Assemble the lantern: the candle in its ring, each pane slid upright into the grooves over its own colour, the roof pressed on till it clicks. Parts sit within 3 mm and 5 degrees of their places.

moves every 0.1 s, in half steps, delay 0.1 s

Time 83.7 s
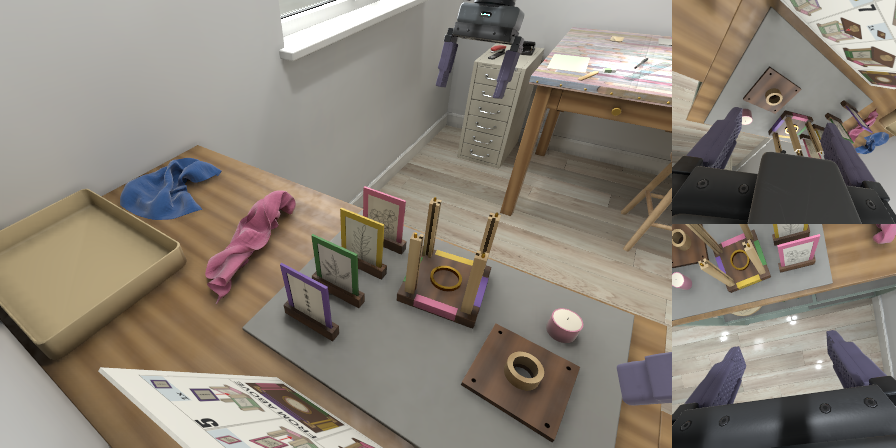C541 R553566414479594472420500561094e630517375 L563575282475591534405470510094e653516239

hold
B501499501
B503495505
B505490510
B508485515
B511480520
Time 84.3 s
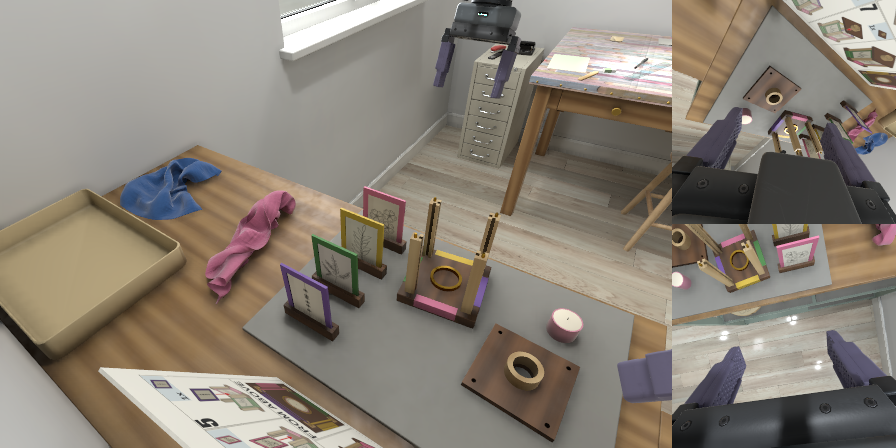C541 R552566415479594472420500559094e629517377 L563575283475591534405470508094e654516241

B513476525
B516472529
B519467534
B521463538
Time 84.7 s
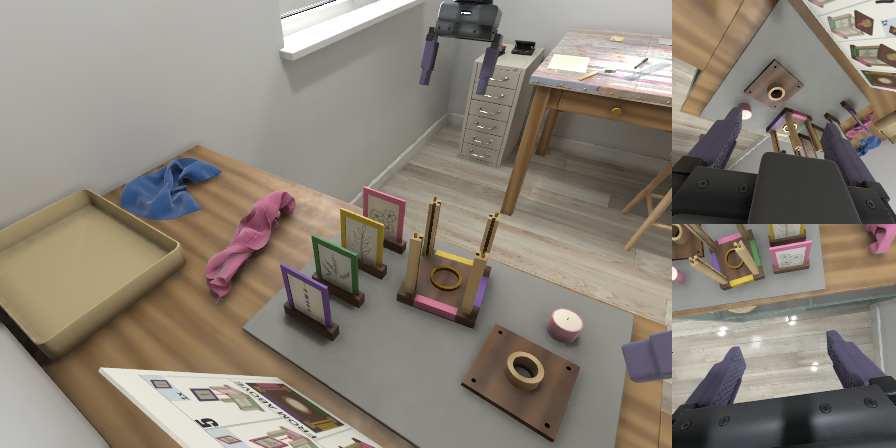C541 R544566420482594470415500552094e624517391 L567575289472591532404470500094e662516258

B523460542
B525457545
B528453549
B530449553
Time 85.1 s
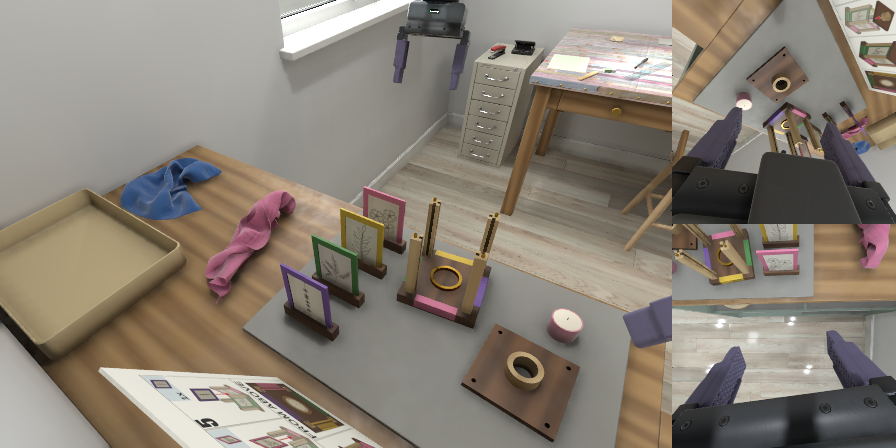C541 R532566426486594468409500540094e614517408 L572575299468591528405470487094e671516282

B531447555
B533445558
B534443560
B535441562
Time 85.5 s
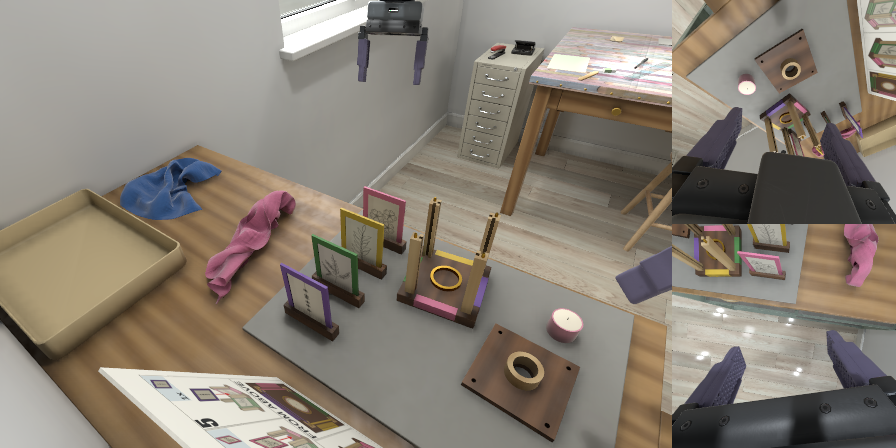C541 R515566431492594466403500524094e599517428 L576575313464591522409470471094e676516314

B537439564
B538438565
B538438565
B538438566
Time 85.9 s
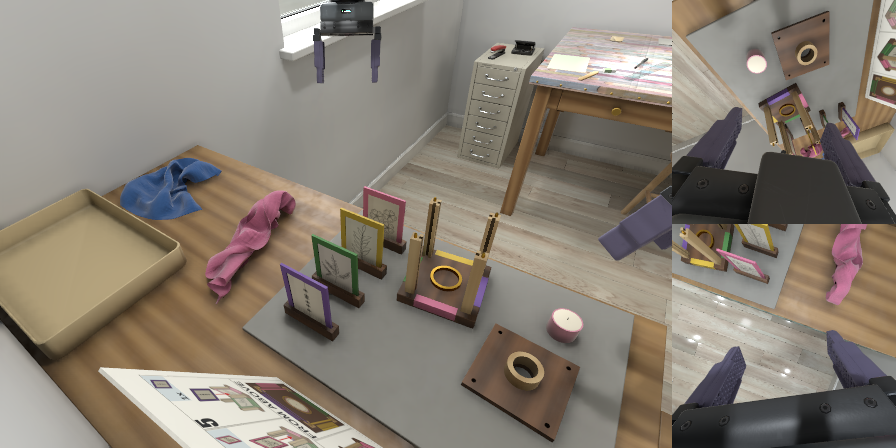C541 R494566433498594465400500505094e577517447 L577575330460591514416470454094e676516350

B538437566
B538437566
B537438565
B537440564
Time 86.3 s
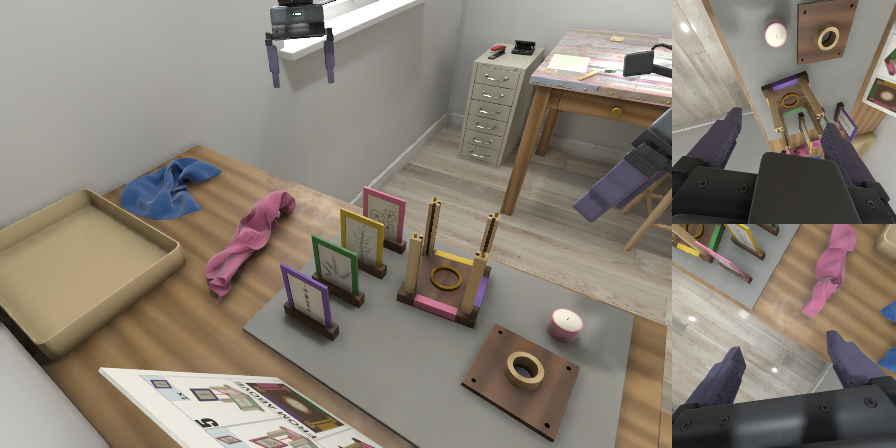C541 R474566431505594466401500484094e552517461 L576575347458591506427470438094e668516386

B536441562
B534443560
B533444559
B532447556
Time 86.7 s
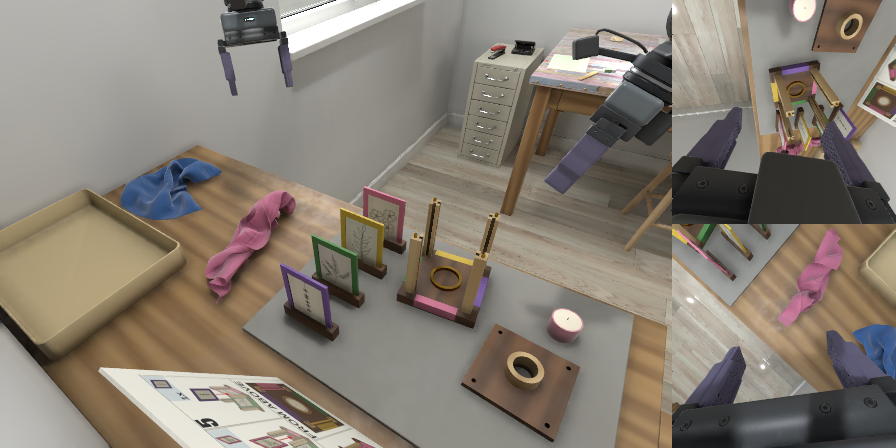C541 R455566425512594467406500466094e527517469 L571575362458591498440470425094e655516418

B530449553
B528453549
B526456546
B523459542
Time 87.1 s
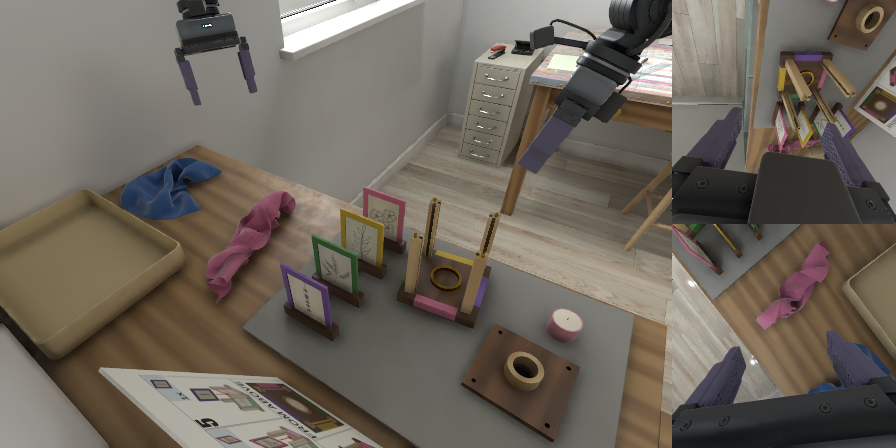C541 R440566418517594470413500451094e505517473 L565575373459591491453470417094e639516441

B521462539
B519467535
B516471530
B514475525
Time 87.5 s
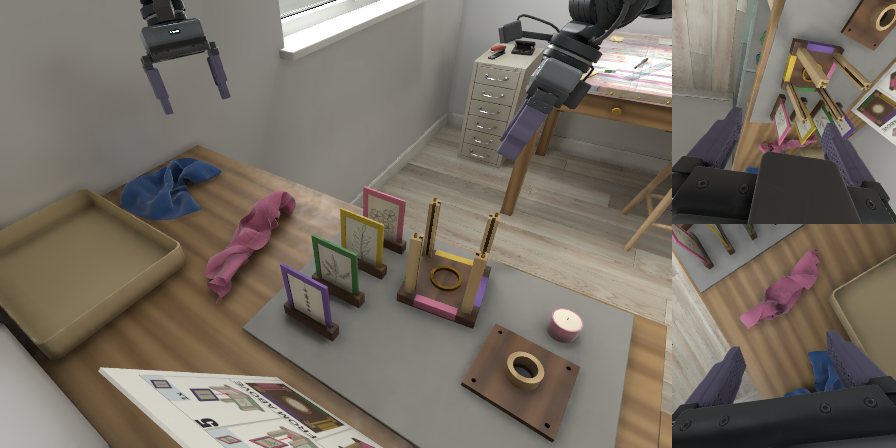C541 R430566411520594472419500442094e489517473 L560575381460591486463470412094e626516456

B511480521
B508485516
B506490511
B503494506
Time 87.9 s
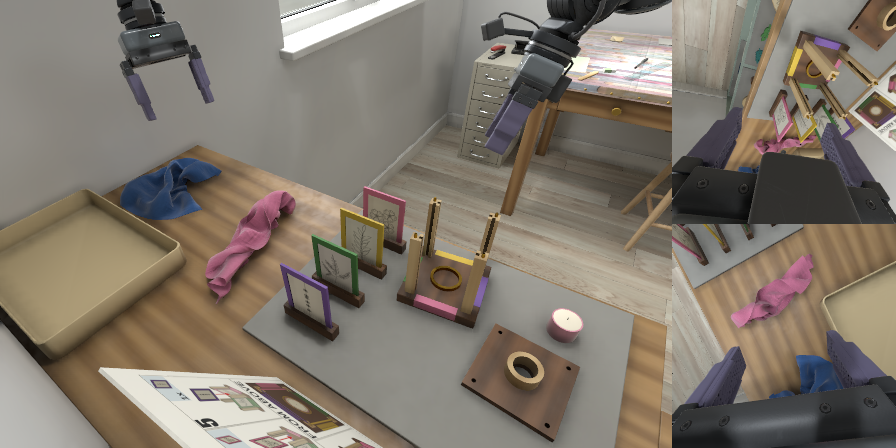C541 R426566407522594473422500437094e482517472 L557575385461591484468470410094e620516463

hold
hold
hold
hold
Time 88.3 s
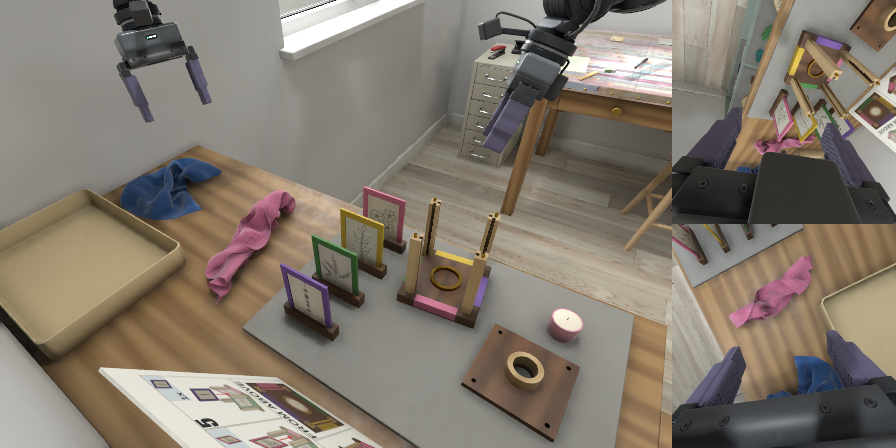C541 R426566407522594473423500437094e481517473 L556575385461591484469470410094e619516463

hold
hold
L492498497498504500500
L479498494496510502500
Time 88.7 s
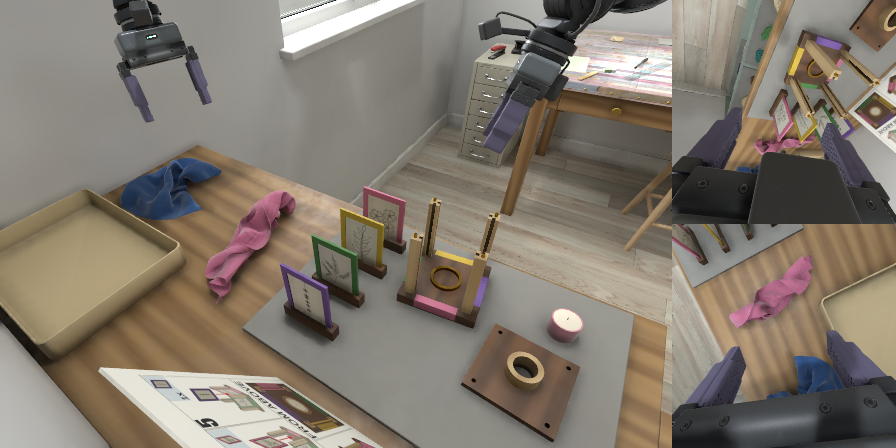C541 R425566407522594473423500437094e481517473 L556575385461591484468470410094e619516463

L465496491492518505500
L451492488488528507500e505514462
L439488483486536507500e510520445
L428486481483542507500e505522435
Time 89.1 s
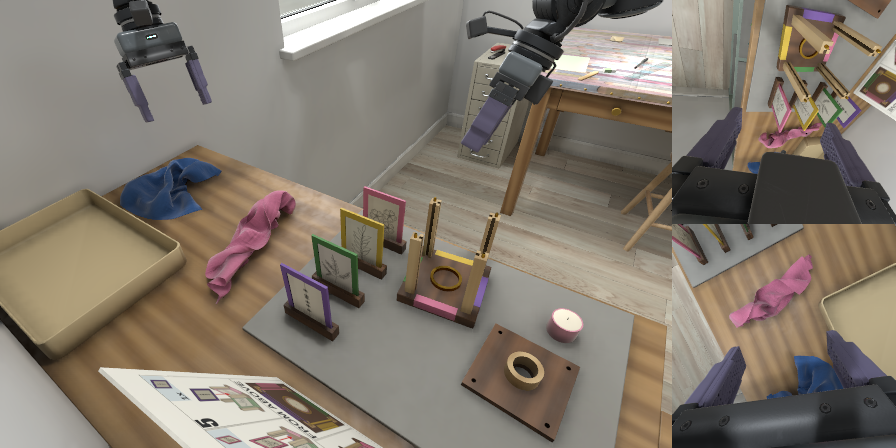C541 R425566407522594473423500437094e481517473 L546574382454588485452462421094e620519455

L418482482479550510500e503524428
L413480485475556510500e502524418
L413478485471562508500e499520408
L413478487466566507500e496514398
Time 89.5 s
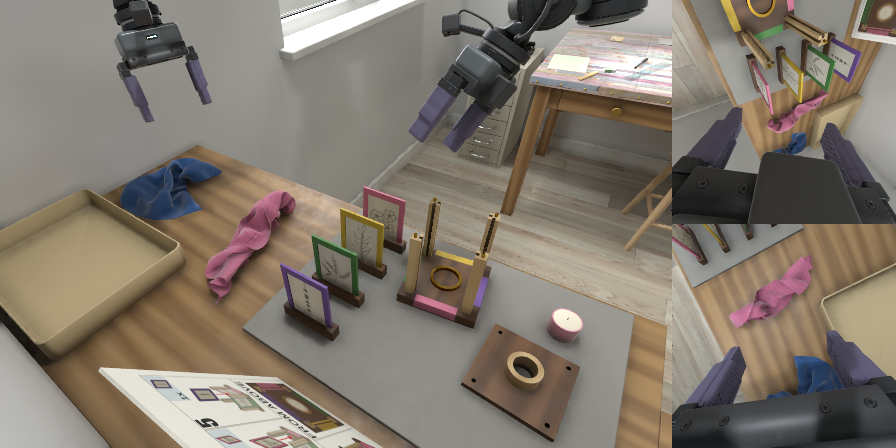C541 R425566407522594473423500437094e481517473 L529570379444583490431448449094e620523442

L419480488462570505500e496508390
L427484490460574503500e495500384
L435486493458576501500e491492378
L445490494458576499500e488480375
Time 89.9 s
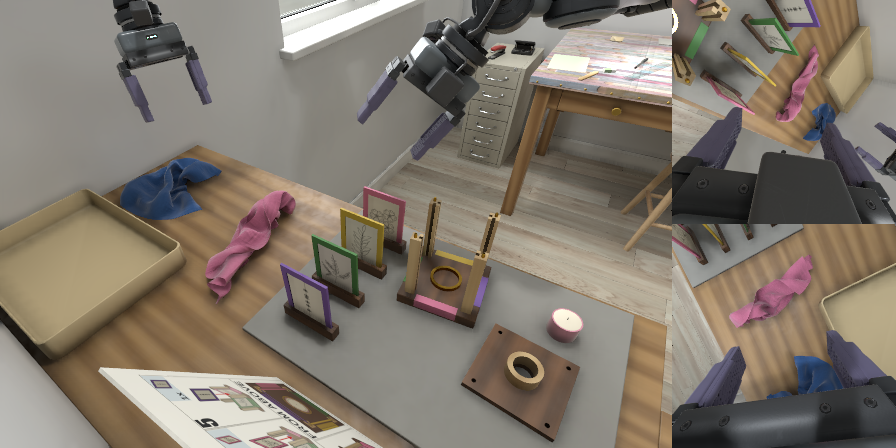C541 R425566407522594473423500437094e481517473 L510566377439579500422440517094e618525412

L460498497460576497500e488468373
L475504494461574493500e486456375
L491510491465568489500e485446379
L507514487473558486500e488436389
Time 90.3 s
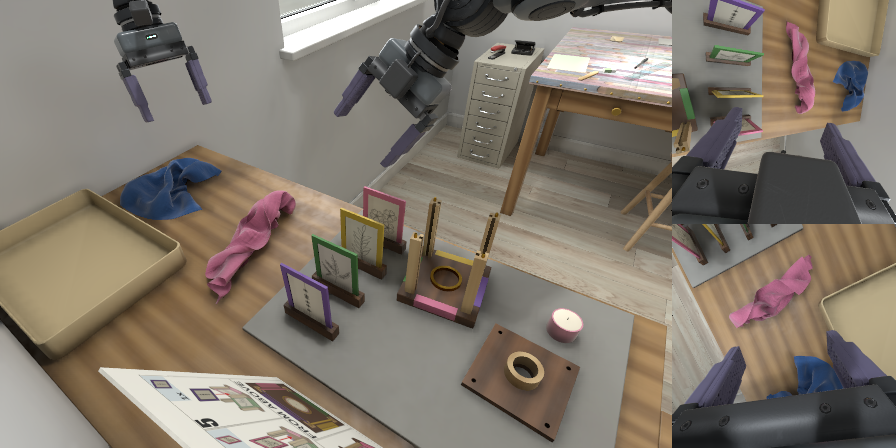C541 R425566407522594473423500437094e481517473 L504567376446584509445457571094e615516384

L521514484481544485500e493430402
L533512481487534485500e495426414
L544514477491524483500e501426428
L558514468493518483500e505422437
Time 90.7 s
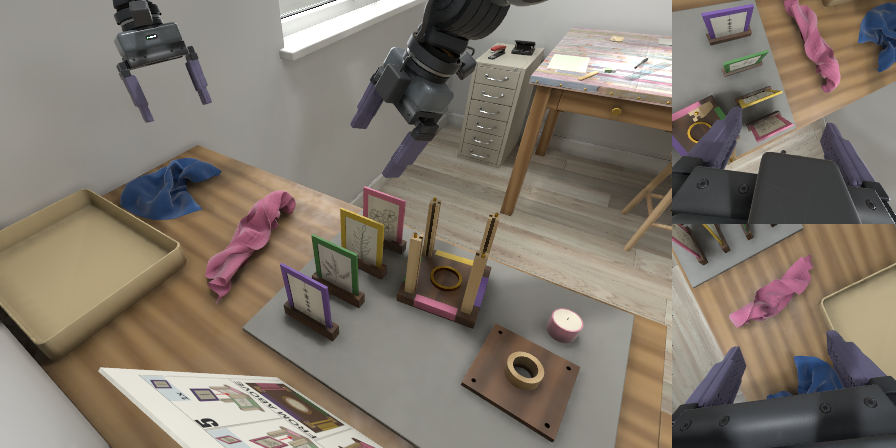C541 R425566407522594473423500437094e481517473 L510569372457590511462471588094e613504369

L567514459493512481500e510424449
L575512452493508481500e513428459
L580510450494504480500e518428467
L583506452497502482500e520434476
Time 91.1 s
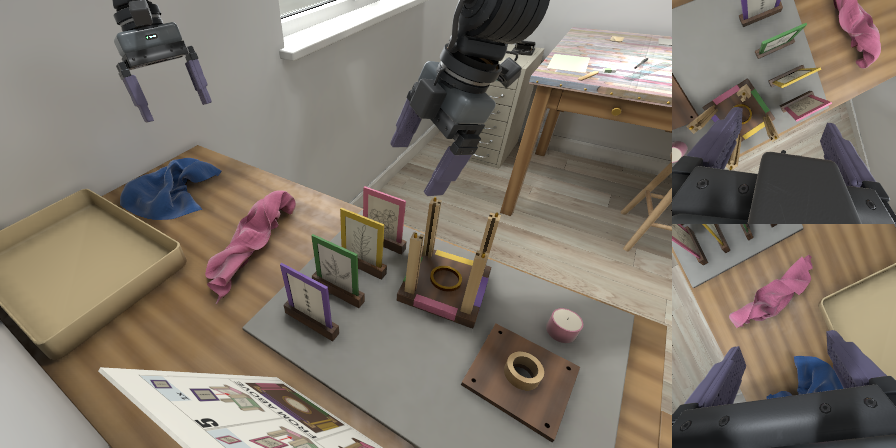C541 R425566407522594473423500437094e481517473 L527573361473596509466482592094e616483356

L581502454497498484500e521440484
L575502458497496486500e519446489
L569500463499496486500e519454493
L562498467499494488500e518462497
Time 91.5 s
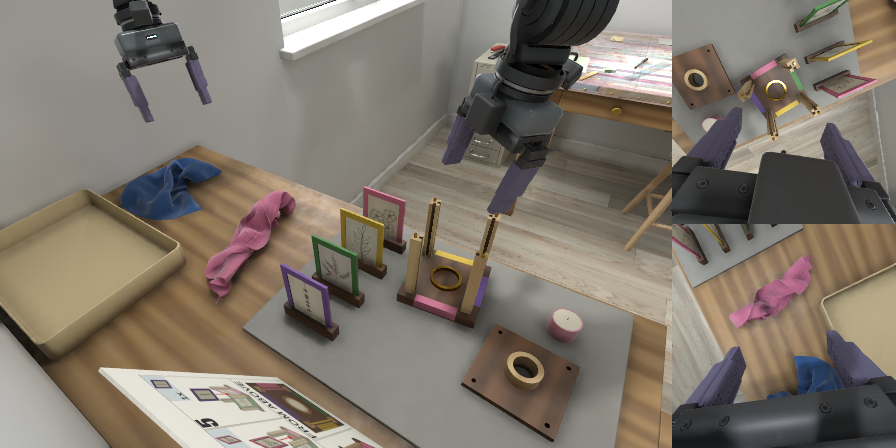C541 R425566407522594473423500437094e481517473 L544573351484598506462488592094e621471353

L554496474499494492500e518468501
L543498481500496494500e516478503
L531498488500498494500e508486501
L517498493500498496500
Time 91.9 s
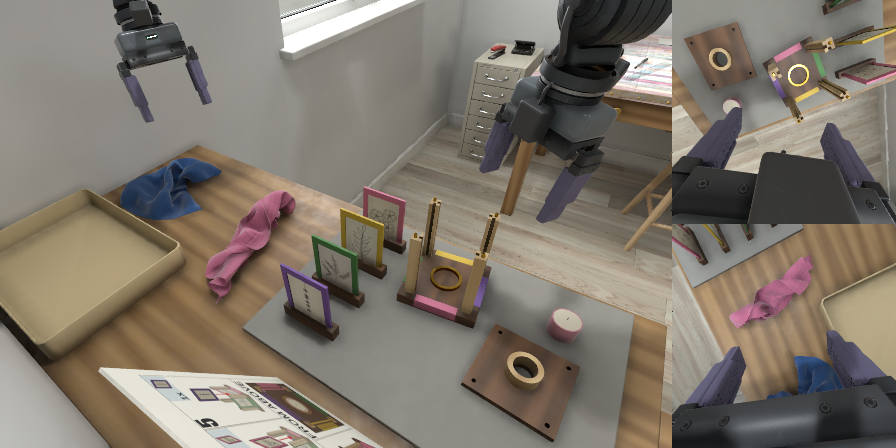C541 R425566407522594473423500437094e481517473 L554572347489599506459490590094e624466353

hold
hold
hold
hold
L511514487
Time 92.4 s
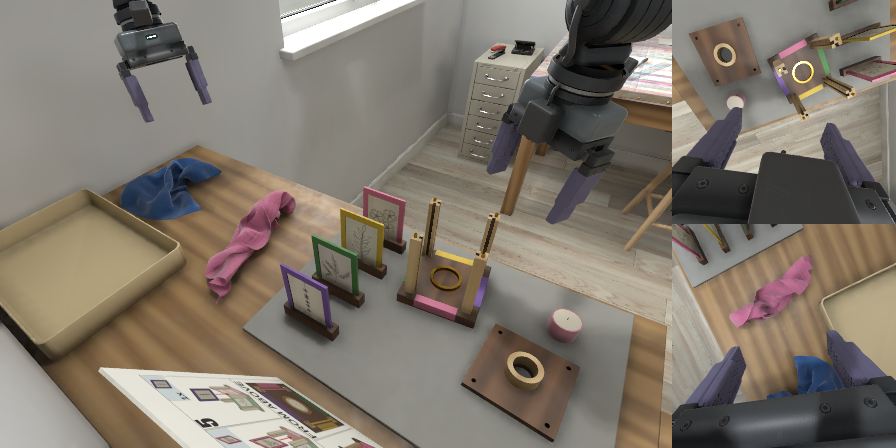C541 R425566407522594473423500437094e481516472 L554572346489599505458491590094e625465353

L524532472500500498500
L541556463498500494500
L551576460497500492470
L556588466495502492500
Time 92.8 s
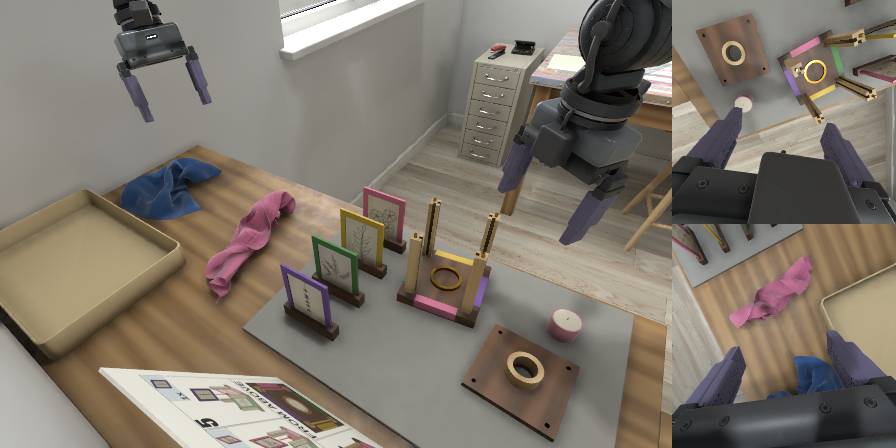C541 R425566407522594473423500437094e481516472 L559579341491600505458492590094e624467354

L554592472495502492500
L552592478495502492500
L549586482496504494500
L539564487496502496500
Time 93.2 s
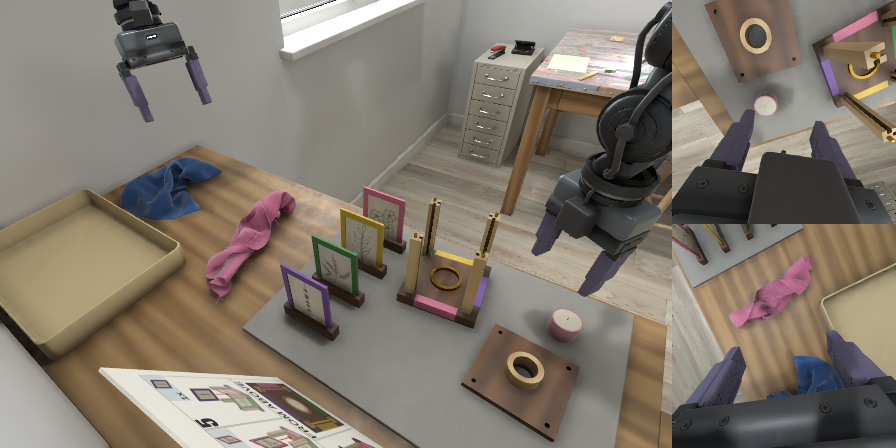C541 R425566407522594473423500437094e481516473 L573602334498600502459497591064e620478355

L523540492496500496500
L510518495
hold
hold
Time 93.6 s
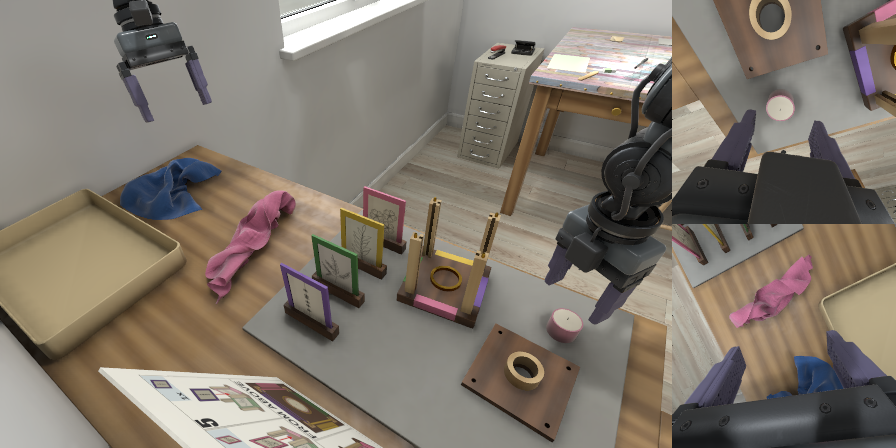C541 R425566407522594473423500437094e481516472 L577609333500600500460500591064e618481356

hold
L502516498
L506534496500502500500e482518499
L506550498
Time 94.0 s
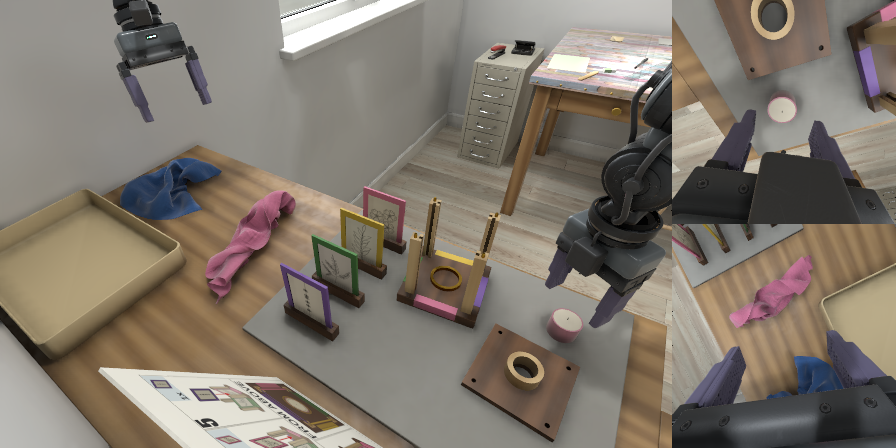C541 R425566407522594473423500437094e481517472 L578613332500600500460500592064e616483356

L506552496
L504546500
L502536500500500500472
L500522500
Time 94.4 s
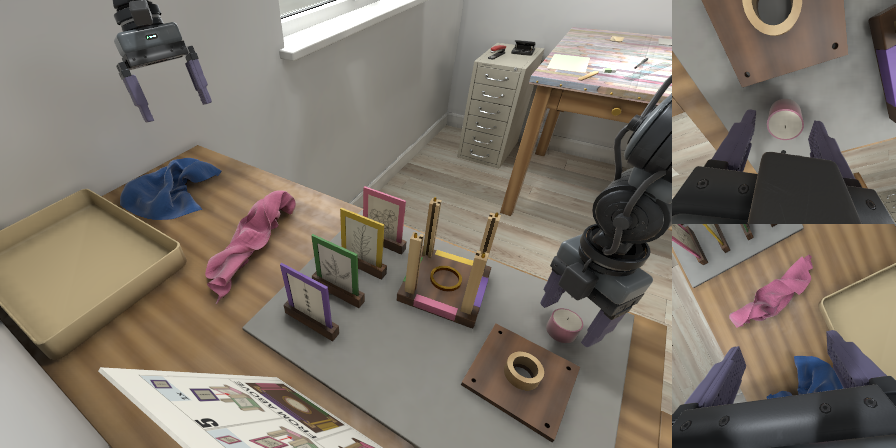C541 R425566407522594473423500437094e481517473 L579623332500600500460500592064e611491358

hold
L500502500
L500500500
hold
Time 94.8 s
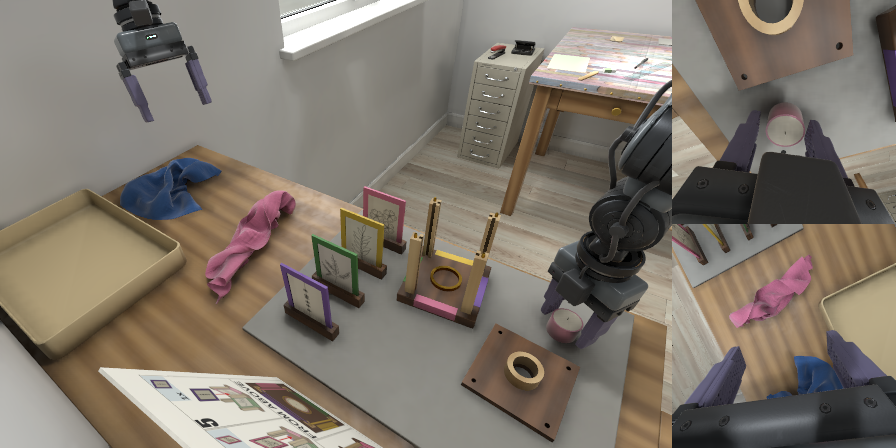C541 R425566407522594473423500437094e481517473 L579624332500600500460500592047e610492358

hold
hold
L500500500500500500494
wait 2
L498480500500502500500
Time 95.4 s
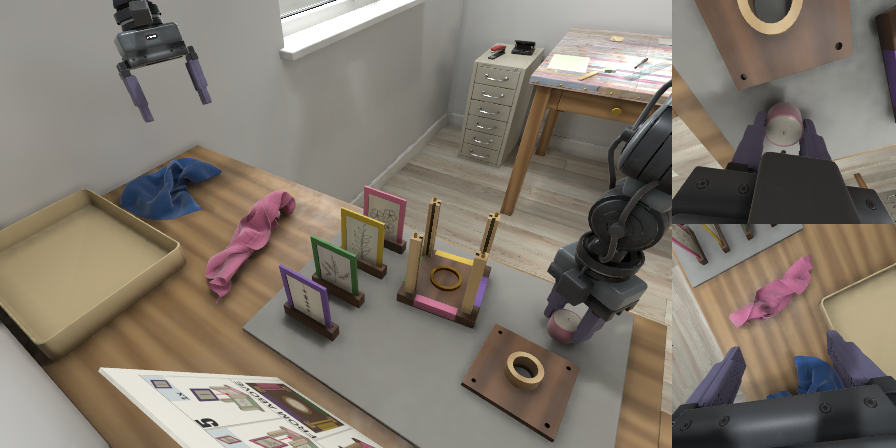C541 R425566407522594473423500437094e481517473 L579624332500600500460500592040e610492358

L492458505500506500500
L479438512500518500500
L463428521500530500500
L458422525500536500500
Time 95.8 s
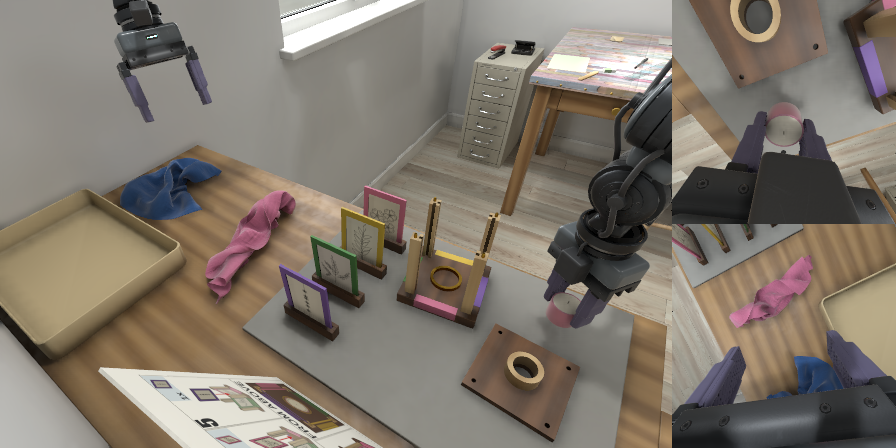C541 R425566407522594473423500437094e481517473 L574612334500600500473500596040e616483355

L458422525500538500500
L458422525500536500500
L456422525502536500500
L454428528502538500500
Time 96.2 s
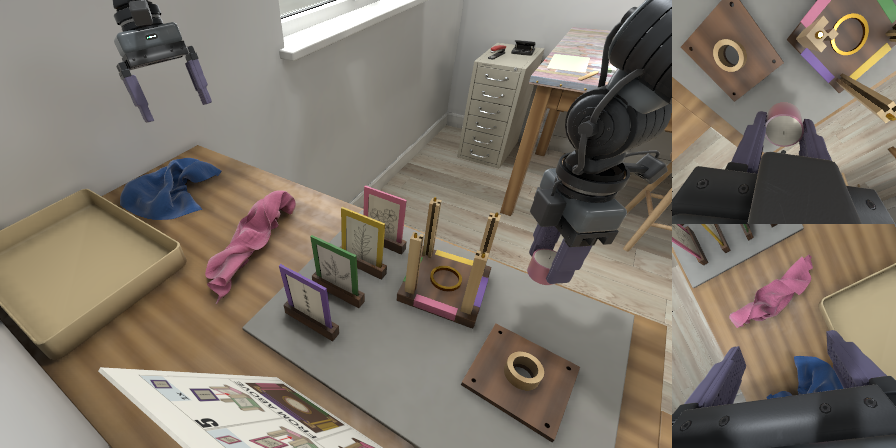C541 R425566407522594473423500437094e481517473 L565594340500600500501500600040e619475353

L448438530500536500500
L441458537500536500500e473498488
L431478541502536500500
L427490544500536500500
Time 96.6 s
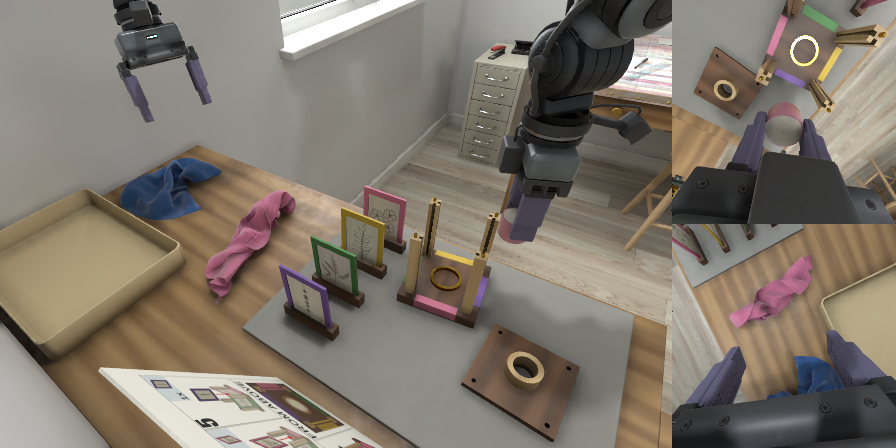C541 R425566407522594473423500437094e481516472 L552584348500600500529500596040e614474351

L431498543500532500500
L446500532500524500500
L465500519500516500500
L485500509
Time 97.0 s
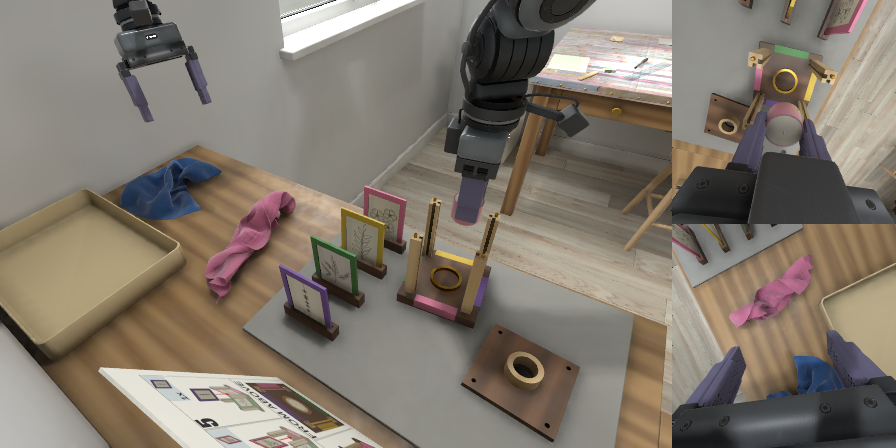C541 R425566407522594473423500437094e481516473 L540584355500600500545500589040e606479350

L496500502
hold
hold
L500516500500500498500
L500534498
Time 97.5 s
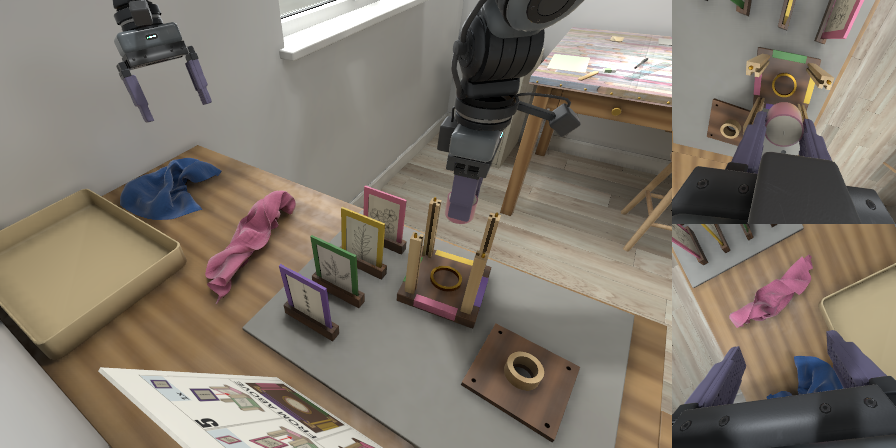C541 R425566407522594473423500437094e481516472 L539584355500600500547500588040e604480350

L500560500
L500580498
L500592500500500500500
L500590500e467540515
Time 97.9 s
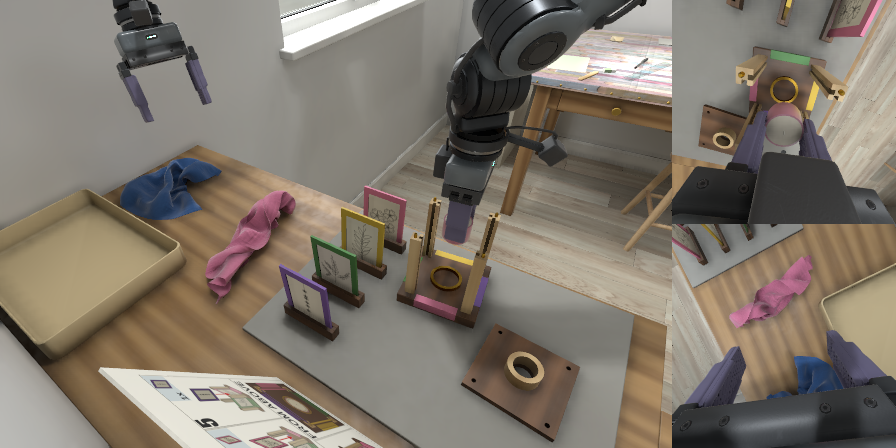C541 R425566407522594473423500437094e481516473 L539599355501600500547499588040e599488353

L500580500
L500562500
L500542500
L500526500
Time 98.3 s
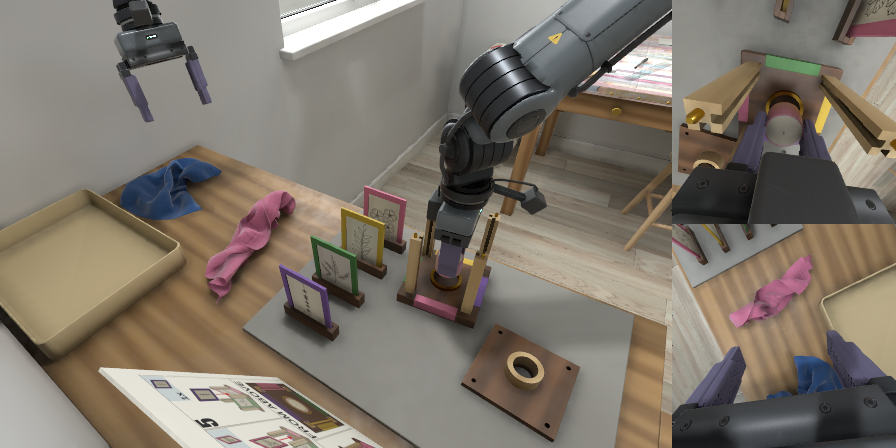C541 R425566407522594473423500437094e481517473 L539614355501600500547499588040e594494355

L500518500
L500514500
L500508500
hold
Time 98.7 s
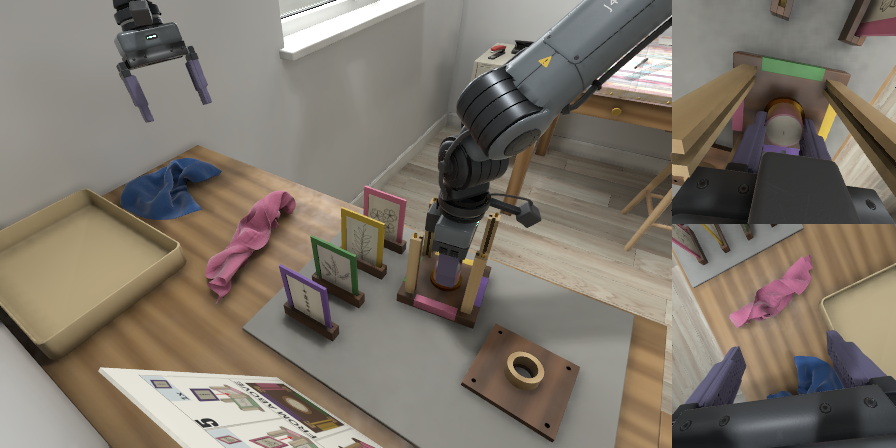C541 R425566407522594473423500437094e481517473 L539619355501600500547499588040e592497357

hold
L500500500500500500513
hold
hold
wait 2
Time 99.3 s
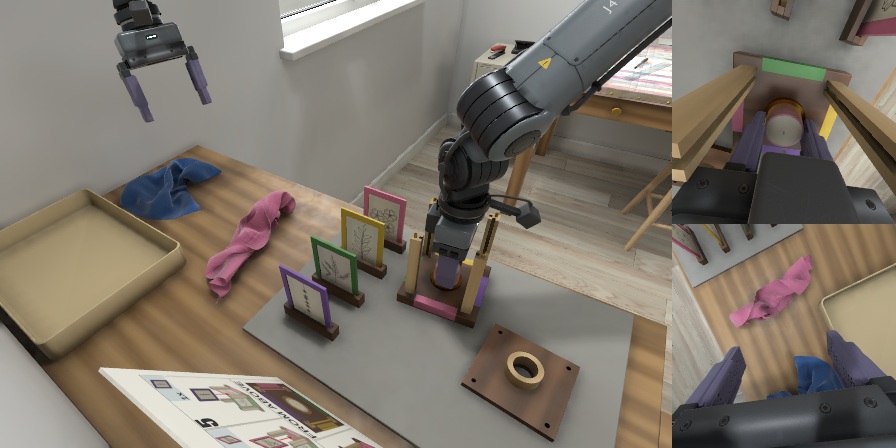C541 R425566407522594473423500437094e481517473 L539619355501600500547500588050e592497357

hold
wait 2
L500480500
L500456500
L500426496
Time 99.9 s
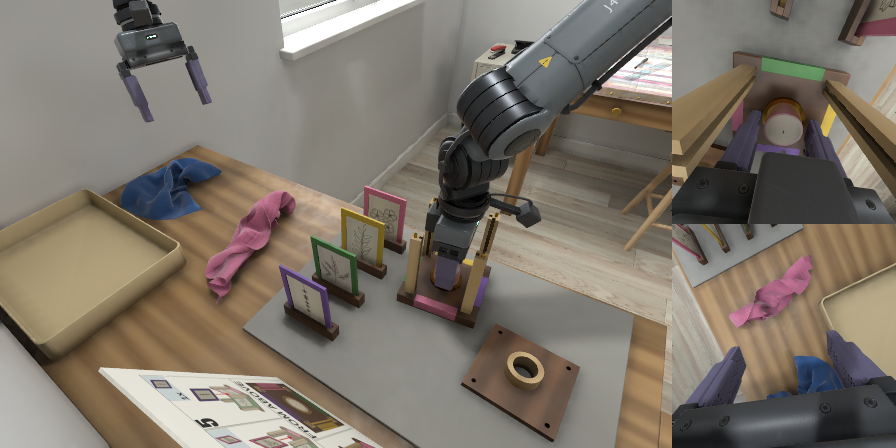C541 R425566407522594473423500437094e481517473 L539618355501600500547500588053e593496356

L500406500
L500396500
L496398500502500500500
L470426496507502510500
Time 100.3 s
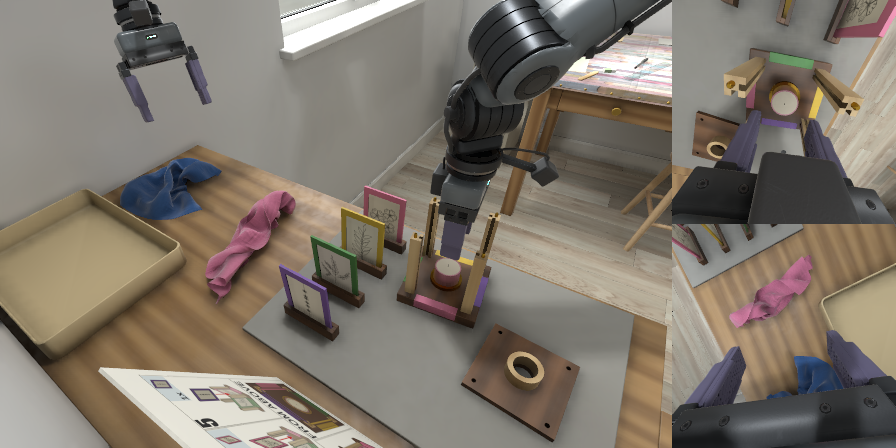C541 R425566407522594473423500437094e481517473 L539596355500600500547500588053e602484351

L439458495513504519471e495480490
L419480494518508525500
L405492491518508529500
L403498489518508531500
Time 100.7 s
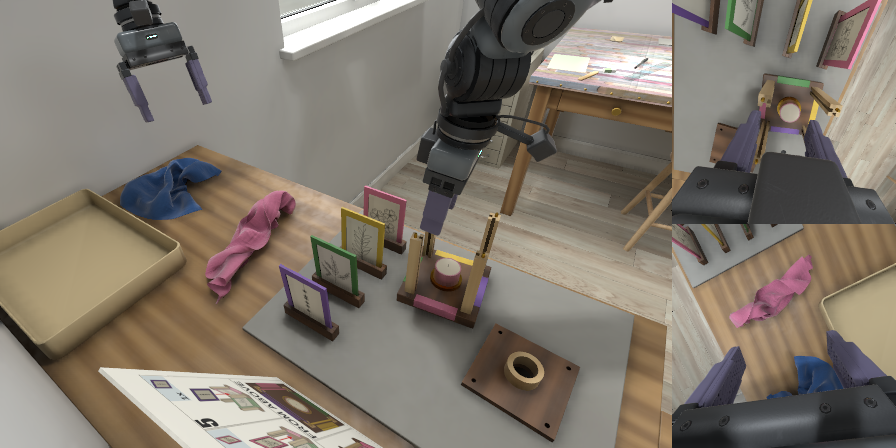C541 R425566407522594473423500437094e481516472 L525587354486598510551498586052e599483350

L405496489519508533500
L409496491518508531500
L417496492516506529500
L437496495512504521500
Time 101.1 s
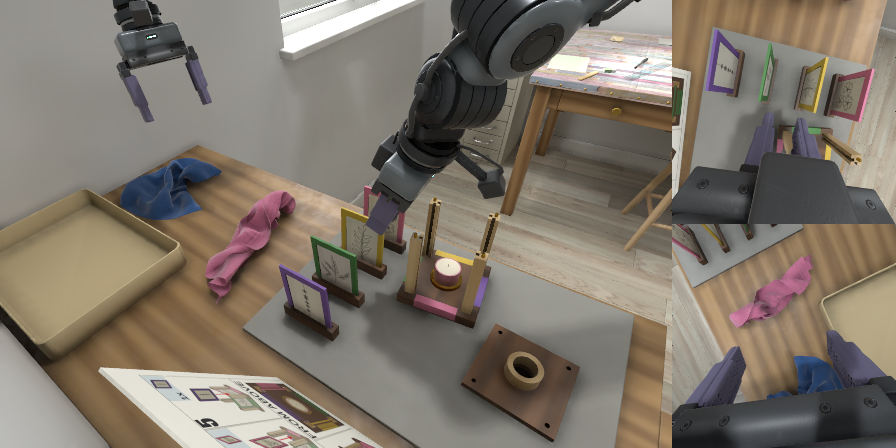C541 R426566407522594473423500437094e482516472 L507586352468592524556498583024e593486351

L463498495507502512500
L482498497502502506500
hold
hold
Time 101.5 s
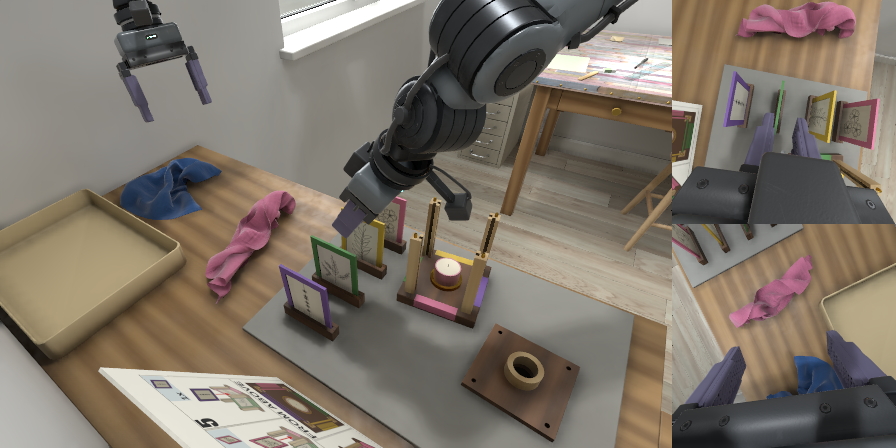C541 R425566407522594473423500437094e481516472 L497586351458586530558499581024e587489351

L502502500
hold
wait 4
L498514502
L494528504500500502500
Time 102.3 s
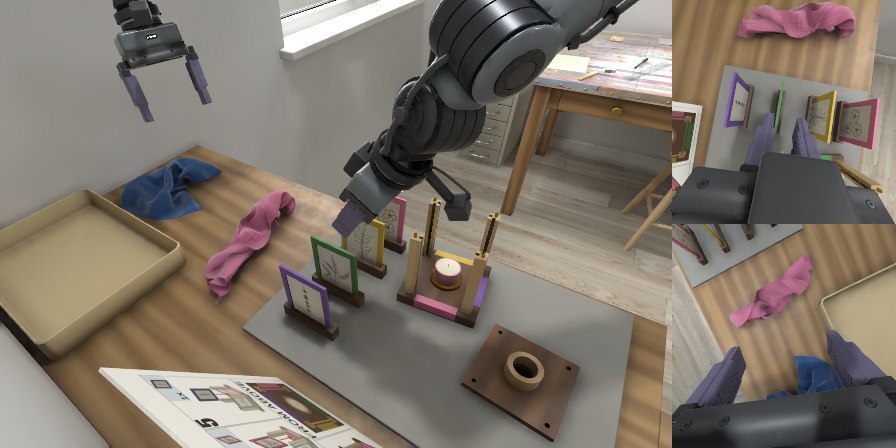C541 R425566407522594473423500437094e481516472 L498586351459586530558499582024e588489351

L488542507
L483550507500498502500
L481548511
L485544513
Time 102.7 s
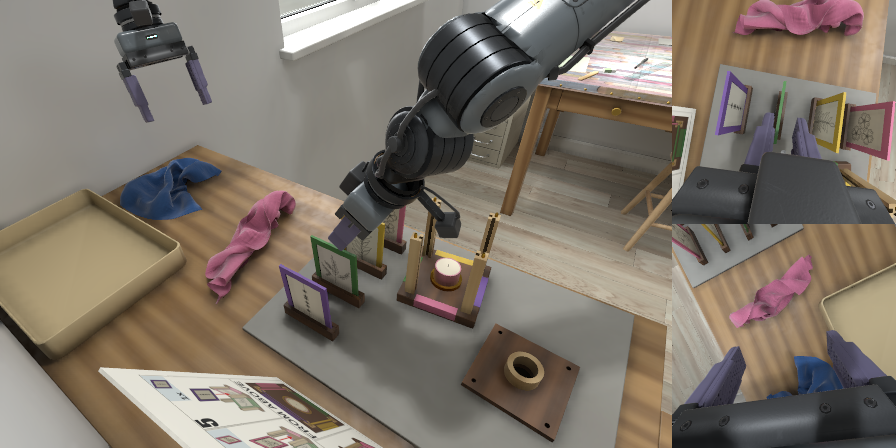C541 R425566407522594473423500437094e481516472 L495594352457585530558500582024e583493354

L487536509
L486530507500500500476
L492518505
L498508502
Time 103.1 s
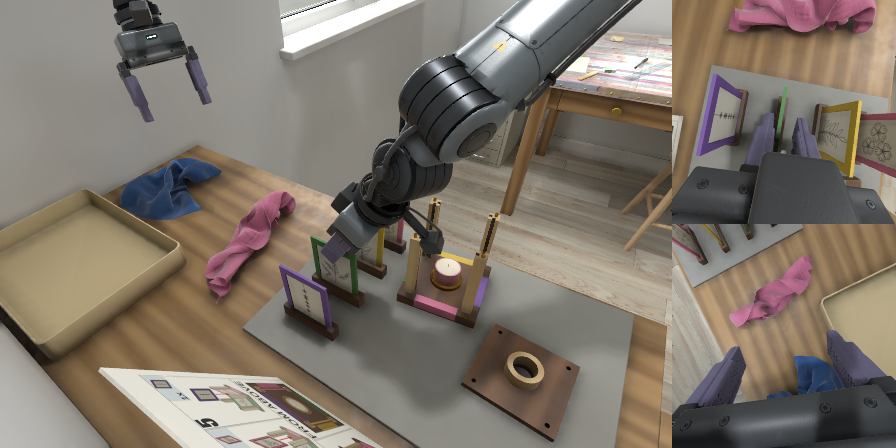C541 R425566407522594473423500437094e481516472 L492603355457585530557500582024e576498358

hold
hold
hold
hold
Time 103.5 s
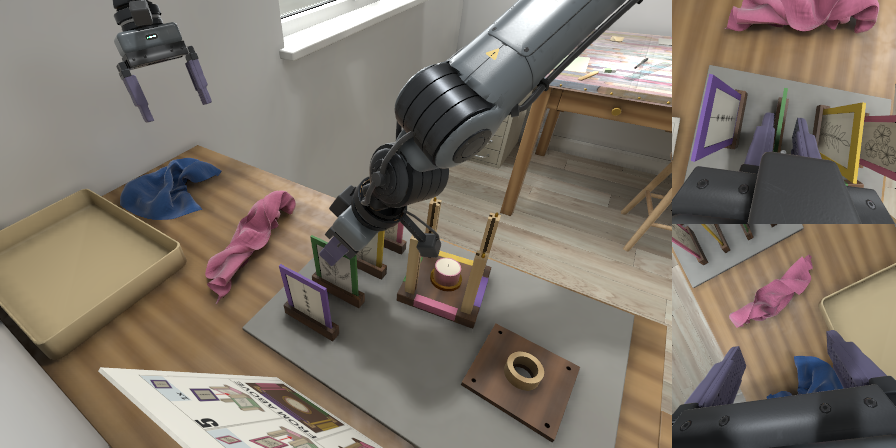C541 R425566407522594473423500437094e481516472 L492604355457585530557500582012e576498358

hold
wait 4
L500498498
hold
hold
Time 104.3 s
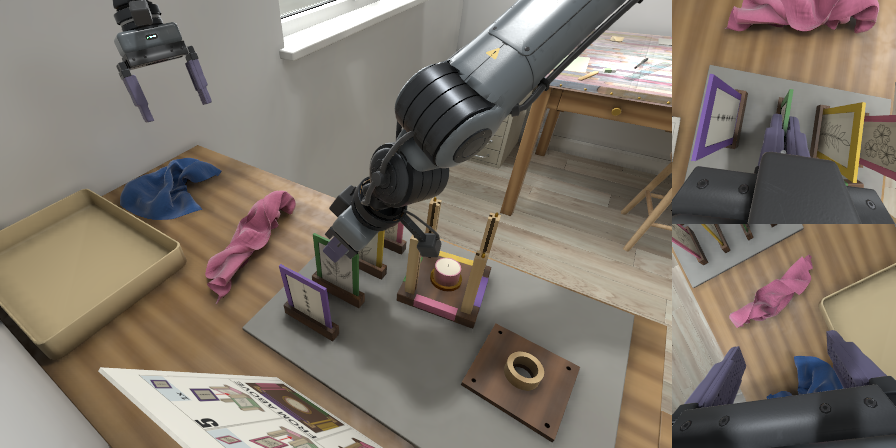C541 R425566407522594473423500437094e481516472 L492604355457585530557500582007e576498358

hold
L498478502
L500458502500498500500
L508450499500488498500e545476481
L514450501500476500500e561478483
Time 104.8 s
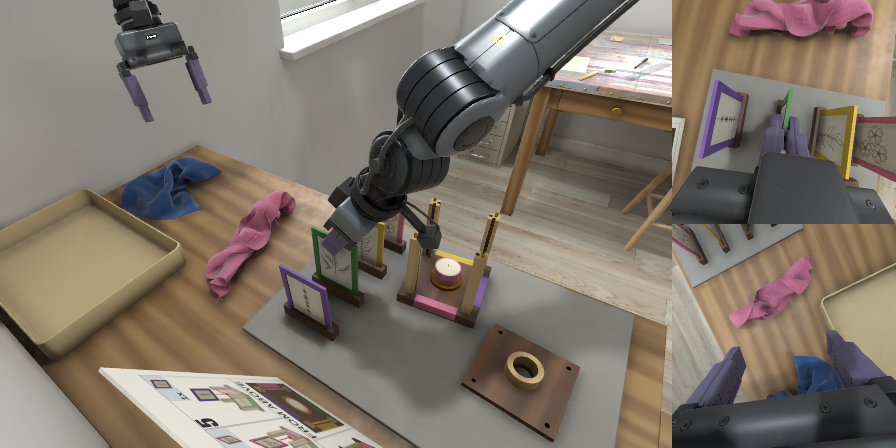C541 R425566407522594473423500437094e481516472 L492599355457585530557500582007e579496356

L518456503500468500500
L522466502500464500500
L520470502500462502500
L522468502500462502500
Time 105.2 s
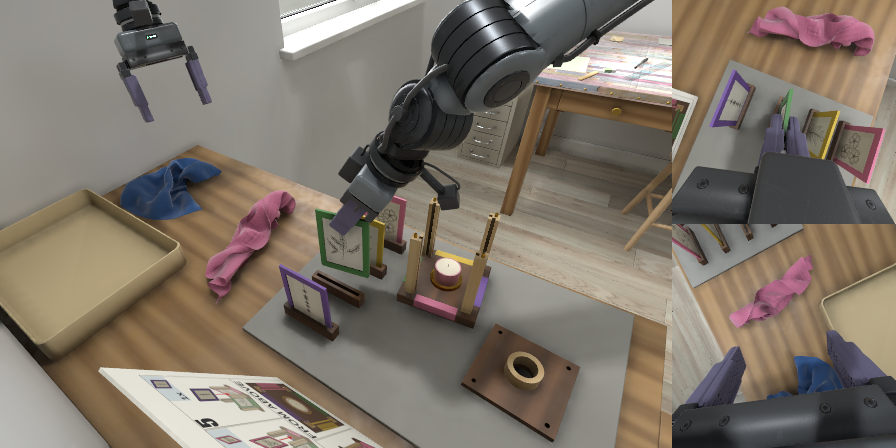C541 R425566407522594473423500437094e481516472 L495590355452586519537500593007e593493354

L522468502500462500500
L522470502500462500500
L524470502500462500500
L526470502500462500500
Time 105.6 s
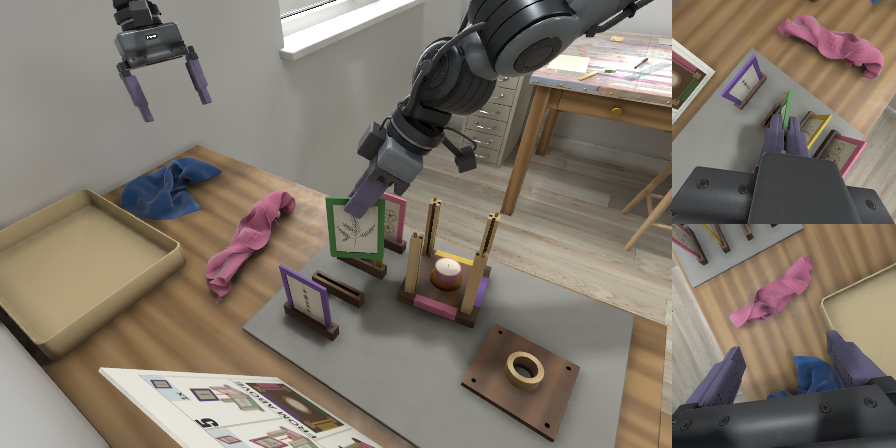C541 R425566407522594473423500437094e481516472 L500582356448585504508500600007e604490355

L524468502500462500500
L524470502500464500500
L524470502500464500500
L524470502500462500500
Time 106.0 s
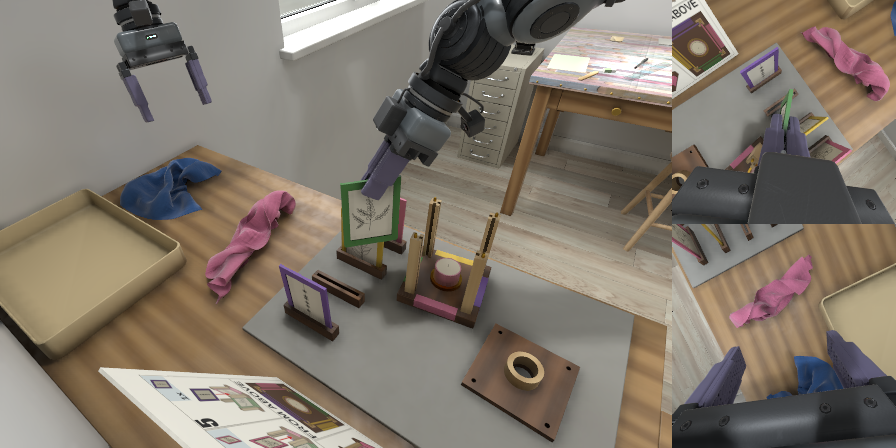C541 R425566407522594473423500437094e481516473 L507575356450585488476500597007e613486356

L524470502500462500500
L526470502500462500500e512486497
L528470502500462500500
L528472504500462500500
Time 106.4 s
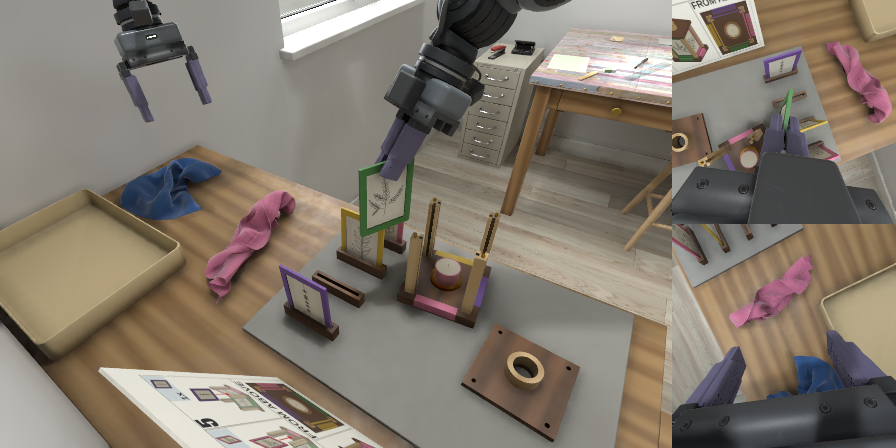C541 R425566407522594473423500437094e481517473 L513568357455585473449500586007e616484356

L531480506500462500500
L533486506500462500500
L537490505500462500500
L539496507500462500500
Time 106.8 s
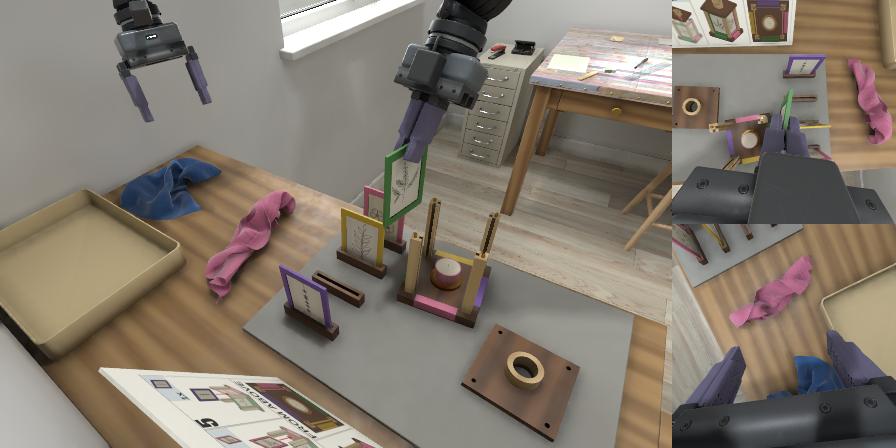C541 R425566407522594473423500437094e481517473 L519564357463585463429500571007e617484356

L539500507500466498500
L533504508500470498500
L520510504500480500500
L510516503500490500500
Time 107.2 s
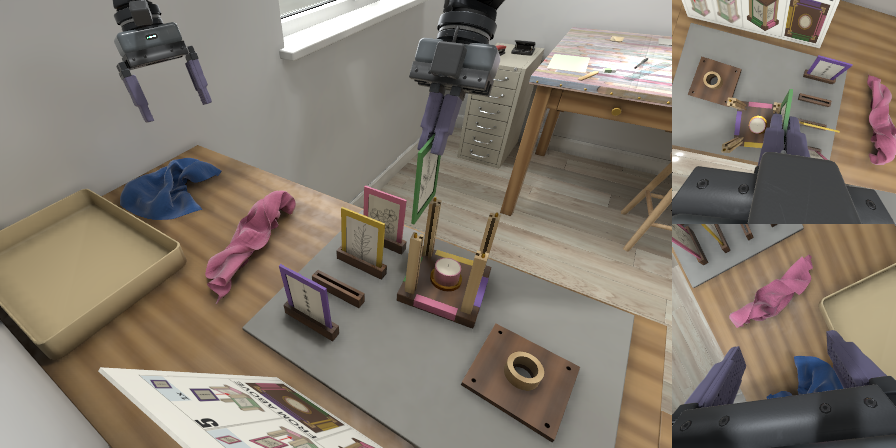C541 R425566407522594473423500437094e481517473 L527563359474585455414500550007e616488358

L506510500
hold
hold
hold
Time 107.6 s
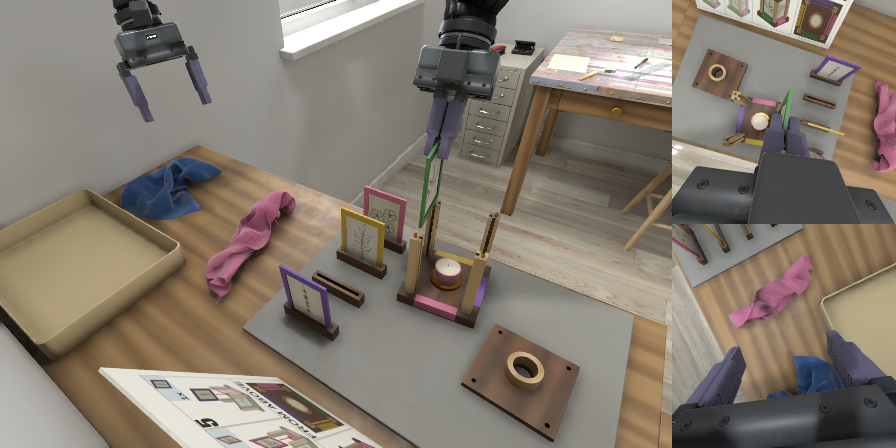C541 R425566407522594473423500437094e481517473 L528565359476585454411500546007e617489359

L498508504
L499514508500500502500
L501514508
L502510502
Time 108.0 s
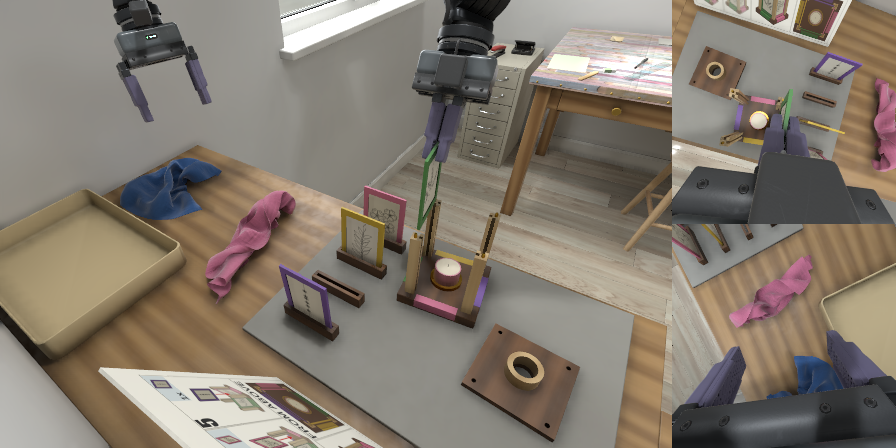C541 R425566407522594473423500437094e481517473 L528568361476585454411500546007e617488359

L500510498
L498512500
hold
hold
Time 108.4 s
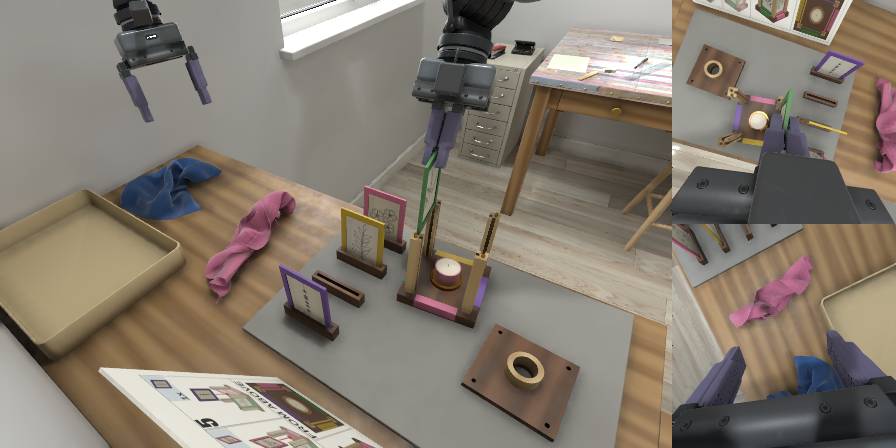C541 R425566407522594473423500437094e481517473 L528570360475585454411500546007e617488359

hold
L500518500
L500538500
L500554502e486502495
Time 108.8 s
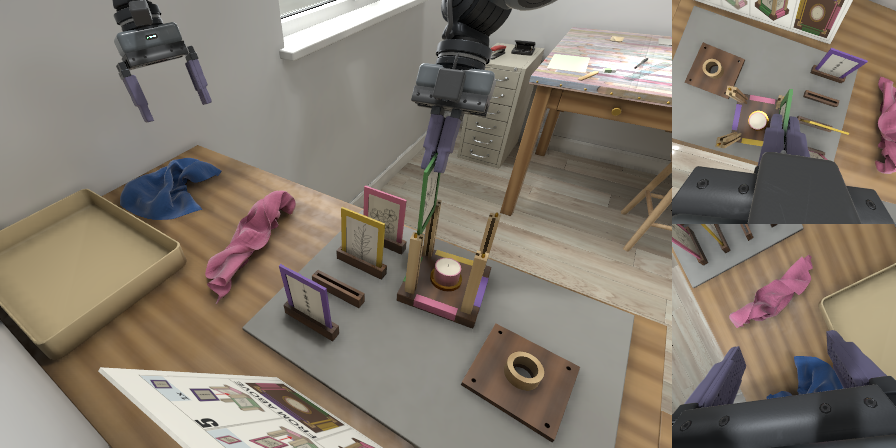C541 R425566407522594473423500437094e481517473 L528574360476585454411500546007e617488359

L500562500e480508496
L500568498e480518502
L502568500e478524506
L500564502e476524506
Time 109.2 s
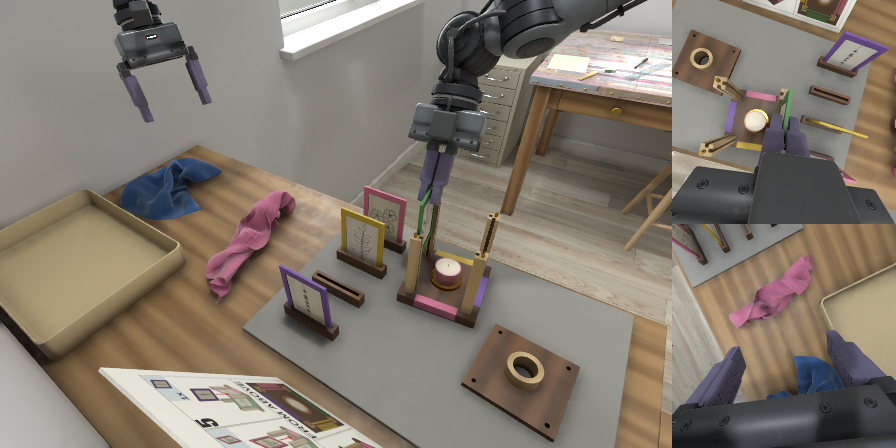C541 R425566407522594473423500437094e481517473 L528589360475585454411500546007e612492359

L500558502e479524508
L502542502e486518507
L500526502502500500517e492510505
L500512502
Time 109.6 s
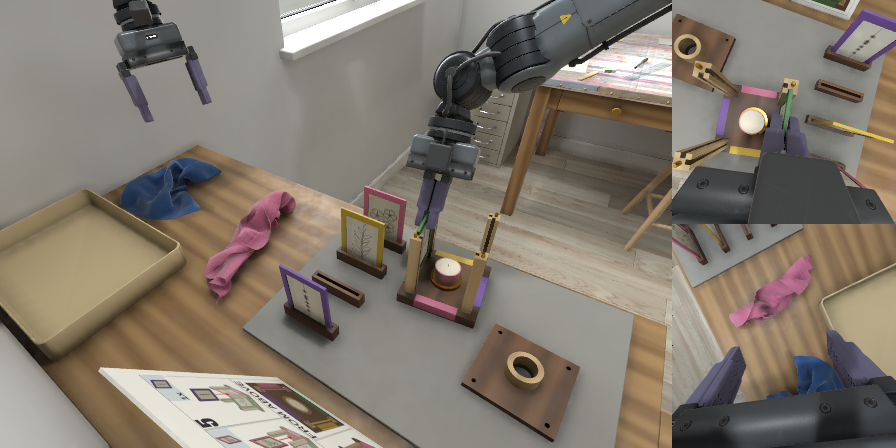C541 R425566407522594473423500437094e481517473 L528598360475585454411499546007e609496360

L500504502
hold
hold
hold
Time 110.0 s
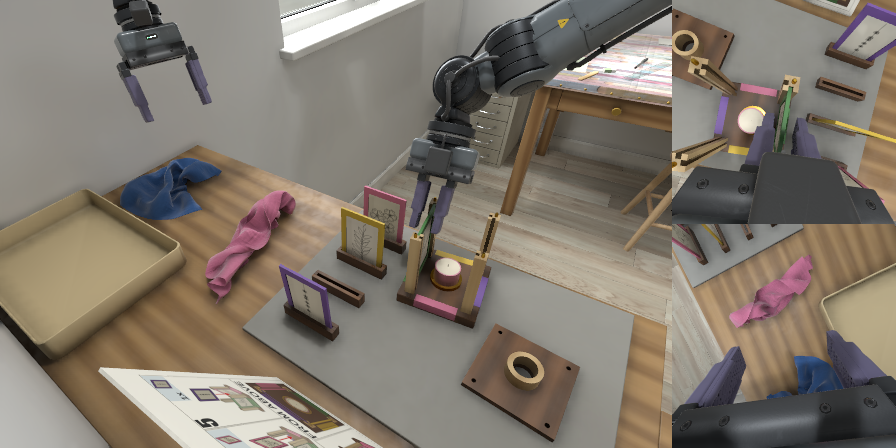C541 R425566407522594473423500437094e481517473 L528599361475585454411499546024e608496360

hold
hold
L500478500
L500456500
L498446502500506500500
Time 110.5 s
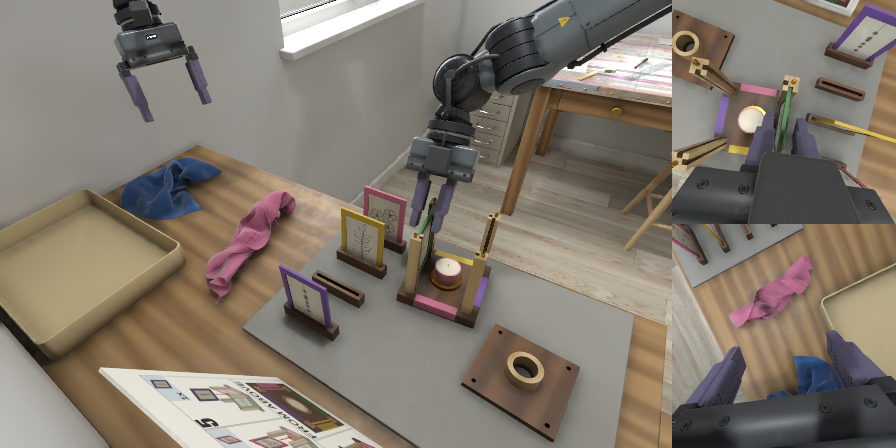C541 R425566407522594473423500437094e481517473 L528595361475585454411499546024e610494359

L497448508500516500500
L493464511500526498500
L491486511500534498500
L489498513500538500500
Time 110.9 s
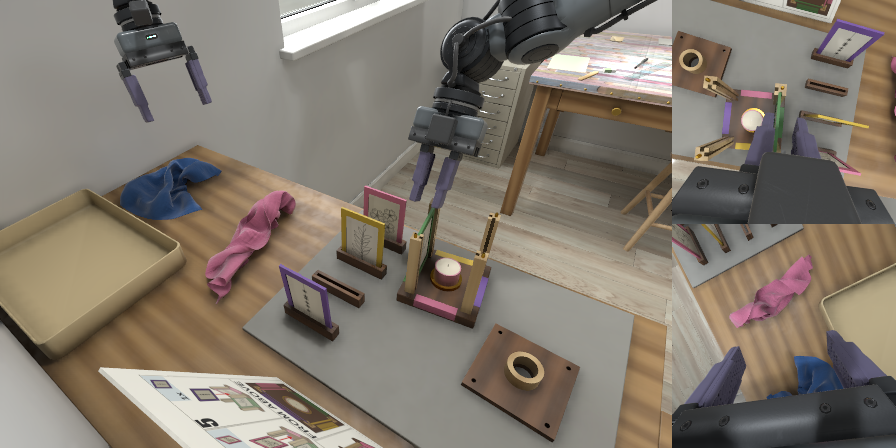C541 R425566407522594473423500437094e481517473 L527586362471586457417500556024e613489358

L491500515500538500500
L491500515500538500500e501480490
L489500515500538498500
L491500515500538498500
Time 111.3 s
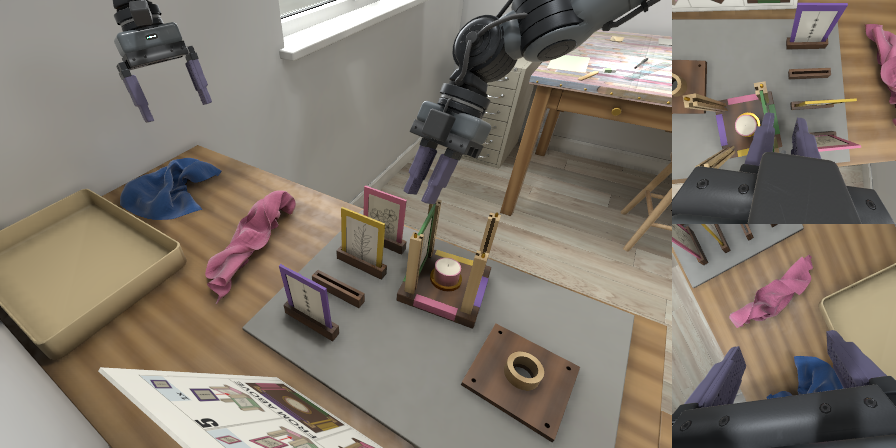C541 R425566407522594473423500437094e481517473 L525586365460586467437500577024e615485356

L493500519500538498500
L493500517500538500500
L491500517502538500500
L493500517502538498500
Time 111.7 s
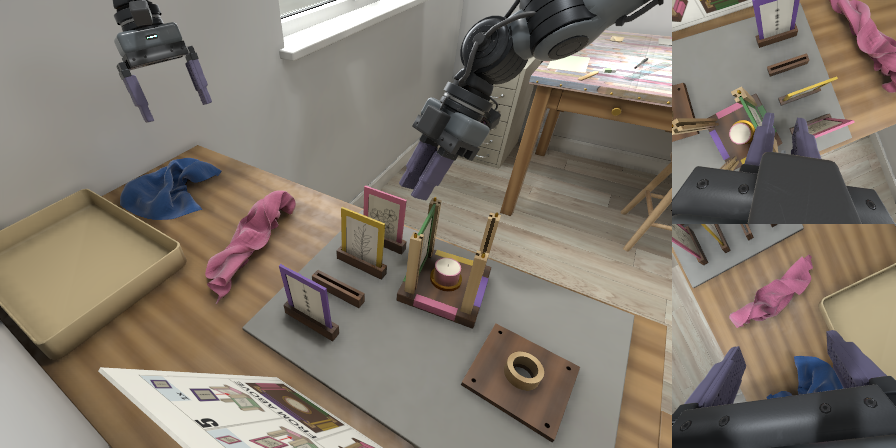C541 R425566407522594473423500437094e481517473 L523586369453586482465501594024e615482355

L493500515500536498500
L493500517500538500500
L493500519500538500500
L493500517500538498500
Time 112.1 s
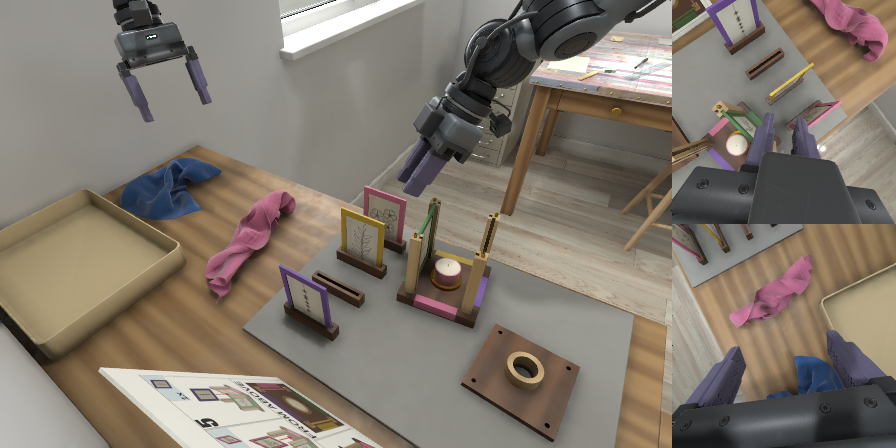C541 R425566407522594473423500437094e481517473 L522586373450587494490501599024e615481354

L493500517500538498500
L493498517502538498500
L495500516502538498500
L495500516500538500500
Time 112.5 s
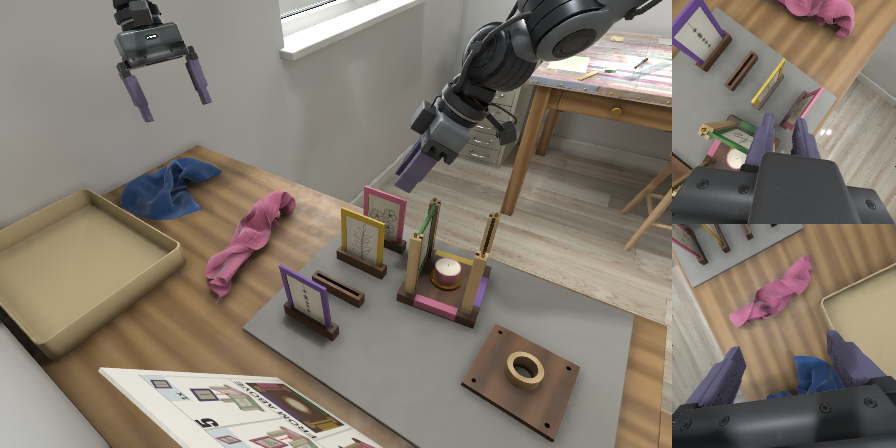C541 R425566407522594473423500437094e481517473 L520586376452587509519501598024e613480353

L495500516500538500500e477496490
L495500516500536498500
L495498512500532498500
L499500512500524498500
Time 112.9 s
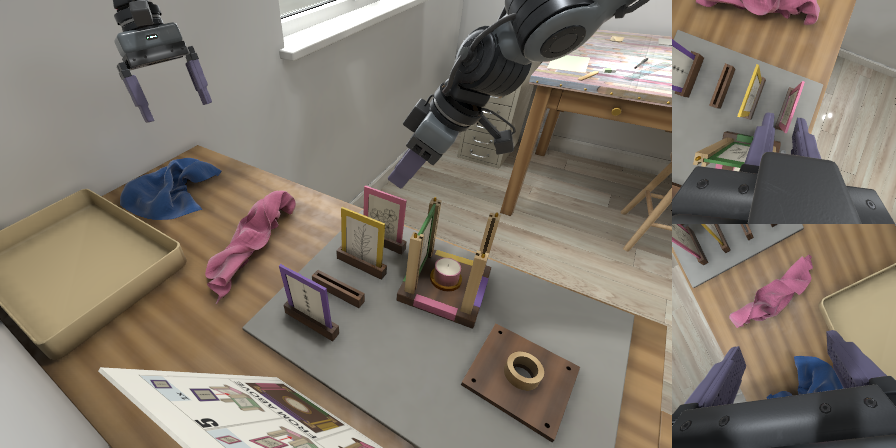C541 R425566407522594473423500437094e481517473 L519586380457588522546501589024e608480351

L500500506500516500500
L500500504500508500500
hold
hold
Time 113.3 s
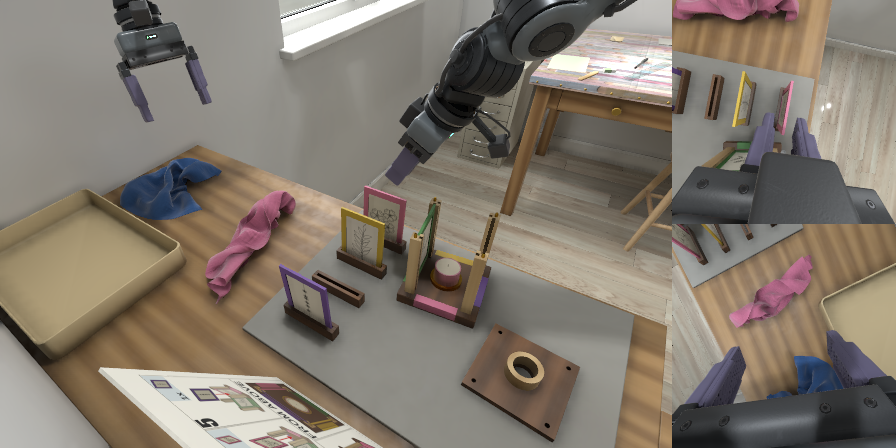C541 R425566407522594473423500437094e481517473 L519586381461588527557500582024e606480350

hold
L496512500
L492528505
L487542509
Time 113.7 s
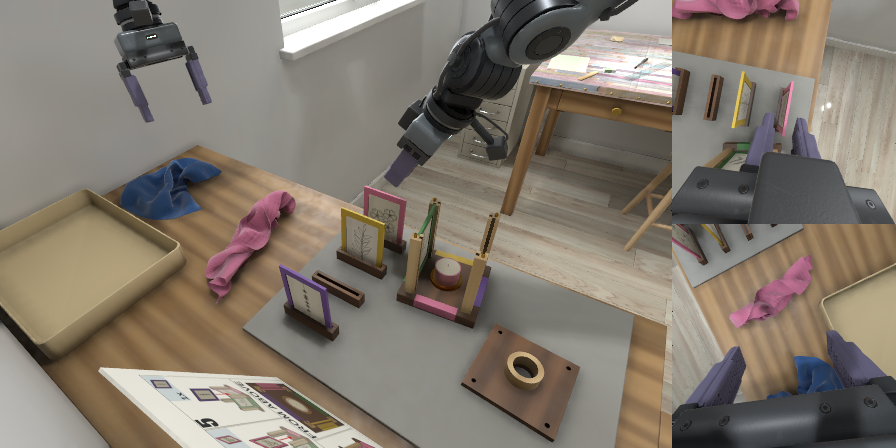C541 R425566407522594473423500437094e481517473 L518589382460588527557500582024e604482350

L485552511
L483550511
L487544511
L486536507500500500500
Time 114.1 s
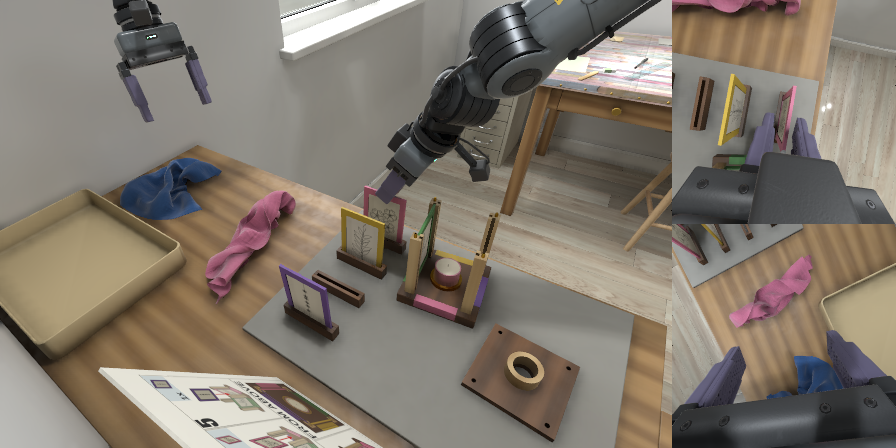C541 R425566407522594473423500437094e481517473 L515599384460588527557500582024e598489353

L488530507500500500476
L494520504
L498508502
hold
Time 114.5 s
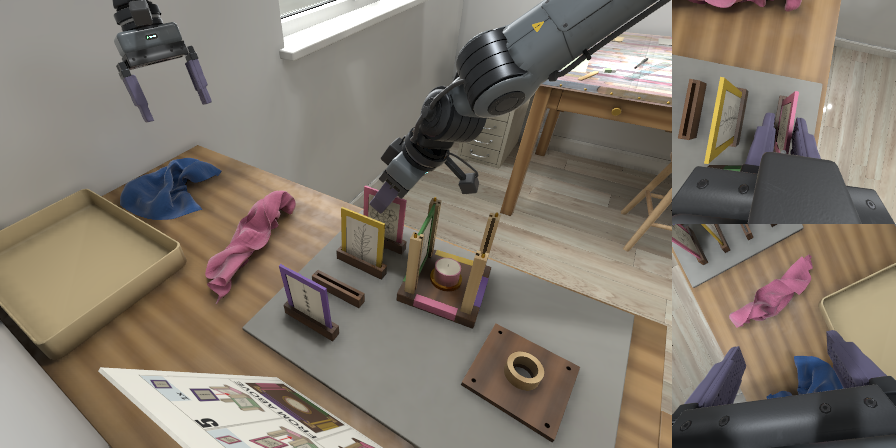C541 R425566407522594473423500437094e481517473 L513604385461588527557500582008e595492354

L500500498
hold
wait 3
L500480500
L502456498e509472485
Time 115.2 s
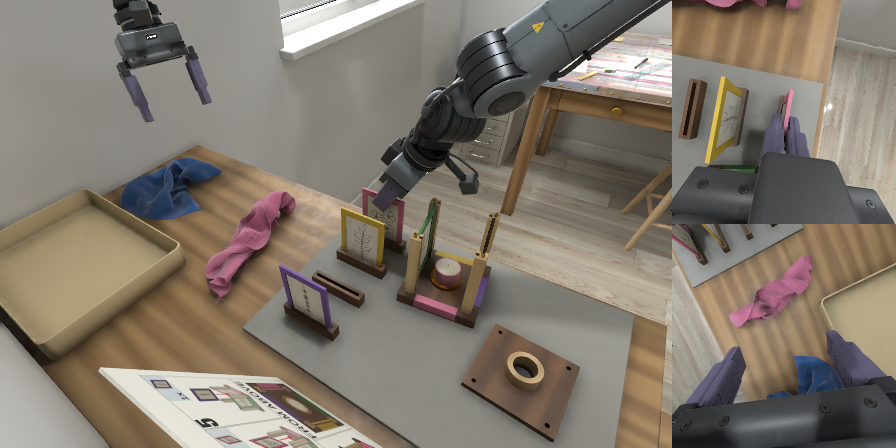C541 R425566407522594473423500437094e481517473 L513604385461588527557500582007e596491354

L505430490
L509410481502498498500
L514400475502496498500
L516400469500494500500
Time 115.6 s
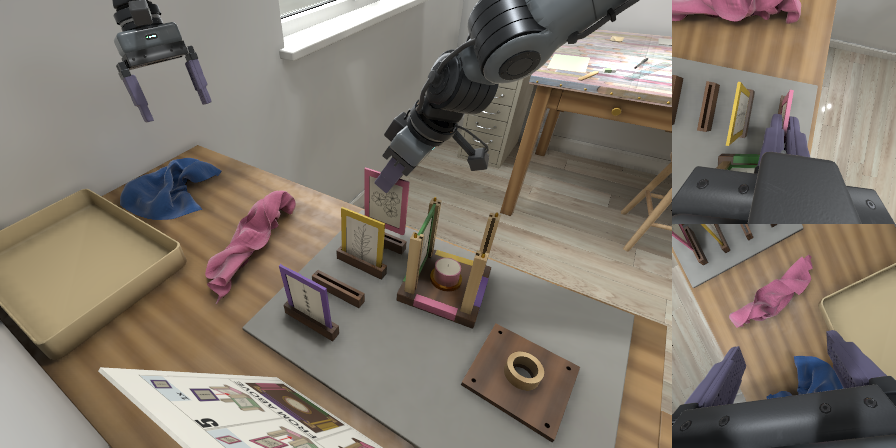C541 R425566407522594473423500437094e481517473 L515587382461588527556500583007e603480350

L516402467500494500500
L517406463502496500500
L526426446502494500500
L537452427500494500500
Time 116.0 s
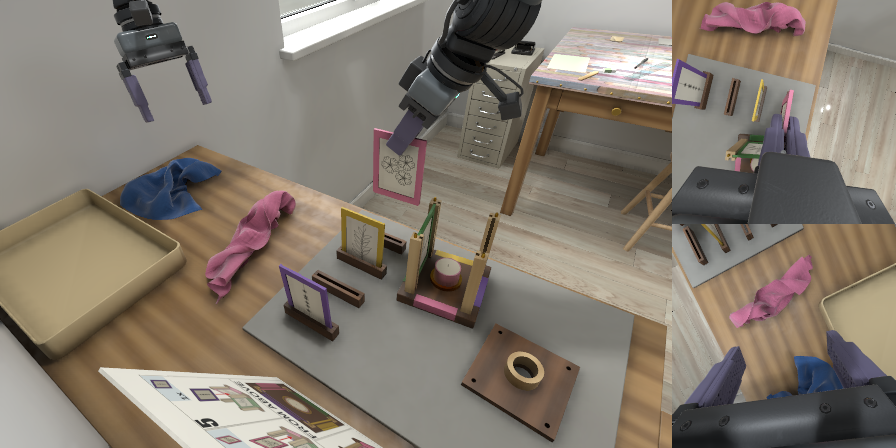C541 R425566407522594473423500437094e481517473 L518568376460588525553500585007e611471349

L544480416500494500500
L545502410500494500500
L544512414500494500500
L537514427
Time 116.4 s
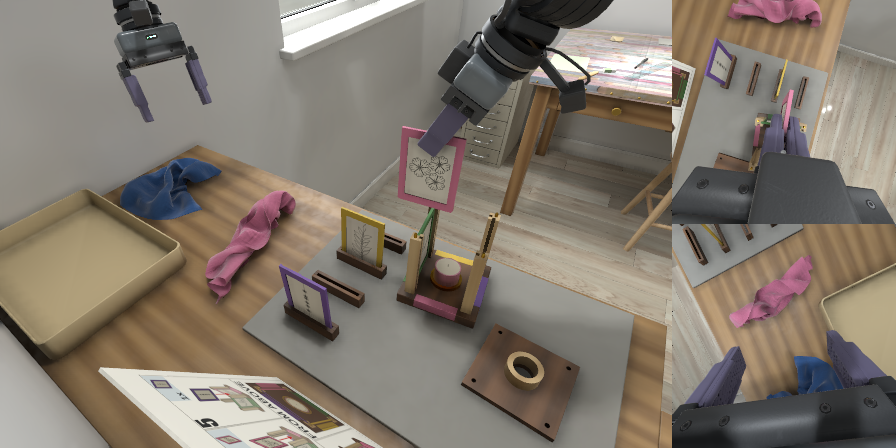C541 R425566407522594473423500437094e481517473 L528562355458588524548499588007e621463351

L523516454500498500500
L510520479
hold
hold
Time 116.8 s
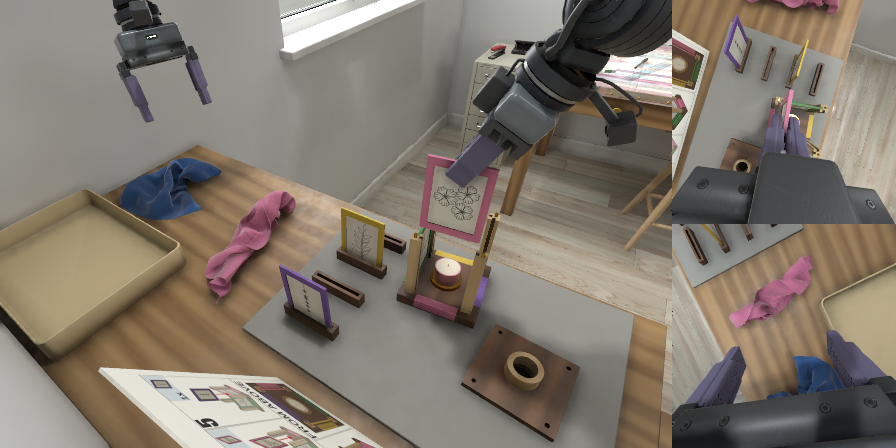C541 R425566407522594473423500437094e481517473 L532566347458588523547499588007e621463351

L500500500
hold
hold
L500506496498498502500
L499512492
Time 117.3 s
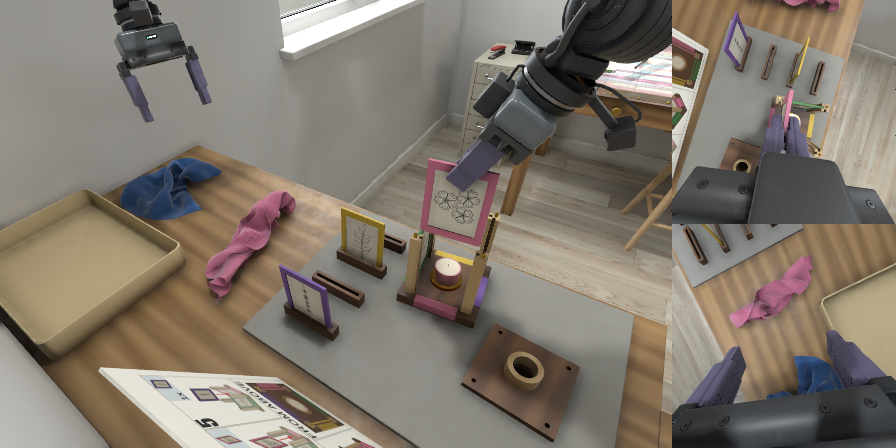C541 R425566407522594473423500437094e481517473 L532567346457588522547500589007e621464351

L502514494498498500500
L500512496e494498496
L500512500
L500510500
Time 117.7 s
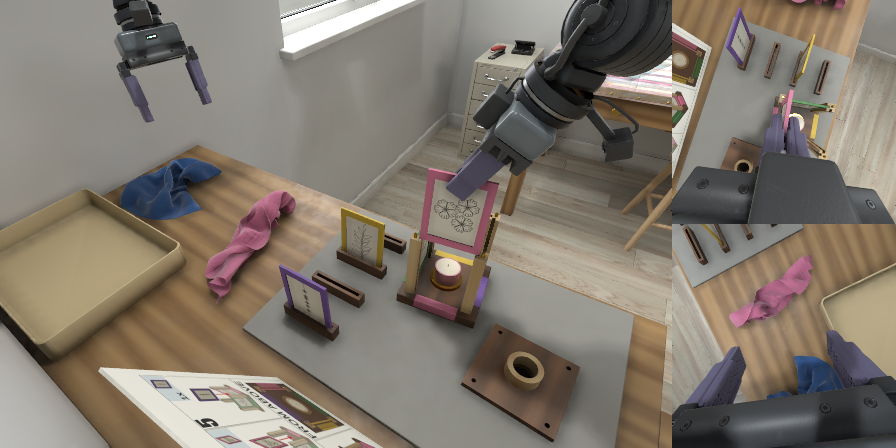C541 R425566407522594473423500437094e481517473 L532569346457588521546501589007e620464351

hold
L500502500
hold
hold
L500516500
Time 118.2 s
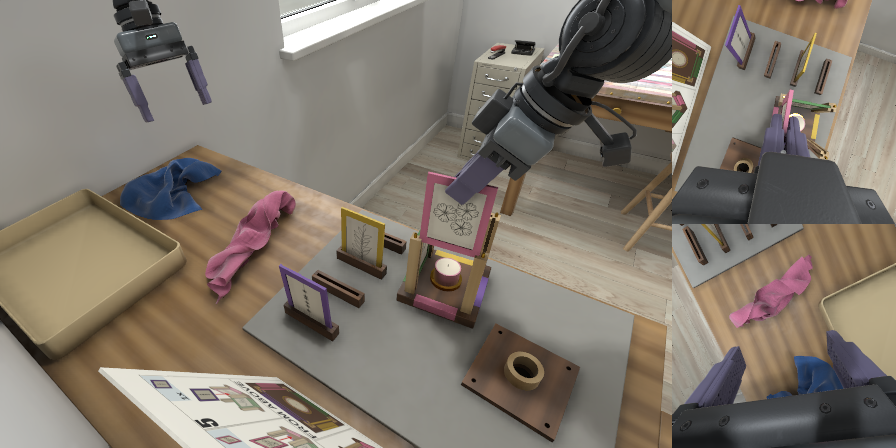C541 R425566407522594473423500437094e481517473 L532570346457588521546501589007e620464351

L498536500
L498554502
L500566502
L502570500
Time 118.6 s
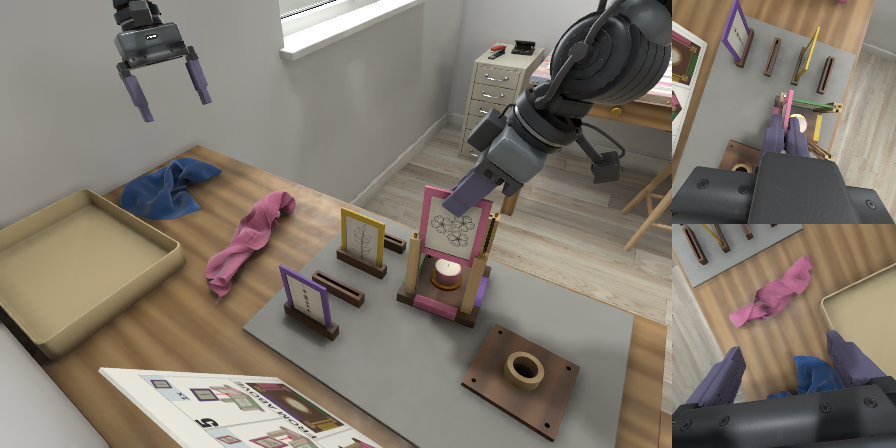C541 R425566407522594473423500437094e481517473 L532577346457588521546501589007e617468350

L500570500
L500564500500500500500
L500558500
L500542500
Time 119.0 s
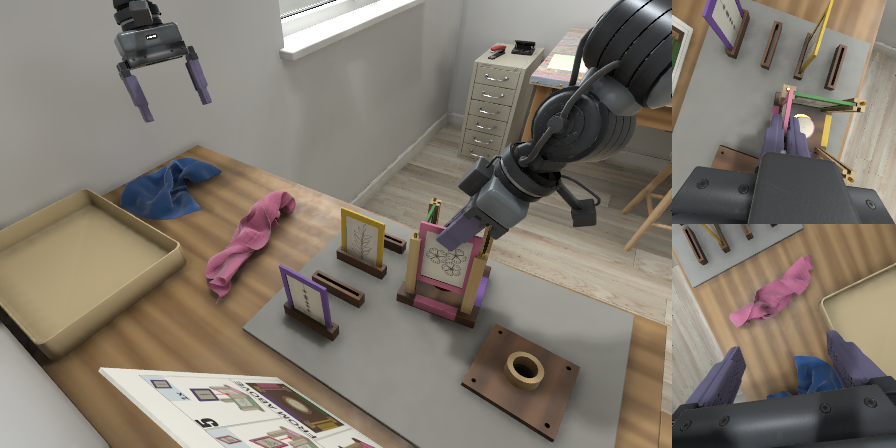C541 R425566407522594473423500437094e481517473 L532593346457588522546501589007e611476350

L500526500500500500517
L500510498
hold
hold
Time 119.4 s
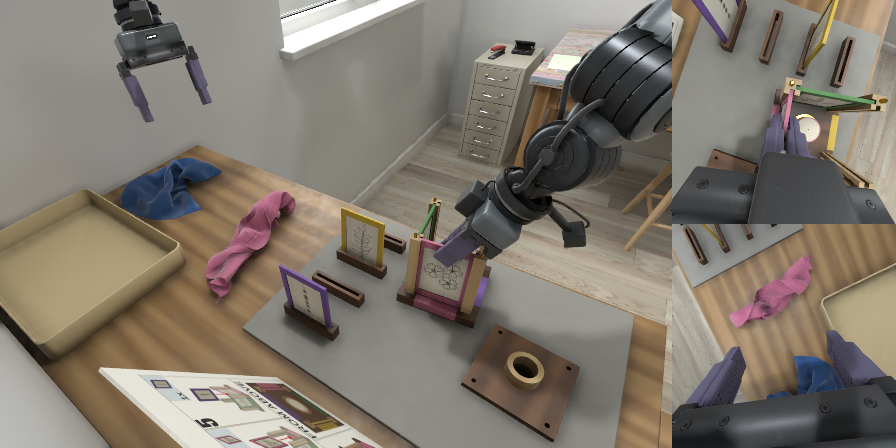C541 R425566407522594473423500437094e481517473 L532599346457588522546501589007e608480351

hold
hold
hold
hold
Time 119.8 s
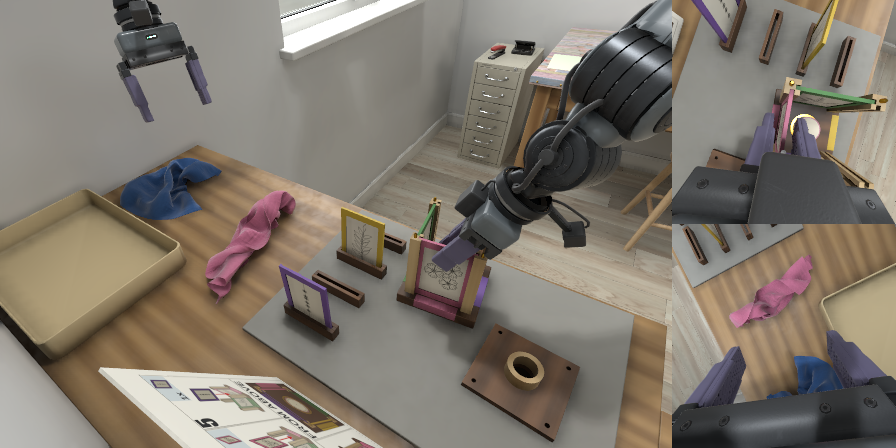C541 R425566407522594473423500437094e481517473 L532599346457588522546501589024e608480351

L500484500
L498466500
L490446497
L473436494500502502500
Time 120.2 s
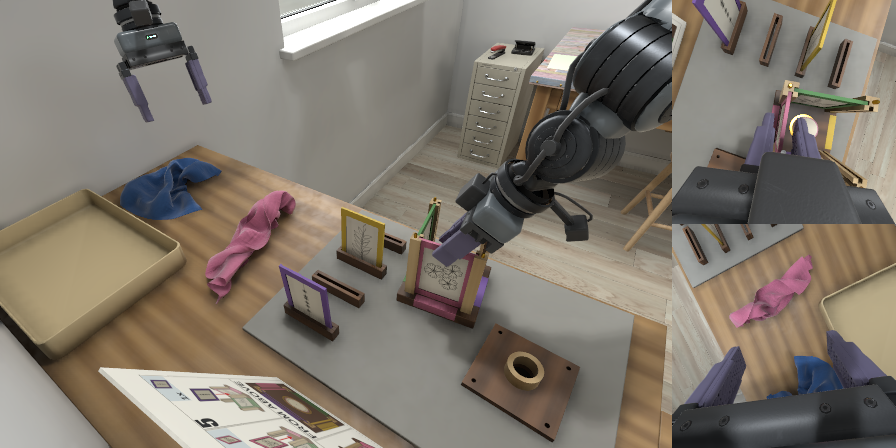C541 R425566407522594473423500437094e481517473 L532595346457588522546501589024e609478351

L443456486500506502500e471488486
L418486482502508502500
L404498479504508504500
L406500479502508504500
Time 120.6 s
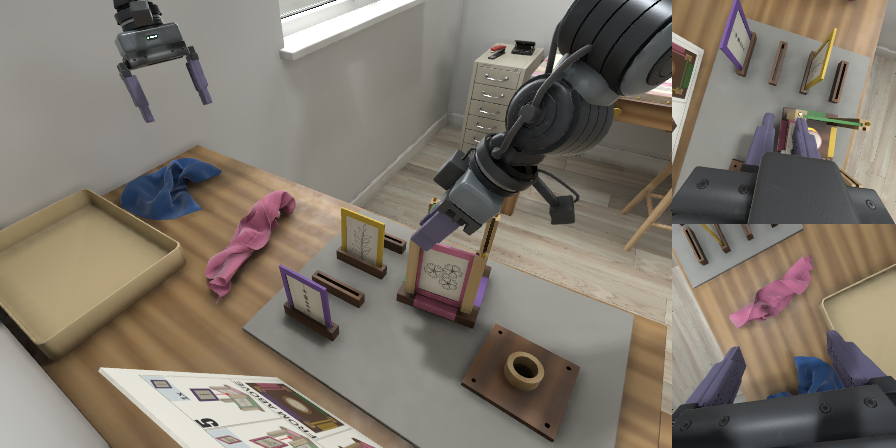C541 R425566407522594473423500437094e481517473 L518586343456587524550501587024e599478348

L406498477502508502500
L408500479502508502500
L412500481500506504500
L422500482500506502500
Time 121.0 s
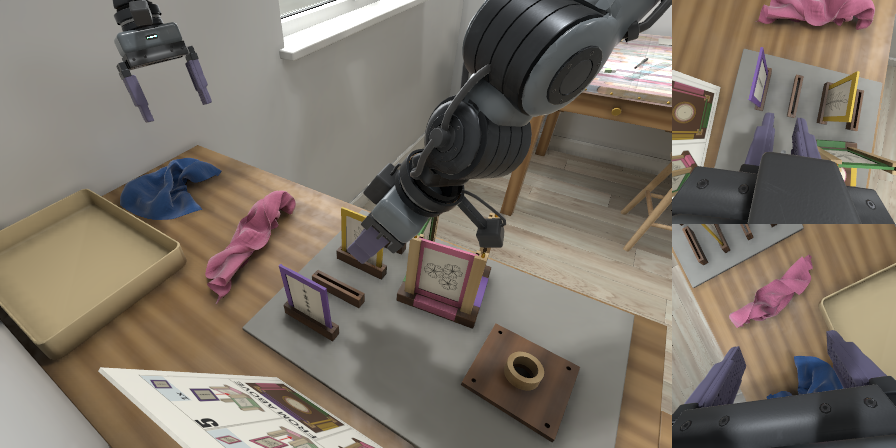C541 R425566407522594473423500437094e481517473 L498586338456585529555500583024e579482348

L443500486
L463498491500502502500
L488502497
hold
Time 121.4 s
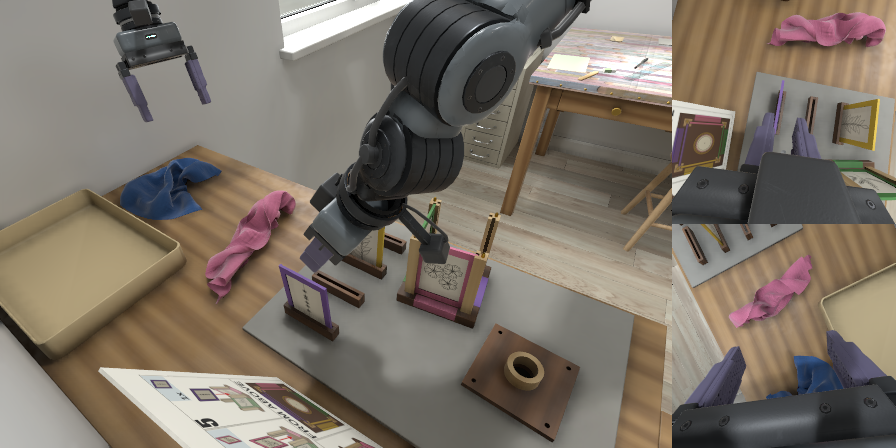C541 R425566407522594473423500437094e481517473 L487586335456584531557500582024e569484350

hold
L496512502
L492526505
L489540509502502500500
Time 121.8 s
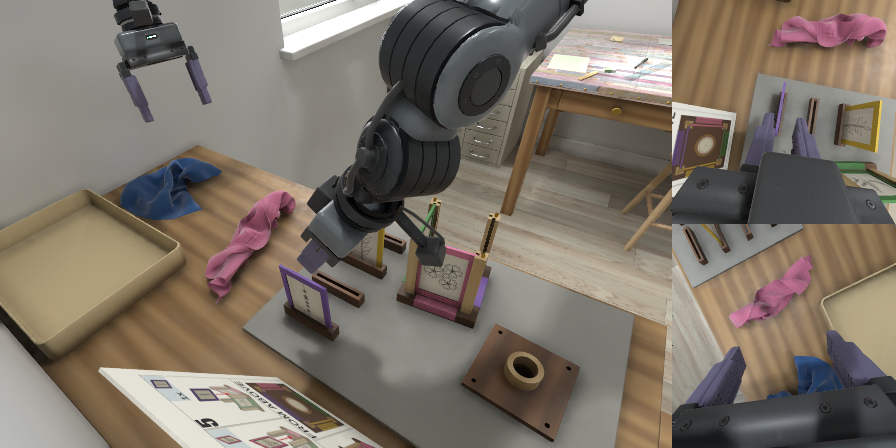C541 R425566407522594473423500437094e481517473 L486588336456584530557501582024e566485351

L485548511
L481548511
L485544511
L487536509
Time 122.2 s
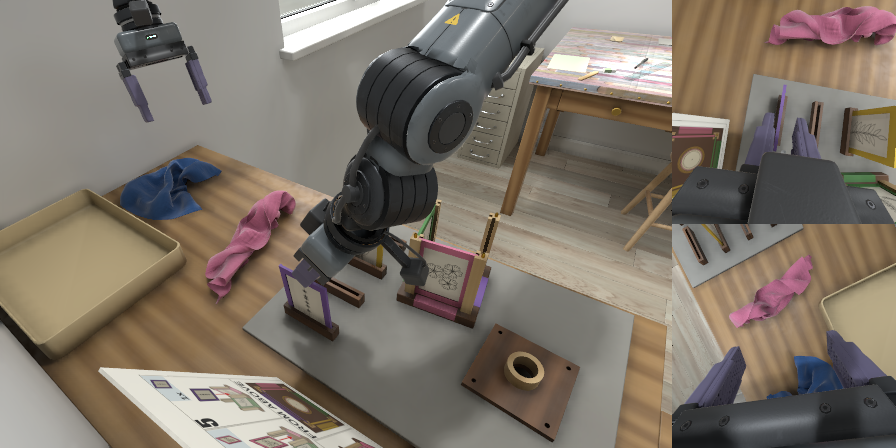C541 R425566407522594473423500437094e481517473 L483598338456584532558500581024e556492358

L487530509498500498476
L492518505
L498508500
L502504498500498500500
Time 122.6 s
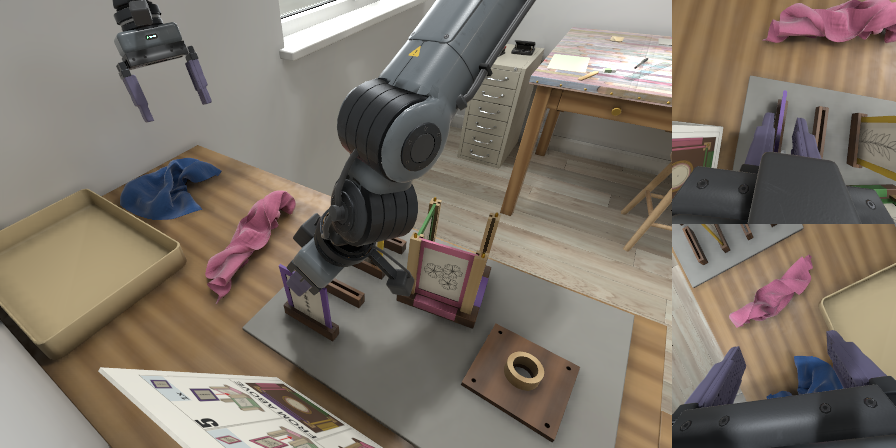C541 R425566407522594473423500437094e481517473 L481603340457585531558500581024e551494363

hold
hold
hold
hold
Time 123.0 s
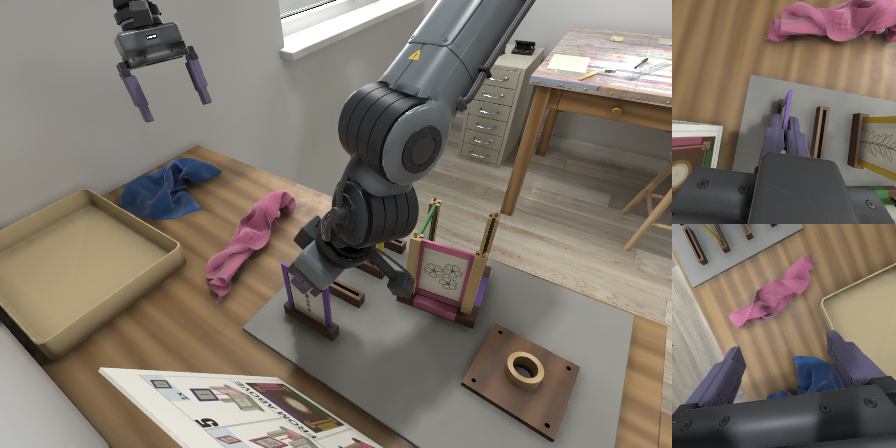C541 R425566407522594473423500437094e481517473 L481604339456585531558500582007e551495363

hold
L500478500
L504456500500498500500
L516444499500488500500e584466443
L526444504502478500500
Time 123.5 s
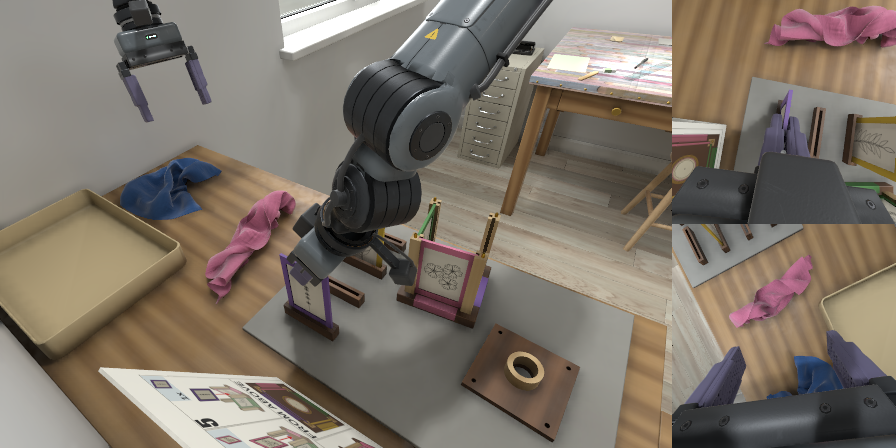C541 R425566407522594473423500437094e481517473 L482596340456585529554500584007e562490355

L537446505502468502500
L540452505500464502500
L543458507500464500500
L541456509500464500500
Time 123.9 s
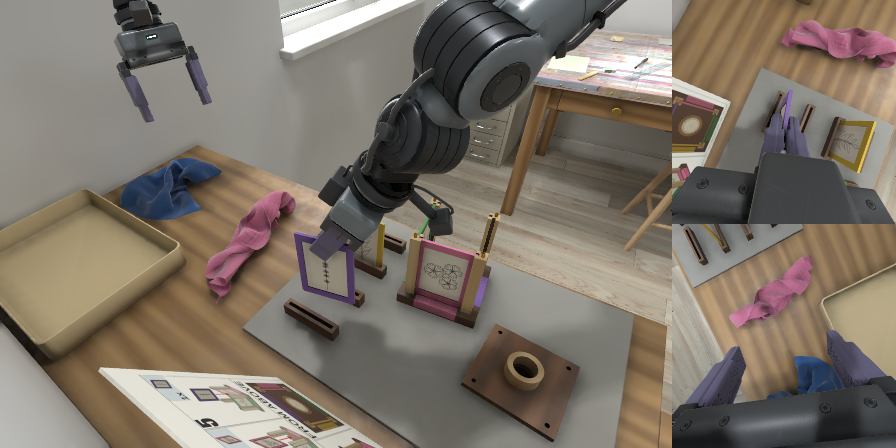C541 R426566407522594473423500437094e481517472 L490586340450585518534500594007e581486350

L541456507500462502500
L543458507502462502500
L543458507502462500500
L542458505500464500500
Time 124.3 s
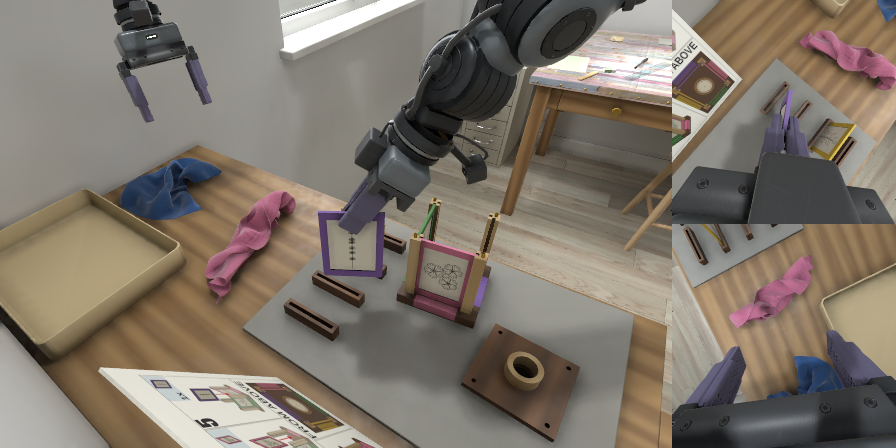C541 R425566407522594473423500437094e481517472 L500576342447585501501500600007e603480350

L544460505500464500500
L544460505500462500500
L546462504500462500500
L549466506500462500500
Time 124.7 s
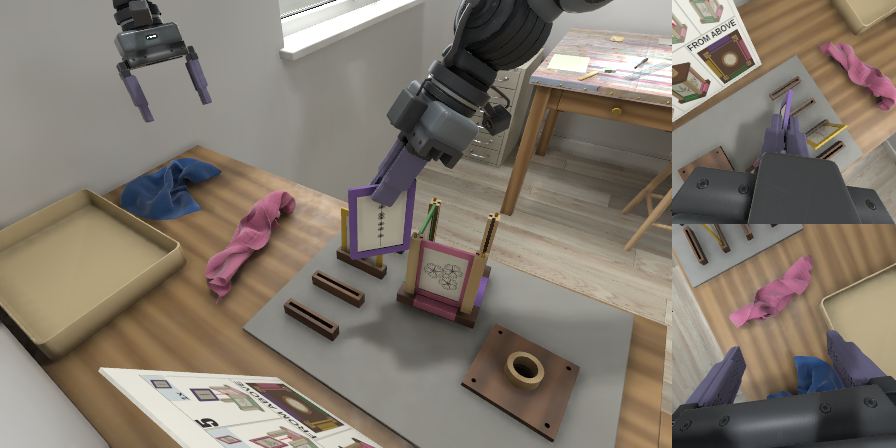C541 R425566407522594473423500437094e481517472 L509568342448585487476500597007e612476351

L555478506500462500500
L559490508500464500500
L561498509500464500500
L563500509500462500500
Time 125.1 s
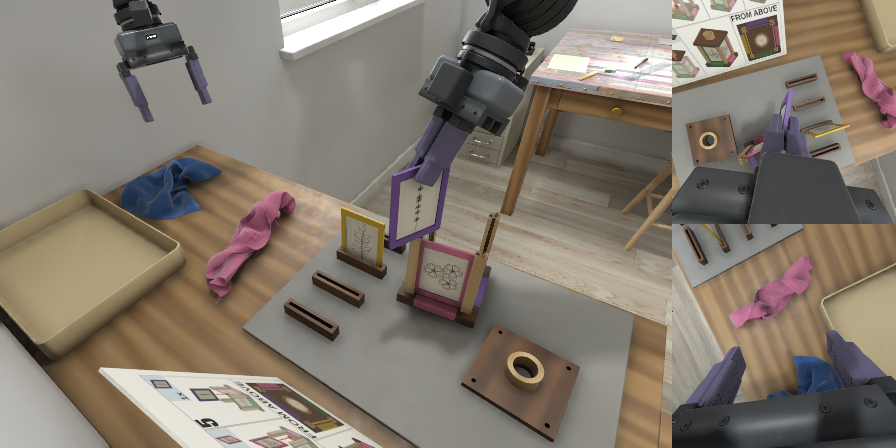C541 R425566407522594473423500437094e481517473 L523563344455584472447500585007e623469353

L565502509500462500500
L565500509500462500500
L563500509500462500500
L563502509500462500500
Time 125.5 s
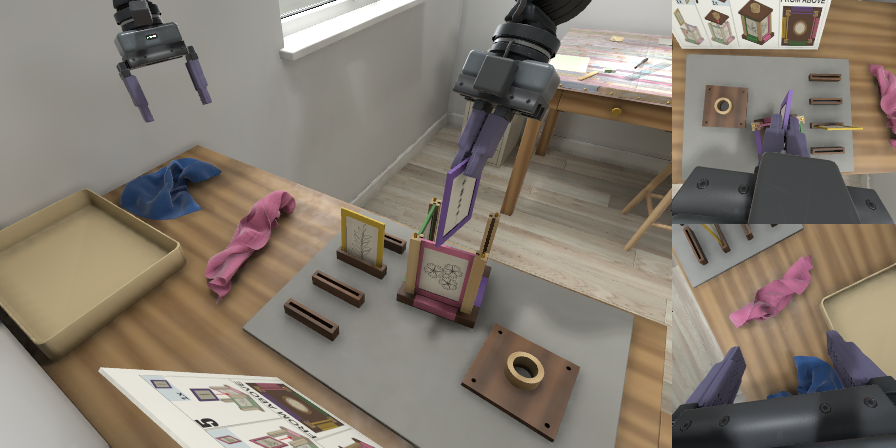C541 R425566407522594473423500437094e481517473 L537563346465584460425500566007e629465356

L559502510500466500500
L551502510500470500500
L535508505500480500500
L514514503500492500500
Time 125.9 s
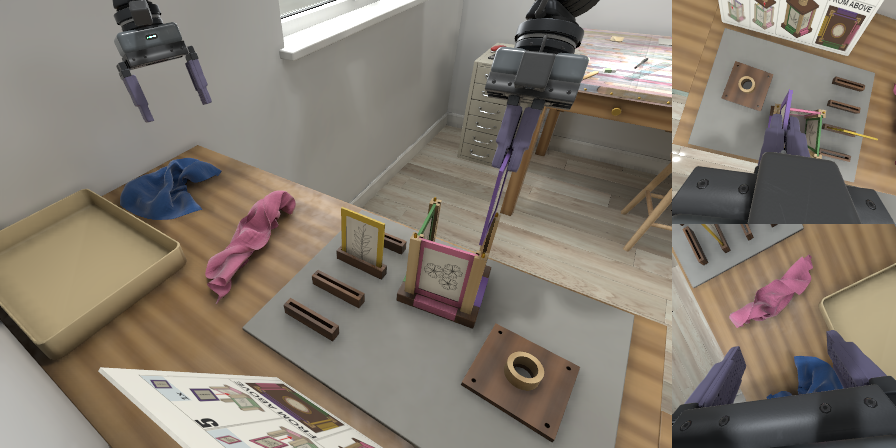C541 R425566407522594473423500437094e481517473 L548564348474584453413500548007e631463357

L504512500
hold
hold
hold
L498506506
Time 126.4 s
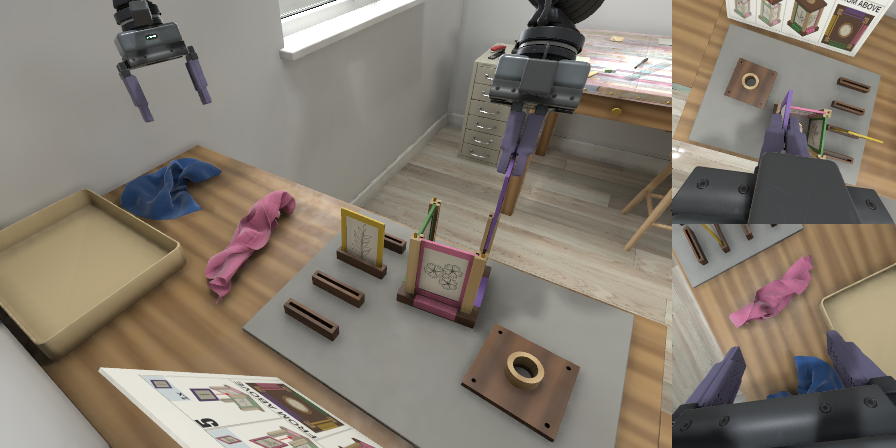C541 R425566407522594473423500437094e481517473 L549566348475584453412500547007e632463357

L499512508500498498500
L498514506
L498514502
L500514500
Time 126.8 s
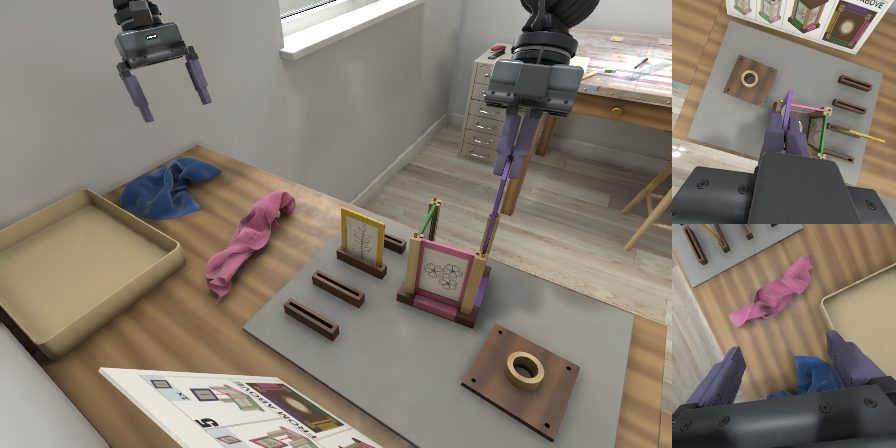C541 R425566407522594473423500437094e481517473 L548568349476585453411500546007e630466357

L500510500e494500494
L500506500
hold
hold
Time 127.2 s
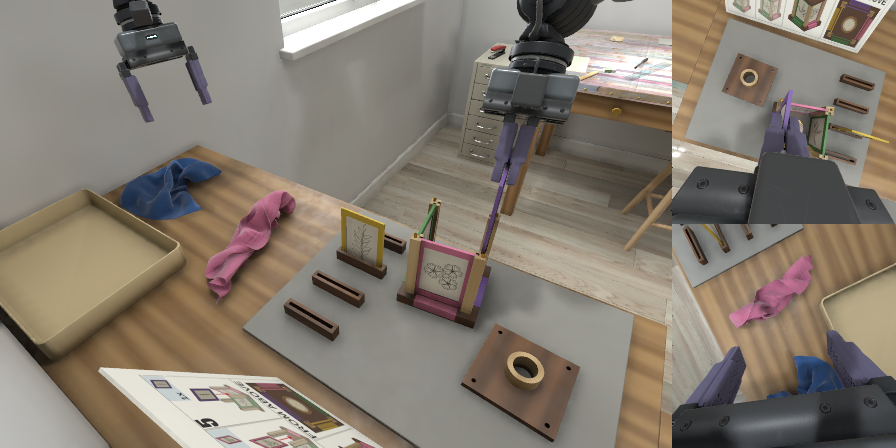C541 R425566407522594473423500437094e481517473 L548570349476585452411500546007e629467356

hold
L500516500
L500536500
L500554500
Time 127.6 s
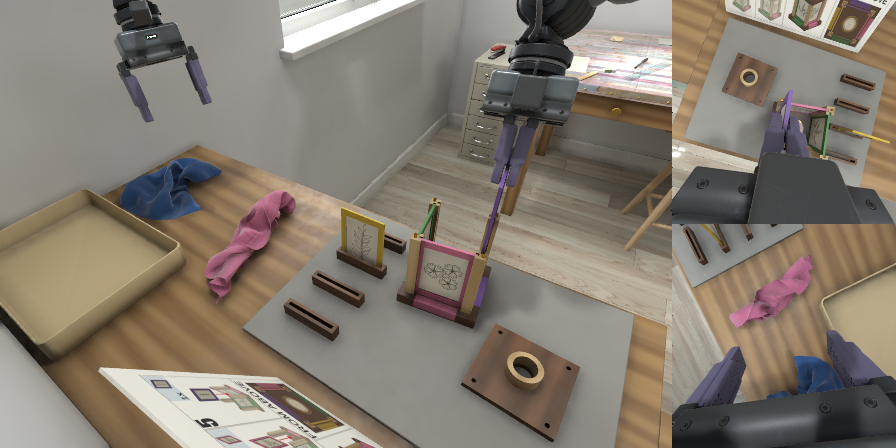C541 R425566407522594473423500437094e481517473 L548573349476585452411501546007e628469356

L500564500500500502500
L500568500
L500570500
L500566500
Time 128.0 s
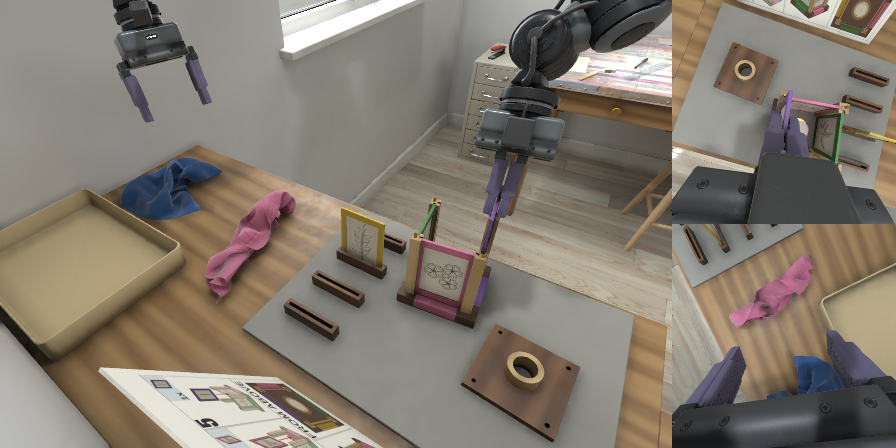C541 R425566407522594473423500437094e481517473 L548587349475584453411500546007e624479357

L500556500
L500540500
L500524500500502500517
L500512500
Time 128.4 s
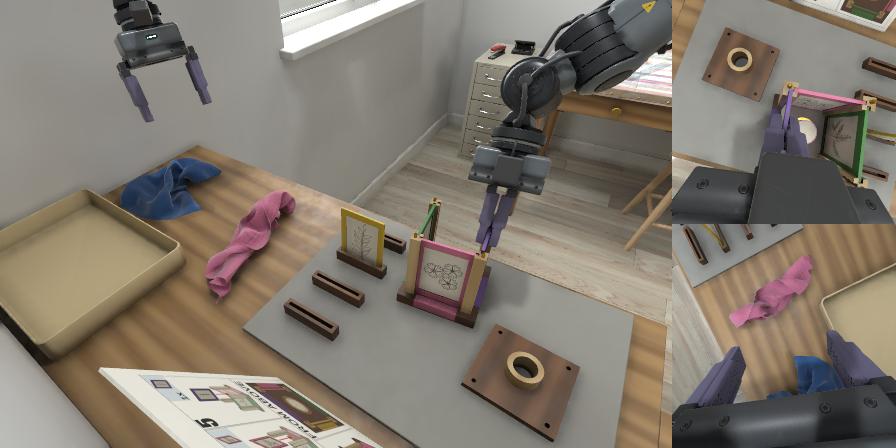C541 R425566407522594473423500437094e481517473 L548598349475584453411500546007e621485359

L500504500
hold
hold
hold
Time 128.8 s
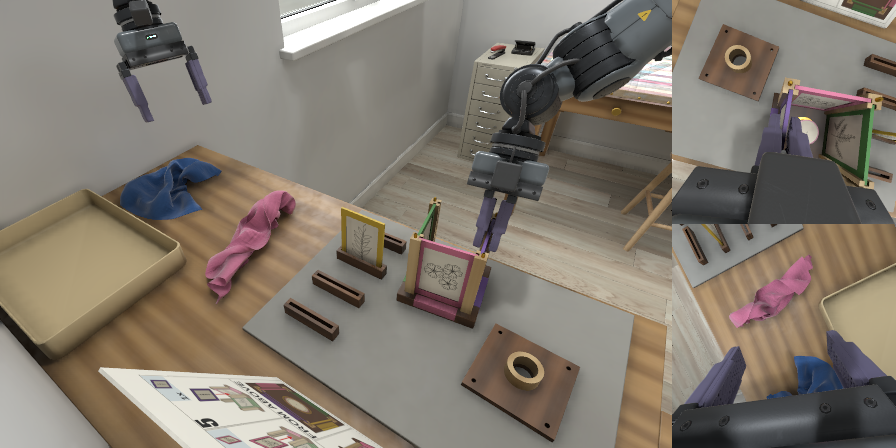C541 R425566407522594473423500437094e481517473 L548599349475584453412500547024e621485359

hold
hold
L500478500
L498456500
L494442500500506500500
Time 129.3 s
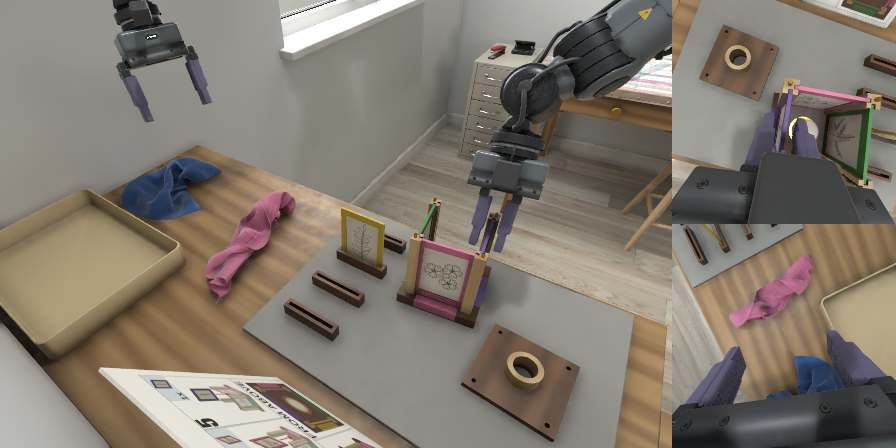C541 R425566407522594473423500437094e481517473 L548597349475584453412500547024e621484359

L486444505502516500500
L477464508502526500500
L469488510500534498500
L467500513500538498500
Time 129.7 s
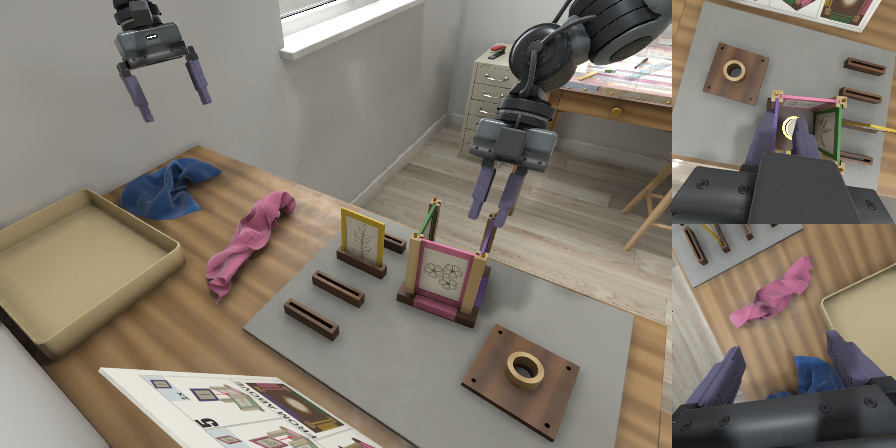C541 R426566407522594473423500437094e481517473 L545586350470585457417499556024e625477357

L467502513500538500500
L467500513500538500500e489496493
L465500513500538498500
L465498511500538498500
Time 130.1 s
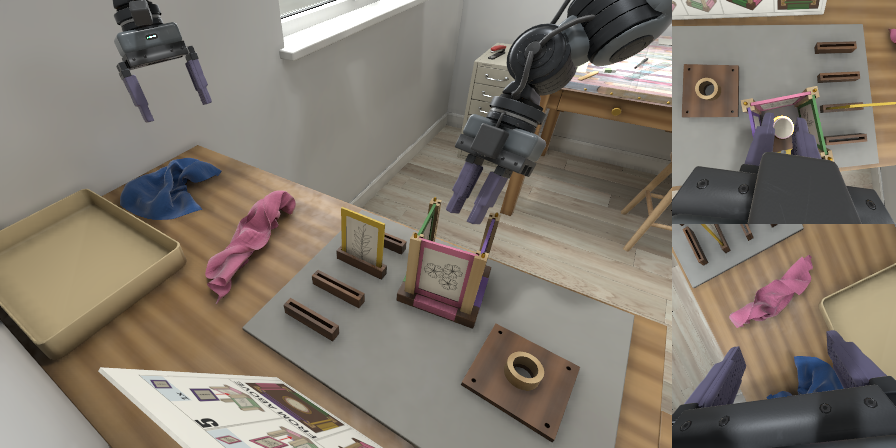C541 R425566407522594473423500437094e481517473 L538586353459585467437500578024e624476356

L467500515502538500500
L469500514502538500500
L469500514500538500500
L469500512500536498500
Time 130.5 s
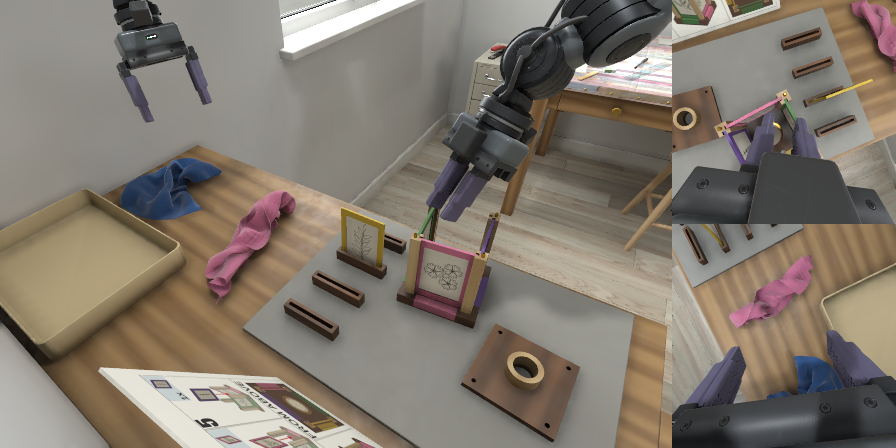C541 R425566407522594473423500437094e481517473 L531586356452586480462500593024e621476355

L469500514500536498500
L467498513500538500500
L469500514500538500500
L471500512500538498500
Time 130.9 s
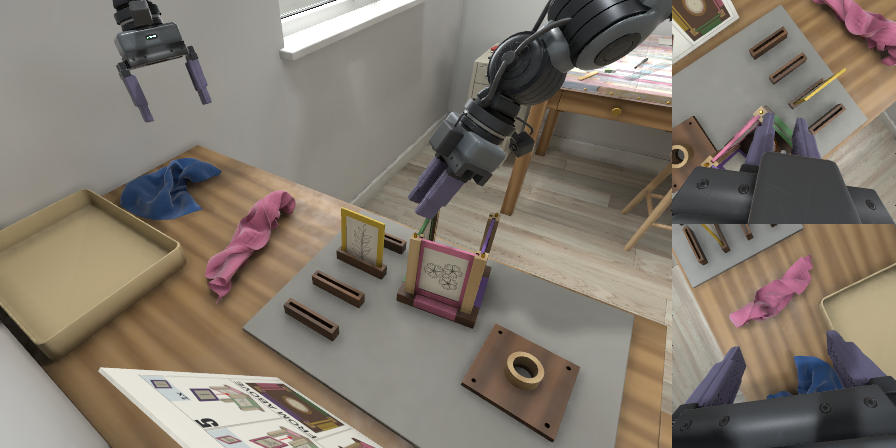C541 R425566407522594473423500437094e481517473 L524586359449586494490501599024e617477353

L471500514502538498500
L471498512502538498500e465502487
L469498514500538498500e461502487
L471500514500536500500e463506491
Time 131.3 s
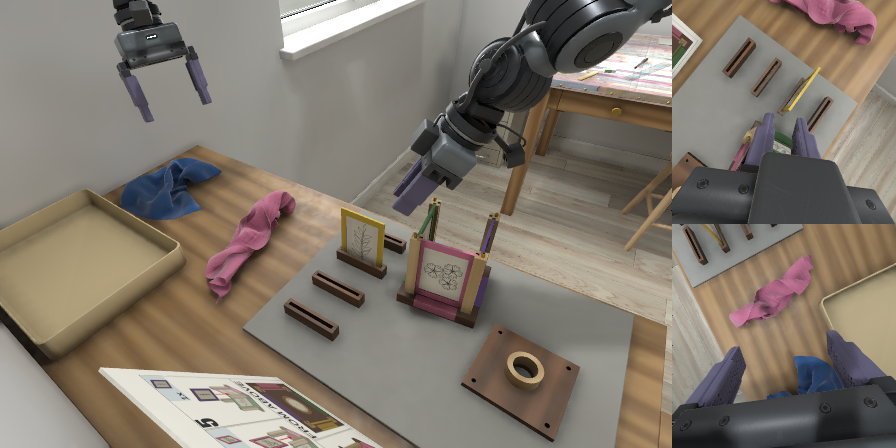C541 R425566407522594473423500437094e481517473 L517586362450586509519500598024e611479351

L473502514500536500500e459506491
L473500512500536498500
L475498510500534498500
L483500509500526498500
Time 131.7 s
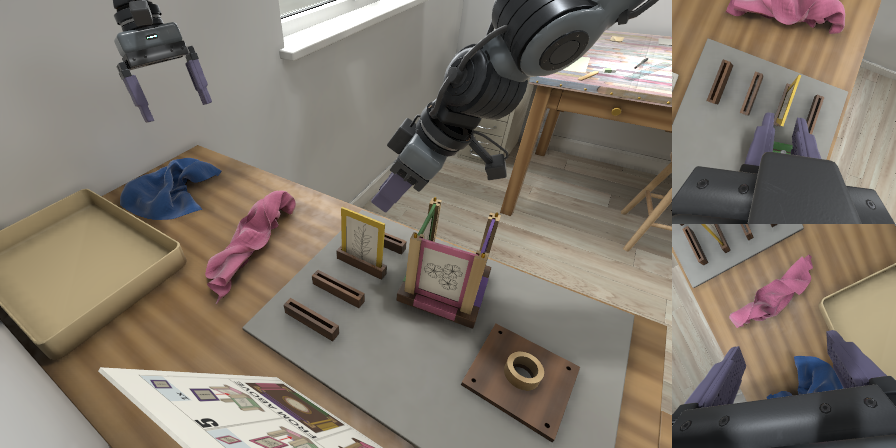C541 R425566407522594473423500437094e481517473 L511586365455587522545500589024e602480349

L490500507500516500500
L494500502500508500500
hold
hold
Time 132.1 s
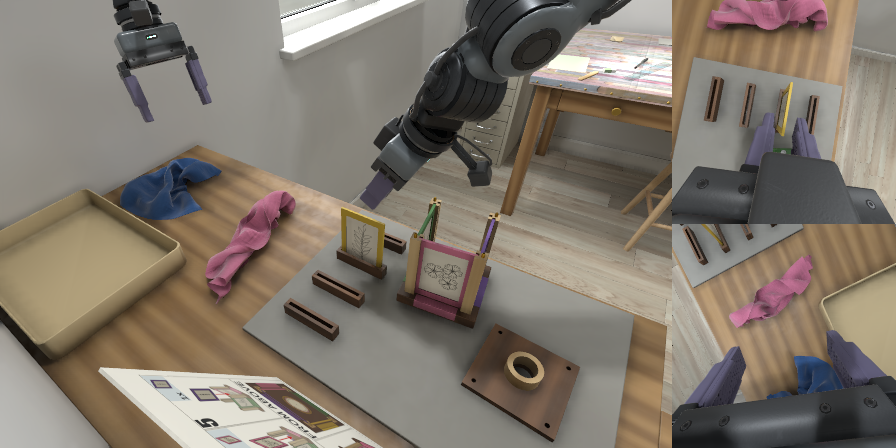C541 R425566407522594473423500437094e481517472 L508586366459587528558500582024e596480348

hold
hold
L498512502
L494528504
L489542509502500500500
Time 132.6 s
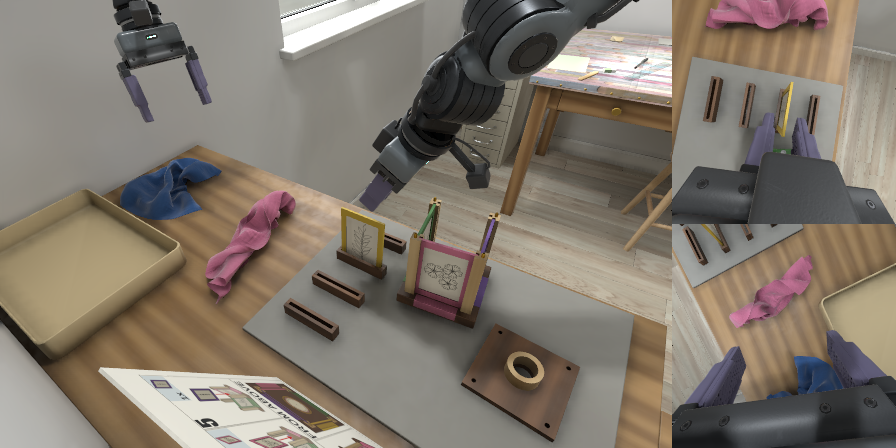C541 R425566407522594473423500437094e481517473 L508588366460587528557500582024e596481349

L485550511
L485550511
L485544511
L485536509
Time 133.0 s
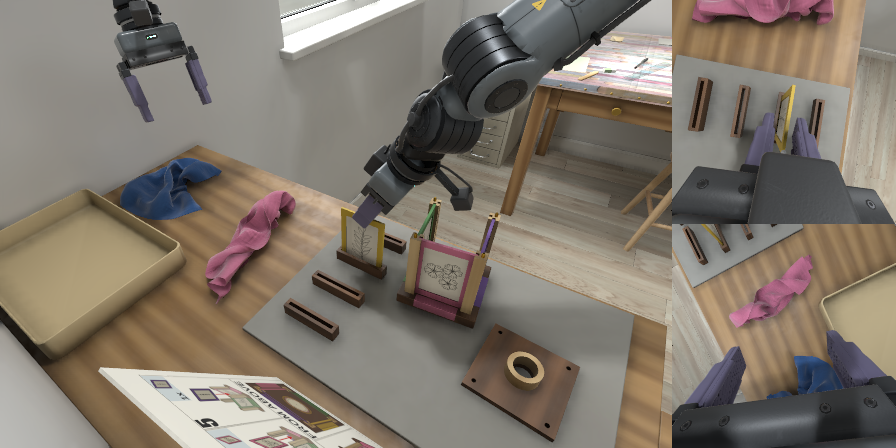C541 R425566407522594473423500437094e481517473 L504599369460587529558499582024e589489352

L489530509500498500476
L494518504
L498508500
hold
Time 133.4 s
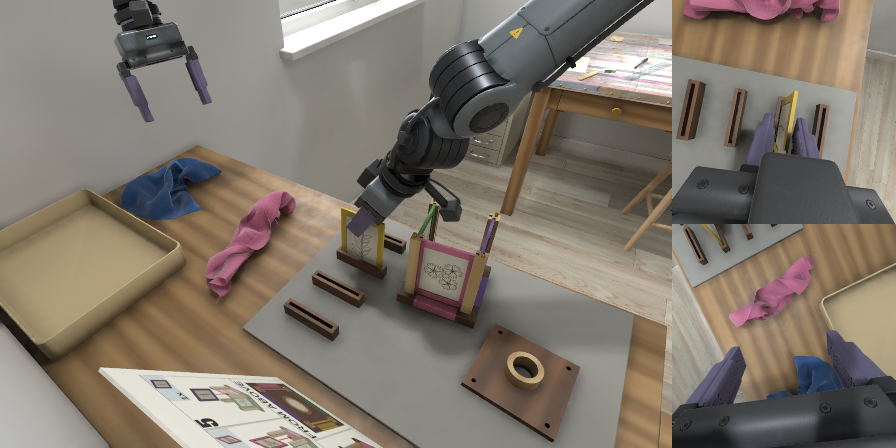C541 R425566407522594473423500437094e481517473 L502604370459587529557499582010e586492353

hold
hold
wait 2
L500482500
L502460500
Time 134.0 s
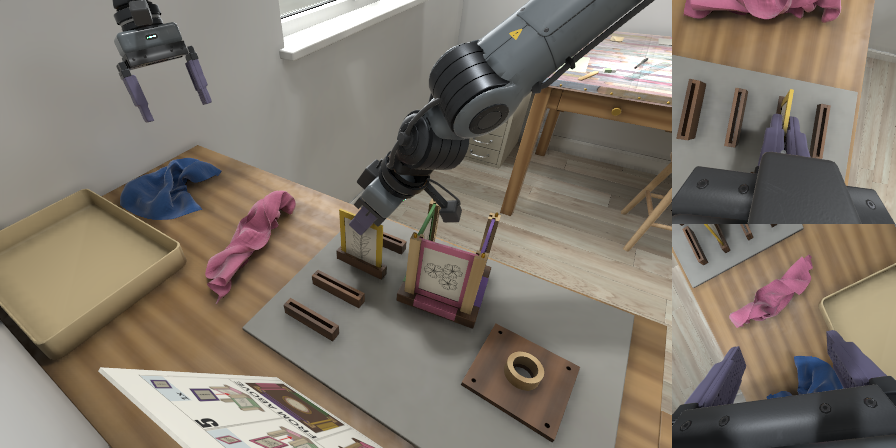C541 R425566407522594473423500437094e481517473 L502604370459587529557499582007e586492353

L510434497
L520414496500498500500e546448476
L528404496500496500500e557440480
L534406497500494500500e561444487
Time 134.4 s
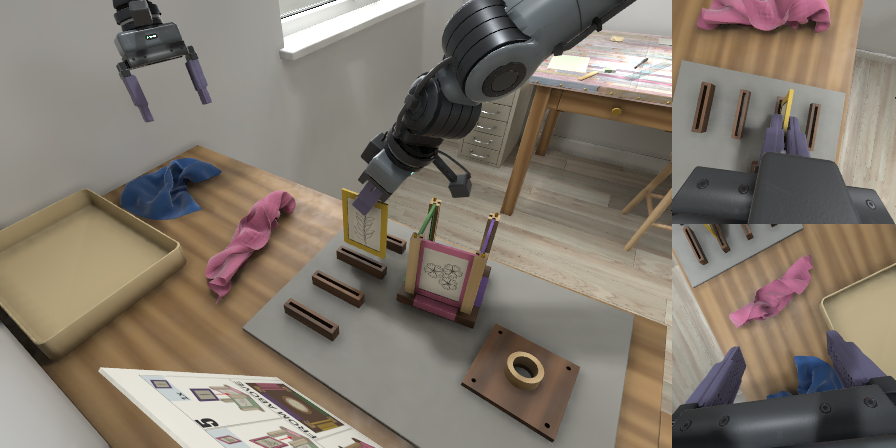C541 R425566407522594473423500437094e481517473 L505590370459587528556500583007e593484350

L536406499500494500500e564446493
L540412499500496500500e564446497
L556432496500496502500
L576458494502494500500
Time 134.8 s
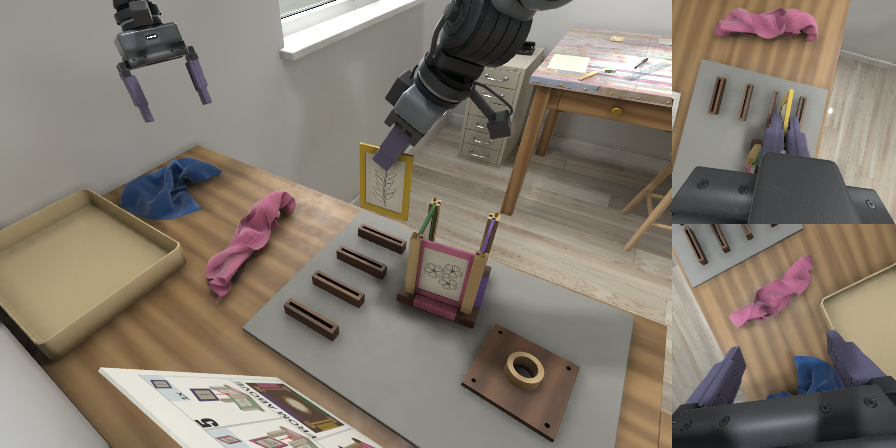C541 R425566407522594473423500437094e481517473 L514568369457587525552501585007e611469348

L592480495502494500500
L596494495500494500500
L590502495
L574502496500496500500
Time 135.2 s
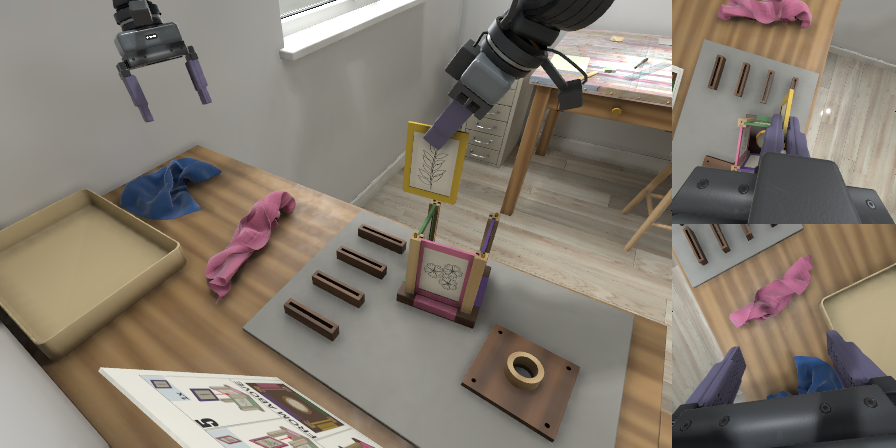C541 R425566407522594473423500437094e481517473 L534564368456587524548500588007e628460354

L548508496
L522516498
L506514500
hold
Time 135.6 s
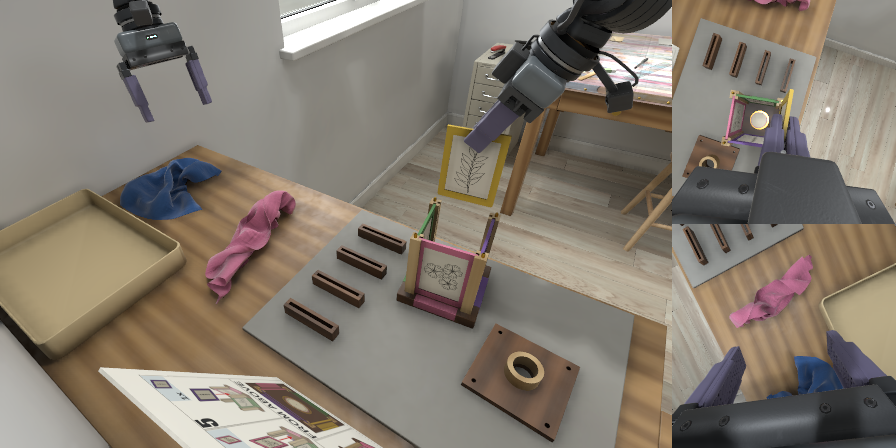C541 R425566407522594473423500437094e481517473 L543566367456587523547500588007e632458356

hold
hold
L500504494500498502500
L499510492502496502500
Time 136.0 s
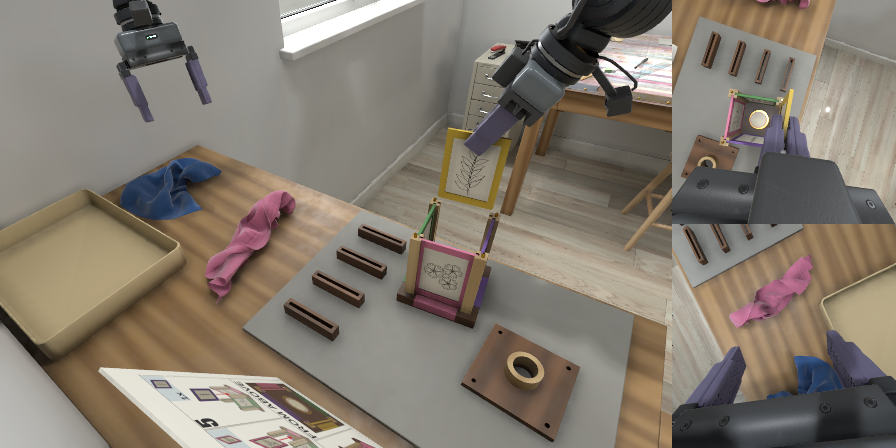C541 R425566407522594473423500437094e481517473 L543566367456587523547500589007e632458356

L500512494
L500512498
L500512500
L500512500
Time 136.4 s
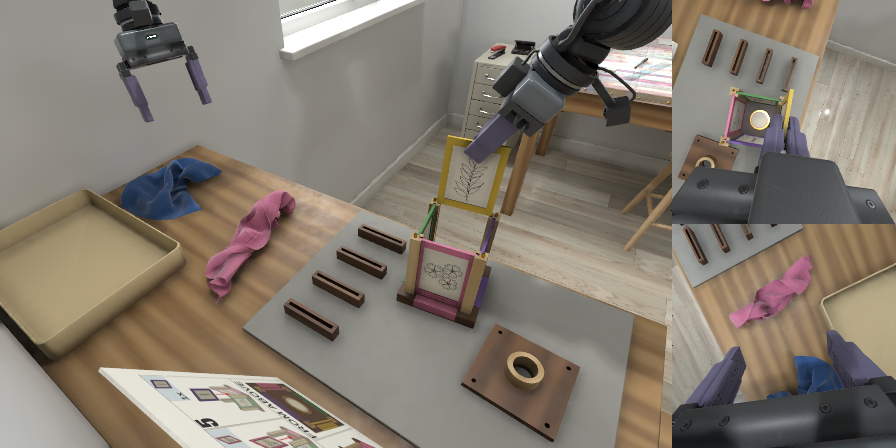C541 R425566407522594473423500437094e481517473 L543569366455586523546500589007e631459356

hold
L500502500
hold
hold
L500518500
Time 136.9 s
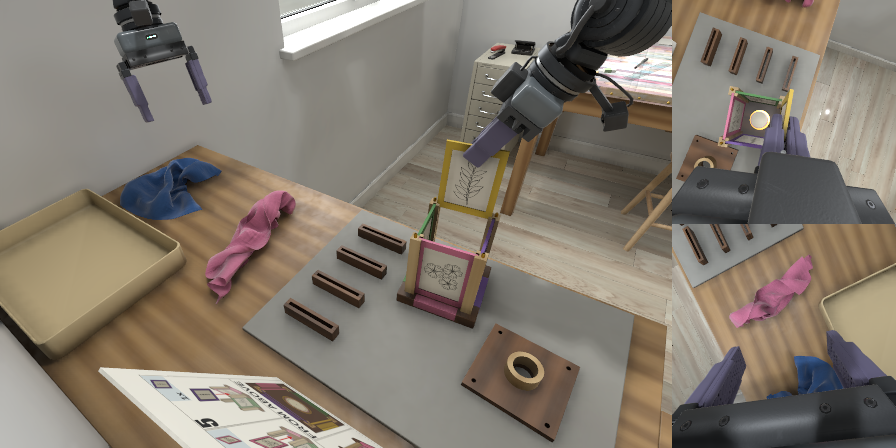C541 R425566407522594473423500437094e481517473 L543570366455586523546500589007e630460356

L500536500
L500554502
L500566500
L500570500498500498500
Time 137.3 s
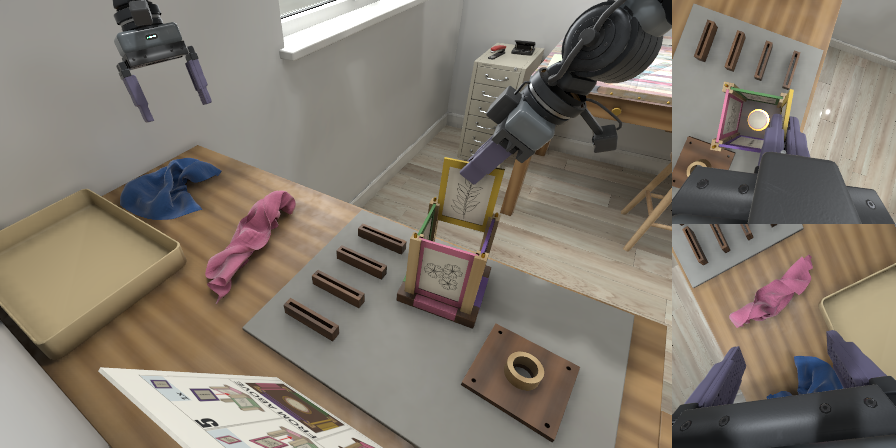C541 R425566407522594473423500437094e481517473 L543581366455586523546499589007e626466354

L500568500
L502566502e467536494
L502560502
L500542500500500500500
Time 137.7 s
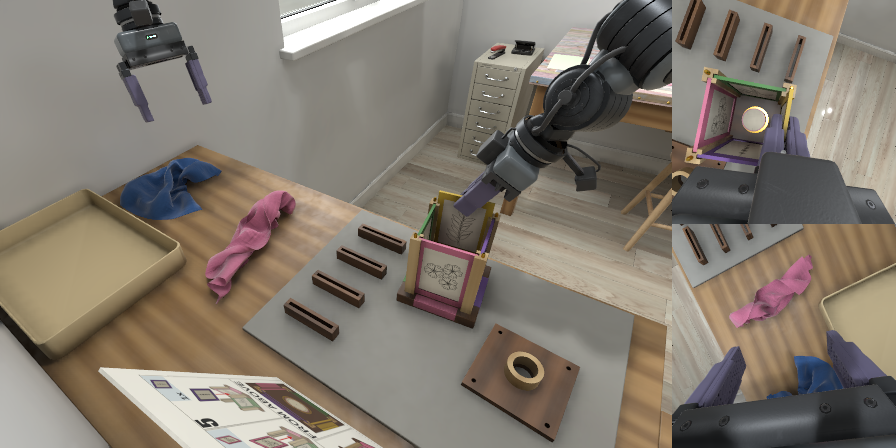C541 R425566407522594473423500437094e481517473 L543596366456587523546500589007e619474353

L500524500500500500517
L500510498
hold
L500502500
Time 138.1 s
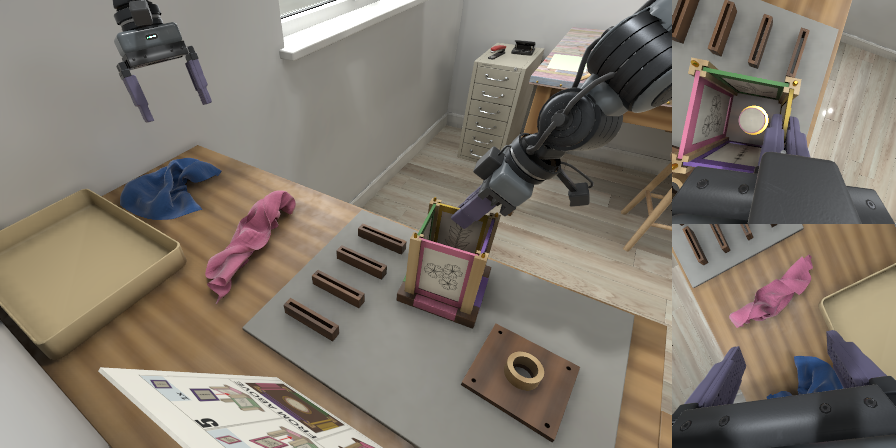C541 R425566407522594473423500437094e481517473 L543599366456587523546500589007e618476353

hold
hold
hold
hold
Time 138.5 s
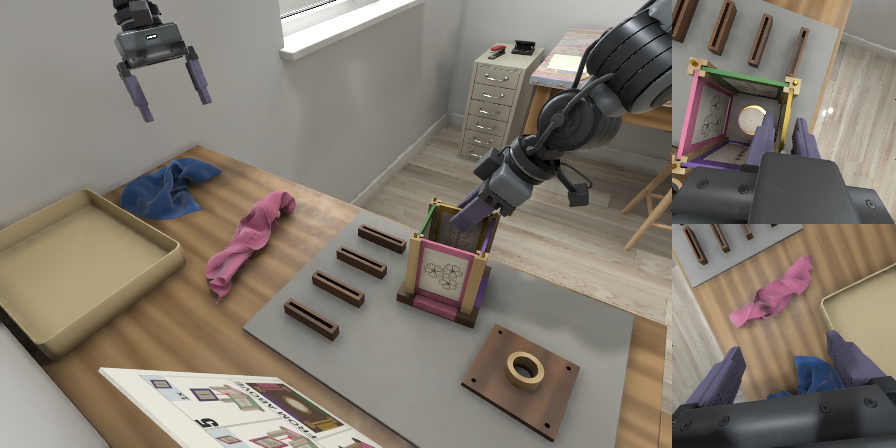C541 R425566407522594473423500437094e481517473 L543599366456587523546500589024e618477353

hold
L500478500
L500458498
L503444488500494500500
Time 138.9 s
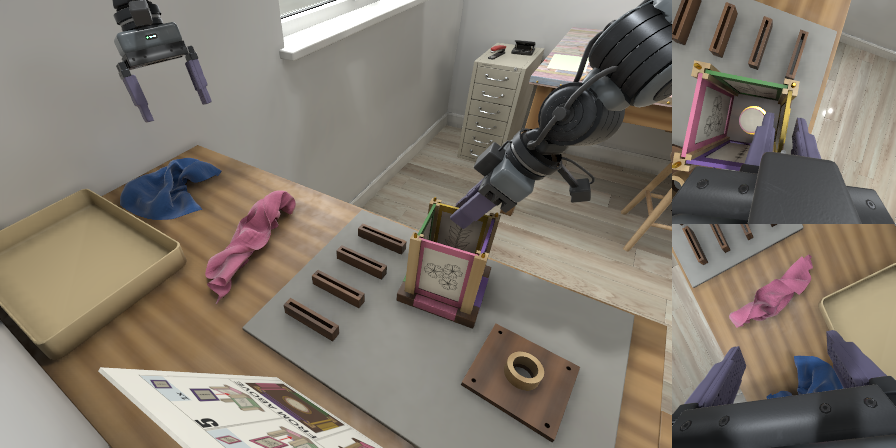C541 R425566407522594473423500437094e481517473 L543596366456587523546500589024e619475353

L506442479502486498540
L513462465502476498540
L516488453500466500540
L518500448500464500540
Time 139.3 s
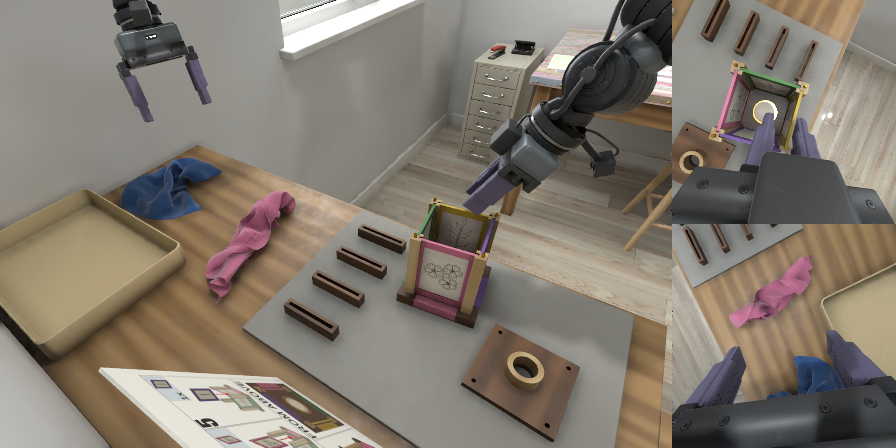C541 R425566407522594473423500437094e481517473 L545586360454587517533499594024e625468354

L518500444500464500540
L518500444500462500526
L518504446500462498500
L518506448500464498500
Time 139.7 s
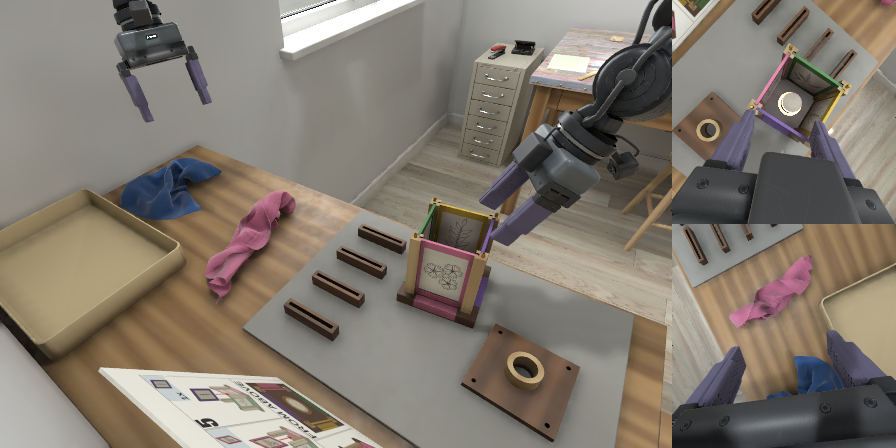C541 R425566407522594473423500437094e481517473 L550587347452587501501499600066e628465355

L518506448500464500500
L518512450500462500500
L519516454500462498500
L517520457500464498500
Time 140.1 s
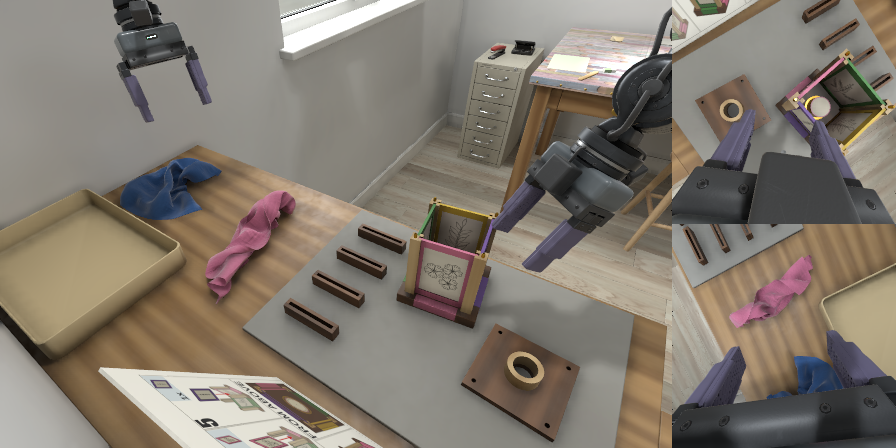C541 R425566407522594473423500437094e481517473 L554589336454588488473499596066e628466356

L517524457500464500500
L515530461500464500500
L513534463500464498500
L513538465500462498500e478526496
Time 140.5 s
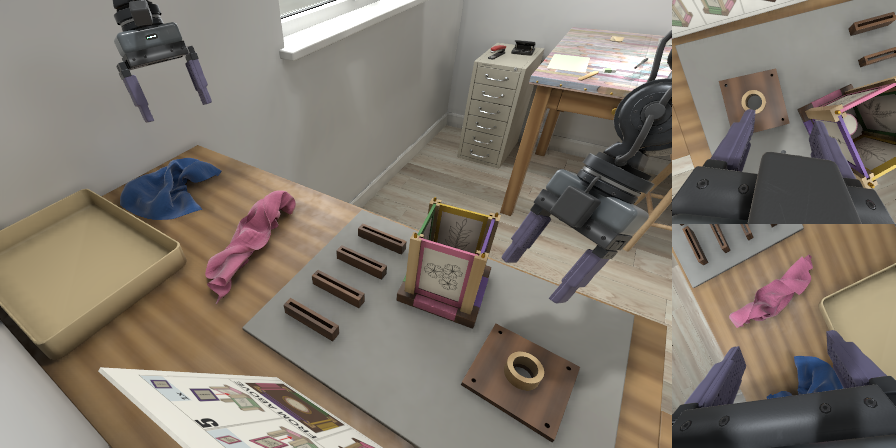C541 R425566407522594473423500437094e481517473 L557595327459588476448499585066e626471356

L516540467500462498500
L514540469498466500500
L512538473498468500500
L511528481500476498500
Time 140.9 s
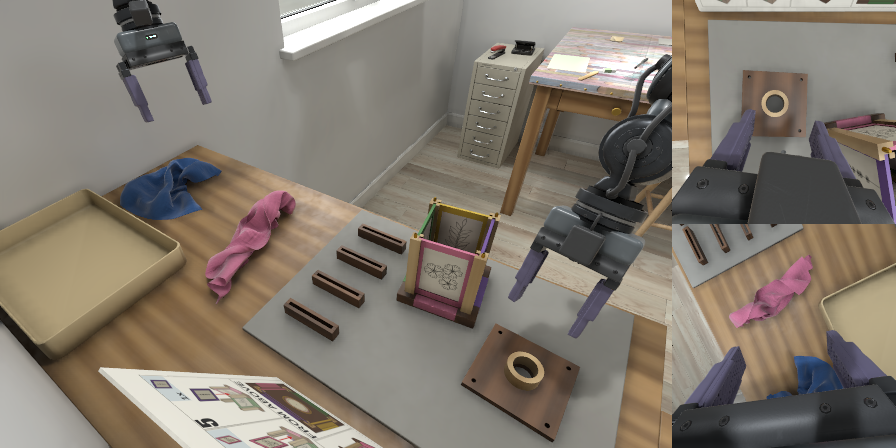C541 R425566407522594473423500437094e481516472 L560604320467588466427499568066e621478355

L505516488500484498500
L504508494
L502504498500498500500
hold
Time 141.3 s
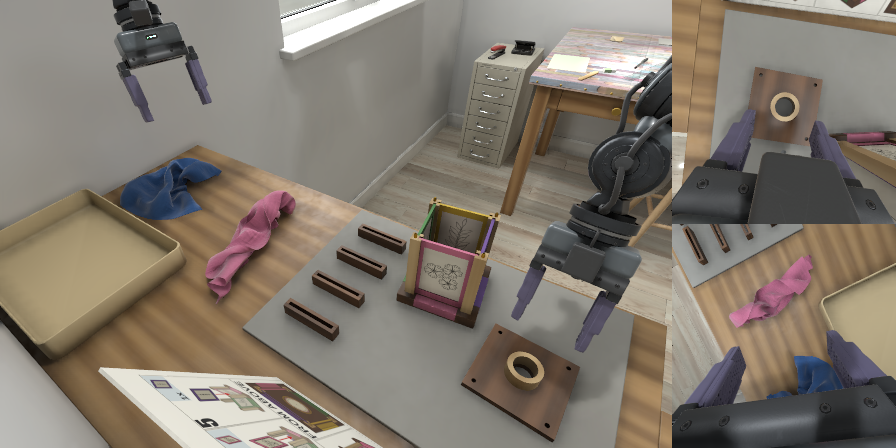C541 R425566407522594473423500437094e481516472 L561607318470588464422500563066e619480356

hold
L494520498
L488542497
L483554493
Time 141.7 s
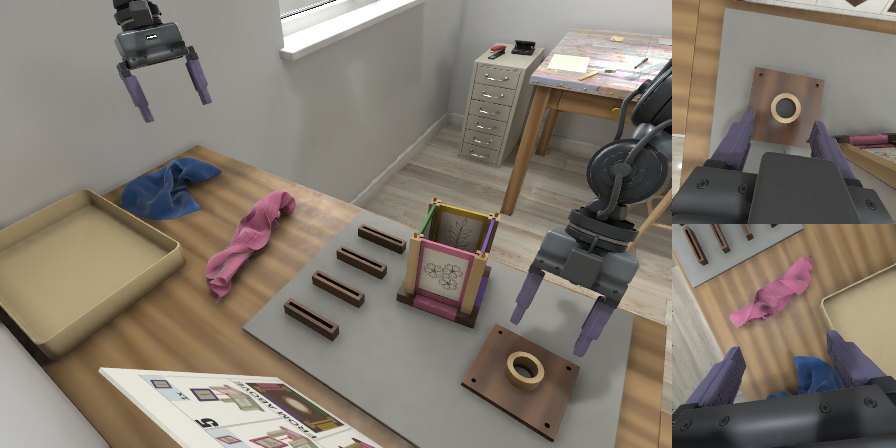C541 R425566407522594473423500437094e481516472 L560611318470588464422500563066e617484356

L485554485
L487550483
L487542487500500500460e460536507
L491526493500500500460
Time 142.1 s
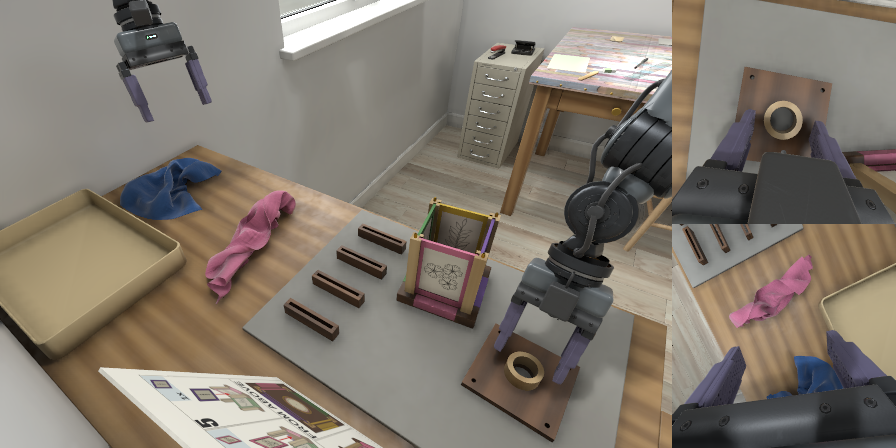C541 R425566407522594473423500437094e481517473 L556622315470588464422499563066e608493358

L498510494500500500460
L502502498500500498460
L500500500500500498460
L500500502500500500490
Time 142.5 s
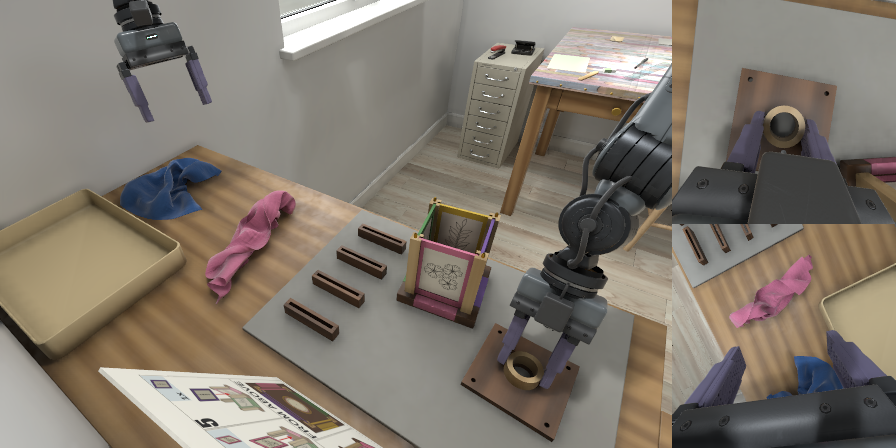C541 R425566407522594473423500437094e481517473 L556623314471588464422500563045e607495358

L500500502500500500490
L500500500500500500490
hold
hold
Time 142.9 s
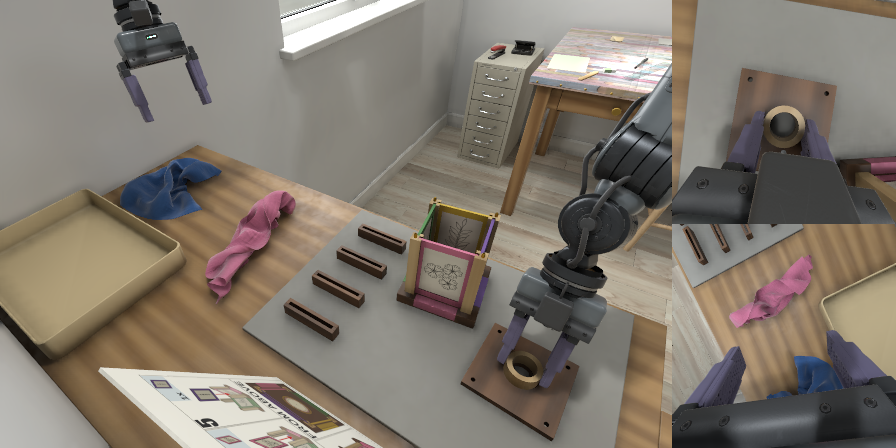C541 R425566407522594473423500437094e481517473 L556623314470588464422500563045e607495359

hold
hold
hold
L500478500
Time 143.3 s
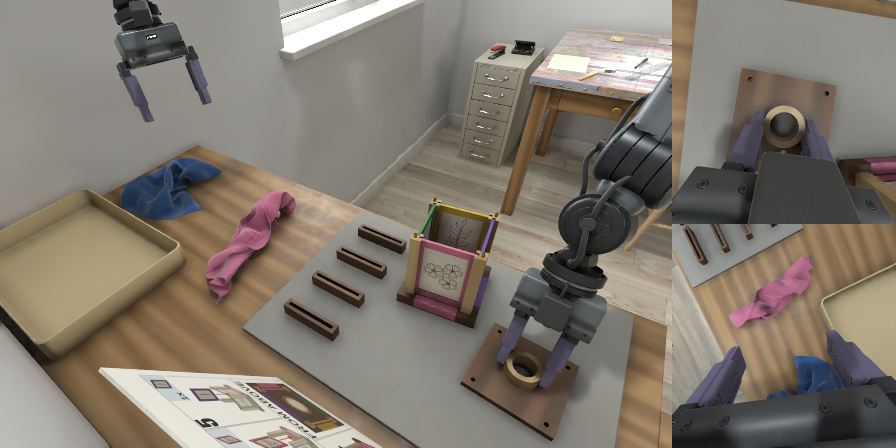C541 R425566407522594473423500437094e481517473 L556623314470588464422500563045e607495359

L500452500500498500500
L502420496500496500500
L500398498500494500500
L500388500500492500500
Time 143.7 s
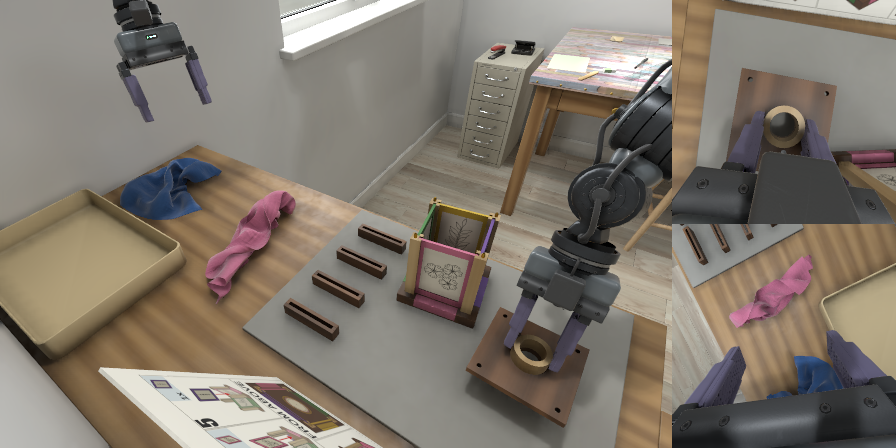C541 R425566407522594473423500437094e481517473 L556608314472588463420500561045e616483355

L496390506500492500500
L488402529500492500500
L476418554500490500500
L466450579500490500500e508478497
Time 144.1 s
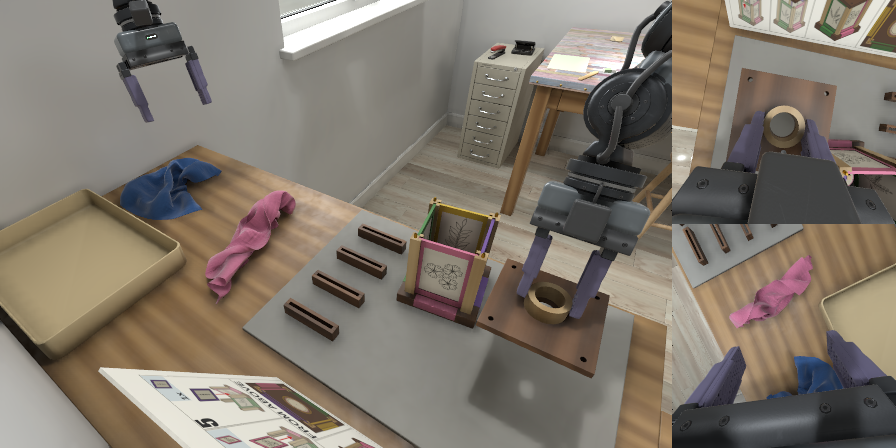C541 R425566407522594473423500437094e481517472 L554586321474588461417500555045e625469355

L459478593500492500500
L454494602500492502500
L456500602500492500500
L459502595500492500500
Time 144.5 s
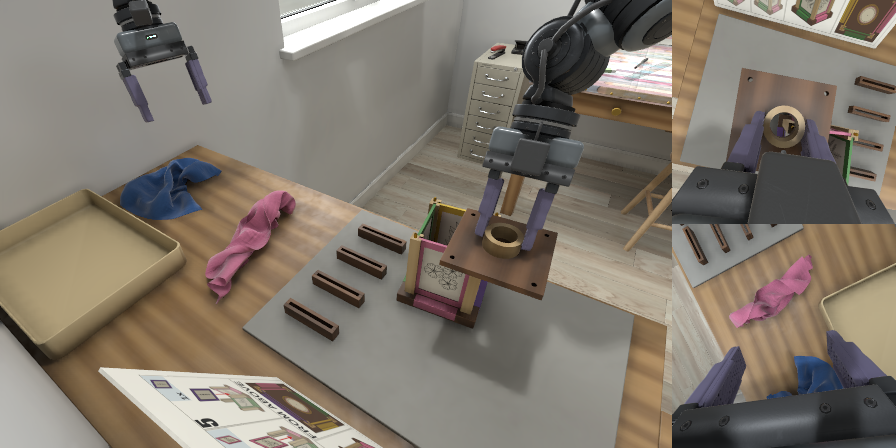C541 R425566407522594473423500437094e481517473 L546583339476588459413500550045e623471354

L464502583502494500500
L476508554502496500500
L488516525500498500500
L499512508
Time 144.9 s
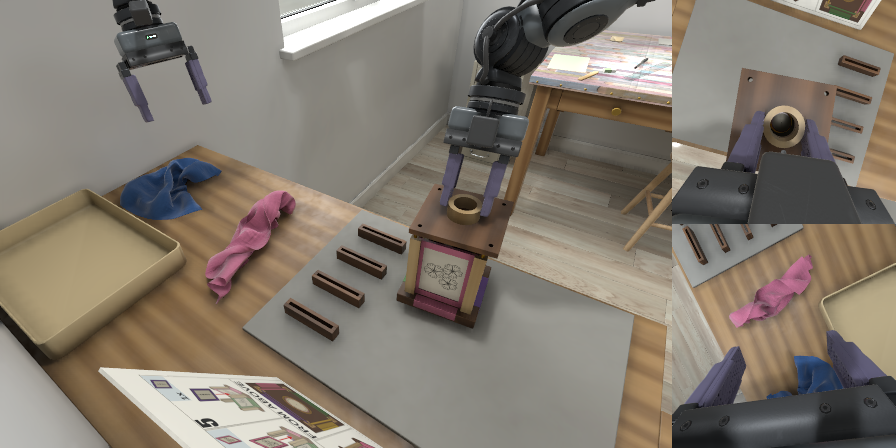C541 R425566407522594473423500437094e481517473 L539584354478588459411500547045e618479354

hold
hold
L500500498
hold
L498504502500500502500
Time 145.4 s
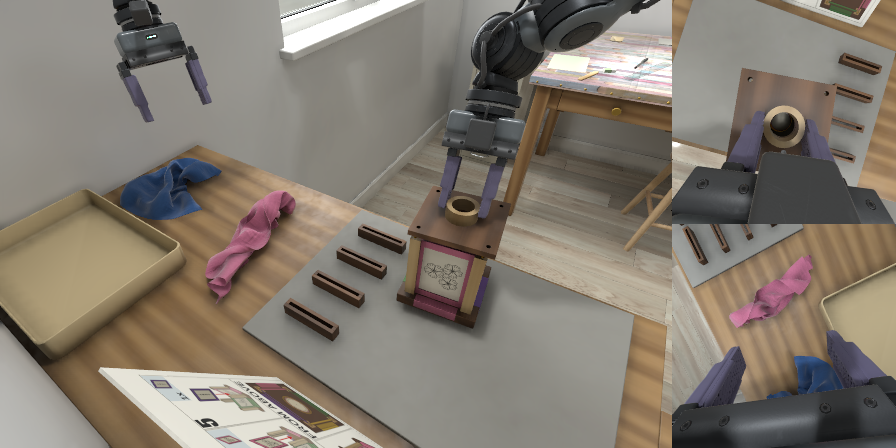C541 R425566407522594473423500437094e481517473 L539585355478588459411500547045e617480354

L496508504
L496510504
L498508500e492500497
L500508500
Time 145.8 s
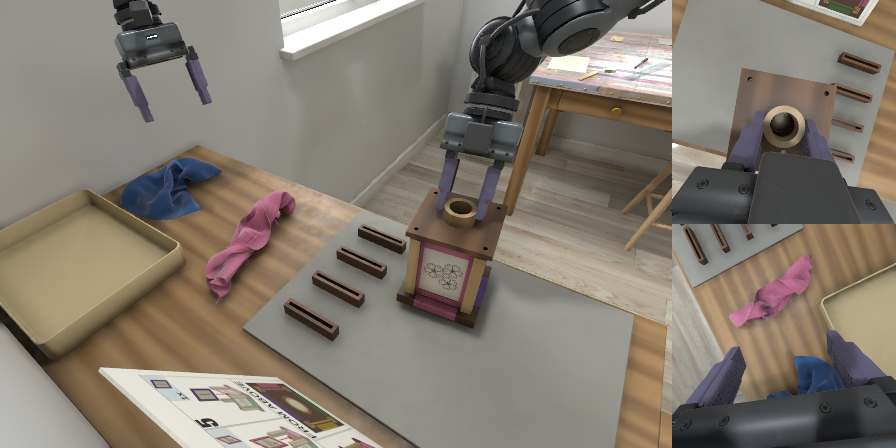C541 R425566407522594473423500437094e481517473 L538587355478588459411499547045e616481355

L500508500
hold
hold
hold
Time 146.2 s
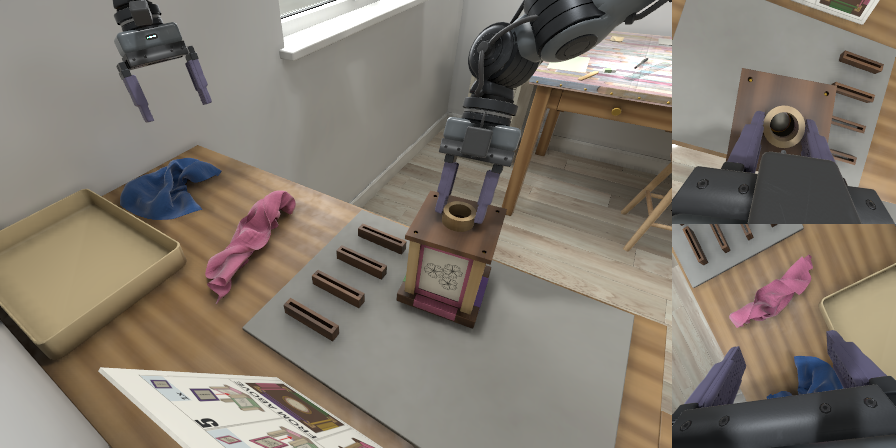C541 R425566407522594473423500437094e481516472 L539588355478588459411499546045e615481354

L500506500
L500512498
L500518498
L498520498
L500522498
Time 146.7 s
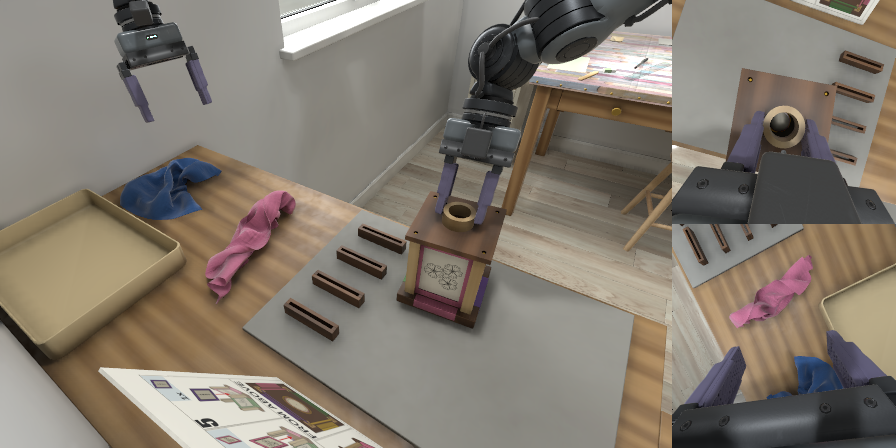C541 R426566406522594473423500437094e482516472 L538589355477588458411499546046e615482355

L500522498502502500500
hold
hold
L500512500
L500502500
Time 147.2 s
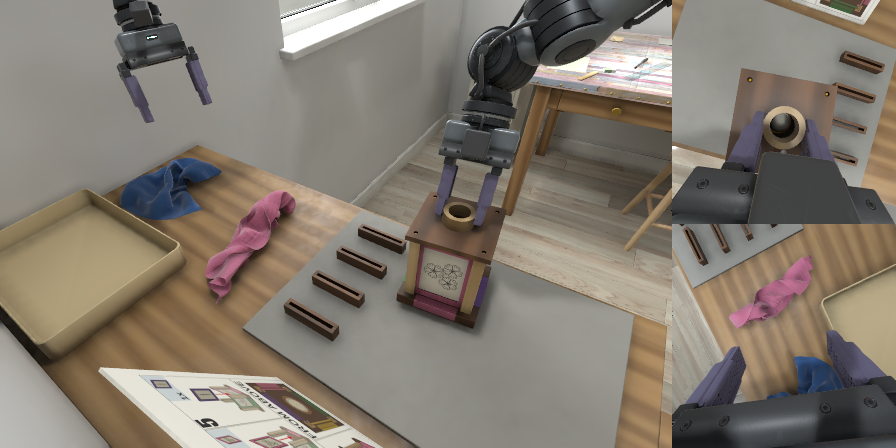C541 R426566406522594473423500437094e482516472 L538589355477588458411500547045e615482355

L500496500
L500492500
hold
hold
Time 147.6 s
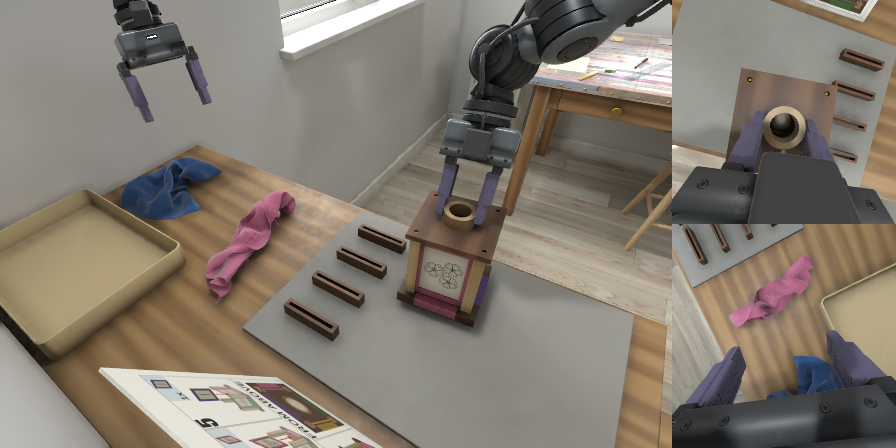C541 R425566407522594473423500437094e481517473 L539589355477588459412499547045e616482354

hold
hold
L500500500
L500504500498500500521
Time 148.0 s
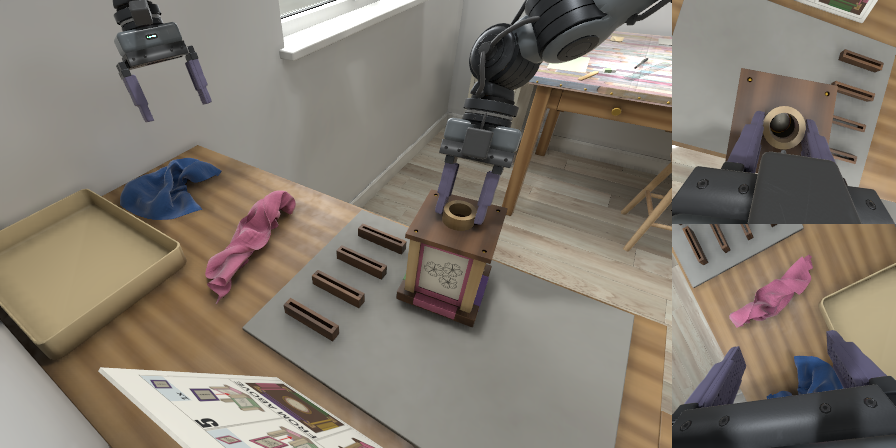C541 R425566407522594473423500437094e481516473 L539589355477588459412499547045e616481354

L500504500
L500502498
hold
hold
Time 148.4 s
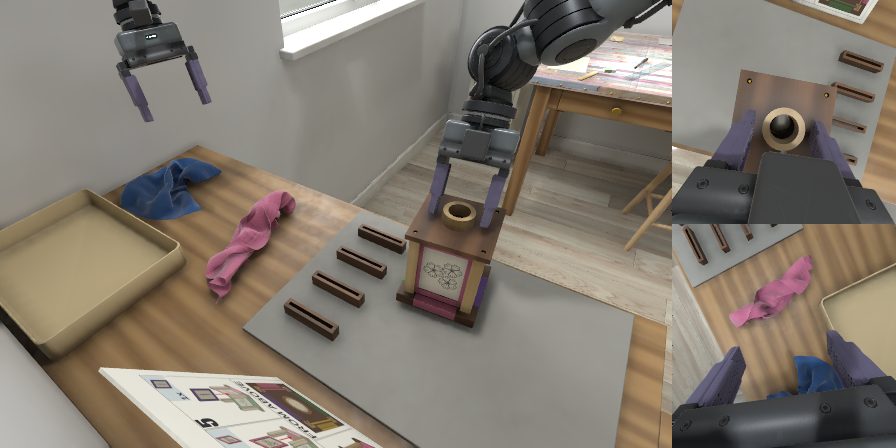C541 R425566407522594473423500437094e481516472 L538589355477588458412500547066e615482355

hold
hold
hold
L504488506
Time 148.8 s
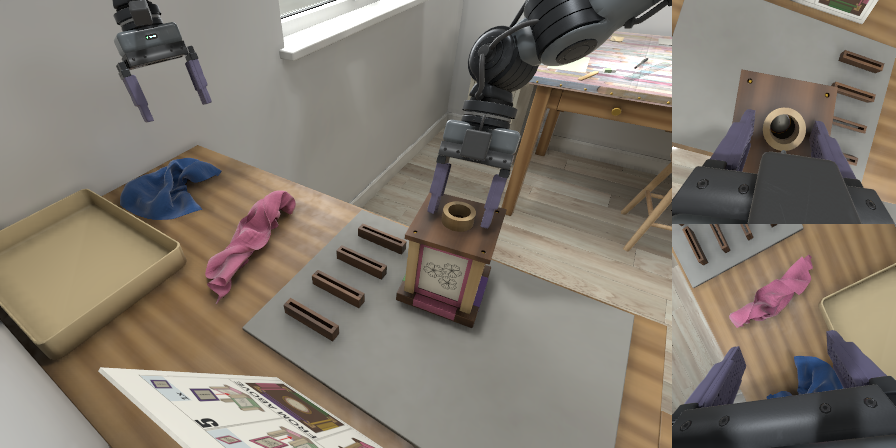C541 R425566407522594473423500437094e481516472 L538589355477588458412500547066e615482355

L507474514
L514454527
L523444544
L533450560
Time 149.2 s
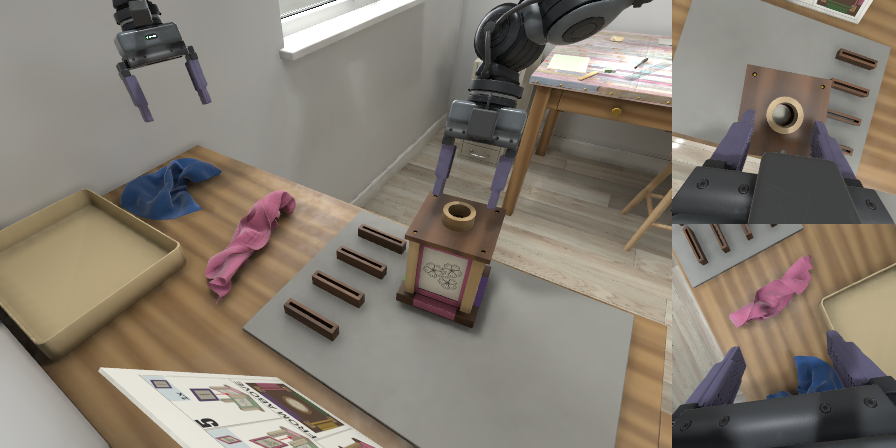C541 R425566407522594473423500437094e481516472 L542580361477588458412500547066e620477355

L537464569
L535474568
L530480558
L521484545e498506500
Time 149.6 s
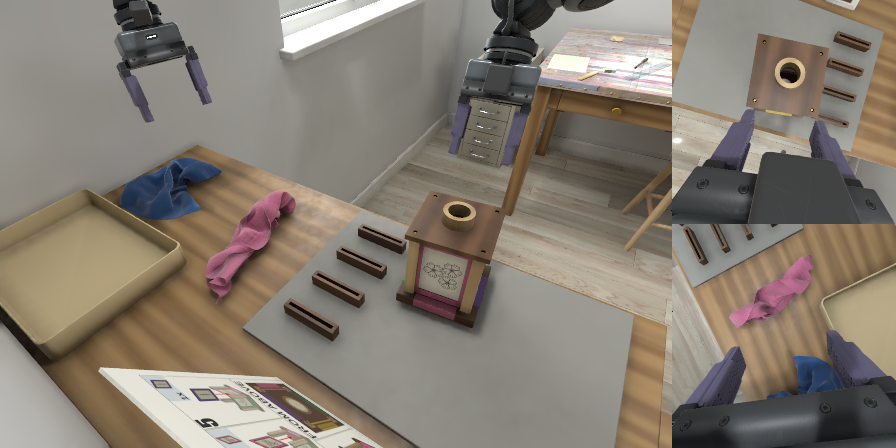C541 R425566407522594473423500437094e481516472 L549574375477588459412500547066e625475357

L514488529e492508497
L509494511
L504498504
hold
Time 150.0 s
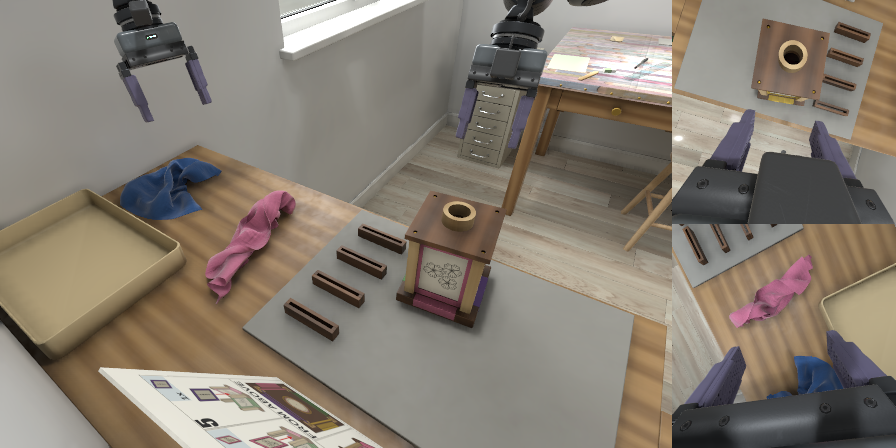C541 R425566407522594473423500437094e481517473 L552572379477588459412500547066e623477356

hold
hold
hold
hold
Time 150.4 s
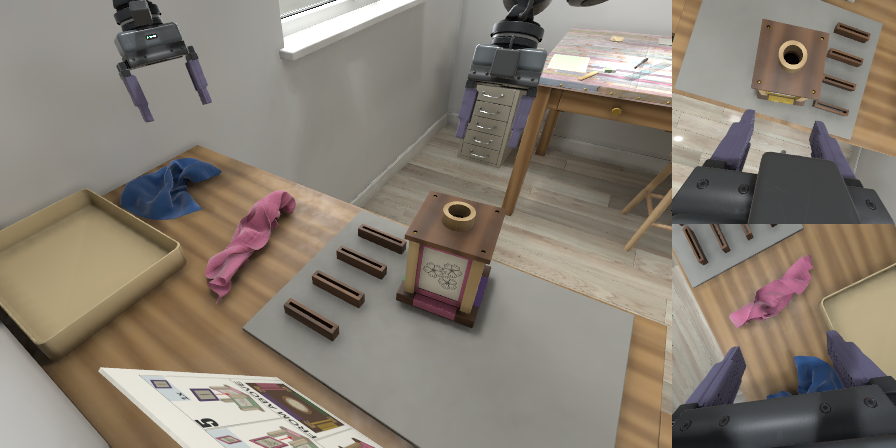C541 R425566407522594473423500437094e481517473 L552572379477588458412500547066e623477356

hold
hold
hold
hold
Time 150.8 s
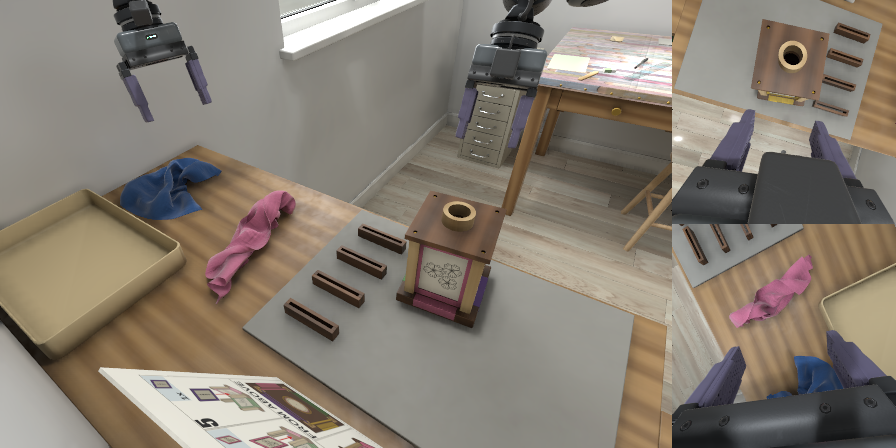C541 R425566407522594473423500437094e481517473 L552572379477588458412500547066e623477356

done
